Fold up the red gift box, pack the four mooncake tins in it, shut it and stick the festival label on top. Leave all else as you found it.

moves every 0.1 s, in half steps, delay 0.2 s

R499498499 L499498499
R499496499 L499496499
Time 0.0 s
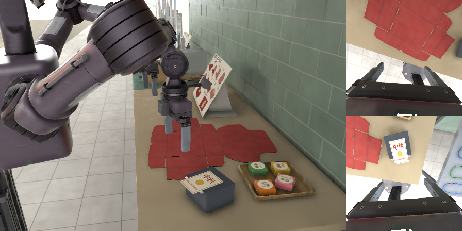C523 R500600435500600500538500408110e484519363 L474598543500600500538500408110e400516555

R499488499e502490504 L499488499e506490500
R499478499e503478503 L499478499e506478500
R497468500e503468503 L496468499e506468500
R496460499e502462504 L496460499e504462498
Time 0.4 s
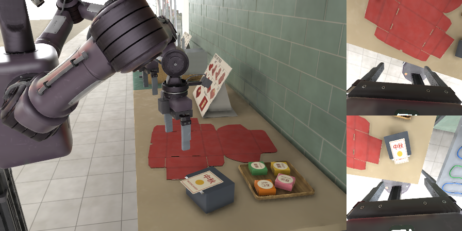C523 R501598435500600500538500408110e484518363 L474596543500600500538500408110e400515555

R497452497e500458503 L499450499e504458496
R499450499e500458503 L499448499e504456496
R499456499e502460504 L499456499e506460497
R499460499e502460504 L499460499e506462500
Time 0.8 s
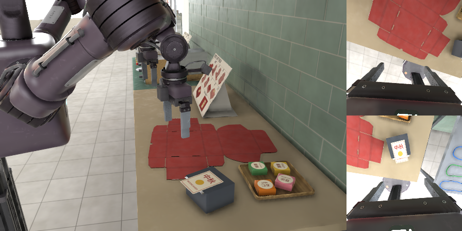C523 R500589435500600500538500408110e484510363 L474587544500600500538500408110e400507554

R499460499e502460504 L499460499e506460500
R499458499e502460504 L499458499e504458498
R497460497e503462503 L497460497e506460500
R497460497e503460503 L497458497e506460500
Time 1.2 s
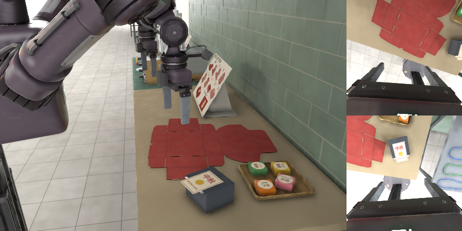C523 R501579435500600500538500408110e484501363 L474578544500600500538500408110e400498554

R499458499e502458504 L497458497e507458498
R497456500e502458504 L499458499e506458497
R497460500e503462506 L497460500e507460498
R499462499e504462504 L497460500e506462500
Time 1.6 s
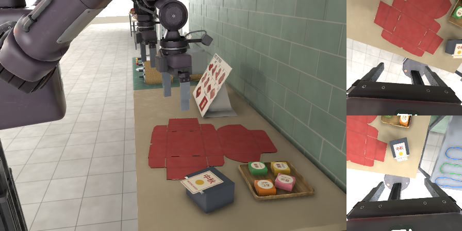C523 R501570435500600500538500408110e484492363 L474568543500600500538500408110e400488554

R499460499e503460503 L499460499e506460500
R497458497e502458504 L497458497e507458498
R497458497e502458504 L497456497e507458498
R499458499e502458504 L497456497e507458498
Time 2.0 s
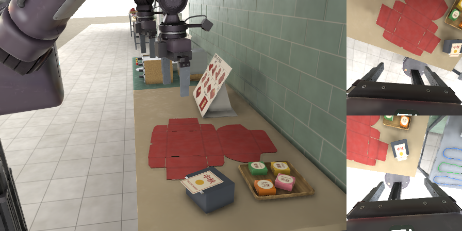C523 R501561435500600500538500408110e484483363 L474560544500600500538500408110e400479554

R499456499e502460504 L499458499e507460498
R497458500e502462504 L499460499e507460498
R497466500e504464504 L499464499e507462498
R497476497e506466505 L496474499e507466501
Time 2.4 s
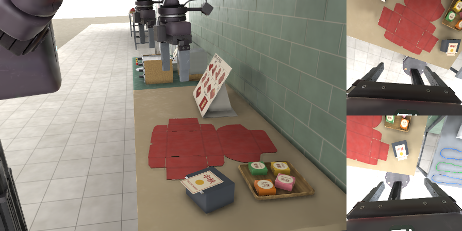C523 R501552435500600500538500408110e484473363 L474550543500600500538500408110e400470554

R497484497e504478504 L496486499e507480501
hold
hold
R499498499 L499496499
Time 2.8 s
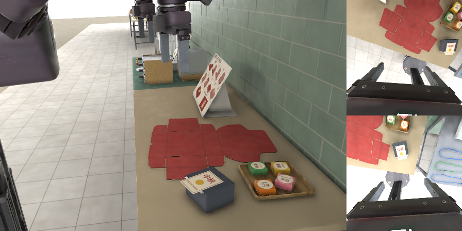C523 R500547435500600500538500408110e484467363 L474546543500600500538500408110e400463555

hold
hold
B500501499
B501507497
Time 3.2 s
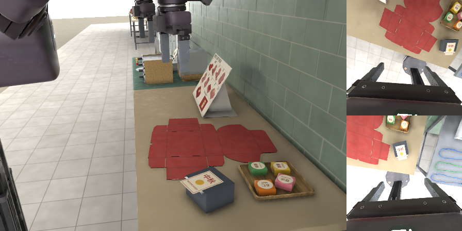C523 R501548435500600500538500408110e484467363 L474546544500600500538500408110e400463555

B503515494
B505524490
B506532487
B507540483
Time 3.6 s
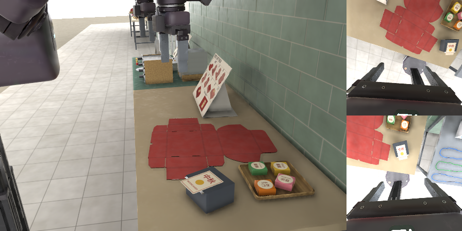C523 R500548436500600501537501407110e483467365 L474545545500600500537500407110e401463558

B509546481
B510551479
B510554477
B511557475
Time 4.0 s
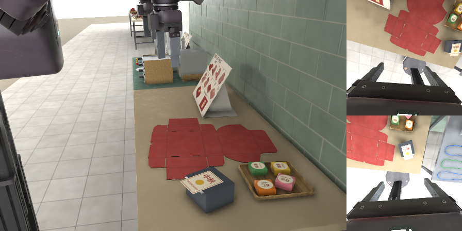C523 R496547450500600500532500405110e476467378 L476546561500600500532500405110e403463574

B512558475
B511558476
B511556476
B510553477
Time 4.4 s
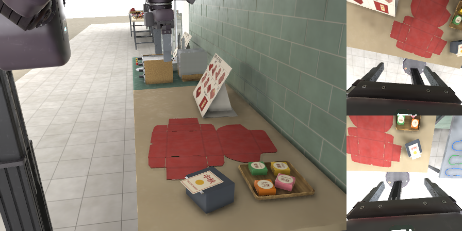C523 R492547468500600500524500403110e466467396 L481545579500600500524500403110e409463598

B509549479
B508544482
B507537484
B506530487
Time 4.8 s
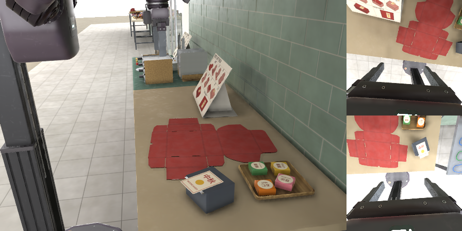C523 R489547485500600500518500402110e459467415 L486546597500600500518500402110e416463620

B504521491
B502513494
hold
hold
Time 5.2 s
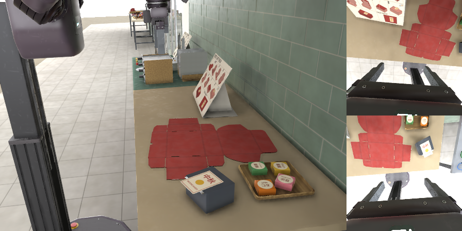C523 R488547493500600500514500401110e455467426 L489546605500600500514500401110e420463632

hold
hold
hold
R497508503500500500460 L497508503500500500460
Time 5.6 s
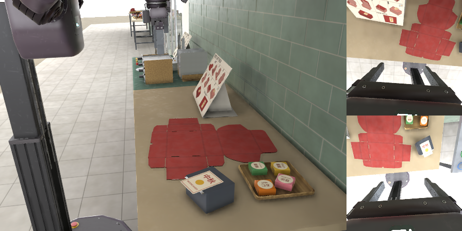C523 R488547492500600500514500401110e454467427 L489545604500600500514500401110e421463633

R492556500500502497460e511514500 L493550502500502497460
R486608498500506492460e523532499 L487596499501506493460
R484630496501508490500e534546502 L484616496500506492500e513572539
R486632495503508491460e540562502 L484616496500506492500e514590543
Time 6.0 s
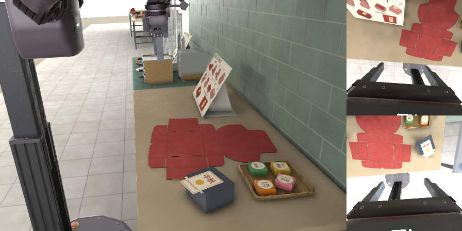C523 R487556492502600500513500401102e455468427 L488553605501600500513500401110e421465635

R486632498503506491460e544586500 L486616498500506492460e514588535
R486632498501506490460e542614496 L486616498500506492460e511588527
R487632496501506490460e531622496 L486616498500506492460e506592522
R487632496501504493463e520618499 L486616498500506492460e506586514
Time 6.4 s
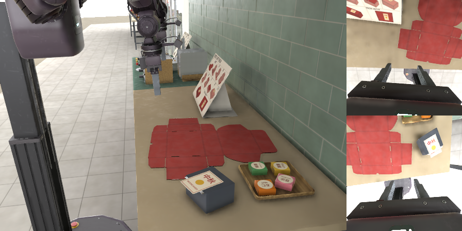C523 R485586492508600500507500400045e464482427 L486580604507600500508500400063e424482643

R489632498501504493500e509616503 L489616498501504493460e514568502
R490634496501504493500e502606507 L489616498500502494473e517564499
R490634496501504493500e493602510 L491616497500504494500e515562492
R491632497503504494500e489592512 L493616499e524556484
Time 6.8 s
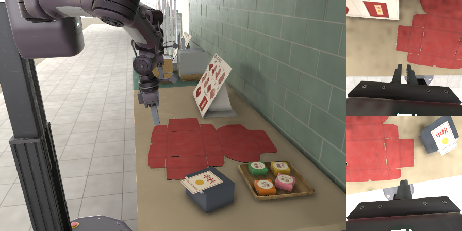C523 R482616492513599500504499400000e469508427 L483607604512599500504500400006e425500647

R491632497501504496500e484590517 L491616497501504496500e532554481
R493624496500504494500e487580523 L491616497500504494500e522562480
R496576496e494544519 L493610499500504494500e515570478
R497524497 L493598499500504494500e515562475
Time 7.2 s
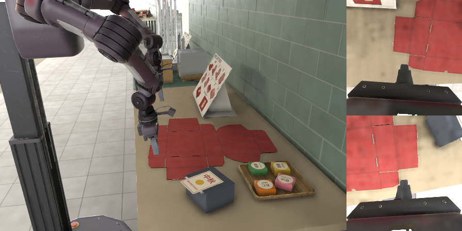C523 R481645491516599499500499400000e467529430 L482633604514599500502500400000e430514644

L497562497
L499526499
L501504496
hold
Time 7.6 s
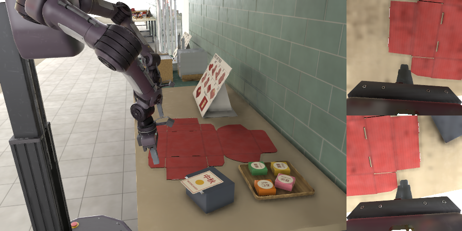C523 R480652491517599500500500400000e466535432 L480652604517599500500500400000e432526640

hold
R500498500
hold
hold
hold
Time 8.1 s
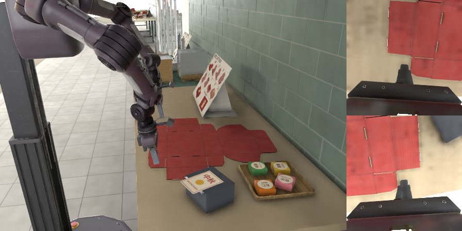C523 R481652491517599500500500400000e466535432 L481652603517599500500500400000e433527639

R497498497 L496498499
hold
L499498499
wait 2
R495524506 L494522497
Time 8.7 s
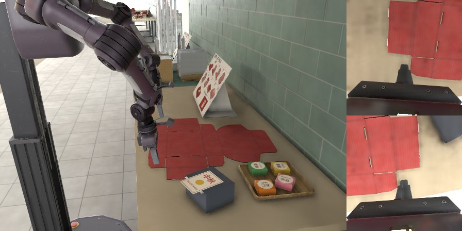C523 R480652491517599500500500400000e466534432 L480652603517599500500500400000e433526639

R492546512 L491546495
R493544510 L493546493
R499530507 L498530493
R497516509 L498514487
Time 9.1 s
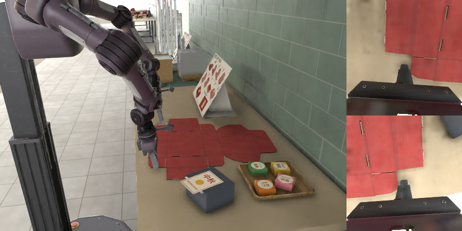C523 R480658492517599500500500400000e466538434 L479658603517599500500500400000e433530637

R498504514 L497502486
R498500514 L498502484
R498500511 L497500486
R493500502500498500500e504498507 L485500486499498499500e504500496
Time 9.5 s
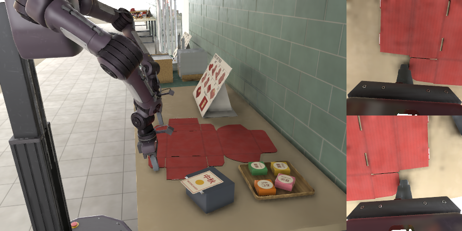C523 R479661495517599500500500400000e465541438 L480661601517598500500500400000e435533635

R486500498501496499500 L473500488
R474500492503494500500e491504486 L454500482499496501500
R464500488501494501500e481510477 L441500478497494503500
R459500486501492501500 L431500474497494503500
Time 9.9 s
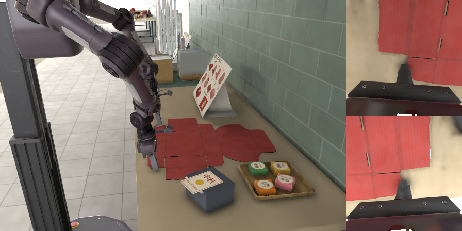C523 R479661495518598500502500400000e466541438 L477661600518598501502501400000e435533635

R460502487501492501500 L428500474497494500500e471514514
R461500488500492500500 L433500475497494500500e465516517
R456500489501492501500 L433500475497492500500
R456500486501490501500 L430500472499492501500
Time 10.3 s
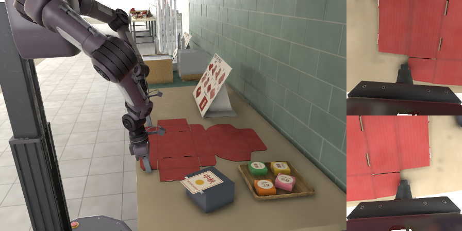C523 R472661492518598500507499400000e463542433 L464661596518598502507501400000e429534638

R456500486501490501500 L427500473499494501500
R466500490 L447500478496496502500
R477500495501496501500 L467500485496496502500
R488496492 L484496499
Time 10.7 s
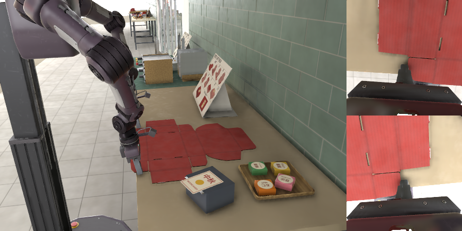C523 R463661488518598501513499401000e460541429 L450661592518598503513501401000e423536641

R497486489 L496486507499500501540
R494452497501500499500e499472480 L504452501500500500540e495470514
R482422519503500494500e502470483 L514422483500500500540e499462516
R460440545502500483500e504502507 L538438454500500497540e527488492
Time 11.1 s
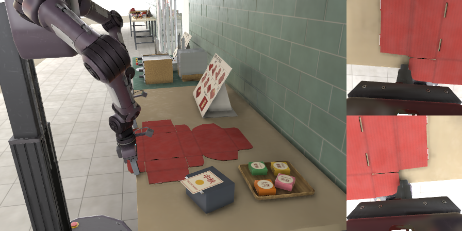C523 R462659486517598502514499401000e459540427 L447659592517598502514500401000e420535643

R440474567502500474500e510538542 L557468430501500496540e557518463
R429490579503500473500e515556569 L570484420501500496540e569528447
R428492580505500472500e517558590 L574488418501500496540e569530438
R429492579505500472500e512560607 L571488419501500496540e564528434
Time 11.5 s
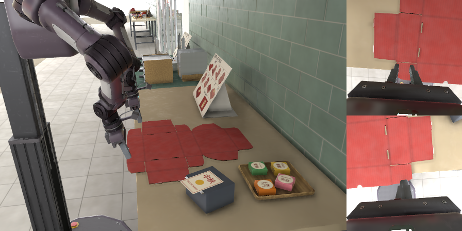C523 R452648498531595504514500401000e460540429 L457647580520598502514499401036e426533641

R433492574503500473500e501556610 L568488419500500494540e559524432
R456494547502500483500e495536569 L566488424501500493532e552520430
Re498510523 L559488432e543516436
L538492454500500497500e527510457
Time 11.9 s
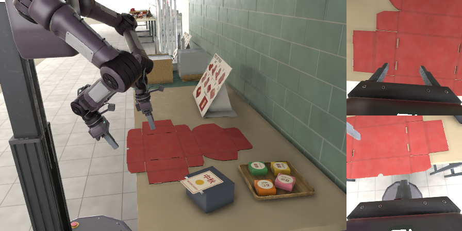C523 R437646515549587507514500401000e462553451 L474645563524597503514499401094e440538627

L516496477
L504498493
hold
hold
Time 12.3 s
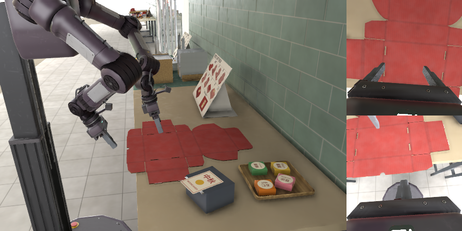C523 R437646515550586507514500401000e462555454 L481644554525597503514500401104e446541618

hold
hold
hold
R499500499
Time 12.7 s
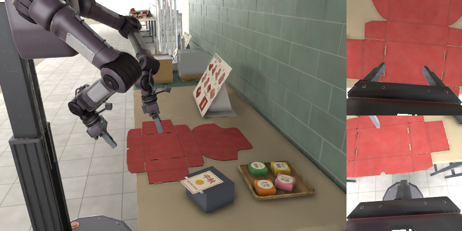C523 R437646516550587507514500401000e462555454 L481644554525597503514499401104e446541618

R499502499
hold
hold
hold
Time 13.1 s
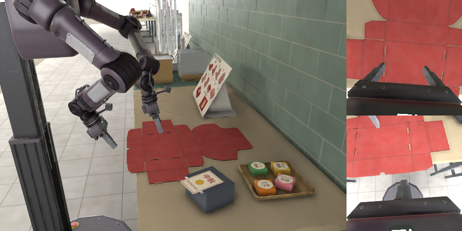C523 R437647515550587507514500401000e462555454 L481644554525597503514499401104e446541618

R503534500 L504528501499500513500
R507568501 L513556504498500528500
R509580503 L516566504497500533500
R511576502 L514560502497500530500
R524554503 L504544501498500520500
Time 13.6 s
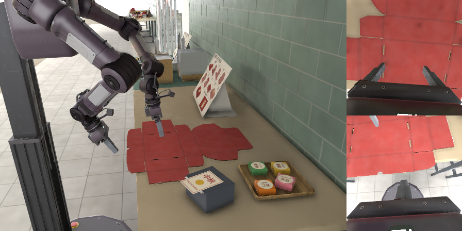C523 R438654516550586507514500401000e462556458 L482650555515599502514500401104e447543613

R534530505 L499530499
R534512505 L497522500
R527498503 L497520503e502506486
R517480502 L497522503
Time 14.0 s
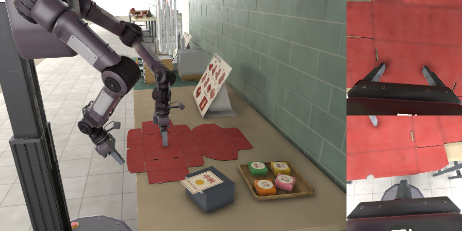C523 R444667517550586507514500401000e460559463 L484661555500600500514500401103e449548604

R513466501
R517452502
R527442503
R541438506
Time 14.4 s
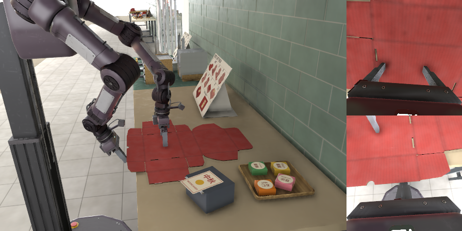C523 R447663517549587507514500401000e462557460 L484661555500600500514500401103e449548603

R553444508
R557458510
R560474509
R563488509
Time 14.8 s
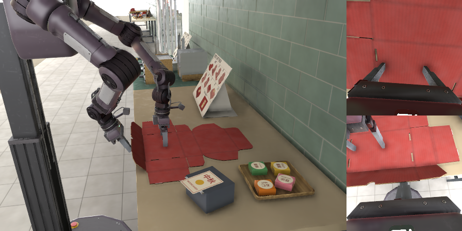C523 R454651518549587507514500401000e463552450 L485661555500600500514500401104e449548603

R563500509e506490497
R558512508e510490510
R553520508
R541526506
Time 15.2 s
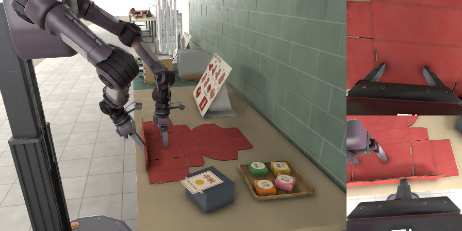C523 R466649520549587507514500401000e463551446 L485661555500600500514500401104e449548603

R533528506
R527524503
R526520505
R524520503500500500500
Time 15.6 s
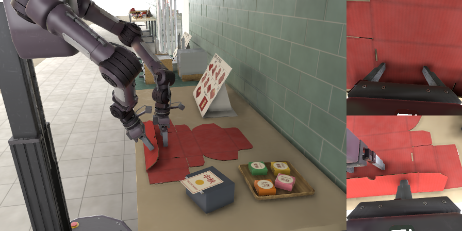C523 R474653521549587507514500401000e464551449 L485661555500600500514500401104e449547603

R517512502
R489484495500500503500
R459450486500500506540e493492461
R443432479502500513500e480492440
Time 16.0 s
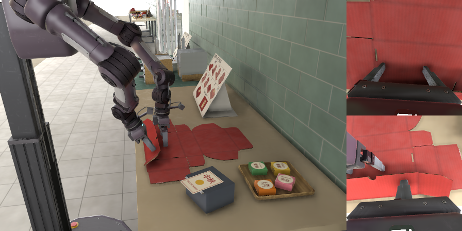C523 R476654521550586507514500401000e464551450 L485661555501600500514500401104e449547603

R447430475503500520540e465498429 L494520503
R474452473503500520540 L492506503
R499480472502498518540 L482492499
R509490473501498520540 L454490487
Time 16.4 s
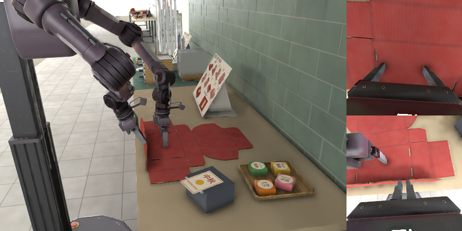C523 R465641517541591509514503401017e460549437 L485661555500600500514500401104e449548603

R509490473501500520540 L430490472
R505488472502500518540 L417494471e486508512
R506490473502500516529 L414498477e486508512
R507494484502500510500 L415500483e483512515
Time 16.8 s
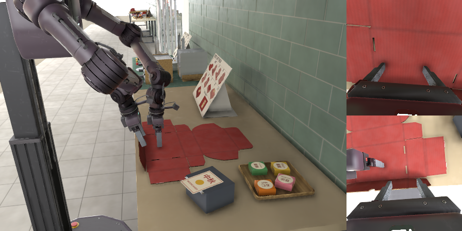C523 R467638511527596510514507401075e456547429 L476660552500600500514500401104e447549607

L416502487e481514515
R499500501 L413504490e480516509
L418500491e482514508
L439500492500500500500e487512505
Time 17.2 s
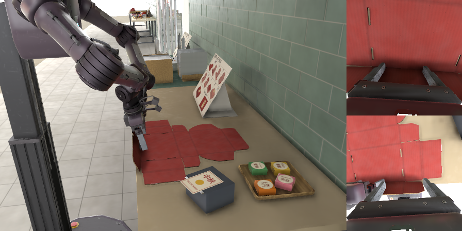C523 R468636507519597512514509401104e455544426 L457659547500600500514500401104e443551611

L466492498500500497460
L481452515501500487460
R499502507499500501500 L488410536502500477460e457484572
R493514543493498504500 L487410567498500473500e427468607
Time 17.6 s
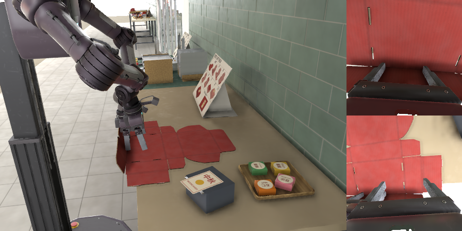C523 R468637507519597512514509401104e455544426 L444659546501600500514500401104e440553613

R487528575487498507500 L477432591493500472460e422432624
R485538577486500509500 L466456586489500476460e427414610
R488542560490500510500 L458472571488498483460e423420584
R493548545493500513500 L452482559487498491460e402436570
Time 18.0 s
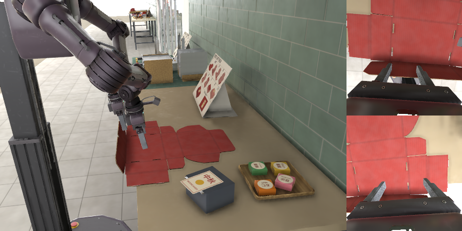C523 R467640515516598507515505401104e459550438 L440641559520598499514496401064e427544634

R493568537495500517500 L432502554484500496461e376452556
R492578531496500519500 L425526550480502503500e384464536
R495554517498500511500 L456552535481506518500e451488511
R499528504 L492572517484510532500e525518491
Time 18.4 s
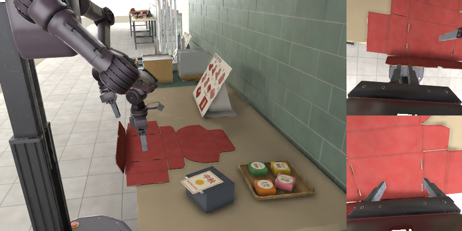C523 R466652527505600501514500401104e461557456 L429638573527596489514484402010e405530650

R503518497 L510570507487508534500
R503518497 L510540501494504521500
R498520496501500499500 L501512499
hold
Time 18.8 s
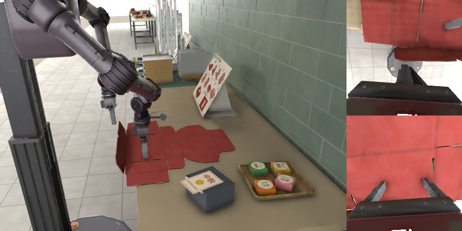C523 R465661530500600500514500401103e459559462 L424651579508597475513474404000e404532650

R498522496500500500500
hold
hold
hold
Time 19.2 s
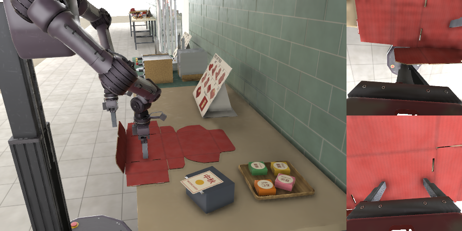C523 R465661530500600500514500401104e459560462 L424653579505597475513474404000e405532649

hold
hold
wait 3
L533502506500500503500
L564504514
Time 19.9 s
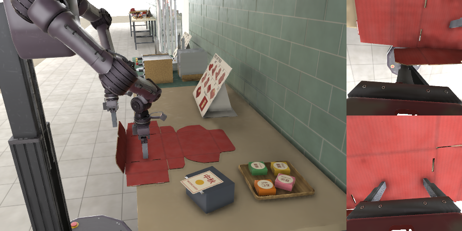C523 R465661530500600500514500401104e459560462 L424653579505597475513474404000e406533649

L570504513
L562502507
L559500492e539506485
L561500475500500500500
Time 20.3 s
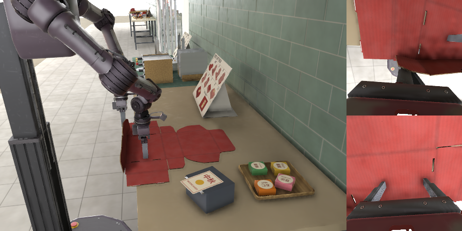C523 R465661530500600500514500401104e459560462 L436654581503597475514474404000e410533648

L551498457
L539498444
L524502440
L505506442
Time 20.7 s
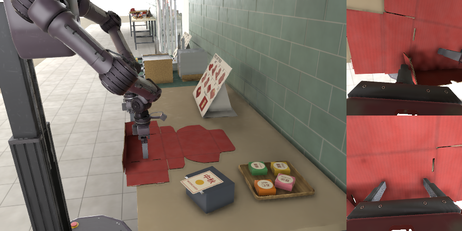C523 R465661530500600500514500401104e459560462 L448654574503597474514474404000e419536643

L490508444
L477506448e516520477
L468504459
L465502470
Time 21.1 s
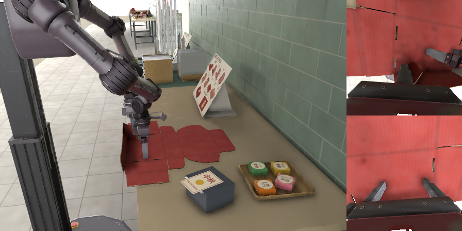C523 R465661530500600500514500401104e459560462 L448655562503597475514475404000e424542637

L474500481
L493498499
L524496536500498494500
L546492571502496486500
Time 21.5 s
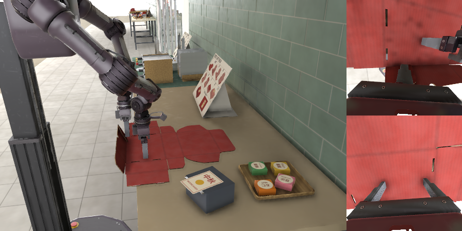C523 R465661530500600500514500401104e459559462 L443655556503597475514474404000e425545635

L534492592504496479500e456460547
L509496596503494470500e436460550
L474502577506490464500e416476542
L447506557509490462500e406498527
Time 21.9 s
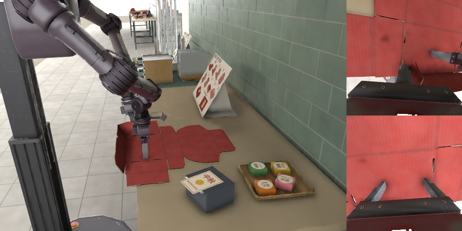C523 R465661530500600500514500401104e459560462 L450654572516596477513474404000e419539642

L439514539510490460500e415524505
L440528526511490459500e433552484
L451540517511490459500e445576465
L475556509510490463500e463590446
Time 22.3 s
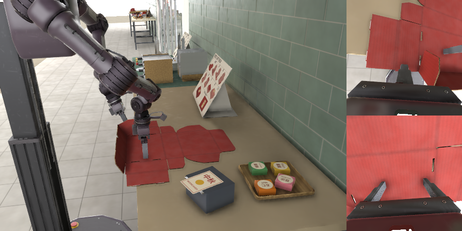C523 R465661530500600500514500401104e459560462 L439657584544588485513477404000e401538648

L499554501508492471500
L515524495
L520490497501500496500
L514466494
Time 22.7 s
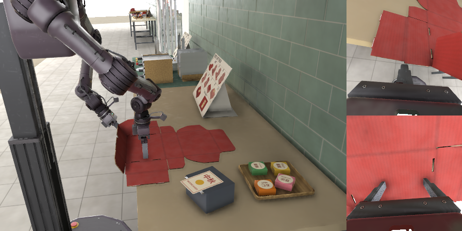C523 R465661530500600500514500401104e459560462 L435667586565576493514480403000e393554638

L505454489
L506452479
L508456471
L509464467
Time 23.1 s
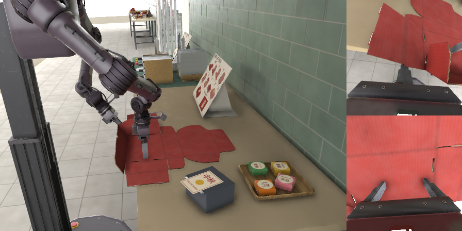C523 R465661530500600500514500401104e459560462 L437660585565576493513480403000e392552640

L509476470
L508488480
L501502496
L493522516
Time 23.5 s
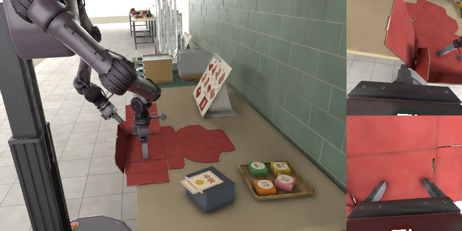C523 R465661530500600500514500401104e459560462 L437653580565576494514480403000e392551641

L481522529500500506500e502486510
L465482528504504523500
L472450523504506534500
L508448518504504534500
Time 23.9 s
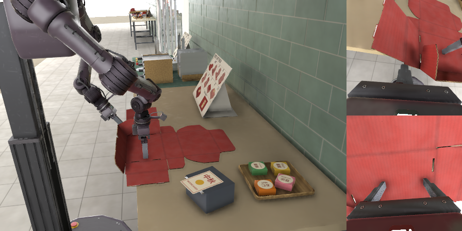C523 R465661530500600500514500401104e459560462 L435656584562578494514481403000e392550641

L542456517507504531500
L566470518507504528500
L587486521505504524500
L600496522505502521500
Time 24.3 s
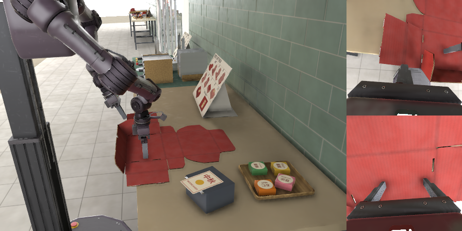C523 R465661530500600500514500401104e459560462 L438645588541591495514488402000e392533650

L601500524505500521500e569522482
L603500522505500524500e581526475
L604500524506502522500e584528466
L601506521505502521500e586528458
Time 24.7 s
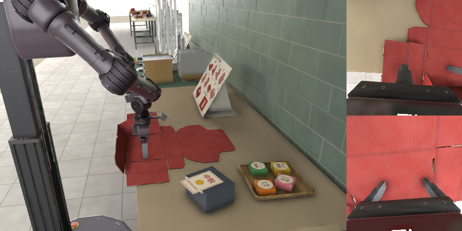C523 R465661530500600500514500401104e459560462 L460645594527596498514494401000e402534649

L595518518504504523500
L571540515502510524500
L536568509501518523500
L513564504502518516500
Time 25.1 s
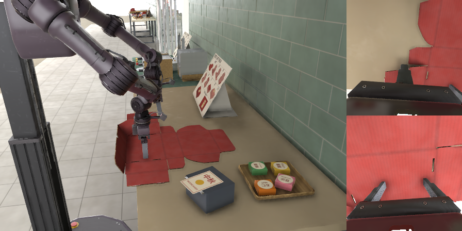C523 R465661530500600500514500401104e459560462 L481648598510600500512499401000e421540640

L503536503502510507500
L500512503
L499504501500500500500
hold
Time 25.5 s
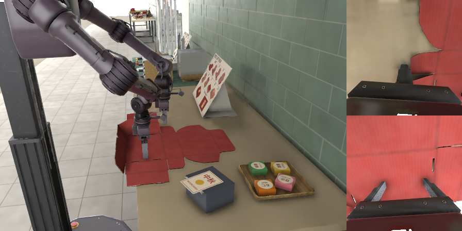C523 R465661530500600500514500401104e459560462 L484659599499600500502500400000e431546629

hold
L501502499
L501512496
L501522493499500499500
L502516486
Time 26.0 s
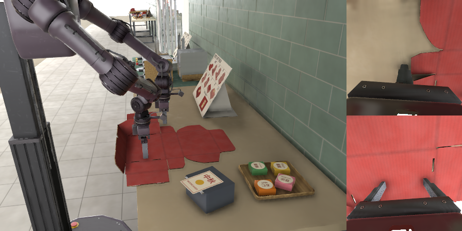C523 R465661530500600500514500401104e459560462 L484659599499600500502500400000e432547629

L501504482
L502504477
L504502479500502497500
L502498483501502484500
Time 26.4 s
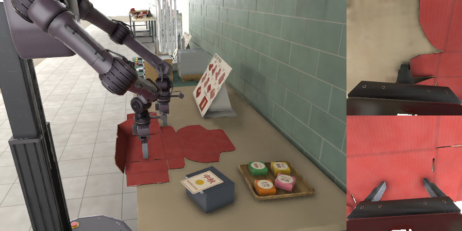C523 R465661530500600500514500401104e459560462 L484662598500600500502500400000e432548627

L502492486500500470500e463490539
L501488484494500459500e446484551
R498522496 L502482483486500457500
L501480482476498461500
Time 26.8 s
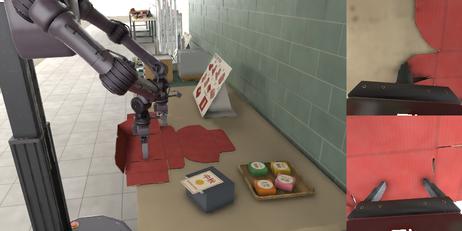C523 R465661530500600500514500401104e459560462 L485661597512599503502502400000e428547631

L499478480468498470500
L499474477464500483500
L499470472463502493500
L500468467468504502500
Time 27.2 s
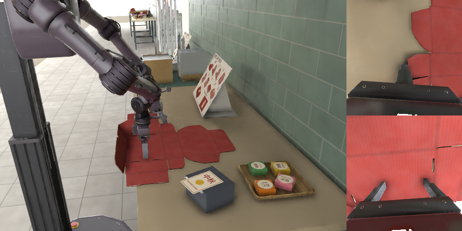C523 R465661530500600500514500401104e459560462 L485657596540591490503487401000e415544641

L500472462476506511500
L503476448494508519500
L504482432509508525500
L506492423522506529500e582516454
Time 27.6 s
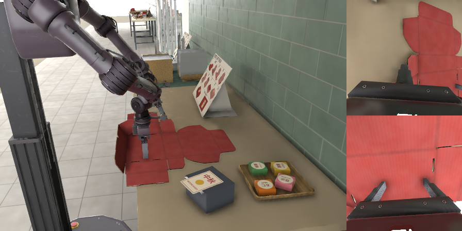C523 R465661530500600500514500401104e459560462 L486651592540587470502466406000e411540644

L511496433532502530500e596518436
L511506433536498526500e596526415
L509518435533496520500
L507532446522496518500
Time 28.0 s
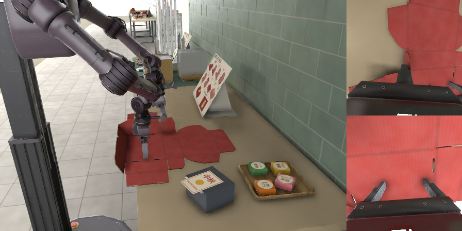C523 R465661530500600500514500401104e459560462 L487649577520596482505481402000e427543635

L505542463513496515500
L501534482506496508500
L500514494501496501540
L493470507499498499540
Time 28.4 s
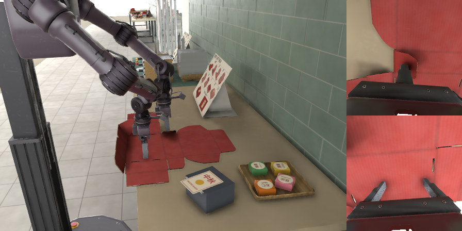C523 R465661530500600500514500401104e459560462 L489655566506600500509499400000e441550615

L485430513497498494540
L476420511492496482540e464468576
L469430501489494473540
L474454498491496480540
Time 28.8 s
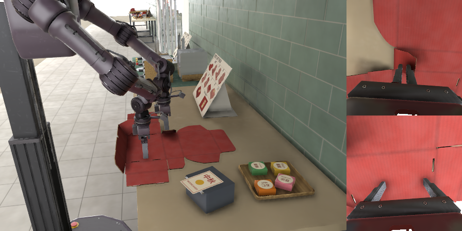C523 R465661530500600500514500401104e459560462 L487650567507600500511499401017e439548619

L489478498495498490540
L499494499498500496540
L500500500500500500529
L499500499
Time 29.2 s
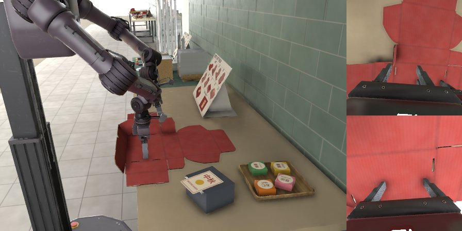C523 R465661530500600500514500401104e459560462 L482639567522597494513491401075e431544631

hold
hold
R494472486502500489460
R486424474505500477460e508480436 L493502496
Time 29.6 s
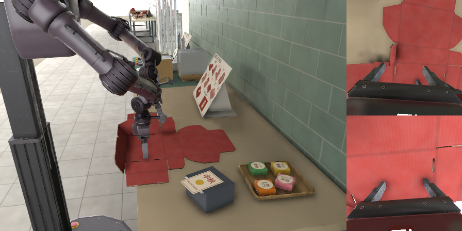C523 R465661530500600500514500401104e459560462 L482639567522597494513491401104e431544631

R477404457509500473460e504468414 L458504474506500497500
R465414435512502473500e493464397 L422510454511500497500
R458430422513502474460e484454386 L416524446510500504500
R454446418515500478460e479438385 L428542448509502511500
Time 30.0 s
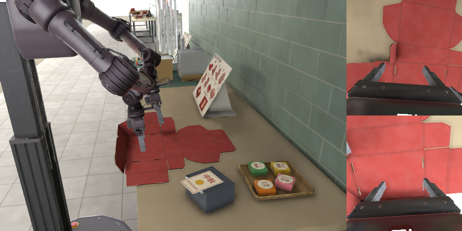C523 R463648525513599503514501401102e460556450 L479640565522597496513493401104e430545631

R441468423514500488460e480430396 L455566458504502523500
R426490430514500500460e482430417 L479588470498500534500
R419508435516500509460e467444427 L492576485497500530500
R416520435515500514460e438466426 L497548494
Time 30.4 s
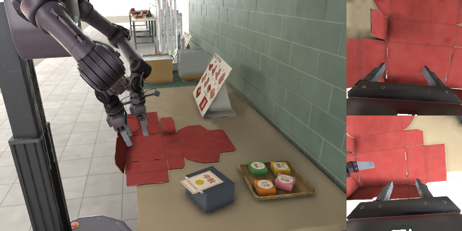C523 R452636508528595513514510401056e455544426 L464649554513599501513500401104e432554621

R433538454513496521473e446486452 L497526500
R467564480509492531500e491502495 L494516500
R494572495504492537500 L494520503
R504548498499494527500
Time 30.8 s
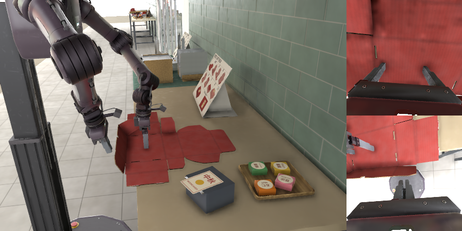C523 R435641495517596524513522403000e446536412 L464661552500600500513500401103e435558613

R503522500499498513500 L494522503
R500508500500500506500
hold
hold
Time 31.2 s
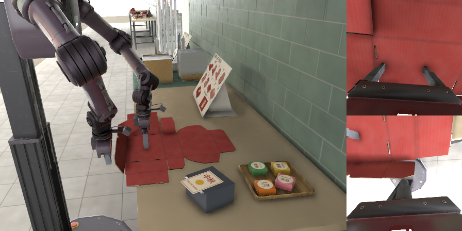C523 R435652494498597526513526404000e449538415 L464661552500600500513500401104e435558613

L494522503499500501500
hold
hold
hold
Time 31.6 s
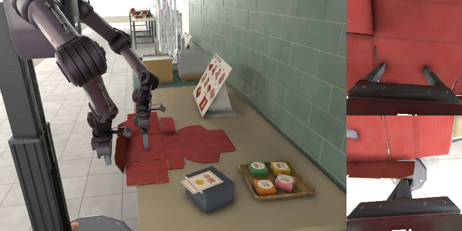C523 R434653493497597526512526404000e449538415 L464661552500600500513500401104e435558613

hold
R500498503
R502498504
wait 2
R504500501
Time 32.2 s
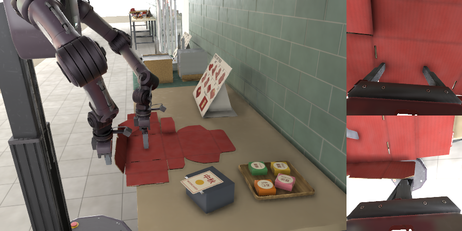C523 R435652494497597526512526404000e449538416 L464661551500600500513500401104e435558613

R535506503500498500500
R568508504
R574504506
R567502511e525494520
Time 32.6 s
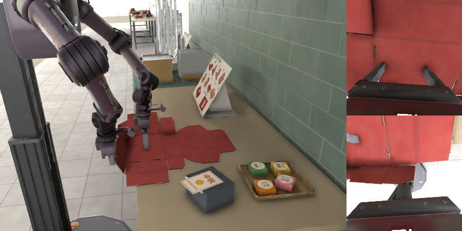C523 R440653494496596526513526404000e450538416 L464661551500600500513500401104e435558613

R557500524e531498529
R549500541
R536500555
R522498564
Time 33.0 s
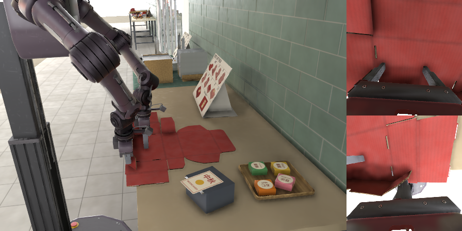C523 R454654498496596526513526404000e455537421 L464661551500600500513500401104e435558613

R506502563
R489506558
R473506552e511522541
R462506544e508520535
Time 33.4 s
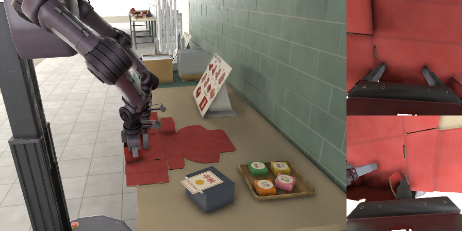C523 R458654511496597526513526404000e460542431 L464661551500600500513500401104e435558613

R457504531
R457502520
R472500509
R491500497499500499500
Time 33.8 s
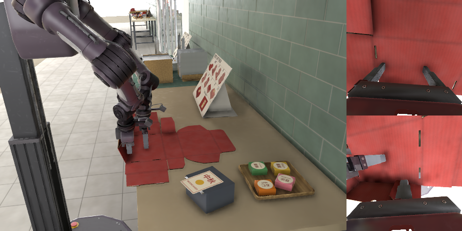C523 R450655520496597526513526404000e462547438 L464661551500600500513500401104e435558613

R532496472501502493500
R565492446502504486500
R560492422504506479500e481460433
R535496410505506472500
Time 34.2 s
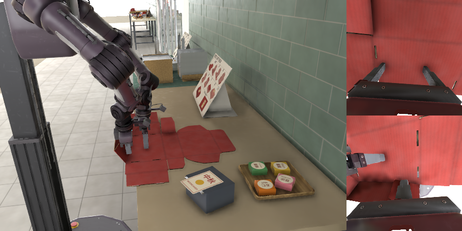C523 R452655516501597526513526404000e461547436 L464661551500600500513500401104e435558613

R500502421503508467500e440488424
R470506439503510465500e425514440
R457510449502510463500e427530461
R456520459500510462500e433550489
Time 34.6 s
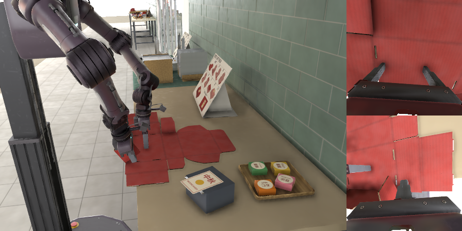C523 R457654499523593528513526404000e452541420 L464661551500600500513500401104e435558613

R458528469500510462500e435570513
R468544478500508465500e442580536
R487562493502508466500e454586558
R504546504502506474500e472562553
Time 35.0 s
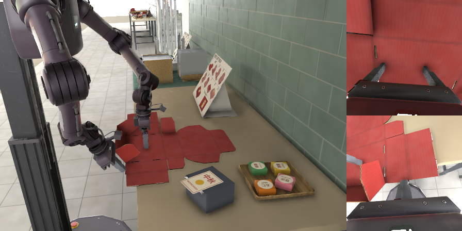C523 R448660490549583526513522403000e437550416 L464661551500600500513500401104e435558613

R517510508
R517480508500500497500
R509462508
R501454517
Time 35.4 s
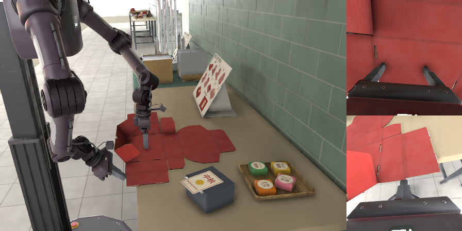C523 R450666490561575525513521403000e431562425 L464661551500600500513500401104e435558613

R498452526
R497458533
R498468534e509506511
R498480528
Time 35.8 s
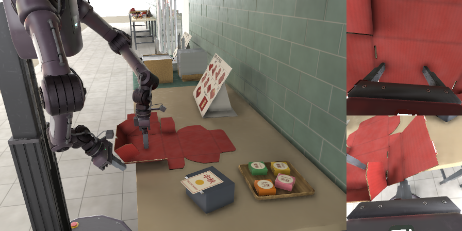C523 R449656493561575524513520403000e432559422 L464661551500600500513500401104e435558613

R499492518
R500510497
R496530475
R485512464496498510500
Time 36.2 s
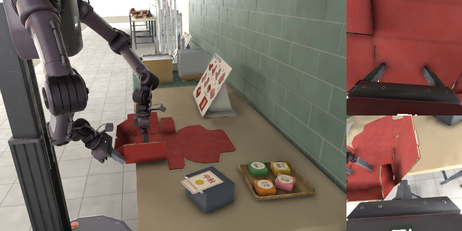C523 R449653496561575524513521403000e433560423 L464661551500600500513500401104e435558613

R469468466488496524500
R485448475485494530500
R518456490488494527500
R541464497489496523500
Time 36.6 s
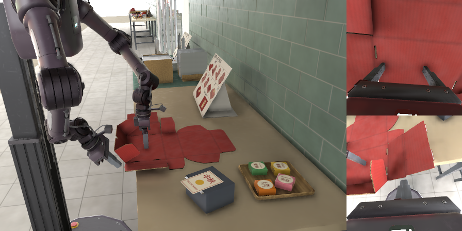C523 R445651489552583521513517402000e433554417 L464661551500600500513500401104e435558613

R552472500489498520500
R565486504489498517500e524470495
R575496505491498516500e531488510
R589500504491498516500e538502524
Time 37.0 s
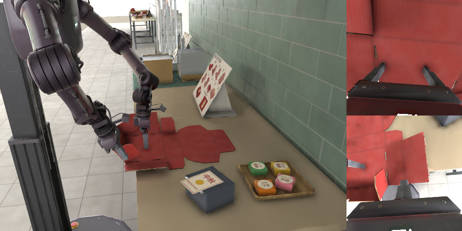C523 R454644488537592515513511402000e436540408 L464661551500600500513500401104e435558613

R598502507491500519500e546514538
R603502507489500520500e557518551
R603502507489500520500e560516559
R601506507489498520500e562516569
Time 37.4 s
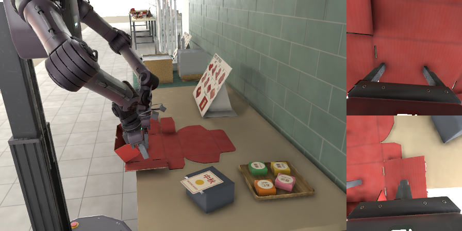C523 R474644489525596509513506401000e444540413 L464661551500600500513500401104e435558613

R595518507488496522500e560516579
R569544505491488522500e549520579
R535570500494482519500
R511562497496484513500
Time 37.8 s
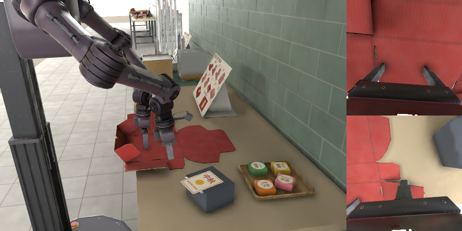C523 R496648490509600502516501401000e457544428 L464661551500600500513500401104e435558613

R503532500499490507500
R500512500
hold
hold
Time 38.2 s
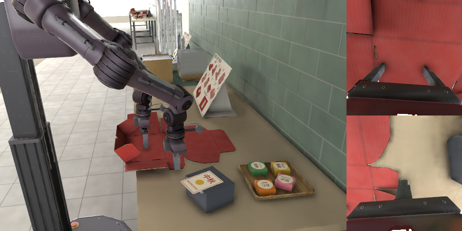C523 R499658490500600500526500403000e462548440 L464661551500600500513500401104e435558613

R498500496
R498502493497502500500
R499514499
R496526507
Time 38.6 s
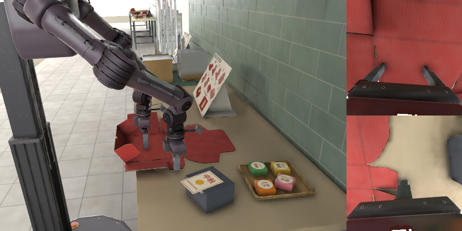C523 R499659489500600500525500403000e462548440 L464661551500600500513500401104e435558613

R496518516
R500500500500500500510 L500500500500500500500
R499504499500500500505
hold
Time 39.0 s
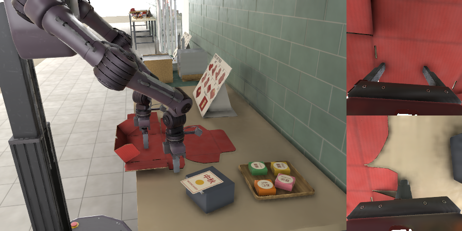C523 R499661490500600499525499403000e462549441 L464661551500600500513500401104e435558613

hold
hold
hold
R499502501 L497506503
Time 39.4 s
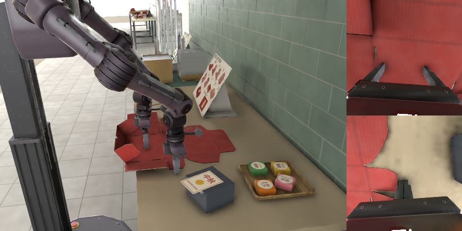C523 R499662490500600499525499403000e462549441 L464661551500600500513500401104e435558613

L497512503
R500504503 L497516503
R499506504 L497520503
R498506514 L497522503
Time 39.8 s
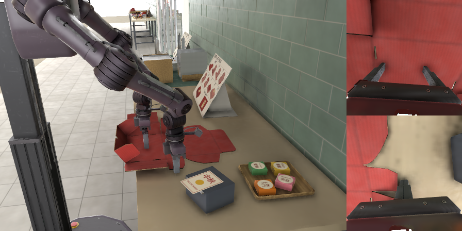C523 R499662490500600499525499403000e462549441 L464661551500600500513500401104e435558613

R496506521501500501500
R495504526
R497502527503498497500
R499498518504498484500
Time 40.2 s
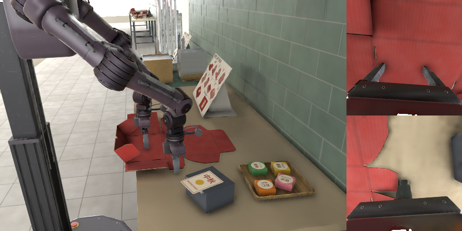C523 R498662491500600499524499403000e462550443 L464661551500600500513500401104e435558612

R500492514509500470500
R499488516516500463500
R498482517526500461500
R496480519534502469500
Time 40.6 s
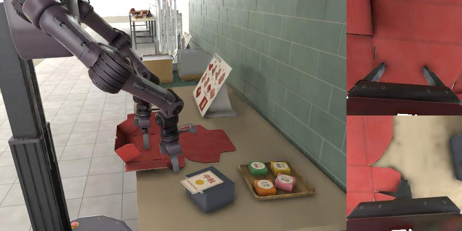C523 R498661492516599501524497403000e459550438 L464661551500600500513500401104e435558613

R495476520539502482500e469480446
R492472523539500493500
R494470527538498503500
R491470530531496510500
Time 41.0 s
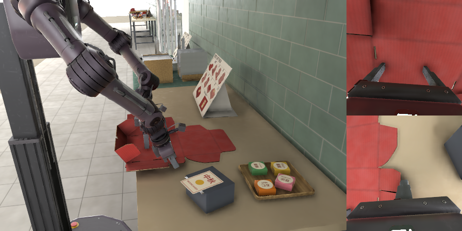C523 R499657494536590523522515404000e451547423 L464661551500600500514500401104e435558613

R490470537519490512500
R487476551496472513500
R485482568475454509500
R481492581459440506500e579502591
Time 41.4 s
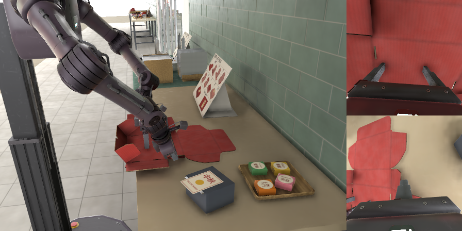C523 R498650498529587539525532409000e448543418 L464661551500600500514500401104e435558613

R480510588451430503500e587506626
R495514575449426499500e577504643
R492518564453426500500e557502650
R492532550465432503500
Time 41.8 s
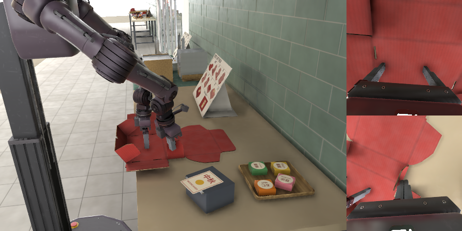C523 R495649514513597519565506424000e463543436 L464661551500600500514500401104e435558612

R494542538479440505500
R496534519490450505500
R499510504496458504540
R500460486499454516540
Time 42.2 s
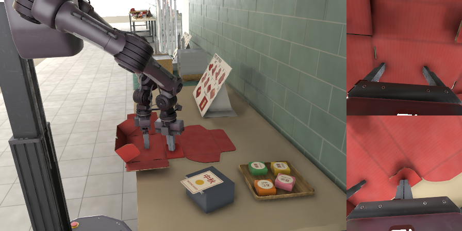C523 R494657523506600501593495464000e471544463 L464661551500600500514500401104e435558612

R500416470500450530540
R503414453500456530540e528438477
R500436448499464524540
R499462460499478516540
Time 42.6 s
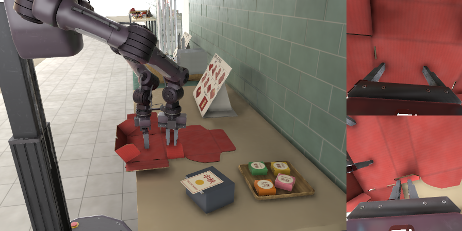C523 R494646519491600500600509499025e474538464 L464661551500600500514500401104e435558612

R501482482499492507540
R500494494500498503540
R499498499499500501532
hold
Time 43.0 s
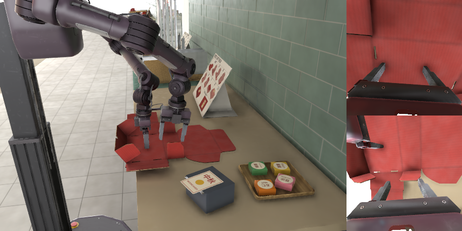C523 R494639512482598498598518512083e477531460 L464661551500600500514500401104e435558612

R500500500500500500500
hold
R500506500
R503524500500498500500 L496524502
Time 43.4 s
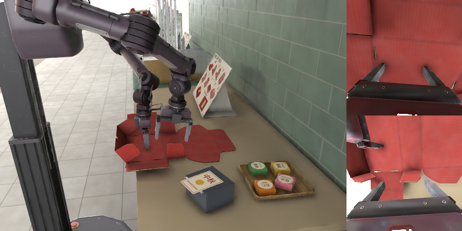C523 R494639512482598497597519512108e477530460 L464661551500600500514500401104e435558612

R503540500 L496526502
R503546500501500501500
R500540500
R489522498500498500500
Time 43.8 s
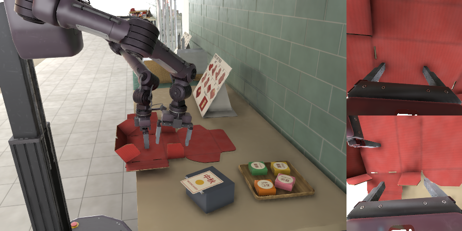C523 R495645512481598497597519513108e476533463 L464661551500600500514500401104e435558612

R476504497
R474492495500500500500
R473486494
R467482494
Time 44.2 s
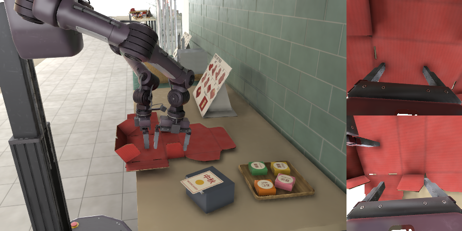C523 R492648512482598497597519514109e475536463 L464661551500600500514500401104e435558612

R462480494
R456480494
R452482490
R449486490e499492483
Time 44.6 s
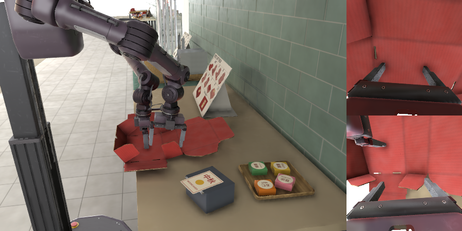C523 R488644512483599498598517514110e475534457 L464661551500600500512500401103e435558612

R447490492
R446496490
R444502489
R444510489
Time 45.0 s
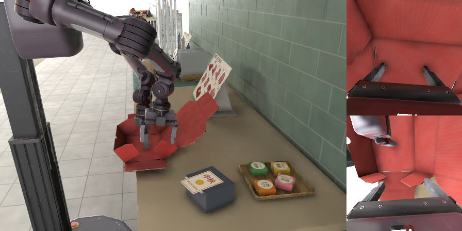C523 R479639510484599498598516514109e475532452 L464661551500600500512500401103e435558612

R447514489
R454520490499500504500
R464522494500500503493
R474522495500500503500
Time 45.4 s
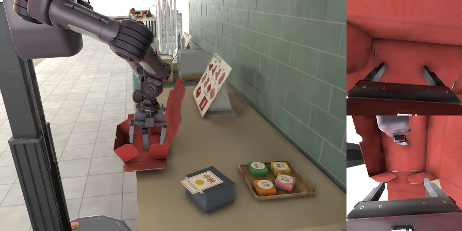C523 R469640509484599498598516514107e474533448 L464661551500600500512500401103e435558612

R489522498499500501475
R499522501499500501500
R496524502500500500472
R494522503501500496500
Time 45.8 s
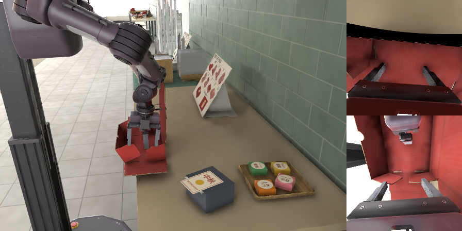C523 R466642509487599498598514514094e473535447 L464661551500600500512500401103e435558612

R490522505503498491487
R490522505502498489500
R486520503503498491500 L497526503
R486520500500498497500
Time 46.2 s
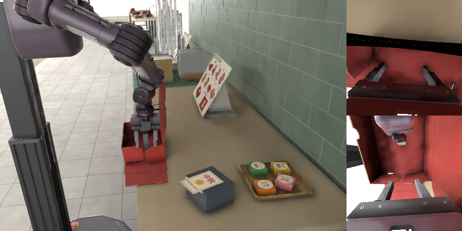C523 R469644510497600500599503513058e472535447 L464661551500600500512500401103e435558612

R486520498
R486520495500498503500
R486518495
R486518495499500504500
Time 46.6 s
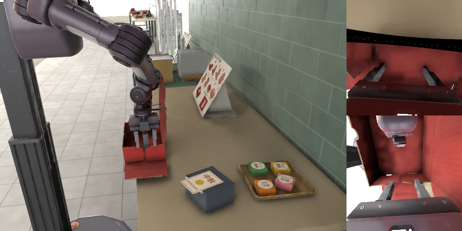C523 R470644510502600500599498514056e472536447 L464661551500600500512500401103e435558612

hold
hold
L486478506501500484460
L475430512503500470460e474476563
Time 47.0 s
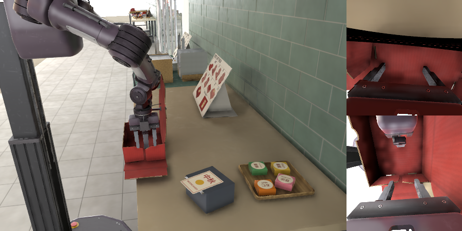C523 R470644511502600501599497514056e472536446 L464661551500600500512500401103e435558612

L475398526500500465460e470456582
L479394546496500469500
L481412570492500476500
L486432588489498479460
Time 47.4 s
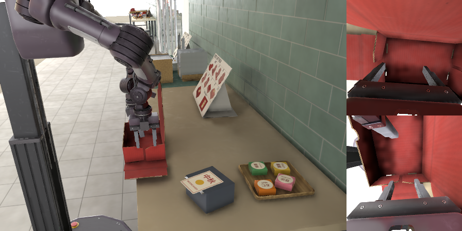C523 R470644511502600501599498514055e472536446 L461648554518598501512499401104e430553624

L483464602487498485460
L481490611483500489460
L481502617483500492460
L481506617481500494460
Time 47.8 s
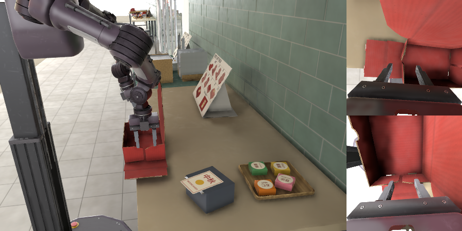C523 R470644511502600501599498514055e472536446 L456634576532594492512488401064e412536646

L482512612481500494460
L482522610483498492467
L485548595484498493500
L487574578486500495500
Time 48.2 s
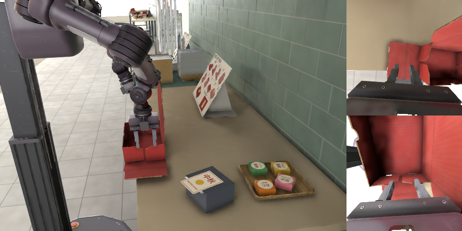C523 R470644511502600501599498514056e472536446 L452636602537591480511474404024e391519654

L493588554483500495500e538546492
L495588531480500495500
L499558513486500498500
L494528503494498500500
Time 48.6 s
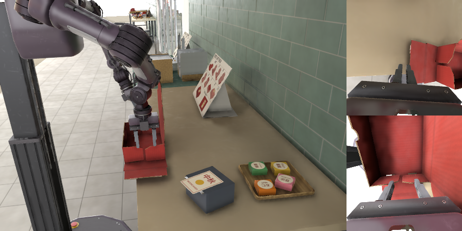C523 R469644511502600500599498514056e472536446 L450653618541585468510461409010e392522654

L499508499499498499500
hold
hold
L505502483505504513490
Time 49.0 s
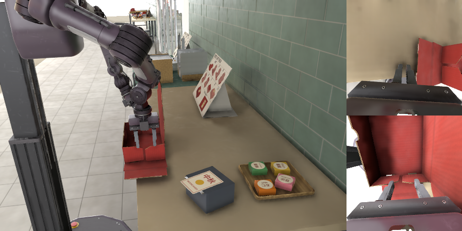C523 R469644511502600501599498514055e472536446 L450659619542583464510456411010e396529652

L510504469509510522500
L513506463511510524500
L508504471512508522500
L502500480507506513500
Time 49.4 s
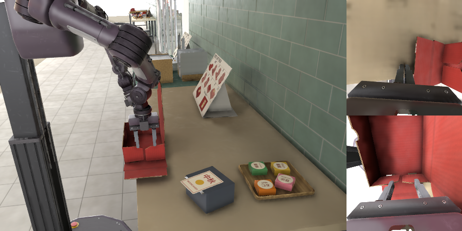C523 R469644511502600501599498514055e472536446 L451660615531589466511461409000e398529651

L500498486502502504500
L500496489499500501500
L501492490496500499500
L501488493487496491500
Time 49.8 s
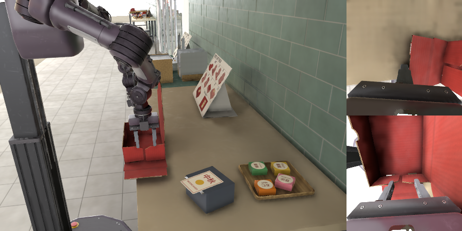C523 R469644511502600501599498514055e472536446 L452660611523592469511466407000e402530651

L501482490478494482500
L497474486475492480500
L497468480475490480520
L495468470475492482500
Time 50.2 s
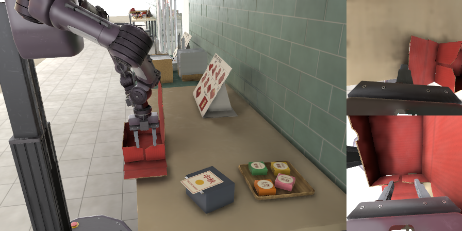C523 R469644511502600501599498514056e472536446 L452657610532586459511454412000e399529651

L496472461474494487540
L499480460471496492500
L502488463473500497500
L500496470483502498500
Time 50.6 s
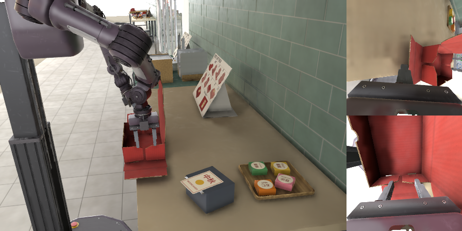C523 R469644511503600501599497514056e472536446 L452651605544572446509437423003e395529652

L501500476491500497500
hold
hold
hold
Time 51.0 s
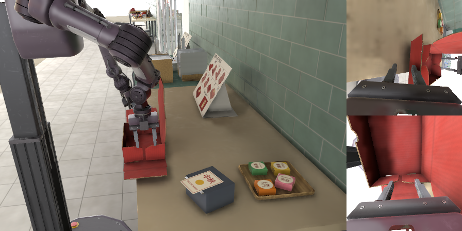C523 R470644511503600501599497514058e472536446 L452650601546564439508428431040e395531651

L500500467489500500512
L501500438477500498520
L505500425474500498500e521540481
L506498421477500498500
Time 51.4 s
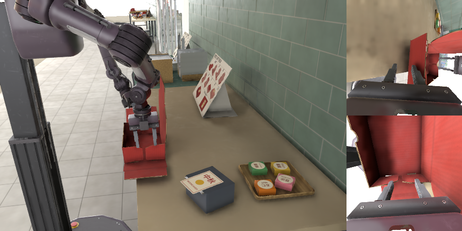C523 R470644511504600501599496514058e472536446 L452650597546560435508424435040e395533650

L509488418486500498500
L509478418494502500500
L510472416504506504500
L512470418514510508500
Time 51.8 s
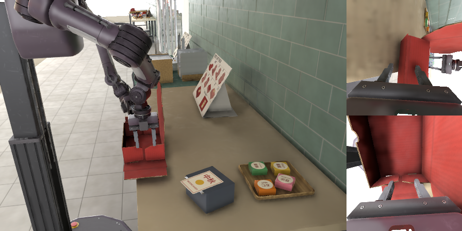C523 R469644511503600501599497514055e472536446 L454647581547549427506415447060e398540647

L512482443534510513500
L510496471553510517500e536472506
L507506484560512521500
L507512487562512522497
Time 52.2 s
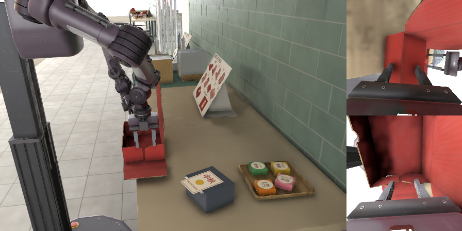C523 R469644511502600501599498514055e472536446 L457643567538566435509427432060e402537648

L508518491562508522500
L507522496562504522492
L507526501562504522500e607540425
L511532500553504522495e605544406
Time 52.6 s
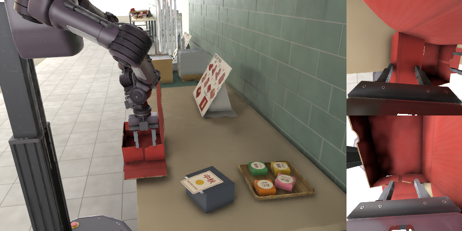C523 R469644511502600501599498514055e472536446 L458646565521593470512468406054e414537644

L511536502533500520500
L509544503509498517500
L501548501499498513500
L497542503500500508484
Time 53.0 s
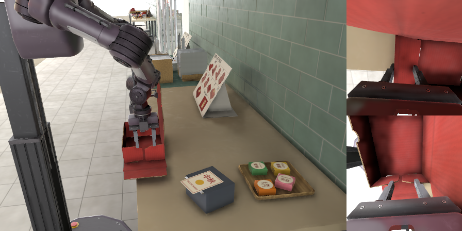C523 R469644511502600501599498513055e472536446 L460652566505600501512500401048e433545628

L497524509
L497512506497500500490
L497508509500500500490
L496504513501500501490
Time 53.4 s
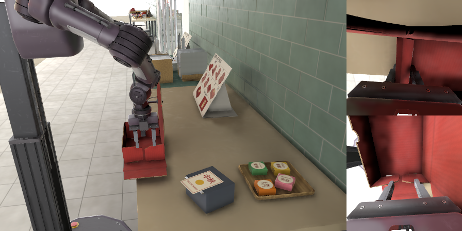C523 R469644511502600501599498514055e472536446 L460658568500600500512500401031e434548625

L496502516501498501490
L495502517503500500490
L496502516504500501490
L496504513504500501490
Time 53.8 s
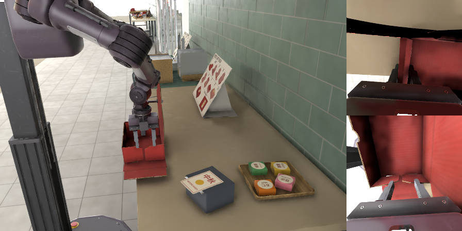C523 R469644511502600501599498514055e472536446 L460658569500600498512498401024e433547627

L496504510506500500490
L497504509506500500491
L497504506504500501492
L497504506503500500493
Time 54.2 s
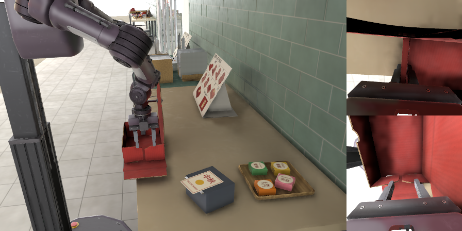C523 R469644511502600501599498514055e472536446 L459658570500600499512499401015e432547628

L499504501503498500495
L499504501501498501495
L499504501500500500495
hold
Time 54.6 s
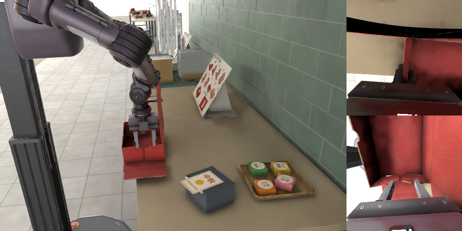C523 R469644511502600501599498514055e472536446 L459658570500600500512500401009e433547628

hold
L499512499
L499518499
L499524499
L499528499e505508489
L499530499
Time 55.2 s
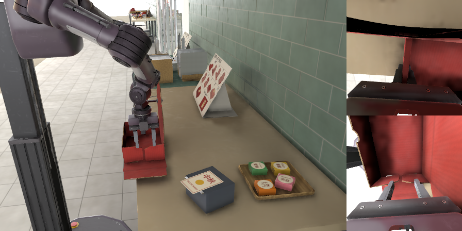C523 R469644511502600501599498514055e472536446 L459658570500600500512500401009e433547627

L496530499
L496528499
L496524499
hold
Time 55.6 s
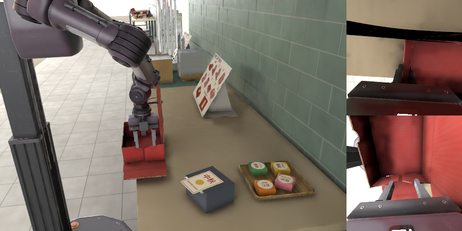C523 R469644511502600501599498514055e472536446 L460660570501600500512500401010e433547627

hold
L496522499
hold
R490512490500500500460 L496520499
R485478475502508489460e495486468 L496514499
R479446458508518480460e485470434 L496508499
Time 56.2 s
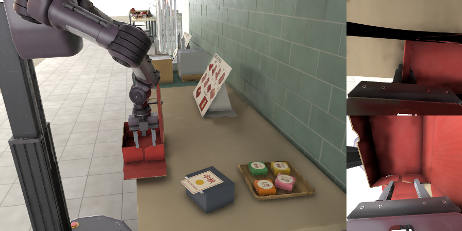C523 R469644511502600501599498514055e472536446 L460661570501600501512501401009e433548626

R487450444518542487460e462468401
R494478431527562501460e433472379
R498496424531568508463
R500500424530570509500
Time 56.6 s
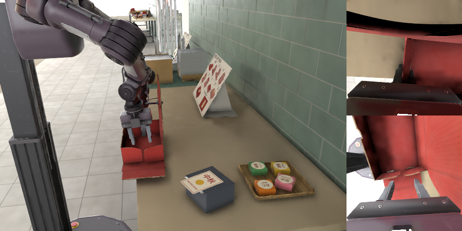C523 R466636503512599507599488496047e467531432 L460661570501600500511500401009e433548627

R502500422530570509500
R503500423533570509500
R505506425533570509500
R506518426531570508500
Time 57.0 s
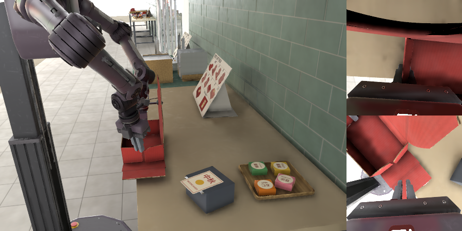C523 R466636488513597520586499450010e446525408 L460661570501600500511500401009e433548626

R505542428531570508500
R506564432531566508500
R506578450531552508500e515536514
R501576473527538506500
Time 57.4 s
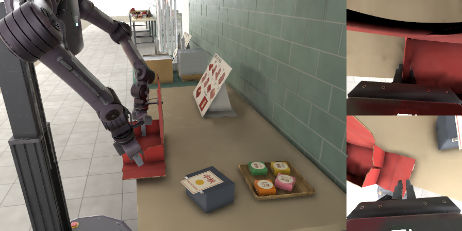C523 R468641469524590536541524412010e431520399 L460661570501600500511500401009e433548626

R501550490519522504500
R497524497510510501500
hold
hold
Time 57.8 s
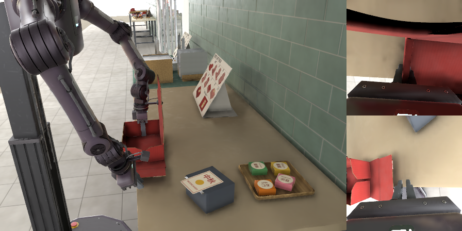C523 R469655461532584544512543410010e433528402 L460661570500600501512500401009e433548626

R499500501
hold
R499502504
R494510524503500506500
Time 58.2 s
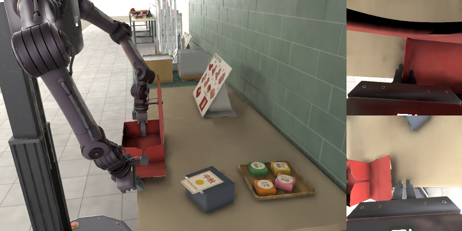C523 R468656461533583545511544411010e433529402 L460661570501600500512500401009e433548626

R487516543509500508500
R487508540513500504500
R491492530514502500510
R492468531518502498500
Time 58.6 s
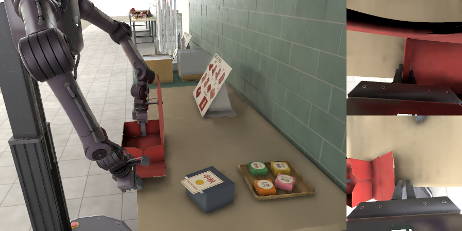C523 R467659467530582549509549413010e435532404 L460661570501600500512500401009e433548626

R492452547525502499532
R492462555531502502500
R492476555535500503534
R492490561533498503500e513536521
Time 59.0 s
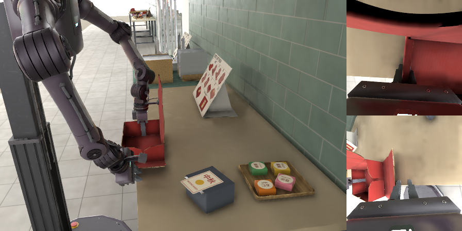C523 R466652473531573560507562422025e433531403 L460661571500600501511501401009e433548627

R491498571530498503513e518544528
R491500571526500502500e514544529
R490496572523502502500e509542528
R490486575516500501500
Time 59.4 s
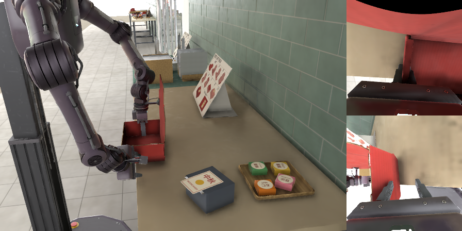C523 R465650486529557577506579439060e435538407 L460661571500600501512501401009e433548626

R490476578
R491470582494496503500
R495468581485492505500
R501476564466488504500e541478511
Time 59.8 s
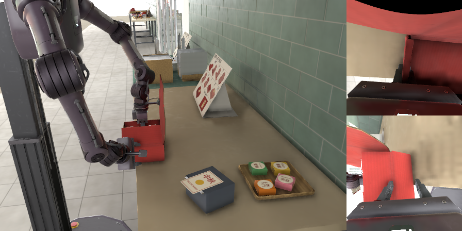C523 R462647503528551581505584446060e437544411 L460661570500600500511500401009e433548626

R503496541446488504500
R503508520437488506500
R502516510432488508497
R504520504432492508500e575510575
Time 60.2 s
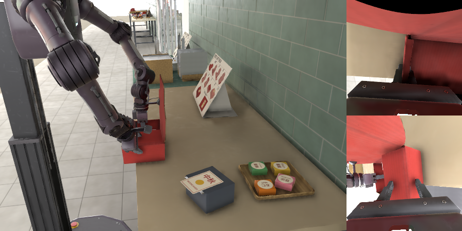C523 R463643514520574565507565424060e444540413 L460661571500600501512501401009e433548626

R507522501434494506492e577522602
R511526497435496508500e568534624
R511530494439498509487
R511536494461498513500
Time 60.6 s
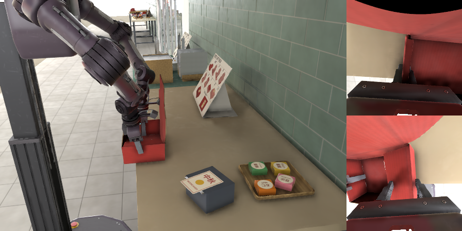C523 R464647515512597523511522403055e459542428 L460661571500600501512501401009e433548626

R507542496486500515497
R504546493498502511500
R500542494499502507487
R500528489
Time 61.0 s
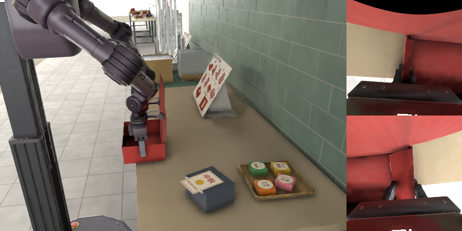C523 R465655514502600500511500401045e465548448 L460661571500600501512501401009e433548626

R498512490501500501482
R500506486
R501504482500500500490
R499502480497502500490
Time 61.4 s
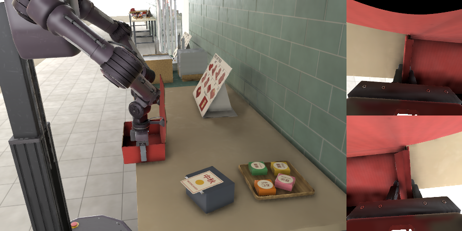C523 R466659512500600501511501401029e464550448 L460661571500600501512501401009e433548626

R501502482494502500490
R500502486494502500490
R501502487494500500490
R500502489
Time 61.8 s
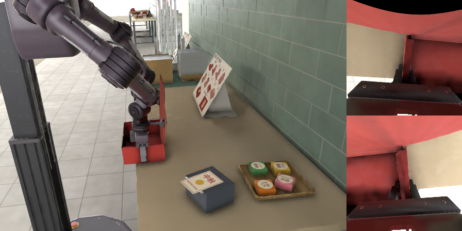C523 R466659510500600502511502401024e464549445 L460661570500600500512500401009e433548626

R500504492496502499490
R500504492496502499490
R500504492494502500491
R498504493496502502491e506498511
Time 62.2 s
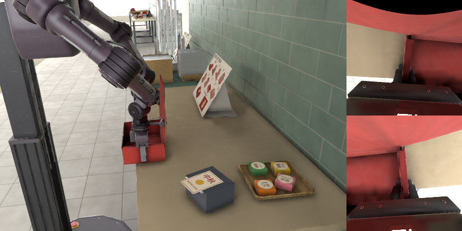C523 R466658510500600501511501401019e464549445 L460661570500600500512500401009e433548626

hold
R498504496497502500492
R498504496497500500493
R498504496497500500493
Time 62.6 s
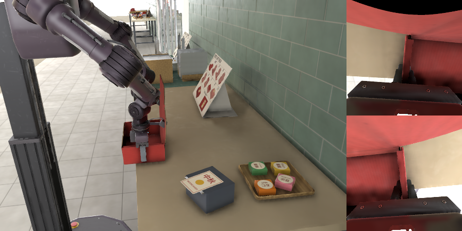C523 R466658509500600501511501401015e464549445 L460661570500600500512500401009e433548626

hold
hold
hold
hold
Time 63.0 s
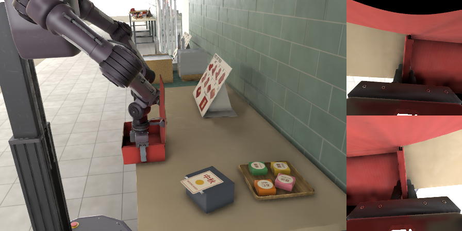C523 R466658509500600500511500401014e464549445 L460661570500600500512500401009e433548626

R499504501500502500495
R499504501500502500495
R499504501500502500495
hold
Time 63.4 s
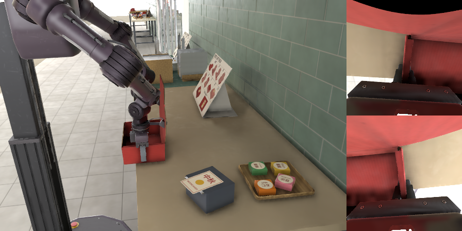C523 R466658509500600499511499401009e464549446 L460661570500600500512500401009e433548626

hold
R499512501
R499520501
R499526501
R499530501
R499530501
R497530500
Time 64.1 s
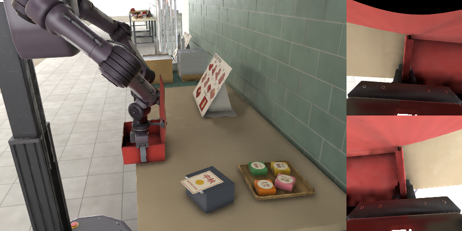C523 R466659509500600499511499401010e464549446 L460661570500600500512500401009e433548626

R497526500
hold
R497524500
hold
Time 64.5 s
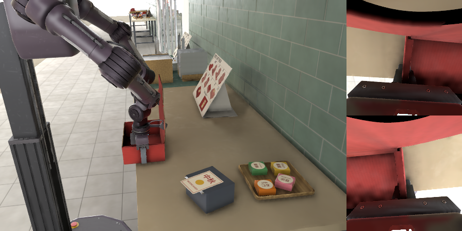C523 R466661509500600500511499401009e464550447 L460661570500600500512500401009e434548626

R497516500
R497508500 L496506502
R497502500 L496504502
R497498500 L496502502
hold
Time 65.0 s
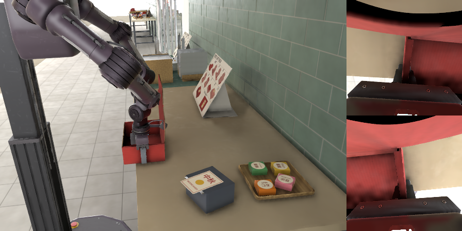C523 R466661509500600500511500401009e464550446 L460661570500600500512500401009e433548626

hold
hold
B502500500
B508500500
B517500500
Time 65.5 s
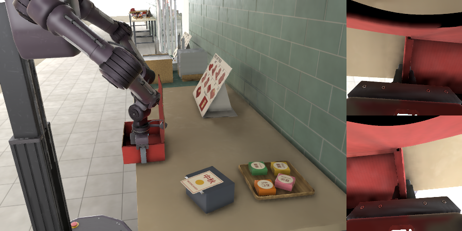C523 R466661509500600500511500401009e464550446 L460661570500600500512500401009e433548627

B527500500
B534500500
B540500500
B544500500
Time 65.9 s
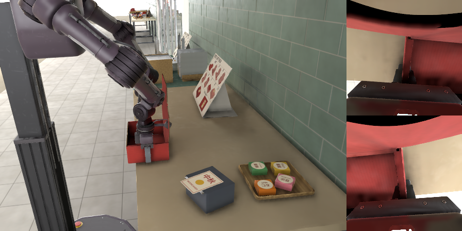C523 R472660510500600500511500401009e471550447 L466661571500600500512500401009e440548627

B546500500
B546500500
B545500500
R494498497500500500500 L496500499 B498500500
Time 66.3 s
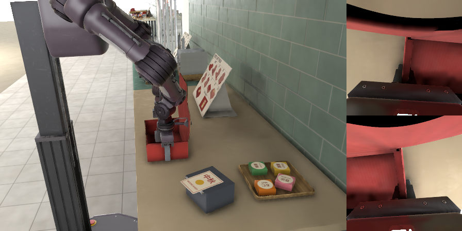C523 R492661513500600500511500401009e490550450 L486661574500600500512500401009e459548630

L477498495 B500500500
hold
hold
hold
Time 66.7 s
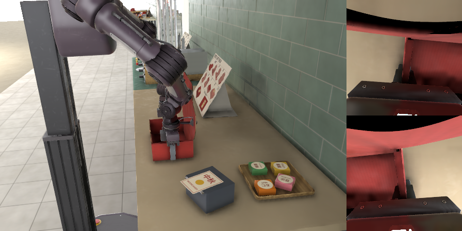C523 R494660513501600500511500401009e493550450 L487660574500600500512500401009e462548631

hold
hold
R490498499
hold
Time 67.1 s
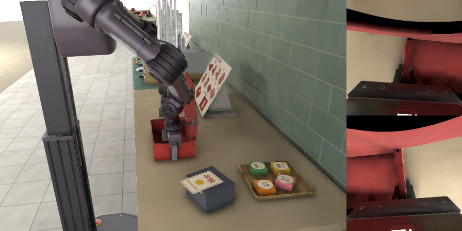C523 R497661513499600500512500401009e493550450 L490661575499600500512500401009e463548631

hold
hold
hold
hold
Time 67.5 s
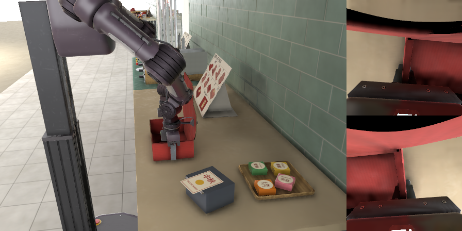C523 R495661513500600500512500401009e493550450 L489661575500600500512500401009e463548631

hold
hold
R497490500 L497490500
R499484499500500500500 L497484500
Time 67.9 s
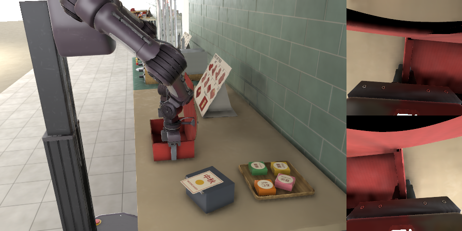C523 R496661513500600500512500401009e493550450 L489661575500600500512500401009e463548631

L499488499
R499496499
hold
hold
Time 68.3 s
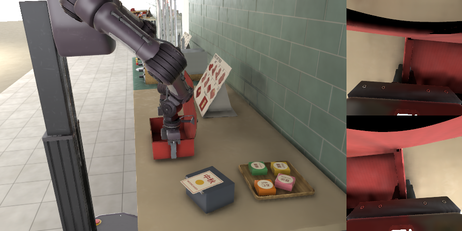C523 R496659513500600500512500401009e494549449 L489659575500600500512500401009e463547632

hold
hold
L497500500
hold
R496498499
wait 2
R499500499
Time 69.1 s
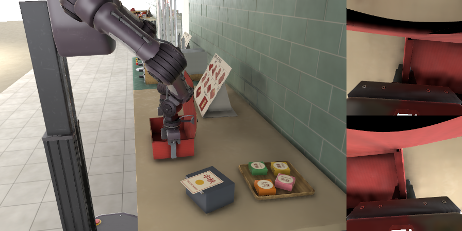C523 R496659513500600500512500401009e494549449 L489659575500600500512500401009e463547632

L499498501 B503500500
B512500500
B524500500
L504502501 B533500500
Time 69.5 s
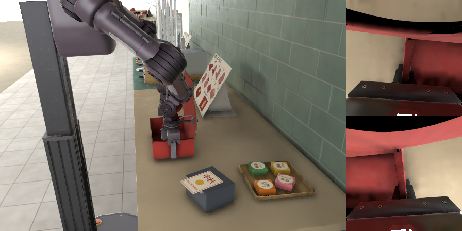C523 R496658514500600500512500401009e494549449 L489658575500600500512500401009e463547632

B536500500
B534500500
B525500500
B512500500
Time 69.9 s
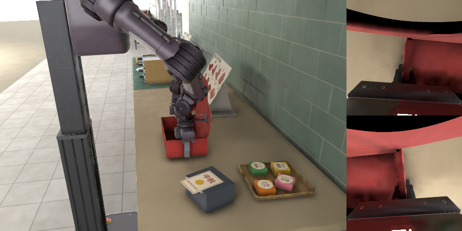C523 R512659516499600500512500401009e507549452 L505659577499600500512500401009e476547633

hold
hold
hold
hold
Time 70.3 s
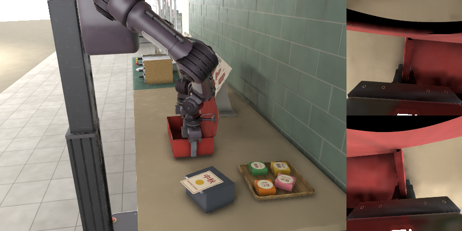C523 R515659516500600500512500401009e514549452 L509659577500600500512500401009e482547635

hold
hold
hold
hold
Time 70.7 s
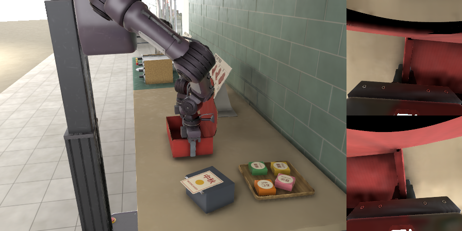C523 R515659516500600500512500401009e513549452 L509659577500600500512500401009e482547635

hold
R499504499 L499504499500500500500
R500510500 L500510500
R500508500 L500508500
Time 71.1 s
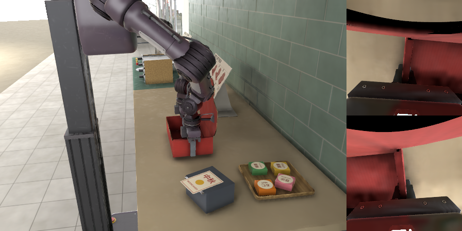C523 R515659516500600500512500401009e513549452 L509659577500600500512500401009e482547635

R499504499500500500521 L499504499500500500521
hold
hold
hold
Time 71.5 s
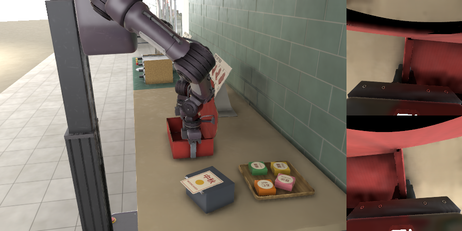C523 R515661516499600500512500401009e513550453 L509661577499600500512500401009e482548634

hold
hold
hold
R499496499 L499494499
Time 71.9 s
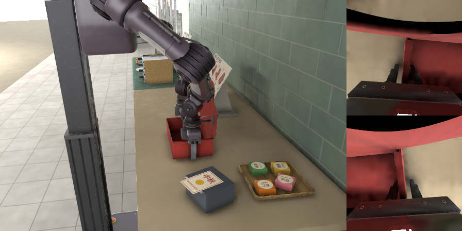C523 R515660516500600500512500401030e513550453 L509661577500600500512500401030e482548634

R497484500501500496500 L497484500501500496500
R493444496504498479500 L492444503505500477500
R488404492504498460540e500464445 L485400505506498459510
R487386485506498450540e497460442 L480380506506500450500
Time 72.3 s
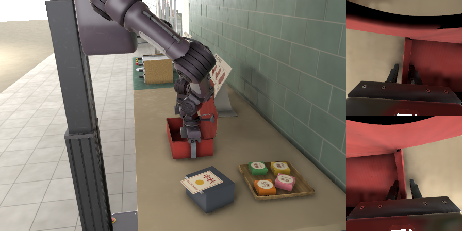C523 R516658516503600500512500401030e513549452 L509658578503600501512500401030e482547635

R492386476507496452540e494458442 L479382513507508455500e452438559
R508402453505496472540e488442431 L475398526509536476500e457426558
R529426428501498490540e478426419 L474416536514564497500e451418552
R554458416499498499530 L480440533517576505500e453430538
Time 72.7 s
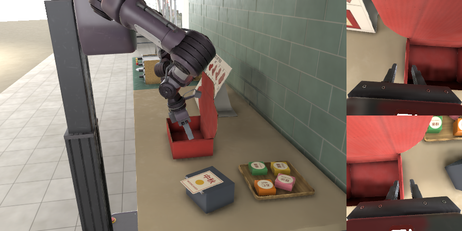C523 R513633512535593506515500401037e512541439 L504632580535594503506501400040e472536649

R572486417500496500500 L484460526517578508500
R580504421500494500500 L485474522519578509500
R586512429 L488478522517578508500
R595524449500498500500e498486496 L488478524517578508500
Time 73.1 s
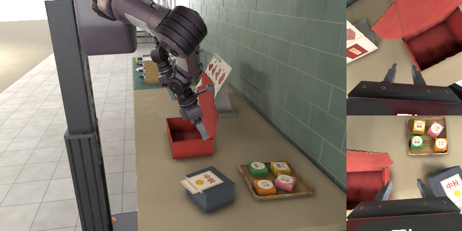C523 R527626494537593506517500401070e504525421 L500620587531595496451512414040e461521658

R601534469e523500519 L490478531517576508500
R604542488500502500500e541514538 L493472545517576508500
R603544504501504499500e548522551 L495468553517572508500
R595542510501504499500 L495478534510544504500
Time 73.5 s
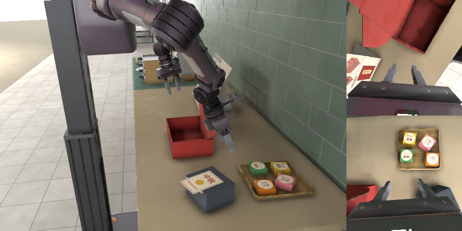C523 R549632484537593507518500402074e503522419 L498615593521597493410517459040e455515660

R584538507499504499500 L495492511
R552524503 L496498499501502501500
R523510499
hold
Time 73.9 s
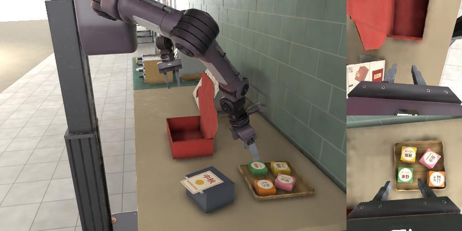C523 R569642486537593506516500401074e512527430 L498612600517598493402516486040e449511662

hold
hold
hold
R513534501501514501500
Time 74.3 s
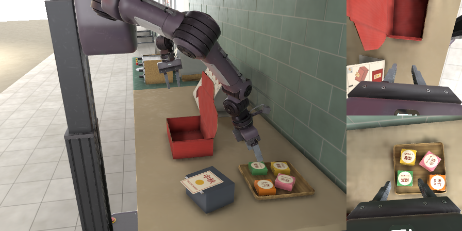C523 R571642485537593506515500401074e513528432 L498611599516598494402515486040e450511662

R524566501501526501500
R517566499500520500500e514542552
R504548498
R497524500
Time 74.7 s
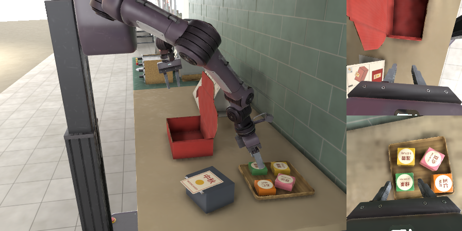C523 R573650486537593502506500400074e515534438 L497612599516598494402515486040e450512662

R496506499
hold
R497498497500500500472
hold
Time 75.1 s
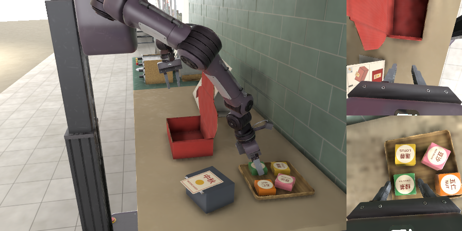C523 R574657486537593501502500400074e516538442 L498611599516598494402515486040e450511662

hold
hold
hold
R499498499
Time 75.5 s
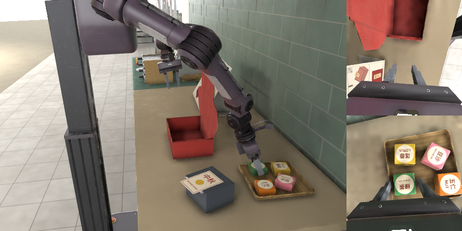C523 R574657486537593501502500400072e516538442 L498612599516598494402515486040e450512662

hold
hold
R499496499
R499478499
R497454500
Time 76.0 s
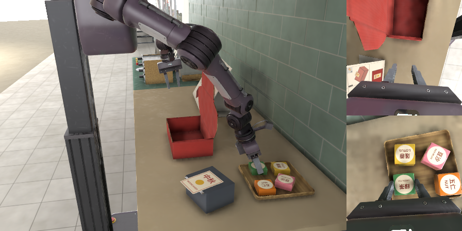C523 R574657486537593501502500400055e516538442 L498612599516598494402515486040e450511662

R493432499
R487422496e496458466
R491448497
R496484499
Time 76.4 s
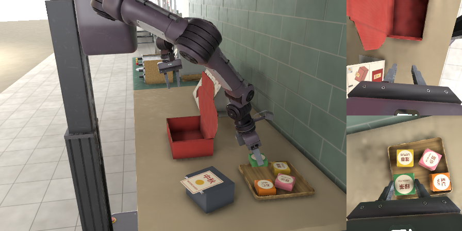C523 R573645485537593501502500400055e515533437 L498612599516598494402515486040e450511662

hold
hold
R449482490
R398466483
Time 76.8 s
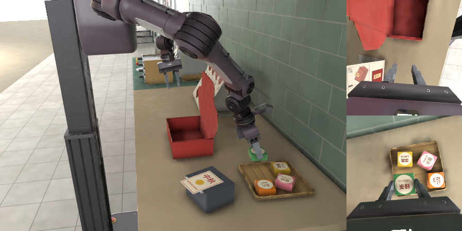C523 R573641485537593501502500400055e514529434 L498612599516598494402515486040e450511662

R380460478e454472438
R381462484500498500500e456474448
R386468505500494500500e463484463
R391474529500490500500
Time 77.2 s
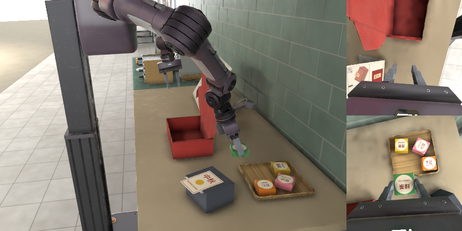C523 R552634482538593501502500400055e507525424 L497611599516598494402515486040e450512662

R403480560500486500500
R415486585499484501500
R438494601500488500500e554544568
R457502610e562558594
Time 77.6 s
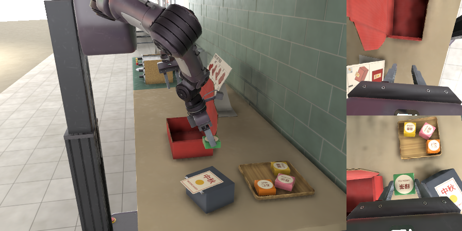C523 R529629491537593504511500401055e501524419 L498611599516598494402515486040e450511662

R475506617e554572611
R485506621e523592612
R490508622e488608604
R488508621e461610600
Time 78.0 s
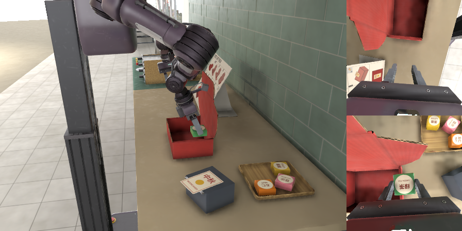C523 R522630517537593506515500401055e513537438 L498612599516598494402515486040e450512662

R488508618e447598601
R489512614e449576598
R493530603500502500500e479534590
R499554589e508498582
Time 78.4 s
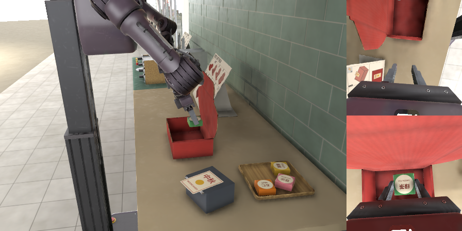C523 R520632544536593506515500401055e506560461 L497612599516598494402515486040e450511662

R506584552e526480557
R510602515e524480533
R513580495503498497500e513486518
R508546491503498497519e506494511
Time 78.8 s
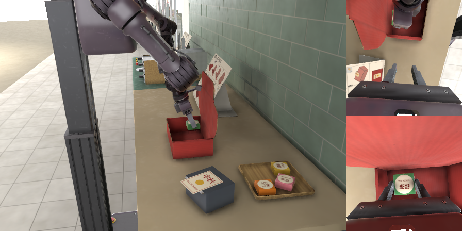C523 R519648561536593504513499401055e505564479 L498612600516598494402515486040e451512662

R503522494
R501508496
hold
hold
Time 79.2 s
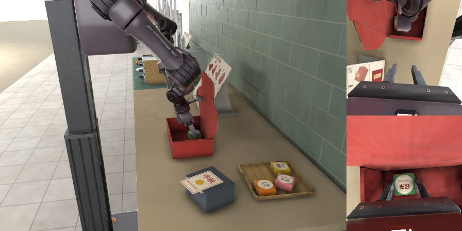C523 R520657560537593505514500401062e506563482 L498612599516598494402515486040e451512662

hold
hold
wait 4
R498498496
hold
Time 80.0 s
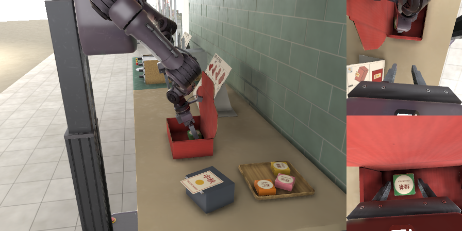C523 R521657560537593506514500401074e506562482 L498612599516598494402515486040e450512662

hold
hold
R481450494
R464404486e487512461
R465394470500500500500e472524454 L497498497
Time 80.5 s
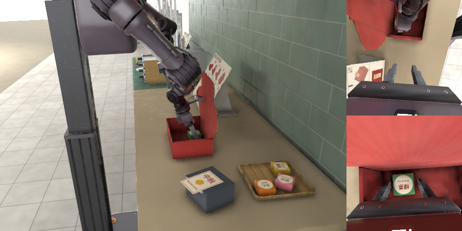C523 R521657560537593506514500401074e506562482 L498612599516598494402515486040e450512662

R473402453e436546445
R488426423500502500500e411550422
R501452394499504499500e413532402
R510468381499504499500e432506395
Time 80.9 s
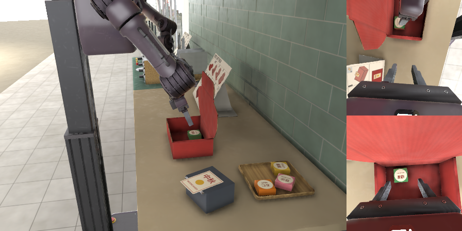C523 R514636554537593506514501401074e499568470 L498612600516598494402515486040e450512662

R515476379e458480392
R525486380499502499500e495450391
R535494384499504499500e521422390
R539500386e519404395
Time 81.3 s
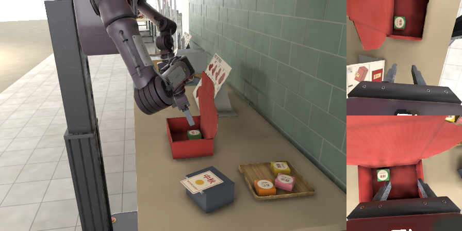C523 R515627530537593505512501401074e484570447 L497612599516598494402515486040e450512662

R540504387500502500500e503402404
R548508391501504501500e489414421
R556514396500504500500e485428442
R569520406500504500500
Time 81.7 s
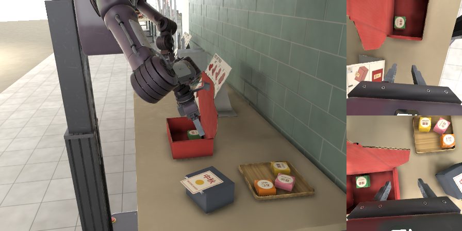C523 R524627504537593504510500401074e487551423 L498612599516598494402515486040e450512662

R578526414500506500500
R582530421500508500500
R584530422500508500500
R584528422500506500500
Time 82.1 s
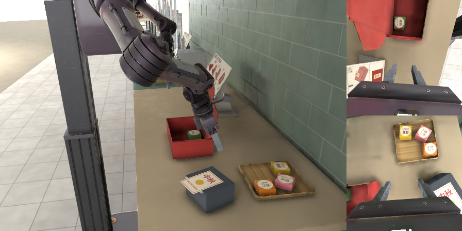C523 R539632483537593502506500400074e484539414 L497612599516598494402515486040e450512662

R581530422501506499500
R578528425500508497500
R571524433499506499500
R547516456500504500500
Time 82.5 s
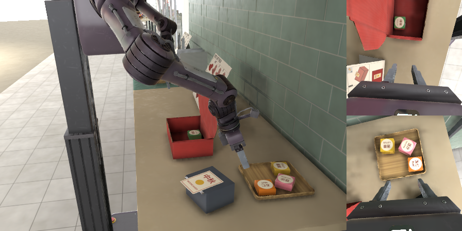C523 R558639466537593501501501400074e486538415 L498612599516598494402515486040e450512662

R521506481
R504500496
hold
hold
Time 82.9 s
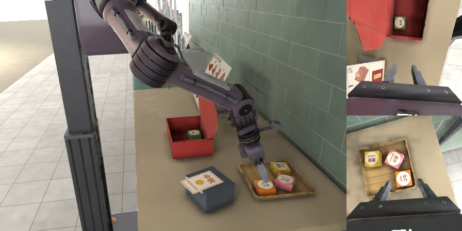C523 R570643455537593500497501400074e489541417 L498612599516598494402515486040e450512662

hold
R499498499
hold
R504512501500498500500e513504509
R514544505500492500500
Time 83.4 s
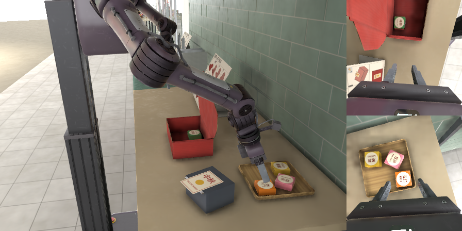C523 R570643455537593500497501400074e489541417 L498612599516598494402515486040e450512662

R519562506500490500500
R509558505
R500540503
R496518499
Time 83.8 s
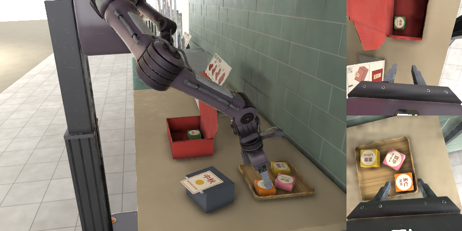C523 R573651456537593501502501400074e492545422 L498612599516598494402515486040e450512662

hold
hold
R497498500499500499472
hold
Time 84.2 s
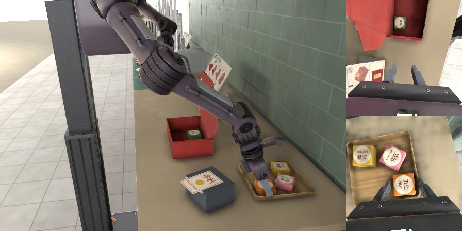C523 R573657456537593501502501400074e493548425 L498612599516598494402515486040e450512662

hold
hold
hold
hold
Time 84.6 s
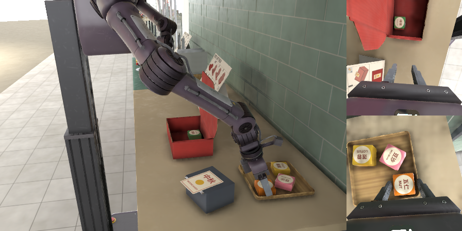C523 R573657456537593501502500400062e493548425 L498612599516598494402515486040e450512662

R499488501
R499468501
R496446499
R491424497
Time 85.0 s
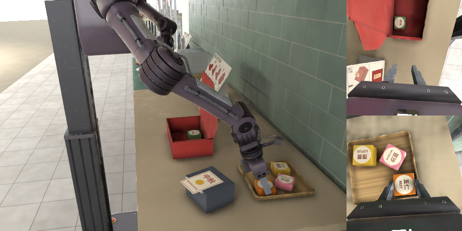C523 R573656456537593501502500400055e492547424 L498612599516598494402515486040e450512662

R490428499
R493462499
hold
hold
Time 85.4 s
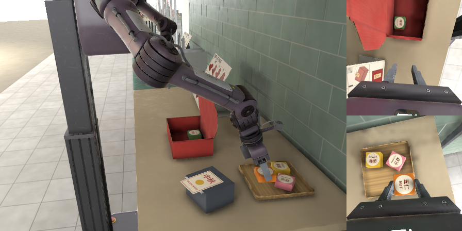C523 R571642456538593501502500400055e490541418 L498612599516598494402515486040e450512662

hold
hold
hold
hold
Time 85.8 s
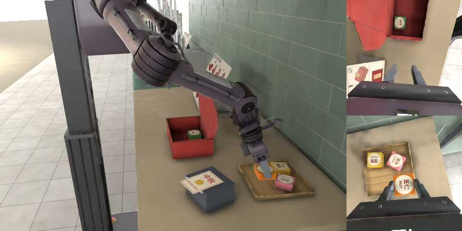C523 R571641456537593501502500400055e490540418 L498612599516598494402515486040e450512662

hold
R499498501
hold
hold
R456484530
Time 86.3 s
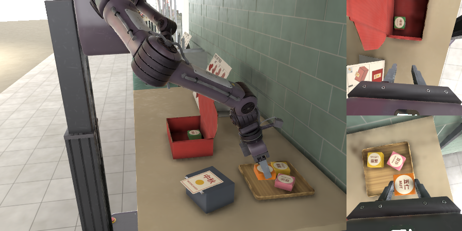C523 R571641456537593501502500400055e490540418 L498612599516598494402515486040e450512662

R416470561500498500500e480478478
R399466570
R402468570500498500500
R402470570
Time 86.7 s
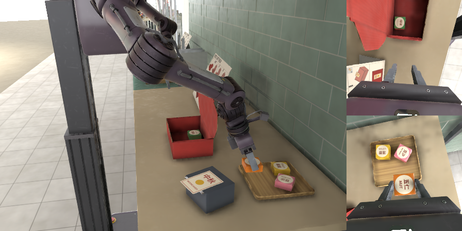C523 R563638463537593501503500400055e487538415 L498612599516598494402515486040e450511662

R405470569501498501500
R407470572501496501500
R412472579
R429476593500494500500
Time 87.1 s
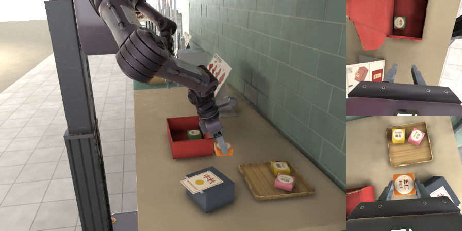C523 R539631480537593502505500400055e483536412 L498612599516598494402515486040e450511662

R450484606500492500500e531570557
R467496614500492500500e538584582
R478506620500492500500e530590600
R487518619500494500500e522582608
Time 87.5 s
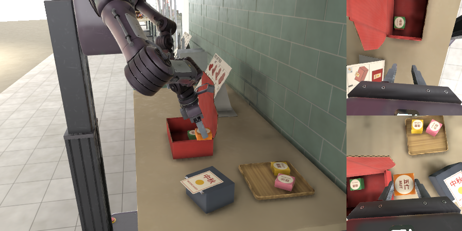C523 R525626502537593504510501400055e486546419 L497612599516598494402515486040e450511662

R489530614e523562604
R493550601500498500500e535532588
R497570582e546506574
R503594547e553488552
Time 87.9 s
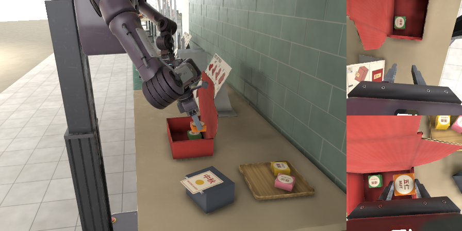C523 R522632528537593505513500401055e491564442 L498612600516598494402515486040e450512662

R509604514e544482535
R508580497
R503546494503498500519
R500522494
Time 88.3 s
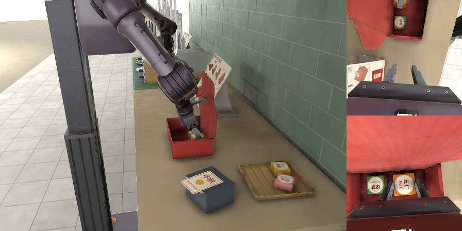C523 R523653538537593504513499401055e501563455 L498612600516598494402515486040e450512662

hold
hold
hold
hold
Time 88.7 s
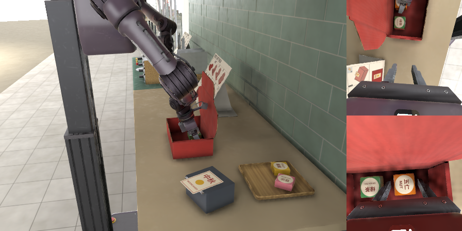C523 R524657537537593505514500401074e502563457 L497612599516598494402515486040e450511662

hold
hold
R497500497
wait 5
R500500497
hold
hold
hold
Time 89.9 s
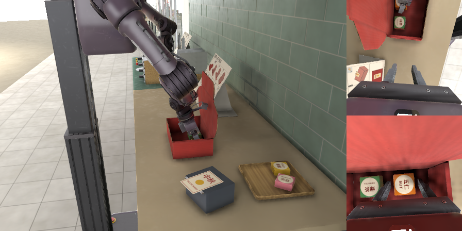C523 R524657537537593505514500401074e502563457 L498612600516598494402515486040e450511662

R480448492
R464398483
R466386466500502500500e457508446
R474396446
R492416418
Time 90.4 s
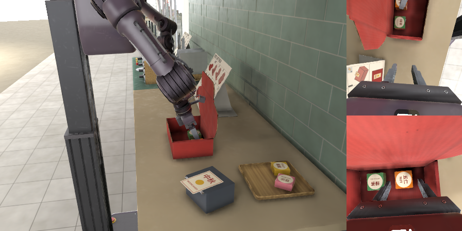C523 R520646536537593506514501401074e499563451 L498612600516598494402515486040e450511662

R507440394499504499500
R523462382499510499500e472450413
R536480380500516500500e486432416
R549500384500526500500e488432428
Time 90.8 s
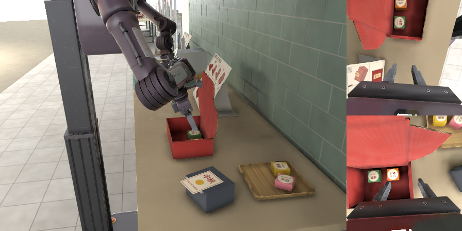C523 R517627519537593505513501401074e486562435 L497612600516598494402515486040e450511662

R559516391500534500500e487446449
R568522396500536500500e491460469
R576524404499536499500e498476484
R591526424499530499500
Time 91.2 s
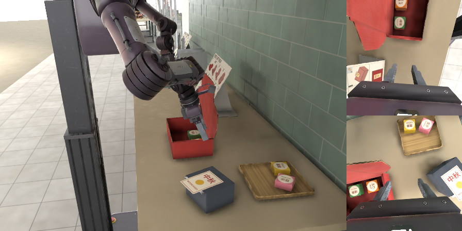C523 R528627494537593498494501400074e483548419 L498612599516598494402515486040e450512662

R603528443500524500500
R610526458500522500500
R612526465500520500500
R614526470500520500500
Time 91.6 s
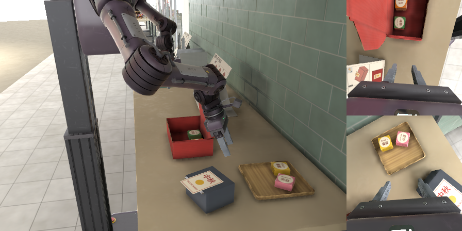C523 R548633476536593489471500404074e485546419 L498612599516598494402515486040e450511662

R614526470499520499500e557518559
R607524471499518499500e561510563
R595520474499516499500
R560512483499512499500
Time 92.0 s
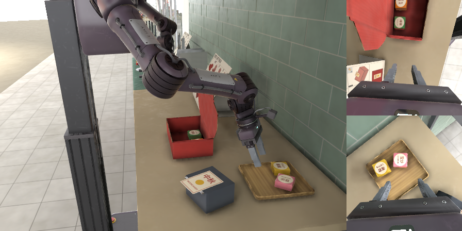C523 R574640469533593484456500410074e495551430 L498612599516598494402515486040e450511662

R527502492
R506498497
R497498500501500499500
hold
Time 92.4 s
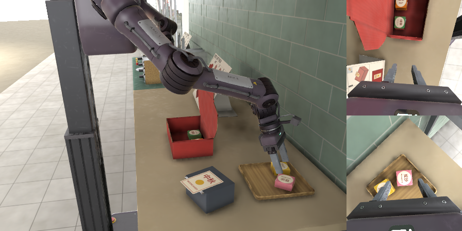C523 R589643465531593480448499415074e504552440 L498612599516598494402515486040e450512662

hold
hold
hold
R499498501
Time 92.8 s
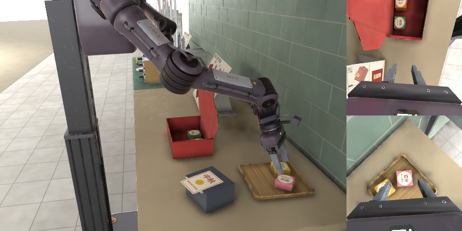C523 R589643465532593481448500415074e503552440 L497612599516598494402515486040e450512662

R499498501
hold
hold
R510532493500498500500
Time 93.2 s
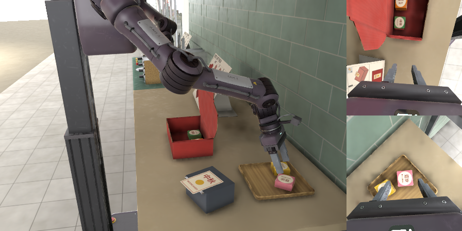C523 R589643465532593481448500415074e504552440 L498612599516598494402515486040e450512662

R519562488500496500500
R514562491
R506546497
R499526499
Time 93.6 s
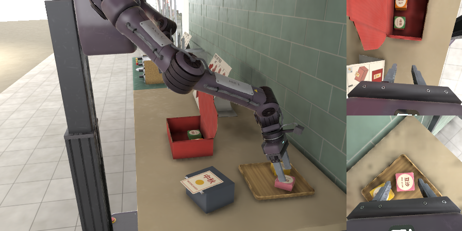C523 R592652463532593481449500414074e505554444 L498612599516598494402515486040e450512662

hold
hold
R497498497500500500472
hold
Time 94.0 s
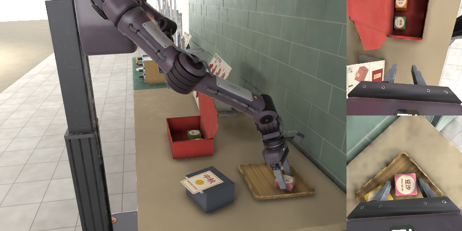C523 R592657463532593481449500414074e506556449 L498612599516598494402515486040e450511662

hold
hold
hold
hold
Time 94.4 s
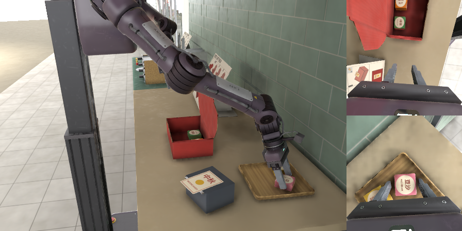C523 R592657463532593481449500414066e507555449 L498612599516598494402515486040e450512662

hold
hold
R497494500
R497476500
R496456499
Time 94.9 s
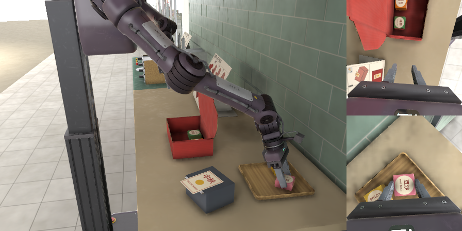C523 R592657463532593481449500414055e507555449 L498612599516598494402515486040e450512662

R491432497e496480463
R489422498e496476461
R491446497
hold
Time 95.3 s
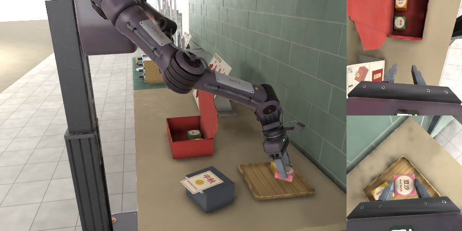C523 R591646463532593481449500414055e505553443 L498612599516598494402515486040e450511662

hold
hold
R452484518500496500500
R405468534500490500500
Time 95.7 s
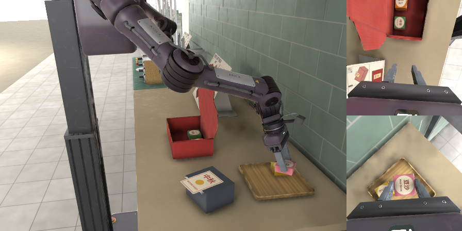C523 R591642463532593481449500414055e504551439 L498612599516598494402515486040e450512662

R387464536499488499500
R388464537500490500500
R392466539501490501500e463490463
R394468540500488500500e469486468
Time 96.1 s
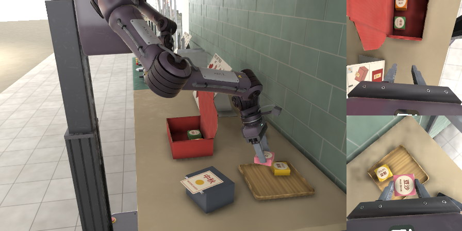C523 R571635470534593483455500410055e495551430 L497611599516598494402515486040e450512662

R392470542500486500500e472492477
R391474546500484503500e475498482
R393478553499476501500e480502489
R397482563500470500500
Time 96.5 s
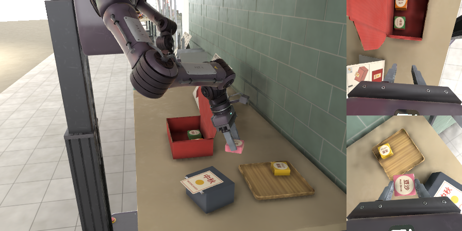C523 R548628479535593487465500407055e487549422 L498612599516598494402515486040e450512662

R405490572500470500500
R416496583500474500500
R434504597500478500500
R447512606501484501500e487580578
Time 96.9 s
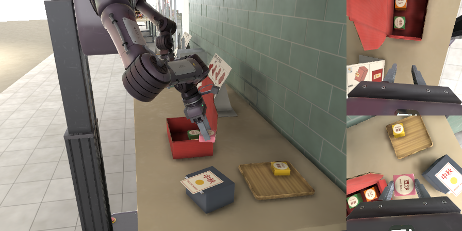C523 R527625494537593494485500401055e483550421 L497612599516598494402515486040e450511662

R457514610501486501500e474580586
R457514610500486500500e486562585
R457514610500488500500e510542586
R460514610501488499500e525528587
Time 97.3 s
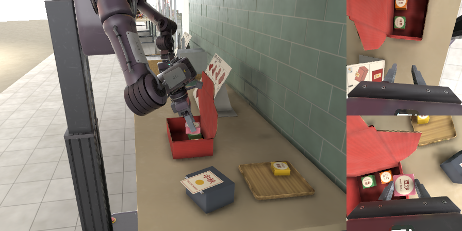C523 R516628518537593499498500400055e480566437 L498612599516598494402515486040e450512662

R461514609501486499500e530520588
R461518606500486500500e533512591
R463536597501488501500e552492588
R471560580501490501500
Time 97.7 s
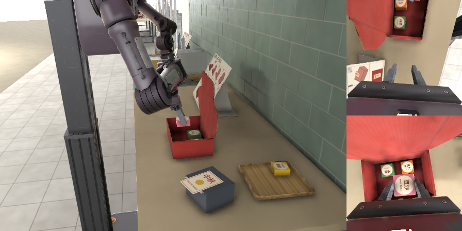C523 R508631540537593502507500400055e484574457 L497612600516598494402515486040e450512662

R489588544
R503602511
R510580495
R504546493503498500519
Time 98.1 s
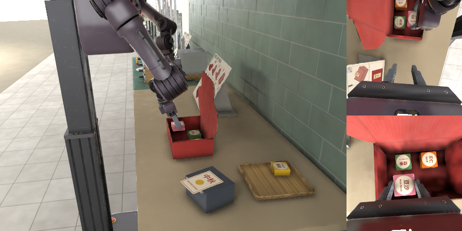C523 R503648558537593504513499401055e496570475 L498612600516598494402515486040e451511662

R498520496
R497506497
hold
hold
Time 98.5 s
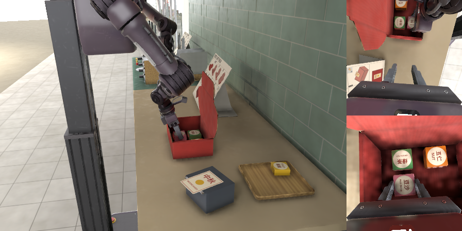C523 R504657558537593505514500401055e501567479 L498612599516598494402515486040e451511662

hold
hold
R499500499
hold
hold
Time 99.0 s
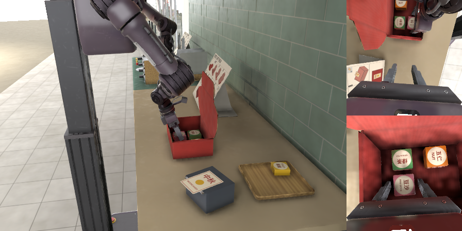C523 R504657558537593505514500401074e501567478 L498612599516598494402515486040e451511662

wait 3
R498498496
hold
R498500496
hold
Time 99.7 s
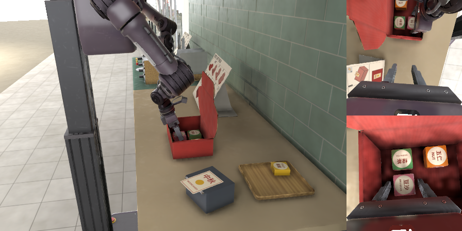C523 R504657557537593505514500401074e501567478 L498612600516598494402515486040e450511662

hold
R491448495e492506482
R487398488e472520460
R493390469500502500500e449530444
R505406445500502500500e430534434
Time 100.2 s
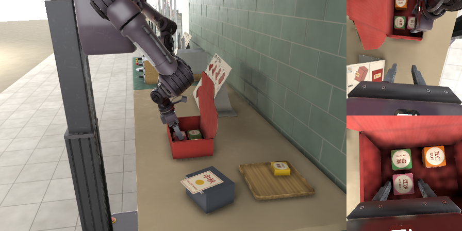C523 R503653557537593505514500401074e500567476 L498612600516598494402515486040e450511662

R524436416e448516421
R538466396499502499500e480488407
R543480387e505464401
R543486387
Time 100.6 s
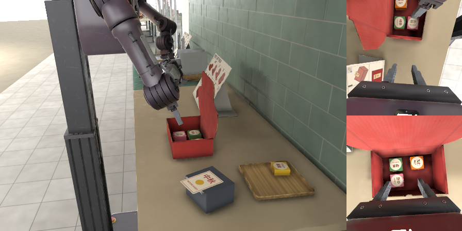C523 R504633546536593506514501401074e489573461 L497612599516598494402515486040e450512662

R542486388
R539486388500502500500
R539486388e507404402
R542488391500502500500e493404411
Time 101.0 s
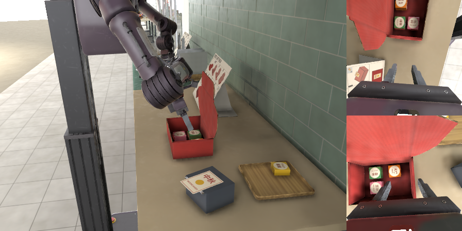C523 R514629521537593505513500401074e492561438 L498612599516598494402515486040e450511662

R553492396500506500500e481418430
R568498405500510500500
R582506418500514500500
R593514433500516500500
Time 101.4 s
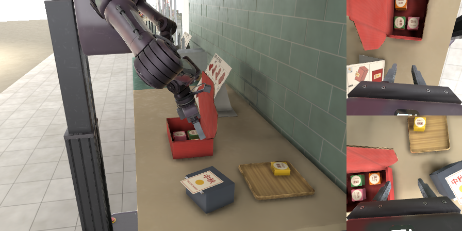C523 R524627497537593504510500401074e490540418 L498611599516598494402515486040e450511662

R602522456500514500500
R607526477500508500500
R610528494499504499500e547526544
R611530505e553526555
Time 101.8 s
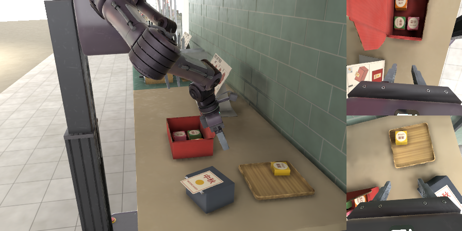C523 R545630482537593500500501400074e490536416 L498612599516598494402515486040e450512662

R611530508500502500500e551528562
R608530508e552526568
R602528508500502497500e550522572
R592524507500502497500
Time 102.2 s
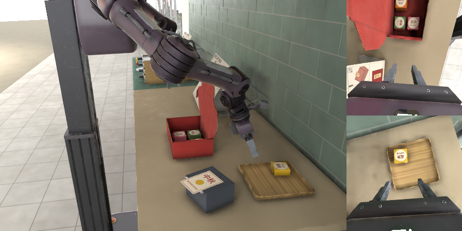C523 R570637482537593499497500400074e501542427 L498612599516598494402515486040e450511662

R560516504
R526506502
hold
hold
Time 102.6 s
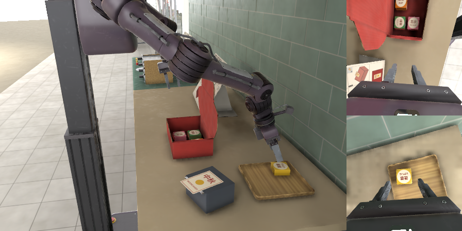C523 R590643484537593499496500400074e510546441 L498612599516598494402515486040e450511662

hold
hold
hold
hold
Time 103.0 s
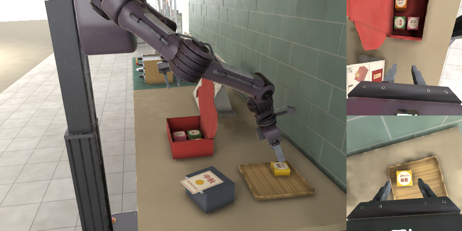C523 R591643484537593499496500400074e510546441 L497612599516598494402515486040e450511662

hold
R499498501500502500500
hold
R497498500500500500500
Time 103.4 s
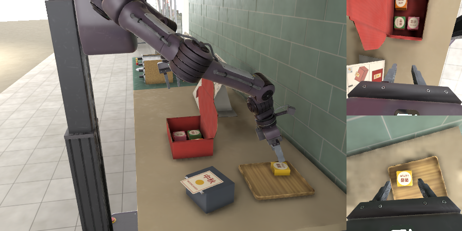C523 R591643484537593499496500400074e510546442 L498612599516598494402515486040e450511662

hold
hold
R513532498500502500500
R525562499500504500500
R517564502
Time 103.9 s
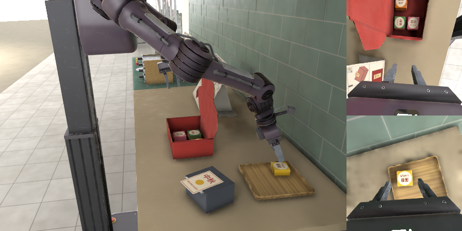C523 R591643484537593499496500400074e510546442 L498612599516598494402515486040e450511662

R504548501
R496526499
R496506499
hold
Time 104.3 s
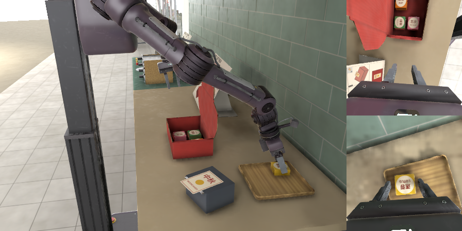C523 R595656484537593498494500400074e512551453 L498612599516598494402515486040e450511662

R499498499500500500472
hold
hold
hold
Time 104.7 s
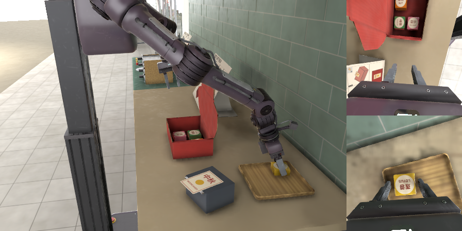C523 R595657484537593498494500400074e512551454 L497612599516598494402515486040e450511662

hold
hold
R496494499
R497476500
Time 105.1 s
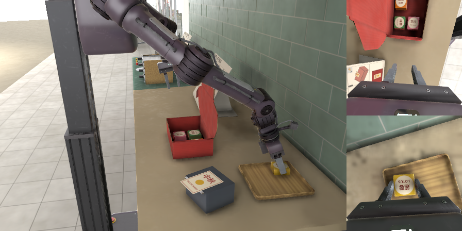C523 R595657484537593498494500400056e512551454 L498612599516598494402515486040e450511662

R497454500
R493432496e502472458
R487424496e500468453
R490448496
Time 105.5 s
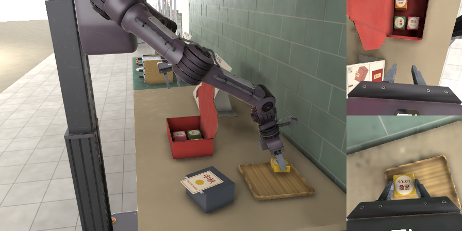C523 R595652484537593498494500400055e512550450 L498612599516598494402515486040e450511662

R496482499500500500500
hold
hold
R448480497500494500500
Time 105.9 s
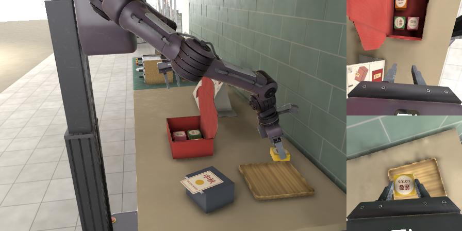C523 R593641484537593498494500400055e511545443 L497611599516598494402515486040e450511662

R395460495500490500500
R377454488501488499500
R377454491500486500500e450466425
R380458494500488500500e454462438
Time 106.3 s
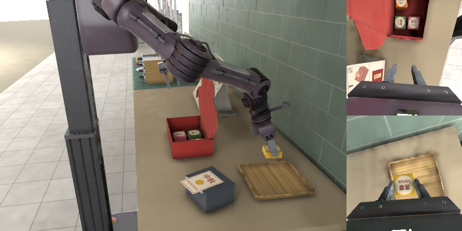C523 R583637484537593499498500400055e506544433 L498612600516598494402515486040e450511662

R381460501501488501500e454464446
R383460514500492503500
R383460528
R385462540
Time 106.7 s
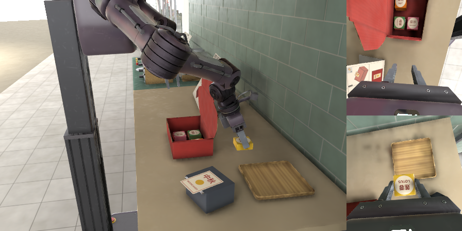C523 R559629482538592502506500400055e494536418 L497611599516598494402515486040e450512662

R390468553500502500500
R399482567
R409500582e534568563
R428522594500498500500e537584589
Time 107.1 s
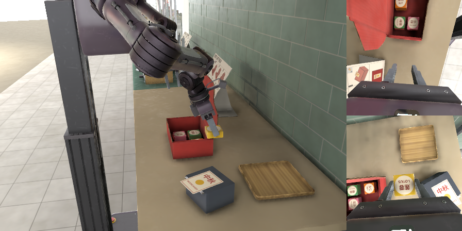C523 R531619491537593503508500400055e490535415 L497611599516598494402515486040e450512662

R444538604500494500500e514598601
R450546606500494500500e479604595
R449548603500496500500e471582583
R452562592500496500500e518532574
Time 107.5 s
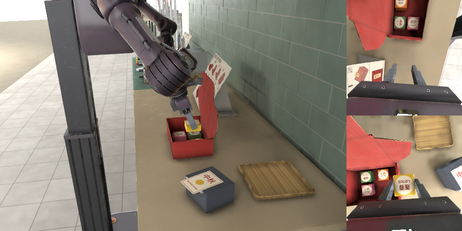C523 R515624512537593504510500401055e496553432 L498612599516598494402515486040e450512662

R464578576500494500500e563494573
R490600543
R507610513
R511582497503500500500
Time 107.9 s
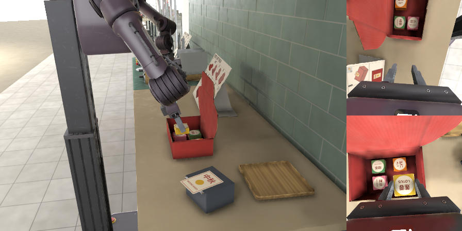C523 R505638533537593504513499401055e498564451 L497612599517598494402516486040e450511662

R505548494503500500519
R500522494
R498506496
R500500497
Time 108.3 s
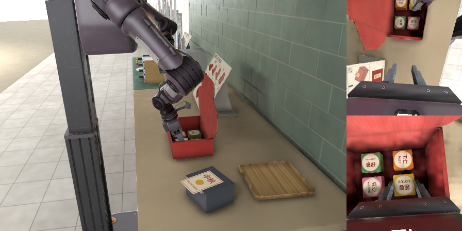C523 R507656535537593505514500401055e506560459 L498612600516598494402515486040e450511662

hold
hold
hold
hold
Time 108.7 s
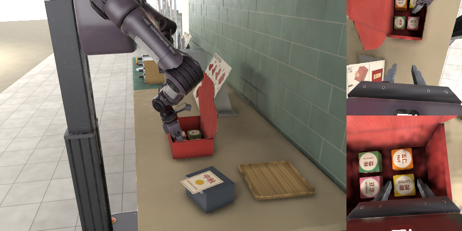C523 R507657535537593505514500401074e506560460 L497612600516598494402515486040e450511662

hold
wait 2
R498500496
hold
hold
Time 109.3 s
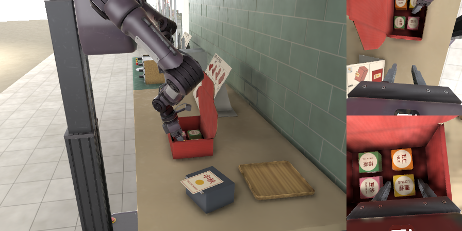C523 R507657535537593505514500401074e506560459 L498612600516598494402515486040e450511662

hold
R491448495e496498477
R486398489500498500466e477504451
R490382482501494499500e463508440
R496390475503486497500e463504440
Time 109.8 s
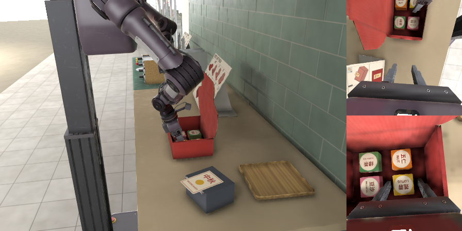C523 R506656534537593505514500401074e506560457 L498612600516598494402515486040e450512662

R509416467507472493500e511450430
R517444458510460493500e551390419
R521454454510454493500e541370412
R522458447511452494500e498378402
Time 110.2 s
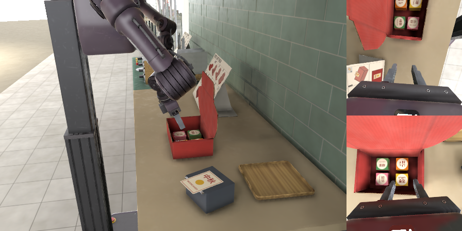C523 R505630529538592513526503404042e502556443 L497612599516598494402515486040e450512662

R525462441513450493500
R528464438514448491500 L497496497
R535462428517440488500 L524484489499500507500
R538458418518432487500 L560468480496500516500
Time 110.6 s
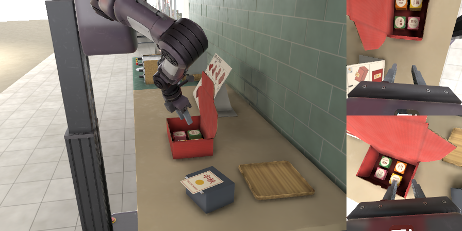C523 R511621518534588533559508420040e503529422 L498612599516598494402515486040e450512662

R544460421519426488500 L584460475496500521500e614478470
R545466435519424488500 L588462473498500523500e611478461
R547476462518424490500 L591474479499500516500e591486459
R546486491517426488500 L590492486e575496458
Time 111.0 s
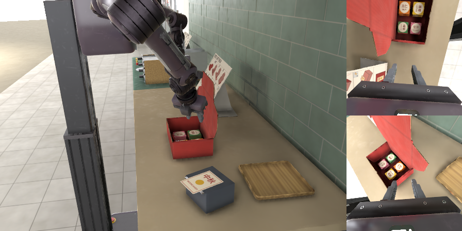C523 R519612502518579558591508460040e481513405 L509606596506599491401505486040e466509658

R566492518511448491500 L561500494
R583500534506476497500 L520500499
R558500529501490499500
R519500512
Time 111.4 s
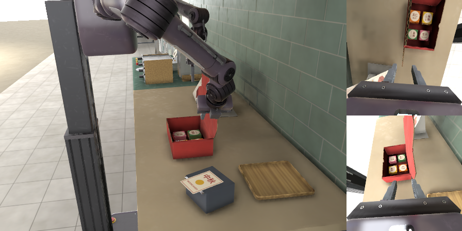C523 R532609498491571570599502510040e491513409 L527603592499600491401498486040e482508650

hold
R496498499500502500500
hold
hold
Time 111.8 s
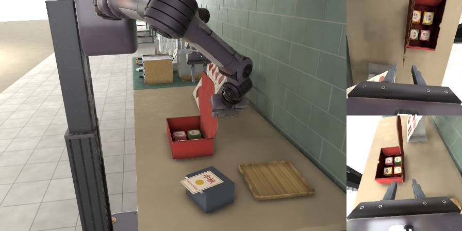C523 R540609502488571570599502515040e498514414 L527603592499600491401498486040e482508650

R499500501
R497500503
L497500503
R496498502
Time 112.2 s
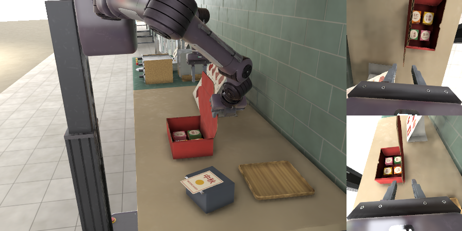C523 R540609501489570570599502514040e498514414 L528603592499600491401498486040e482508650

hold
hold
R499500501
R500500500 L501498499
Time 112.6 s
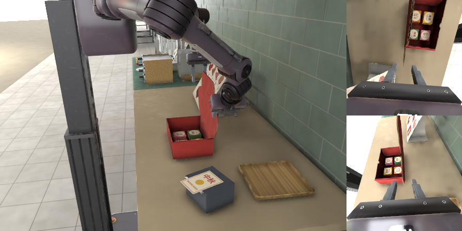C523 R540609502489570570599502514040e498514414 L527603592500600491401498486040e482508650

R503498497 L506498497 B498501502
R505498491500502500500 L511498494500502500500 B495502504
R508498488 L514498491 B493502506
R509498487500502500500 L517498488499504499500 B492503507
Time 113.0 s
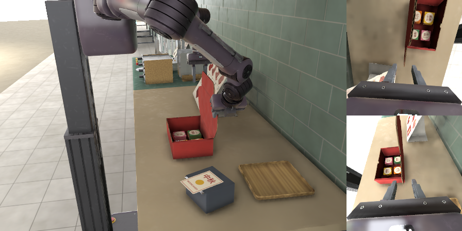C523 R541609502489570570599502514040e499514415 L528603592499600491401498486040e482508650

R514498485500504500500 L524498487 B490503508
R516498483500504500500 L529500484500504500500 B488504510
R521498478499504499500 L532500481501504499500 B487504511
R521498478499504499500 L533498479501504499500 B487504511
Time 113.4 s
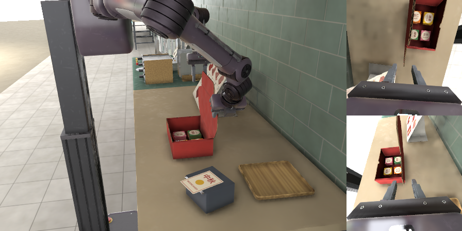C523 R540609502489570570599502514040e497514416 L528603592500600491401498486040e480508649

R522498477500506500500 L536498479500504500500 B486504512
R523498475500506500500 L538500478500506500500 B486505513
R522498477500504500500 L538500478500506500500 B485505513
R521498478500504500500 L539498479499504499500 B485505512
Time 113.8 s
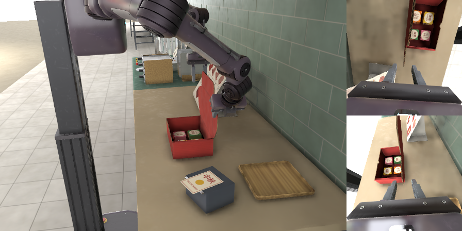C523 R541609501489571570599502514040e494514419 L528603592500600491401498486040e477508645

R521498478500506500500 L538498480499504499500 B486505512
R521498478 L532498481500504500500e533492462 B487504511
R519500480500504500500 L531498482500504500500e530496465 B488504510
R516500483500504500500 L529498484500504497500e526500472 B489504509
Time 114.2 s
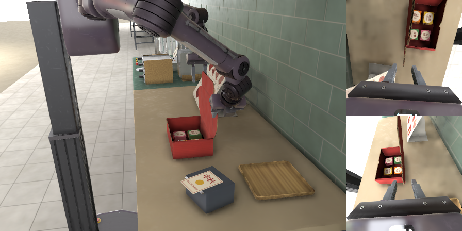C523 R540609502488570570599502514040e491514423 L527603592499600491401498486040e473509641

R514498485499504499500 L522500488501504499500e522506474 B490503508
R512496490 L520498491e519502474 B492502507
R505498491500502500500 L513500493500502500500 B494502506
R503498494 L510498495 B496502504
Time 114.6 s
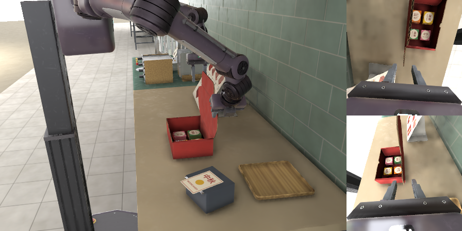C523 R540609502489571570599502514040e489513426 L527603592500600491401498486040e470508637

R501500499
hold
R499498501
L497498500
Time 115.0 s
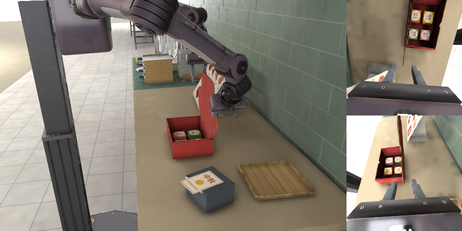C523 R540609502488571570599502514040e489513427 L527603593500600491401498486040e468508636

L497498500
hold
hold
hold
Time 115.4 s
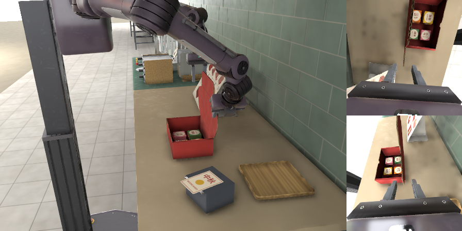C523 R540609502488571570599502514040e489513427 L527603592500600491401498486040e468508636

R491516524 L490522502
R483532544499498499500 L484546502500498500500
R484534543 L489550503
R491526533 L494540500
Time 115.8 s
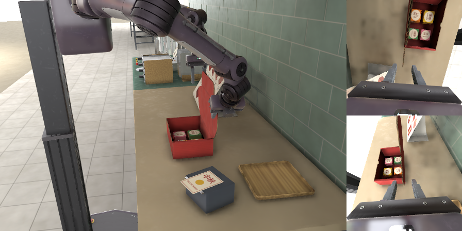C523 R539612505488571570599502515040e490514428 L526607592500600491401498486040e468509636

R494516519 L494526497
R495508509501500499460 L497512497500500497460
hold
R496498502500500500500 L496498502500500500500
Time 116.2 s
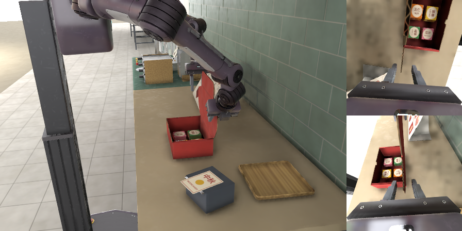C523 R538617511488571569599502515040e493517432 L526615592500600491401499485040e468514635

L497498503
hold
hold
hold
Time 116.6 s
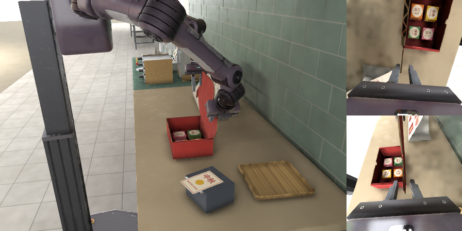C523 R538618511488571570599502515025e493518432 L526615592500600492401499485016e468514635

hold
hold
Re500514503
Re494522500
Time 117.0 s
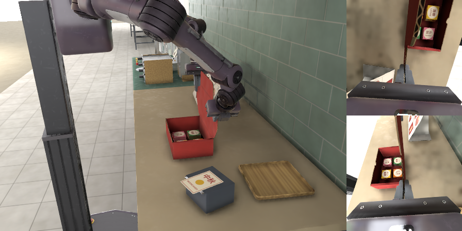C523 R538618511488571570599502515002e493518432 L526615592500600492401499485002e468514635

Re496528502
Re493530502
R497498503e496532504
Re493532504
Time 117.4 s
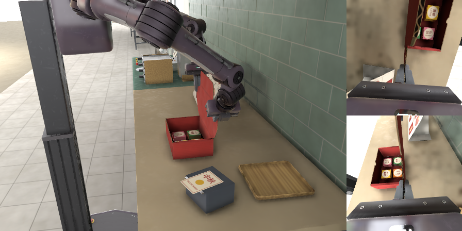C523 R538618511488571570599502515002e491521431 L526615592500600492401499485002e468514635

Re495532506
Re493532507
Re495532509
Re493534510
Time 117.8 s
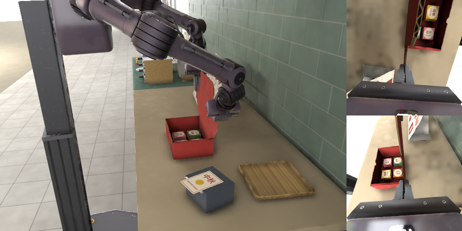C523 R538618511488571570599502515002e488528430 L526615592500600492401499485002e468514635

Re492536512
Re493536513
Re493536513
Re493536516
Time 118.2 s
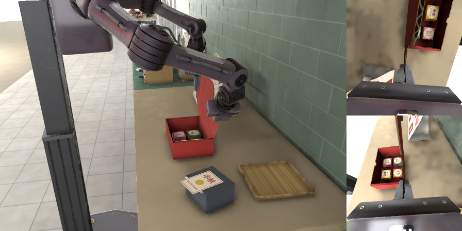C523 R538618511488571569599502515002e485534431 L526615592500600492401499485002e468514635

Re492538520
Re492538523
Re492538523
Re492540526
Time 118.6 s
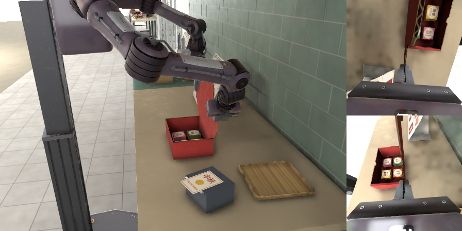C523 R538618511488571569599502515002e482542433 L526615592500600492401499485002e468514635

R497498503e494540530
R494498503500506500500e485532519 L494498500500494500500
R487500502500520500500e464516488 L489498498500480500500
R480500501500538500500e442502459 L480498495500464500500
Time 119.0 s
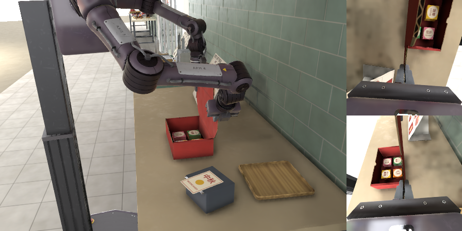C523 R538618511488571569599502515002e479550437 L526615592500600492401499484002e468514635

R473500502500556500500e423484439 L473498491500444500500
R466500507500568500500e416472438 L467498485500430500500
R462500514500576500500e415482456 L467500480501422499500
R462500520500580500500 L470500477500418497500
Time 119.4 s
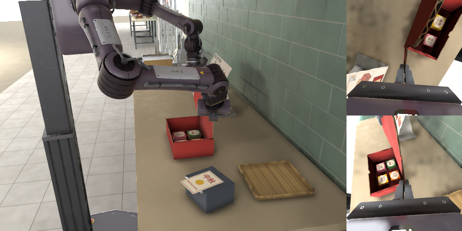C523 R534618511513571569598501481002e465550428 L521615591503600493412499453002e466516638

R465500525501580499500 L474500473500420497500
R471500528503576497500 L478500471498424496500e501520493
R475500526504566496500 L482502472498432493500e503516491
R478500523505558494500e425572575 L486502474498440493500
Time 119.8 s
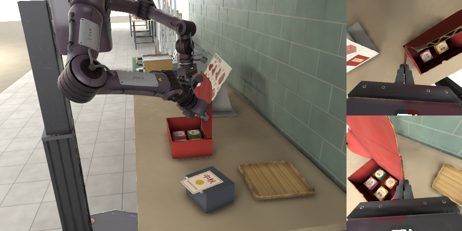C523 R527618514552571548569499428002e445550422 L515615585509600497456501410002e463522640

R478502523507556493500e414578606 L485504475498444490500
R477504525508554488500e422572624 L482506475498446487500
R474508522509546484500 L481508479498454482500
R471512514509532478500 L477514484499470475500
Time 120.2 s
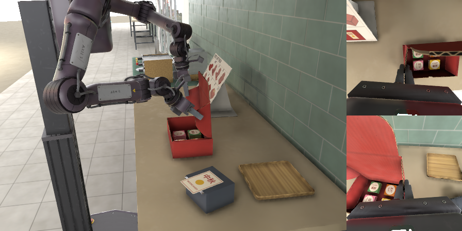C523 R524618518572566521529499404002e426566439 L512616579515599502501502400002e463526638

R468516505508518471500 L473518488502484469500
R467520500508506469500 L470522491502494466500
R467524497507502466500 L469524492505498466500e475516521
R470526497507500466500 L471526492506500464500e485508510
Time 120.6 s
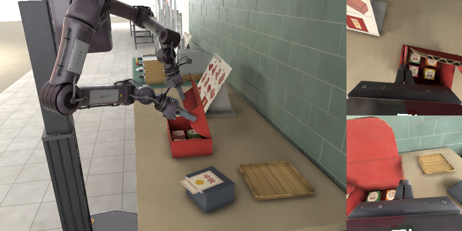C523 R518621520587549508509501400002e416572454 L507620576535594506521498402002e460531639

R474526498505500469500 L477526495505500469500e499496504
R480522501505500474500 L480522498505500474500e520482491
R486518500504498481500 L486516500504500481500e529478481
R493510502501498490500 L494508500503500491500e518488487
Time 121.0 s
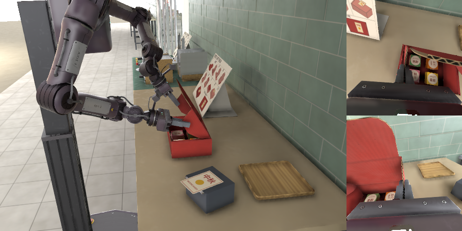C523 R512626519596524510509503400002e414572456 L501626574558581509520496402002e457533641

R496506502 L499502501501500499500e504498496
Le496504504
hold
L497500500500498500500
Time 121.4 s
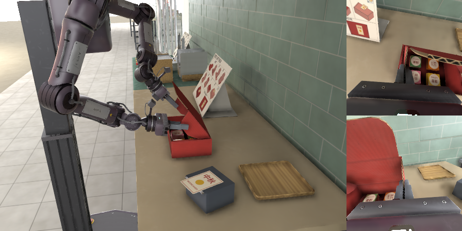C523 R511628519598517510510503401002e414573459 L500627575564576510519497402002e462528638

hold
hold
L497498500500498500514
hold
hold
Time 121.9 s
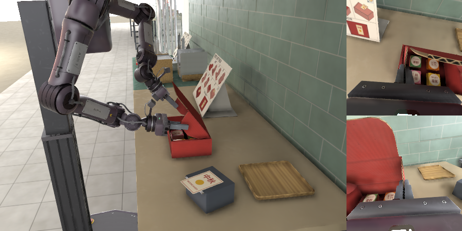C523 R511628519598517510510503401002e414573459 L500628575564576510519496402002e462528638

R496504502501500501500 L494492500502502504528
R490508505501504496500 L473468505506514514500e448512547
R483512506503506491500 L457442517513528524500e423510567
R483512506502504489500 L462442541525548526500
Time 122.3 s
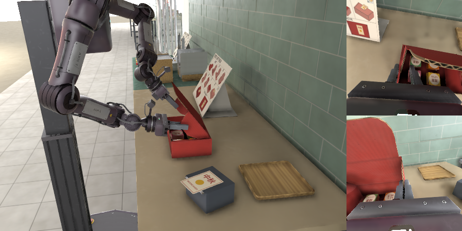C523 R511629520598516510510502401002e414573459 L499626575562578509517498402030e461529639

R486512506501502490500 L476452557535568524530
R494510503503500491500 L492454550539574520500e491418527
R496508502503498494500 L500452533540576516500e505424513
R499504501503498497500 L510446512543576510500
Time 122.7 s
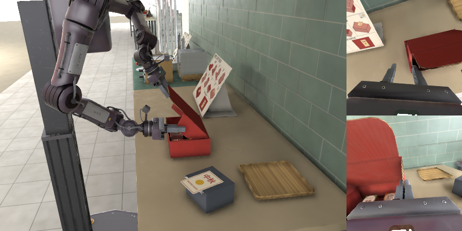C523 R508631520600506507507503400002e413575467 L492614584550587504475518405051e449522652

R499502501 L521440495544576503500
L525442477542576502500
L528450458541570500500e562450446
L532470425535558497500e588466412
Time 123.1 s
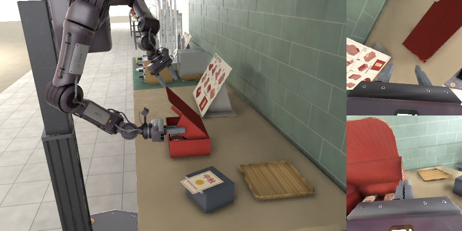C523 R508632520600503507507503400002e413575469 L496602586547588504427541445060e452508652

L531490400530546498500e597488385
L513510416517526499500
L493524452
L480532484500500503500
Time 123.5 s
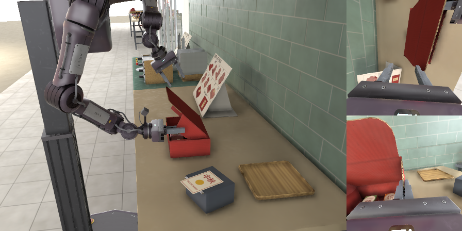C523 R508632520600503507507503400002e413575469 L502597569550587505414550490060e469501634

L474538498499498507500
L483546501498498511500
R499498504500500503500 L493558502498500517497
L499564501498500520500
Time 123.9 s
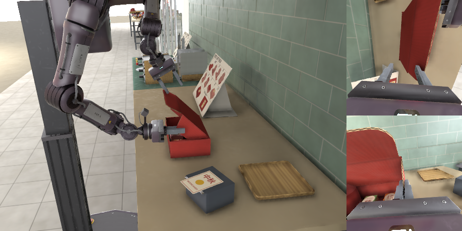C523 R508632520600503507507503400002e413575469 L498604565546589505412546491059e474506627

L500566503498498520492e500528497
L509556503496498521500e501520496
R499498501 L519544504497500524487
L524528503498500520500
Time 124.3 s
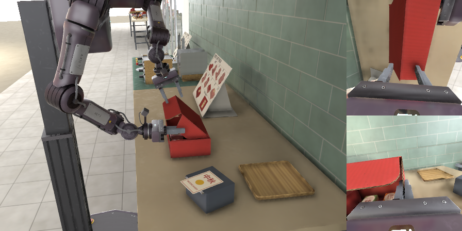C523 R508632520600503507507503400003e413576470 L498617565531595504406532490057e474512627

L521520504498500514500
L514516502
L508510500499498501500
L504508501
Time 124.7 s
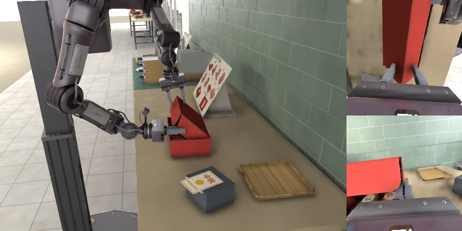C523 R508632520600505506506502400003e413576469 L503622566518598503402518490047e474514625

hold
L503508500499498499500
hold
R497494503504498498514
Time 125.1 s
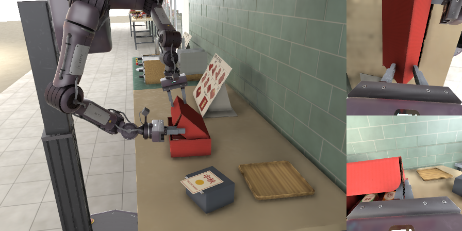C523 R508633520600505506506502400003e413576469 L503622566517599503402517490047e474515625

R496494502
hold
hold
R489496506
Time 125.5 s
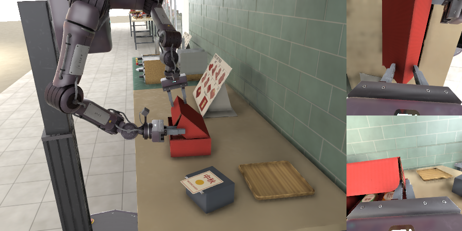C523 R508632520600504506506502400014e413576470 L503622566517599503402517490048e474515625

R446494496
R403490483497496497515 L501506499
R401486451476482491500 L501508501498500490500
R421484418454468482500 L500512506501502482500
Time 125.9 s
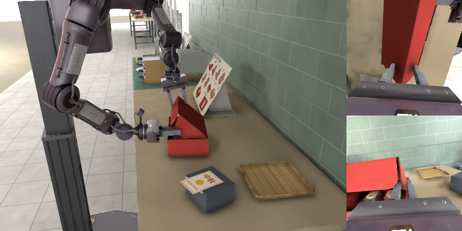C523 R501632519600504507507503400023e410574468 L503622566517599503402517491050e474515625

R447486396446462479500 L496520504502500477500
R470488389444460478500 L490524502501498473500
R494492387443464476500e556450399 L486530500502498469500
R511496386444468475500 L483532501502500469500
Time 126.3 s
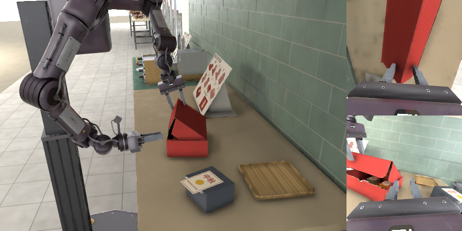C523 R485629500595498531529468410030e408565448 L502625566530595503405530493047e473516626

R522498389445470476500 L486530500500500470500
R525502389445472476500 L486528500501498473500e490538499
R529510390447474478500 L487524502501498482500e491532497
R533520391447476480500 L487522505501500496517e494520500
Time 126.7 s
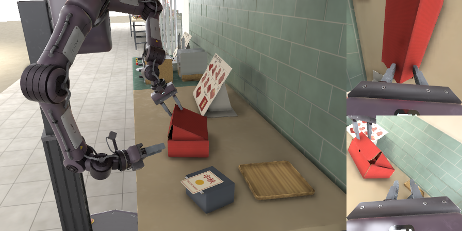C523 R488628475584501554538428442030e420554428 L500632566551586504414551493047e472522626

R535528393447476480500 L487516502499500518500e482524519
R538532393448476479500 L484512499495500537533e474526528
R538532393450478480500 L479510502494500544500e485514513
R535530401453480483500 L473512502497498541500
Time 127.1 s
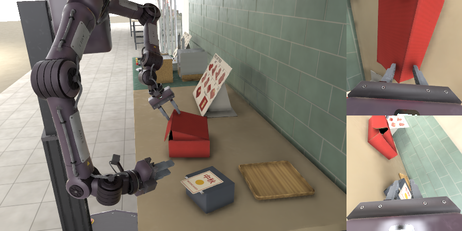C523 R495633453574512566534408478030e430550422 L497636566550587505414550493047e470529627

R519518439471488490500 L477518501498498528500
R504506481490498496500 L486524500499500516500
L492526500
L493526502499500501500
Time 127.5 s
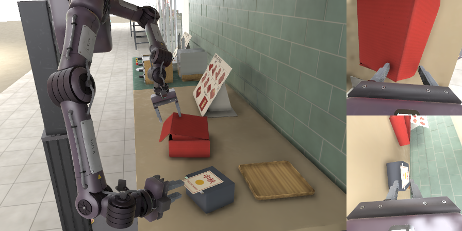C523 R502639433566525570522403513030e436556427 L493640566523597503403523492080e468531629

L494520500
L497514500
L499512501
hold
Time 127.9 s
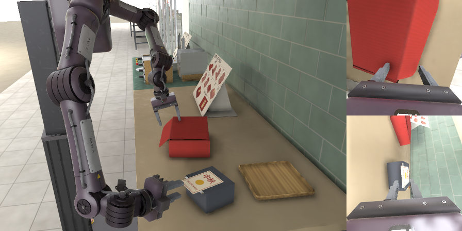C523 R502639433567525570522403513030e436556427 L492644566522597502403522492080e467534627

hold
hold
hold
R501498501
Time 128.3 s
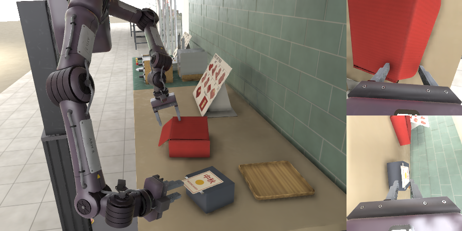C523 R502639433567525570522403513030e436556427 L492644566523597502403523492080e467534627

hold
hold
hold
R505462518492488500470
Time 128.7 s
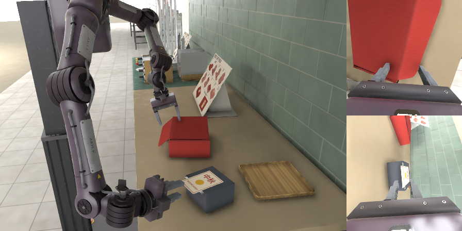C523 R502639433567525570522403513030e436556427 L492644566523597502403523492080e467534627

R507428537486476500500
R513442565482470502500
R531474598476468502500
R542492613473466502500
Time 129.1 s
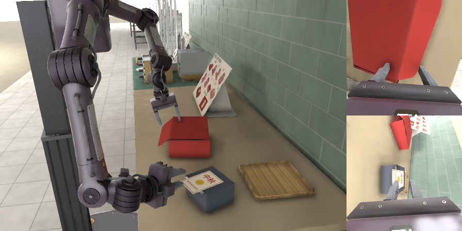C523 R504631437561529574521404521030e443543417 L492644566523597502403523492080e467534627

R540498615473464502500
R540500615475464501500
R542498613475464501500
R543498612473464502500
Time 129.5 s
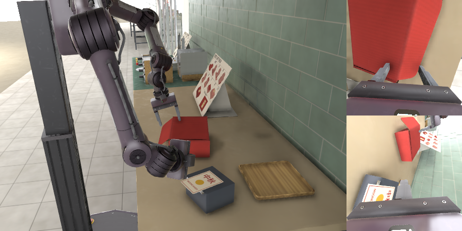C523 R514628463539546580512411545000e459523412 L492644566523597502403523491080e467534627

R546498612473464502500
R546498612475464501500
R544498610475466501500
R543498609473466502500
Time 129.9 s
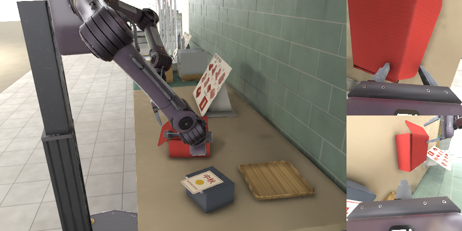C523 R524629488517561577498422562000e465524415 L492644566523597502403523492080e467534627

R544500608473466502500
R544502608473466502500
R542504608473466502500 L496510502499502504515
R536512611477470501500 L493504502500514497500
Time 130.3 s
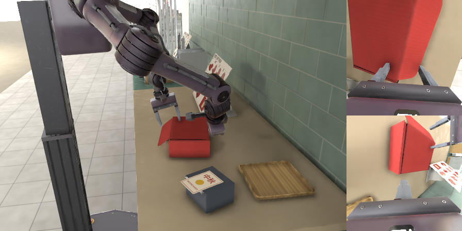C523 R535629512498575566481435573000e479536427 L492644566523597502403523492080e467534627

R529524612483478501500 L489496503501526487530
R520534610486482500500 L492498500499522475500
R510542609487484499500 L493506496497510465500e484510517
R490558595490490499500 L494516495499502466500e482526508
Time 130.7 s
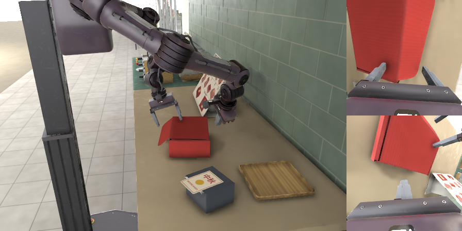C523 R543633537484584552466446577000e498543455 L492644566531595499405531503107e467533629

R471574577496496499500 L497518494498500470500e491524495
R469560545499498499500 L498514496499500480500e497516492
R476526516 L497506497500500492500e497508497
R486506500 L497502497500500497500
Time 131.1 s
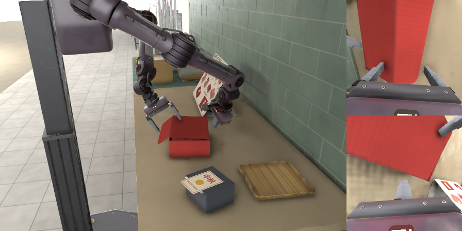C523 R540647556480586546460450577000e503546485 L491647565552585498415553504110e464537630

R490502496
hold
hold
hold
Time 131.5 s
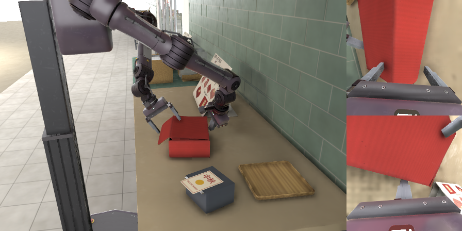C523 R538649557481587546460450577000e501548487 L491648565555584498416555504110e464538630

hold
hold
R491496497
hold
hold
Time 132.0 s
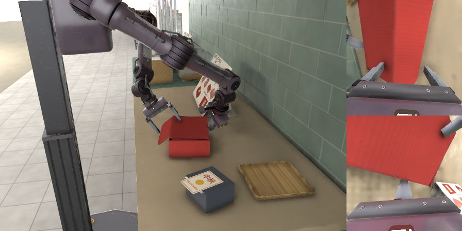C523 R538649557481587546460450577000e501548487 L491648565555584498416555504110e464538630

hold
R494498500 L513498495e488510510
R493498502501502499500 L525498491499502501500e481516515
R493498502 L522498494e486510509
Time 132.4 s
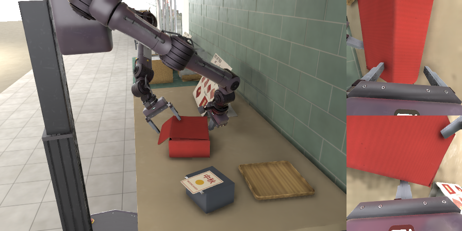C523 R538649557481587546460450577000e501548486 L491648565555584498416555504110e464538630

L511498497500500500497
L506486500
R494498500 L503474500500500500491
L504464498500500503500
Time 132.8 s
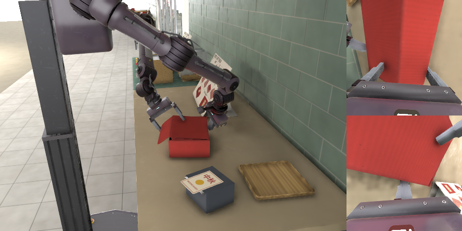C523 R538649557482586547460450577000e501549484 L496647563554584497416554505110e461540631

L504462498500500508492
L510462498500500511500
L516464498500500514496
L523468499501500517500
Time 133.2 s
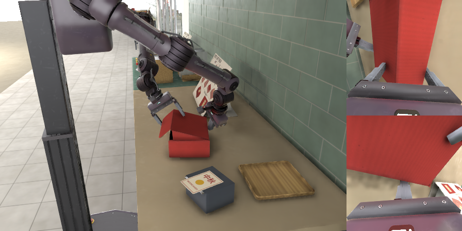C523 R537649557482586547460450577000e501549484 L497640563552585497415553505099e459538635

L525474499501500520494e510500490
L525478499502500518500
L521486498502500518490
L514494500502498518490
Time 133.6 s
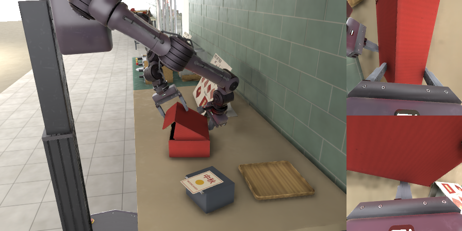C523 R538649557482587547460450577000e501549484 L501632563542591497410543505094e458539636

L504502501501498517490
L503500500500500514490
L501500501500500511490
L499498501502500507490
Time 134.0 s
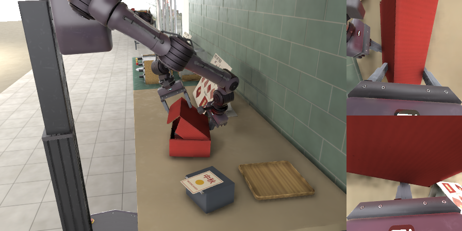C523 R538649557483587547460450577000e501549484 L505628563536593497407536506089e460538634

L496494502502500504490
L493496502502500504490
L490498502500500506490
L490502502502500507490
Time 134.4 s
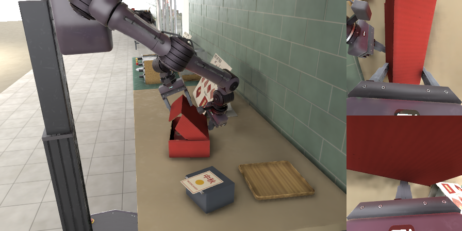C523 R537649557482586547460450577000e501549484 L506626563536593497407536505084e460537635

L492506500502500507490
L492508500502502507490
L492508500500502508490
L490508499500502508490
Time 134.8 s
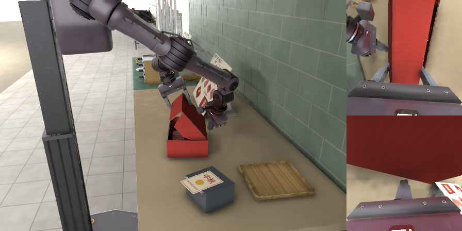C523 R537649557482586547460450577000e501549484 L506625563537593498407538505079e460537635

hold
L497498500500500500500
hold
L494504500500502506490
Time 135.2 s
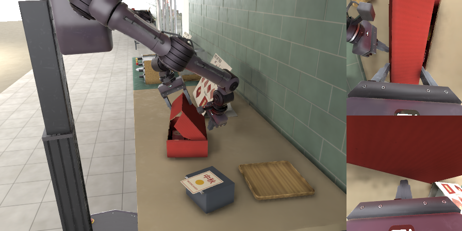C523 R537649557482586547460450577000e501549484 L506624563538592497408538505078e460537635

L494506500500502506490
L492506500502502507490
hold
hold
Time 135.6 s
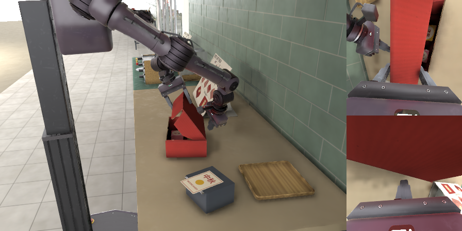C523 R537649557482586547460450577000e501549484 L507623563541591497409541504073e460536636

hold
L492508500500502508517
hold
hold
hold
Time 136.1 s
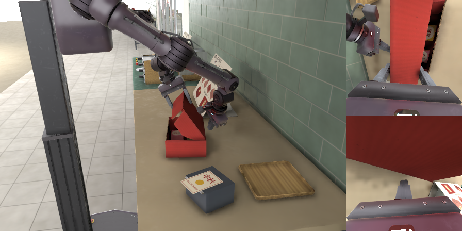C523 R537649557482586547460450577000e501549484 L507623563541591497409541504073e460536636

hold
hold
L492502500502500507508
L475504501502498516500
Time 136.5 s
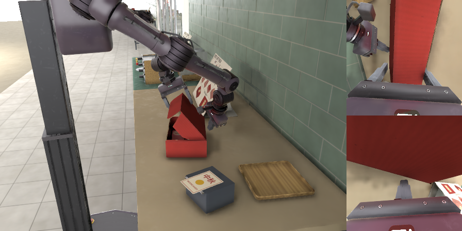C523 R537649557482586547460450577000e501549484 L506624563538592497408539505090e460537636

L460504498502498521506
L459500500502498521500
L460498501502500521500
L463498501501500523500
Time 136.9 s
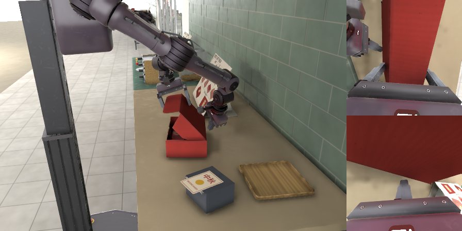C523 R537649557482586547460450577000e501549484 L500625563527596498404527504104e461538634

L466496501501500523496e518484487
L469494501502500524500e528470485
L477494501502500521500e526470484
L487496499500500514500e518478490
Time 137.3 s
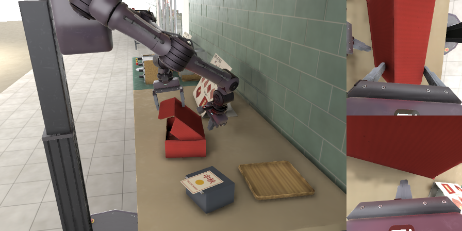C523 R537649557482586547460450577000e501549484 L493625563511599499401511504104e463537632

L494498500e510486495
Le504494498
hold
hold
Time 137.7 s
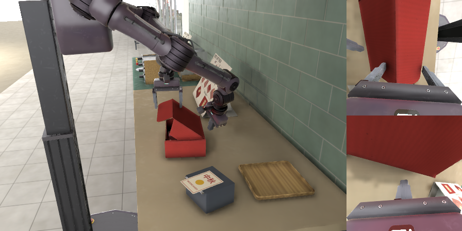C523 R537649557482586547460450577000e501549484 L491624563502600500400502504100e467532629

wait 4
L496498499
L494498497
hold
hold
R480498503500492500500 L493504496500494506500
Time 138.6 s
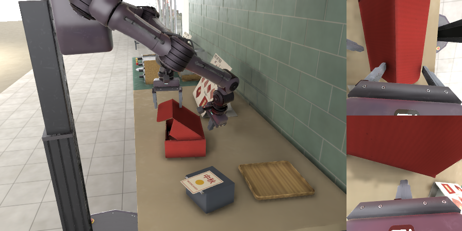C523 R537649557482586547460450577000e501549484 L491624563502600500400502504100e467531629

R466498507500484500500 L487508493500488508487e509496487
R469498507 L487510496500492508500e511490488
R476496505 L492510500500498506475e508492491
R484498502 L500508500
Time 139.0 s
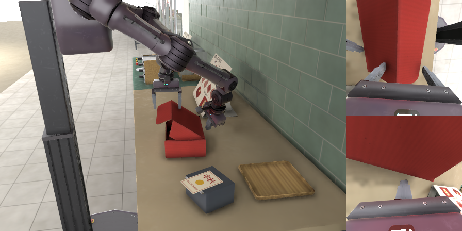C523 R534649558479586546456450574000e501549485 L489625562499600500400499500100e468531628

R492498500 L510502501500500500493
R496498499 L516502501
L517502499500500497494
L514504500501500487500
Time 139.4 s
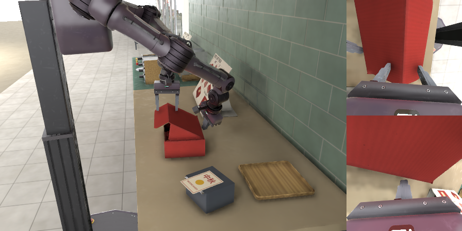C523 R531649559478586545455450574000e500549483 L490627562496600500400496499074e469530627

L511504500499500477492
L507504501501500473500
R494498500500498500500 L507504501500500470492
L510502501499500472500
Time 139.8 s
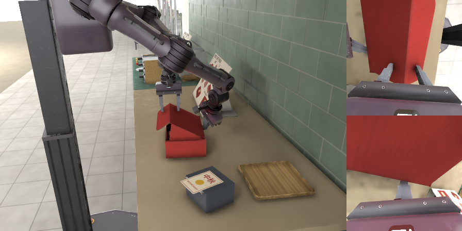C523 R531649559479586545455450574000e500549483 L493628562505600500400505499060e469530627

R494498500 L513500501501498473494
L514502500501500476500
L513504498501500479500
L508506500499500480500
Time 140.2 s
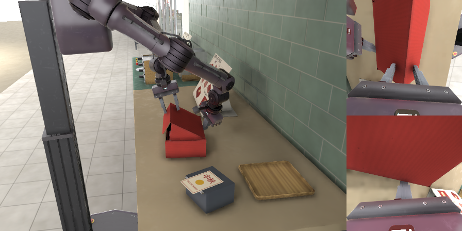C523 R531649559479587545454450574000e500549483 L495628563525597500403525498048e466532630

L506506500499500483500
L506504500500500489500
Le504494498
hold
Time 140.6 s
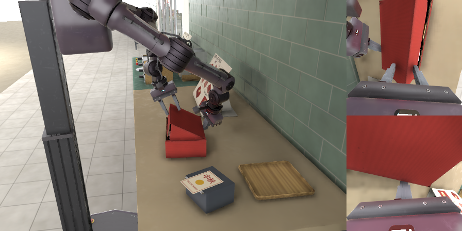C523 R531649559479587545454450574000e500549483 L497629562538592500408538499048e465533632

L503500500500500497500
hold
hold
L497510497501500490495
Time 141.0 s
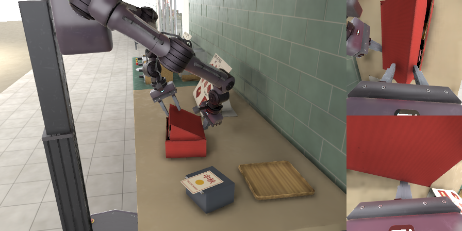C523 R531649559479587545454450574000e500549483 L497630562540592500408540499048e465532632

L493522496499500483500
L490526496499500483500
L493522499501500484500
L496518499501500487500
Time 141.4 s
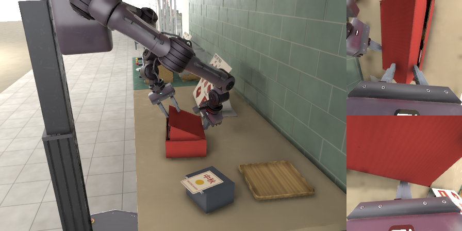C523 R531649559479587545454450574000e500549483 L496632562545589500411545499048e465533632

L499514499500500489500
L500508500
hold
L503502500
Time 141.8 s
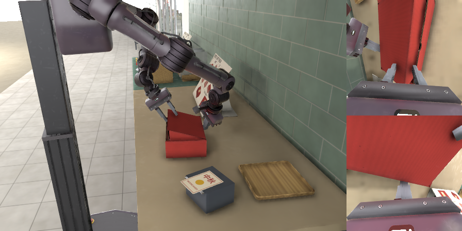C523 R531649559479587545454450574000e500549483 L494636562553585501415553499044e466534630

hold
L503500500
hold
L501500499499500501534
L491502497501500517500
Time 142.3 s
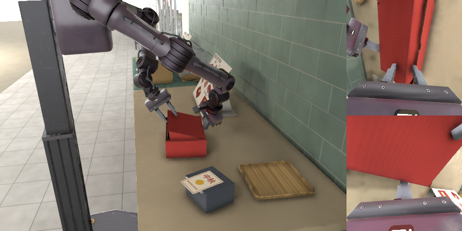C523 R531649559479587545454450574000e500549483 L494637562554584500416554499044e466533630

L481504496500500535536
L476508499498500542500e490518499
R500492494500500500530 L475508501498500540500e504506487
R525464474 L482512499501500528500
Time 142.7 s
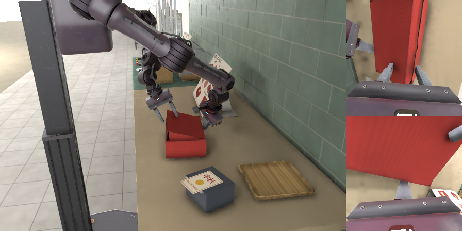C523 R531649559478586545454450574000e500549483 L492638562538592500408538499067e463537631

R544434448500502500500 L487518499501500517500
R523430423504508501500 L492522500
R491442404510516501500 L494522500
R471454391514520500500 L496516499
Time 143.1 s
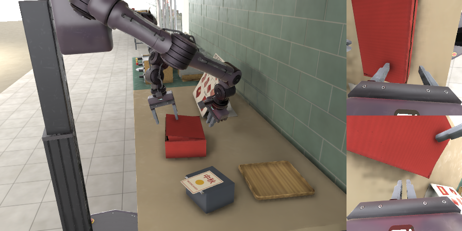C523 R537640551479586546456450574019e502546477 L489641562521598500402521499080e464538629

R464460389517522499500 L496512499
R460472394520528502500 L497512500
R459482395523532502500 L499510501
R457488394525536499500
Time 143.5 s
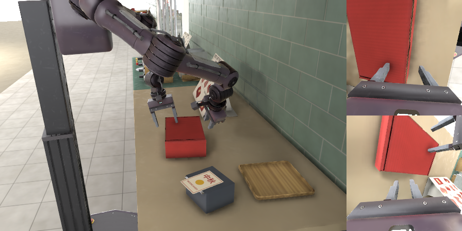C523 R532630528488581558467442575030e493542445 L489644562521598500402521499080e463540629

R456492392528538499500
R453494393530538500500
R456494392528540499500
R457494391528540499500
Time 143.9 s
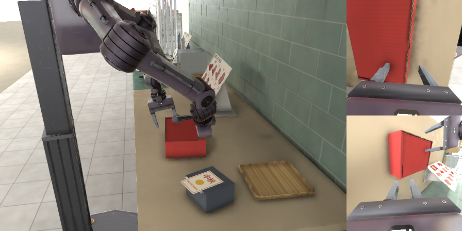C523 R522628504506568573488428568030e472532421 L489645562521598500402521499080e463540628

R457494391528538499500
R457494388528540499500
R455494387528540499500
R455496384528540499500
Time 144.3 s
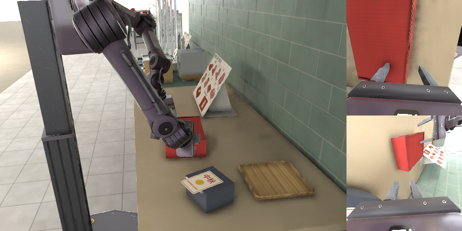C523 R513626480529552580506415553030e462519412 L489645562521598500402521499080e463540628

R455500384528538499500
R463516388527536498500
R471534396524532498500
R479548412518526498500e412624547
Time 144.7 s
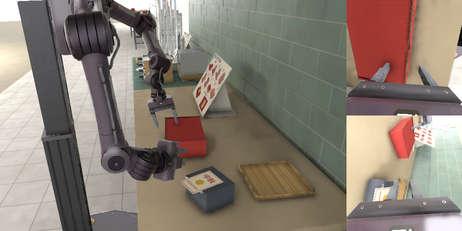C523 R505626454552536578518407531030e456524412 L489645562521598500402521499080e463540628

R488556425513522498500e414624568
R490548444507516501500e441598568
R488530469504510501500
R494514489501506501500
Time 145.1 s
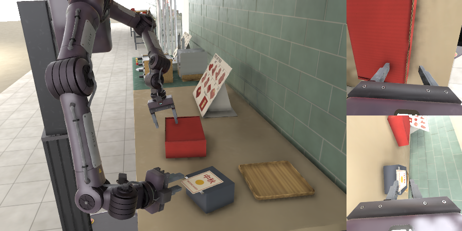C523 R502637435565525571521403515030e439549421 L489645562521598500402521499080e463540629

hold
hold
hold
hold
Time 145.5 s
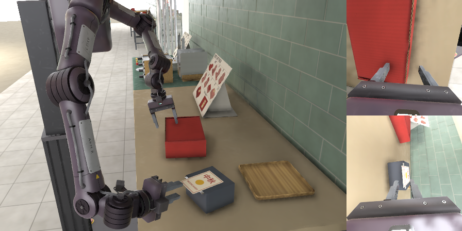C523 R501639432568525569523403513030e435557428 L489645562521598500402521499080e463540628

hold
hold
R497498503
hold
R499498501
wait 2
R518506522
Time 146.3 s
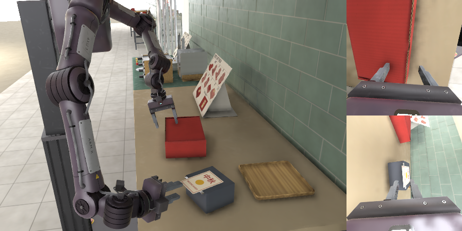C523 R501639432568525569523403513030e435556427 L489645562521598500402521499080e463540628

R538512541
R540512543
R531510534
R519506523
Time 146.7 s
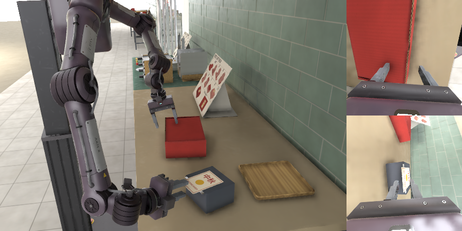C523 R507641438568525569522403513030e438557427 L489645562521598500402521499080e463540628

R510502512
R503500506
R500498503
hold
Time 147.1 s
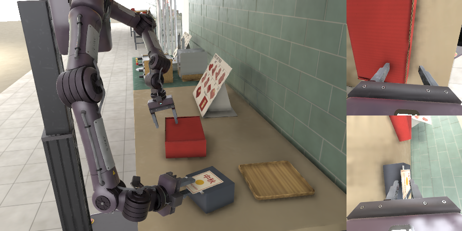C523 R511643442568525569522403513030e441557427 L489645562521598500402521499080e463540628

R497498500500500500470
hold
R497498503
hold
hold
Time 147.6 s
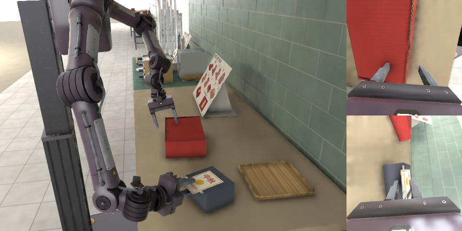C523 R511643442568525569523403513022e441557428 L489645562521598500402521499080e463540628

R497500500500500500500
R497506500
R496494499
R496480499
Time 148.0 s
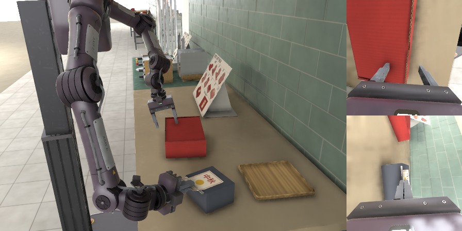C523 R511642443568524570521403512000e441557428 L489645562521598500402521499080e463540628

R493462496
R489450495
R489446498
R492450500
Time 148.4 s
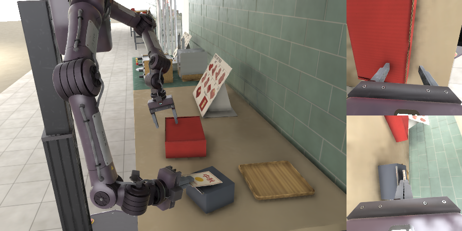C523 R510636442568525569522403513000e442551423 L489645562521598500402521499080e463540628

R494470500
hold
hold
hold
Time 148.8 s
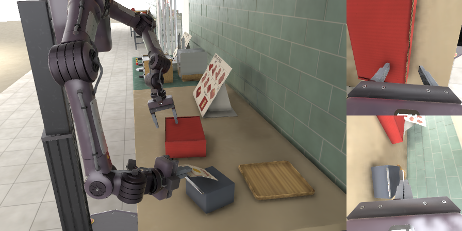C523 R509628441568525569523403513000e444539416 L489645562521598500402521499080e463540628

R495488553501504499500
R493478603501508499500 L500494500500500500460
R488476621500510500500 L504456496497496500460
R488476621499510501500 L514418488493490499460
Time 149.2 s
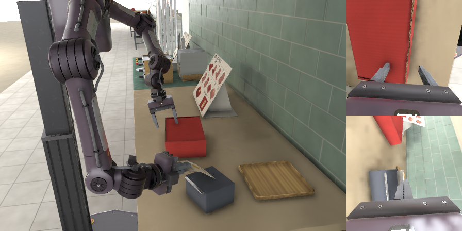C523 R509627449569524568522403512000e445538415 L489645562521598500402521499080e463540628

R487476619500508500500 L544424470481476496460
R488478618500510500500 L579448454472464495460e510490495
R489482616500514500500 L596462447469458495460
R489484616500518500500 L599464447469458492462
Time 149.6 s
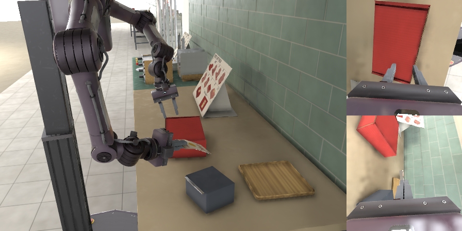C523 R507622476574525562523403510000e448532413 L496631557523597493404522483040e463537631

R488488618500522500500e473572535 L597464449469458492500
R485490618500526500500e466588551 L591464453470460494500
R488490618500526500500e455596568 L554476471480476495500
R487496616500522500500e452598584 L515492492
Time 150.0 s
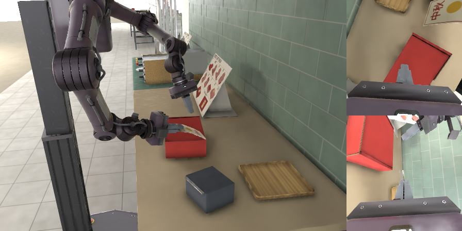C523 R505619502583525550525403507000e444543418 L519624545532593479416517449000e466538627

R487502616500520500500e456594599
R487508616500516500500
R489520602500512500500 L499498501500500500500
R491528582500510500500
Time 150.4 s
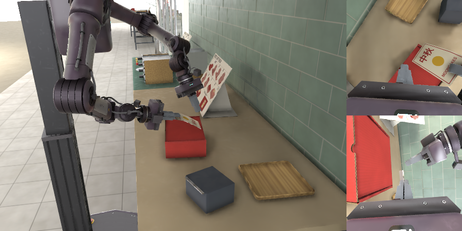C523 R503619528590525535526403502000e434565436 L523622543535591476420516442000e466539625

R492522550500506500500
R494510521500504500500
R496502504
hold
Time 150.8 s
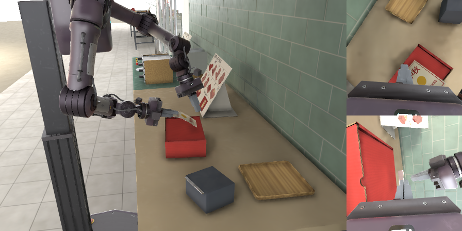C523 R501624543593525529525403501000e428576456 L523622543535591476420515442000e466539625

R499500499 L497500500
hold
hold
hold
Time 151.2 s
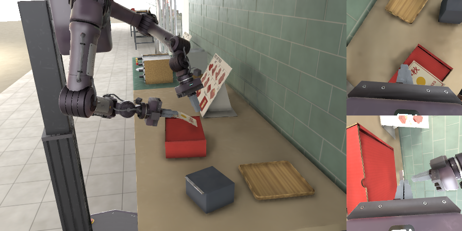C523 R501624543593525528526403501000e427576458 L523622543535591476420515442000e466539625

hold
hold
R499500499
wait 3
R501512496500498500500
R503526491500496500500 L497502500
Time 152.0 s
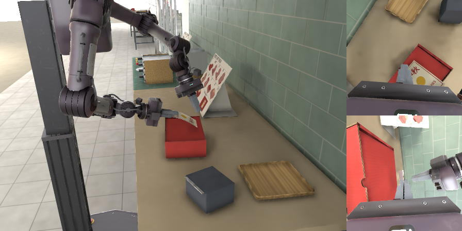C523 R501625543593525528526403501000e428576458 L523622543535591476420515442000e466539625

R498534493 L493522496500498500500
R493536499 L487544493501496499500
R487538502 L484558496
R486536500 L487560499e493520487
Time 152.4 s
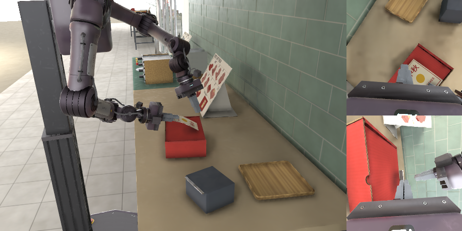C523 R502630542592525530526403501000e428576458 L523624542535591477420515442000e466540624

R490522499 L492554500e495514487
L496542499
L497530500
R500498500500500500514 L499518501
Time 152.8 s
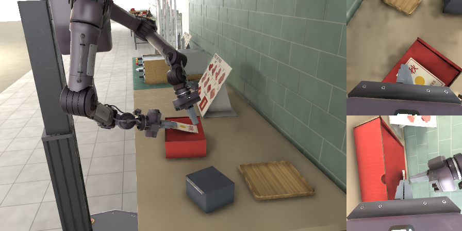C523 R499637542592525530526403501000e427577462 L521637542535591478421516441000e464545621

R499496501 L499514501
L500514500
R496496502 L500516500500500500500
hold
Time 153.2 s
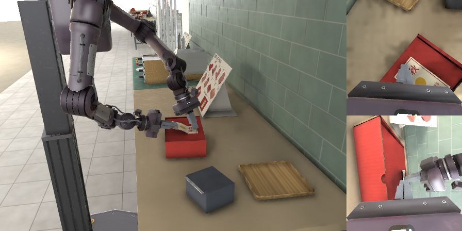C523 R500637542592525530526403501001e427577462 L520641542536591477421516441000e464547620

L499516501
hold
hold
hold
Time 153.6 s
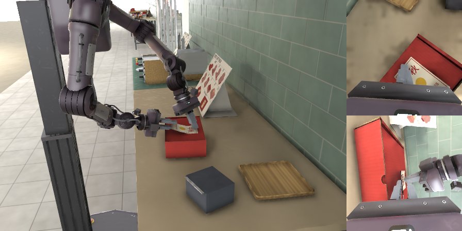C523 R499636542592525530526403501014e427577462 L520641542536590477421516441000e464547620

hold
hold
hold
R503500497
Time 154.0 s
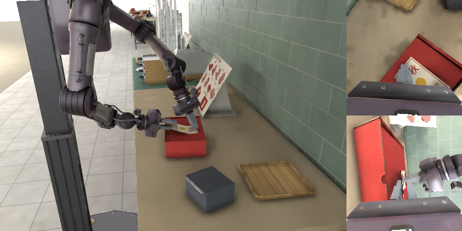C523 R499636542592525530526403501014e427577462 L520641542536590477421516441000e464547620

hold
hold
R499498499
hold
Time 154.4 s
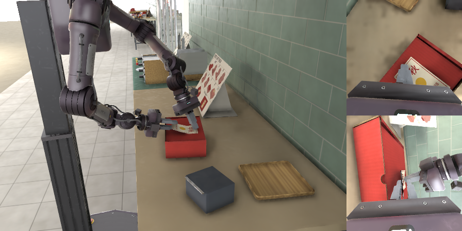C523 R500637542592525530526403501014e427577462 L521641542536590477421516441000e464547620

R489498498
R470496497
R455494499
R446494499
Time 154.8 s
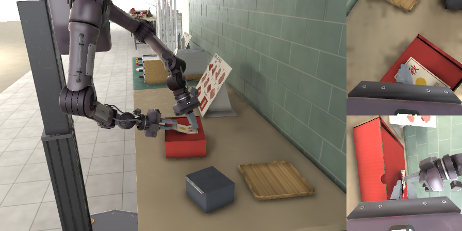C523 R499636542592525530526403501014e427577461 L521641542536590477421516441000e464547620

R450488475500500500526 L499506501
R463480435e492478441 L499490501
R473476406e499466419 L483480501
R473474400e482452420 L457478496
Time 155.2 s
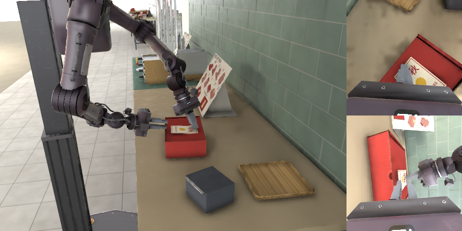C523 R488635540592525530526403501014e421575459 L521641542536590477421516441000e464547620

R471472402e481446424 L448492497
R470472403e492446429 L459510500
R478480427e494458451 L477520501
R492490468e494480480 L493520502
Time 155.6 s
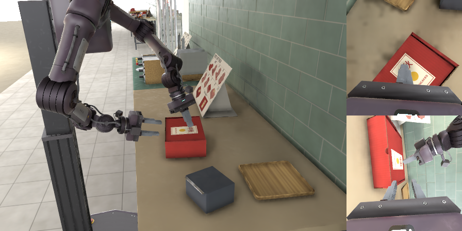C523 R482629518592525530526404501040e419565441 L514638541535591477421516441000e462547624

R500498494 L499518501
L499516501
L499508501
L499490501
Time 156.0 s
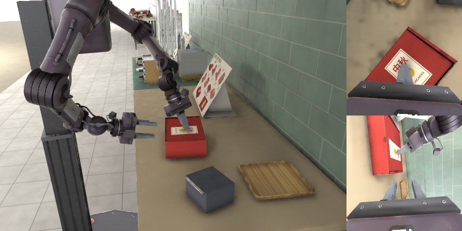C523 R479626509592525530526403501040e418559434 L511641541536591477421516441000e461548624

L483478501
L458476498e494492519
L446492499e491498516
L460510498e492506506
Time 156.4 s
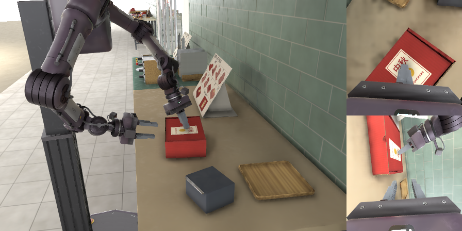C523 R480626509592525530526403501040e418559434 L510639541535591477421516441000e460548625

L477522501
L493520502
L500516500
L500514500
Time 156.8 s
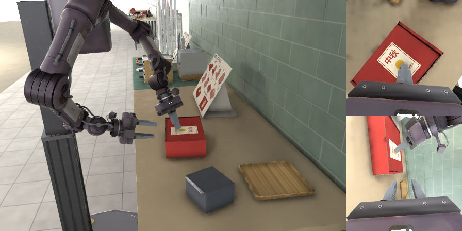C523 R479626509592525530526403501040e418559434 L501641541536591477421516441000e459548627

L499516501
hold
hold
L493468513501500501540
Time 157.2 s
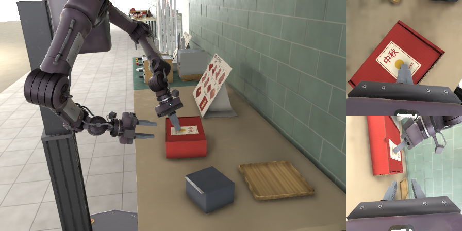C523 R479626509592525530526403501040e418559434 L502642541536590477421516441000e458549627

L487424532501500501540e492466547
L478416564499500499540e474452572
L462440596500500500540e450448591
L458452609500500500540e432448593
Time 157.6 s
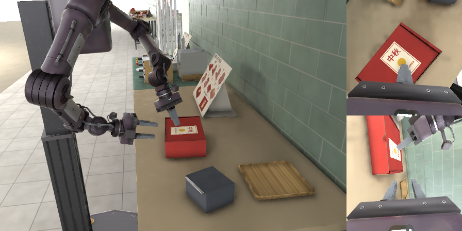C523 R480627509592525530526403501040e418559434 L501637543535591477421516441000e457545631

L458454609500500500540e421444587
L461456603500500500535e415442576
L466460592e416446561
L478474559
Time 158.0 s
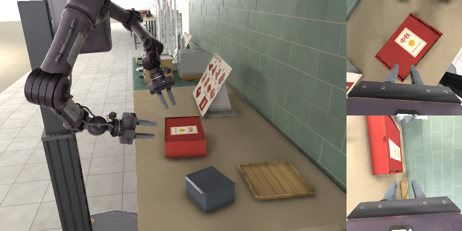C523 R479626509592525530526403501040e418559434 L492622567536591477421516441039e443534651

L489490526
L497498506
hold
hold
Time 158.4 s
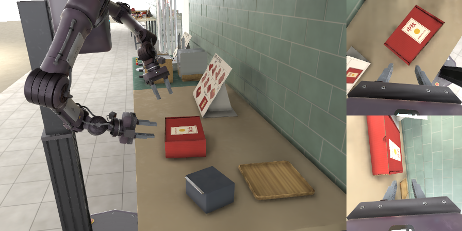C523 R479626509592525530526403501040e418559434 L487617581536591477421516441059e430526660

L497498500500500500500
L497498500
hold
hold
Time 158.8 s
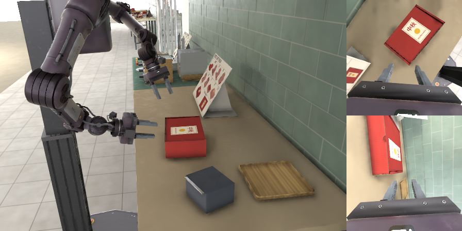C523 R480626509592525530526403501040e418559434 L488617581536591477421516441059e430526660

hold
hold
hold
hold
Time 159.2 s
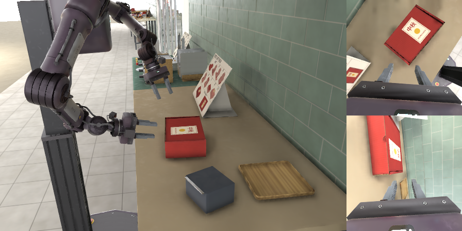C523 R480626509592525530526403501040e418559434 L487616581535591477421516441059e430526660

hold
hold
hold
hold
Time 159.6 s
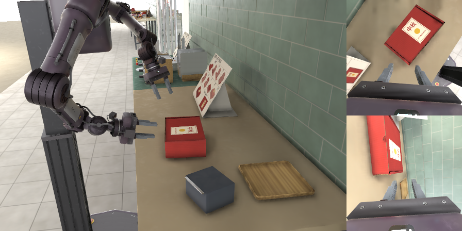C523 R480626509592525530526403501040e418559434 L487616581536591477421516441059e430526660

done
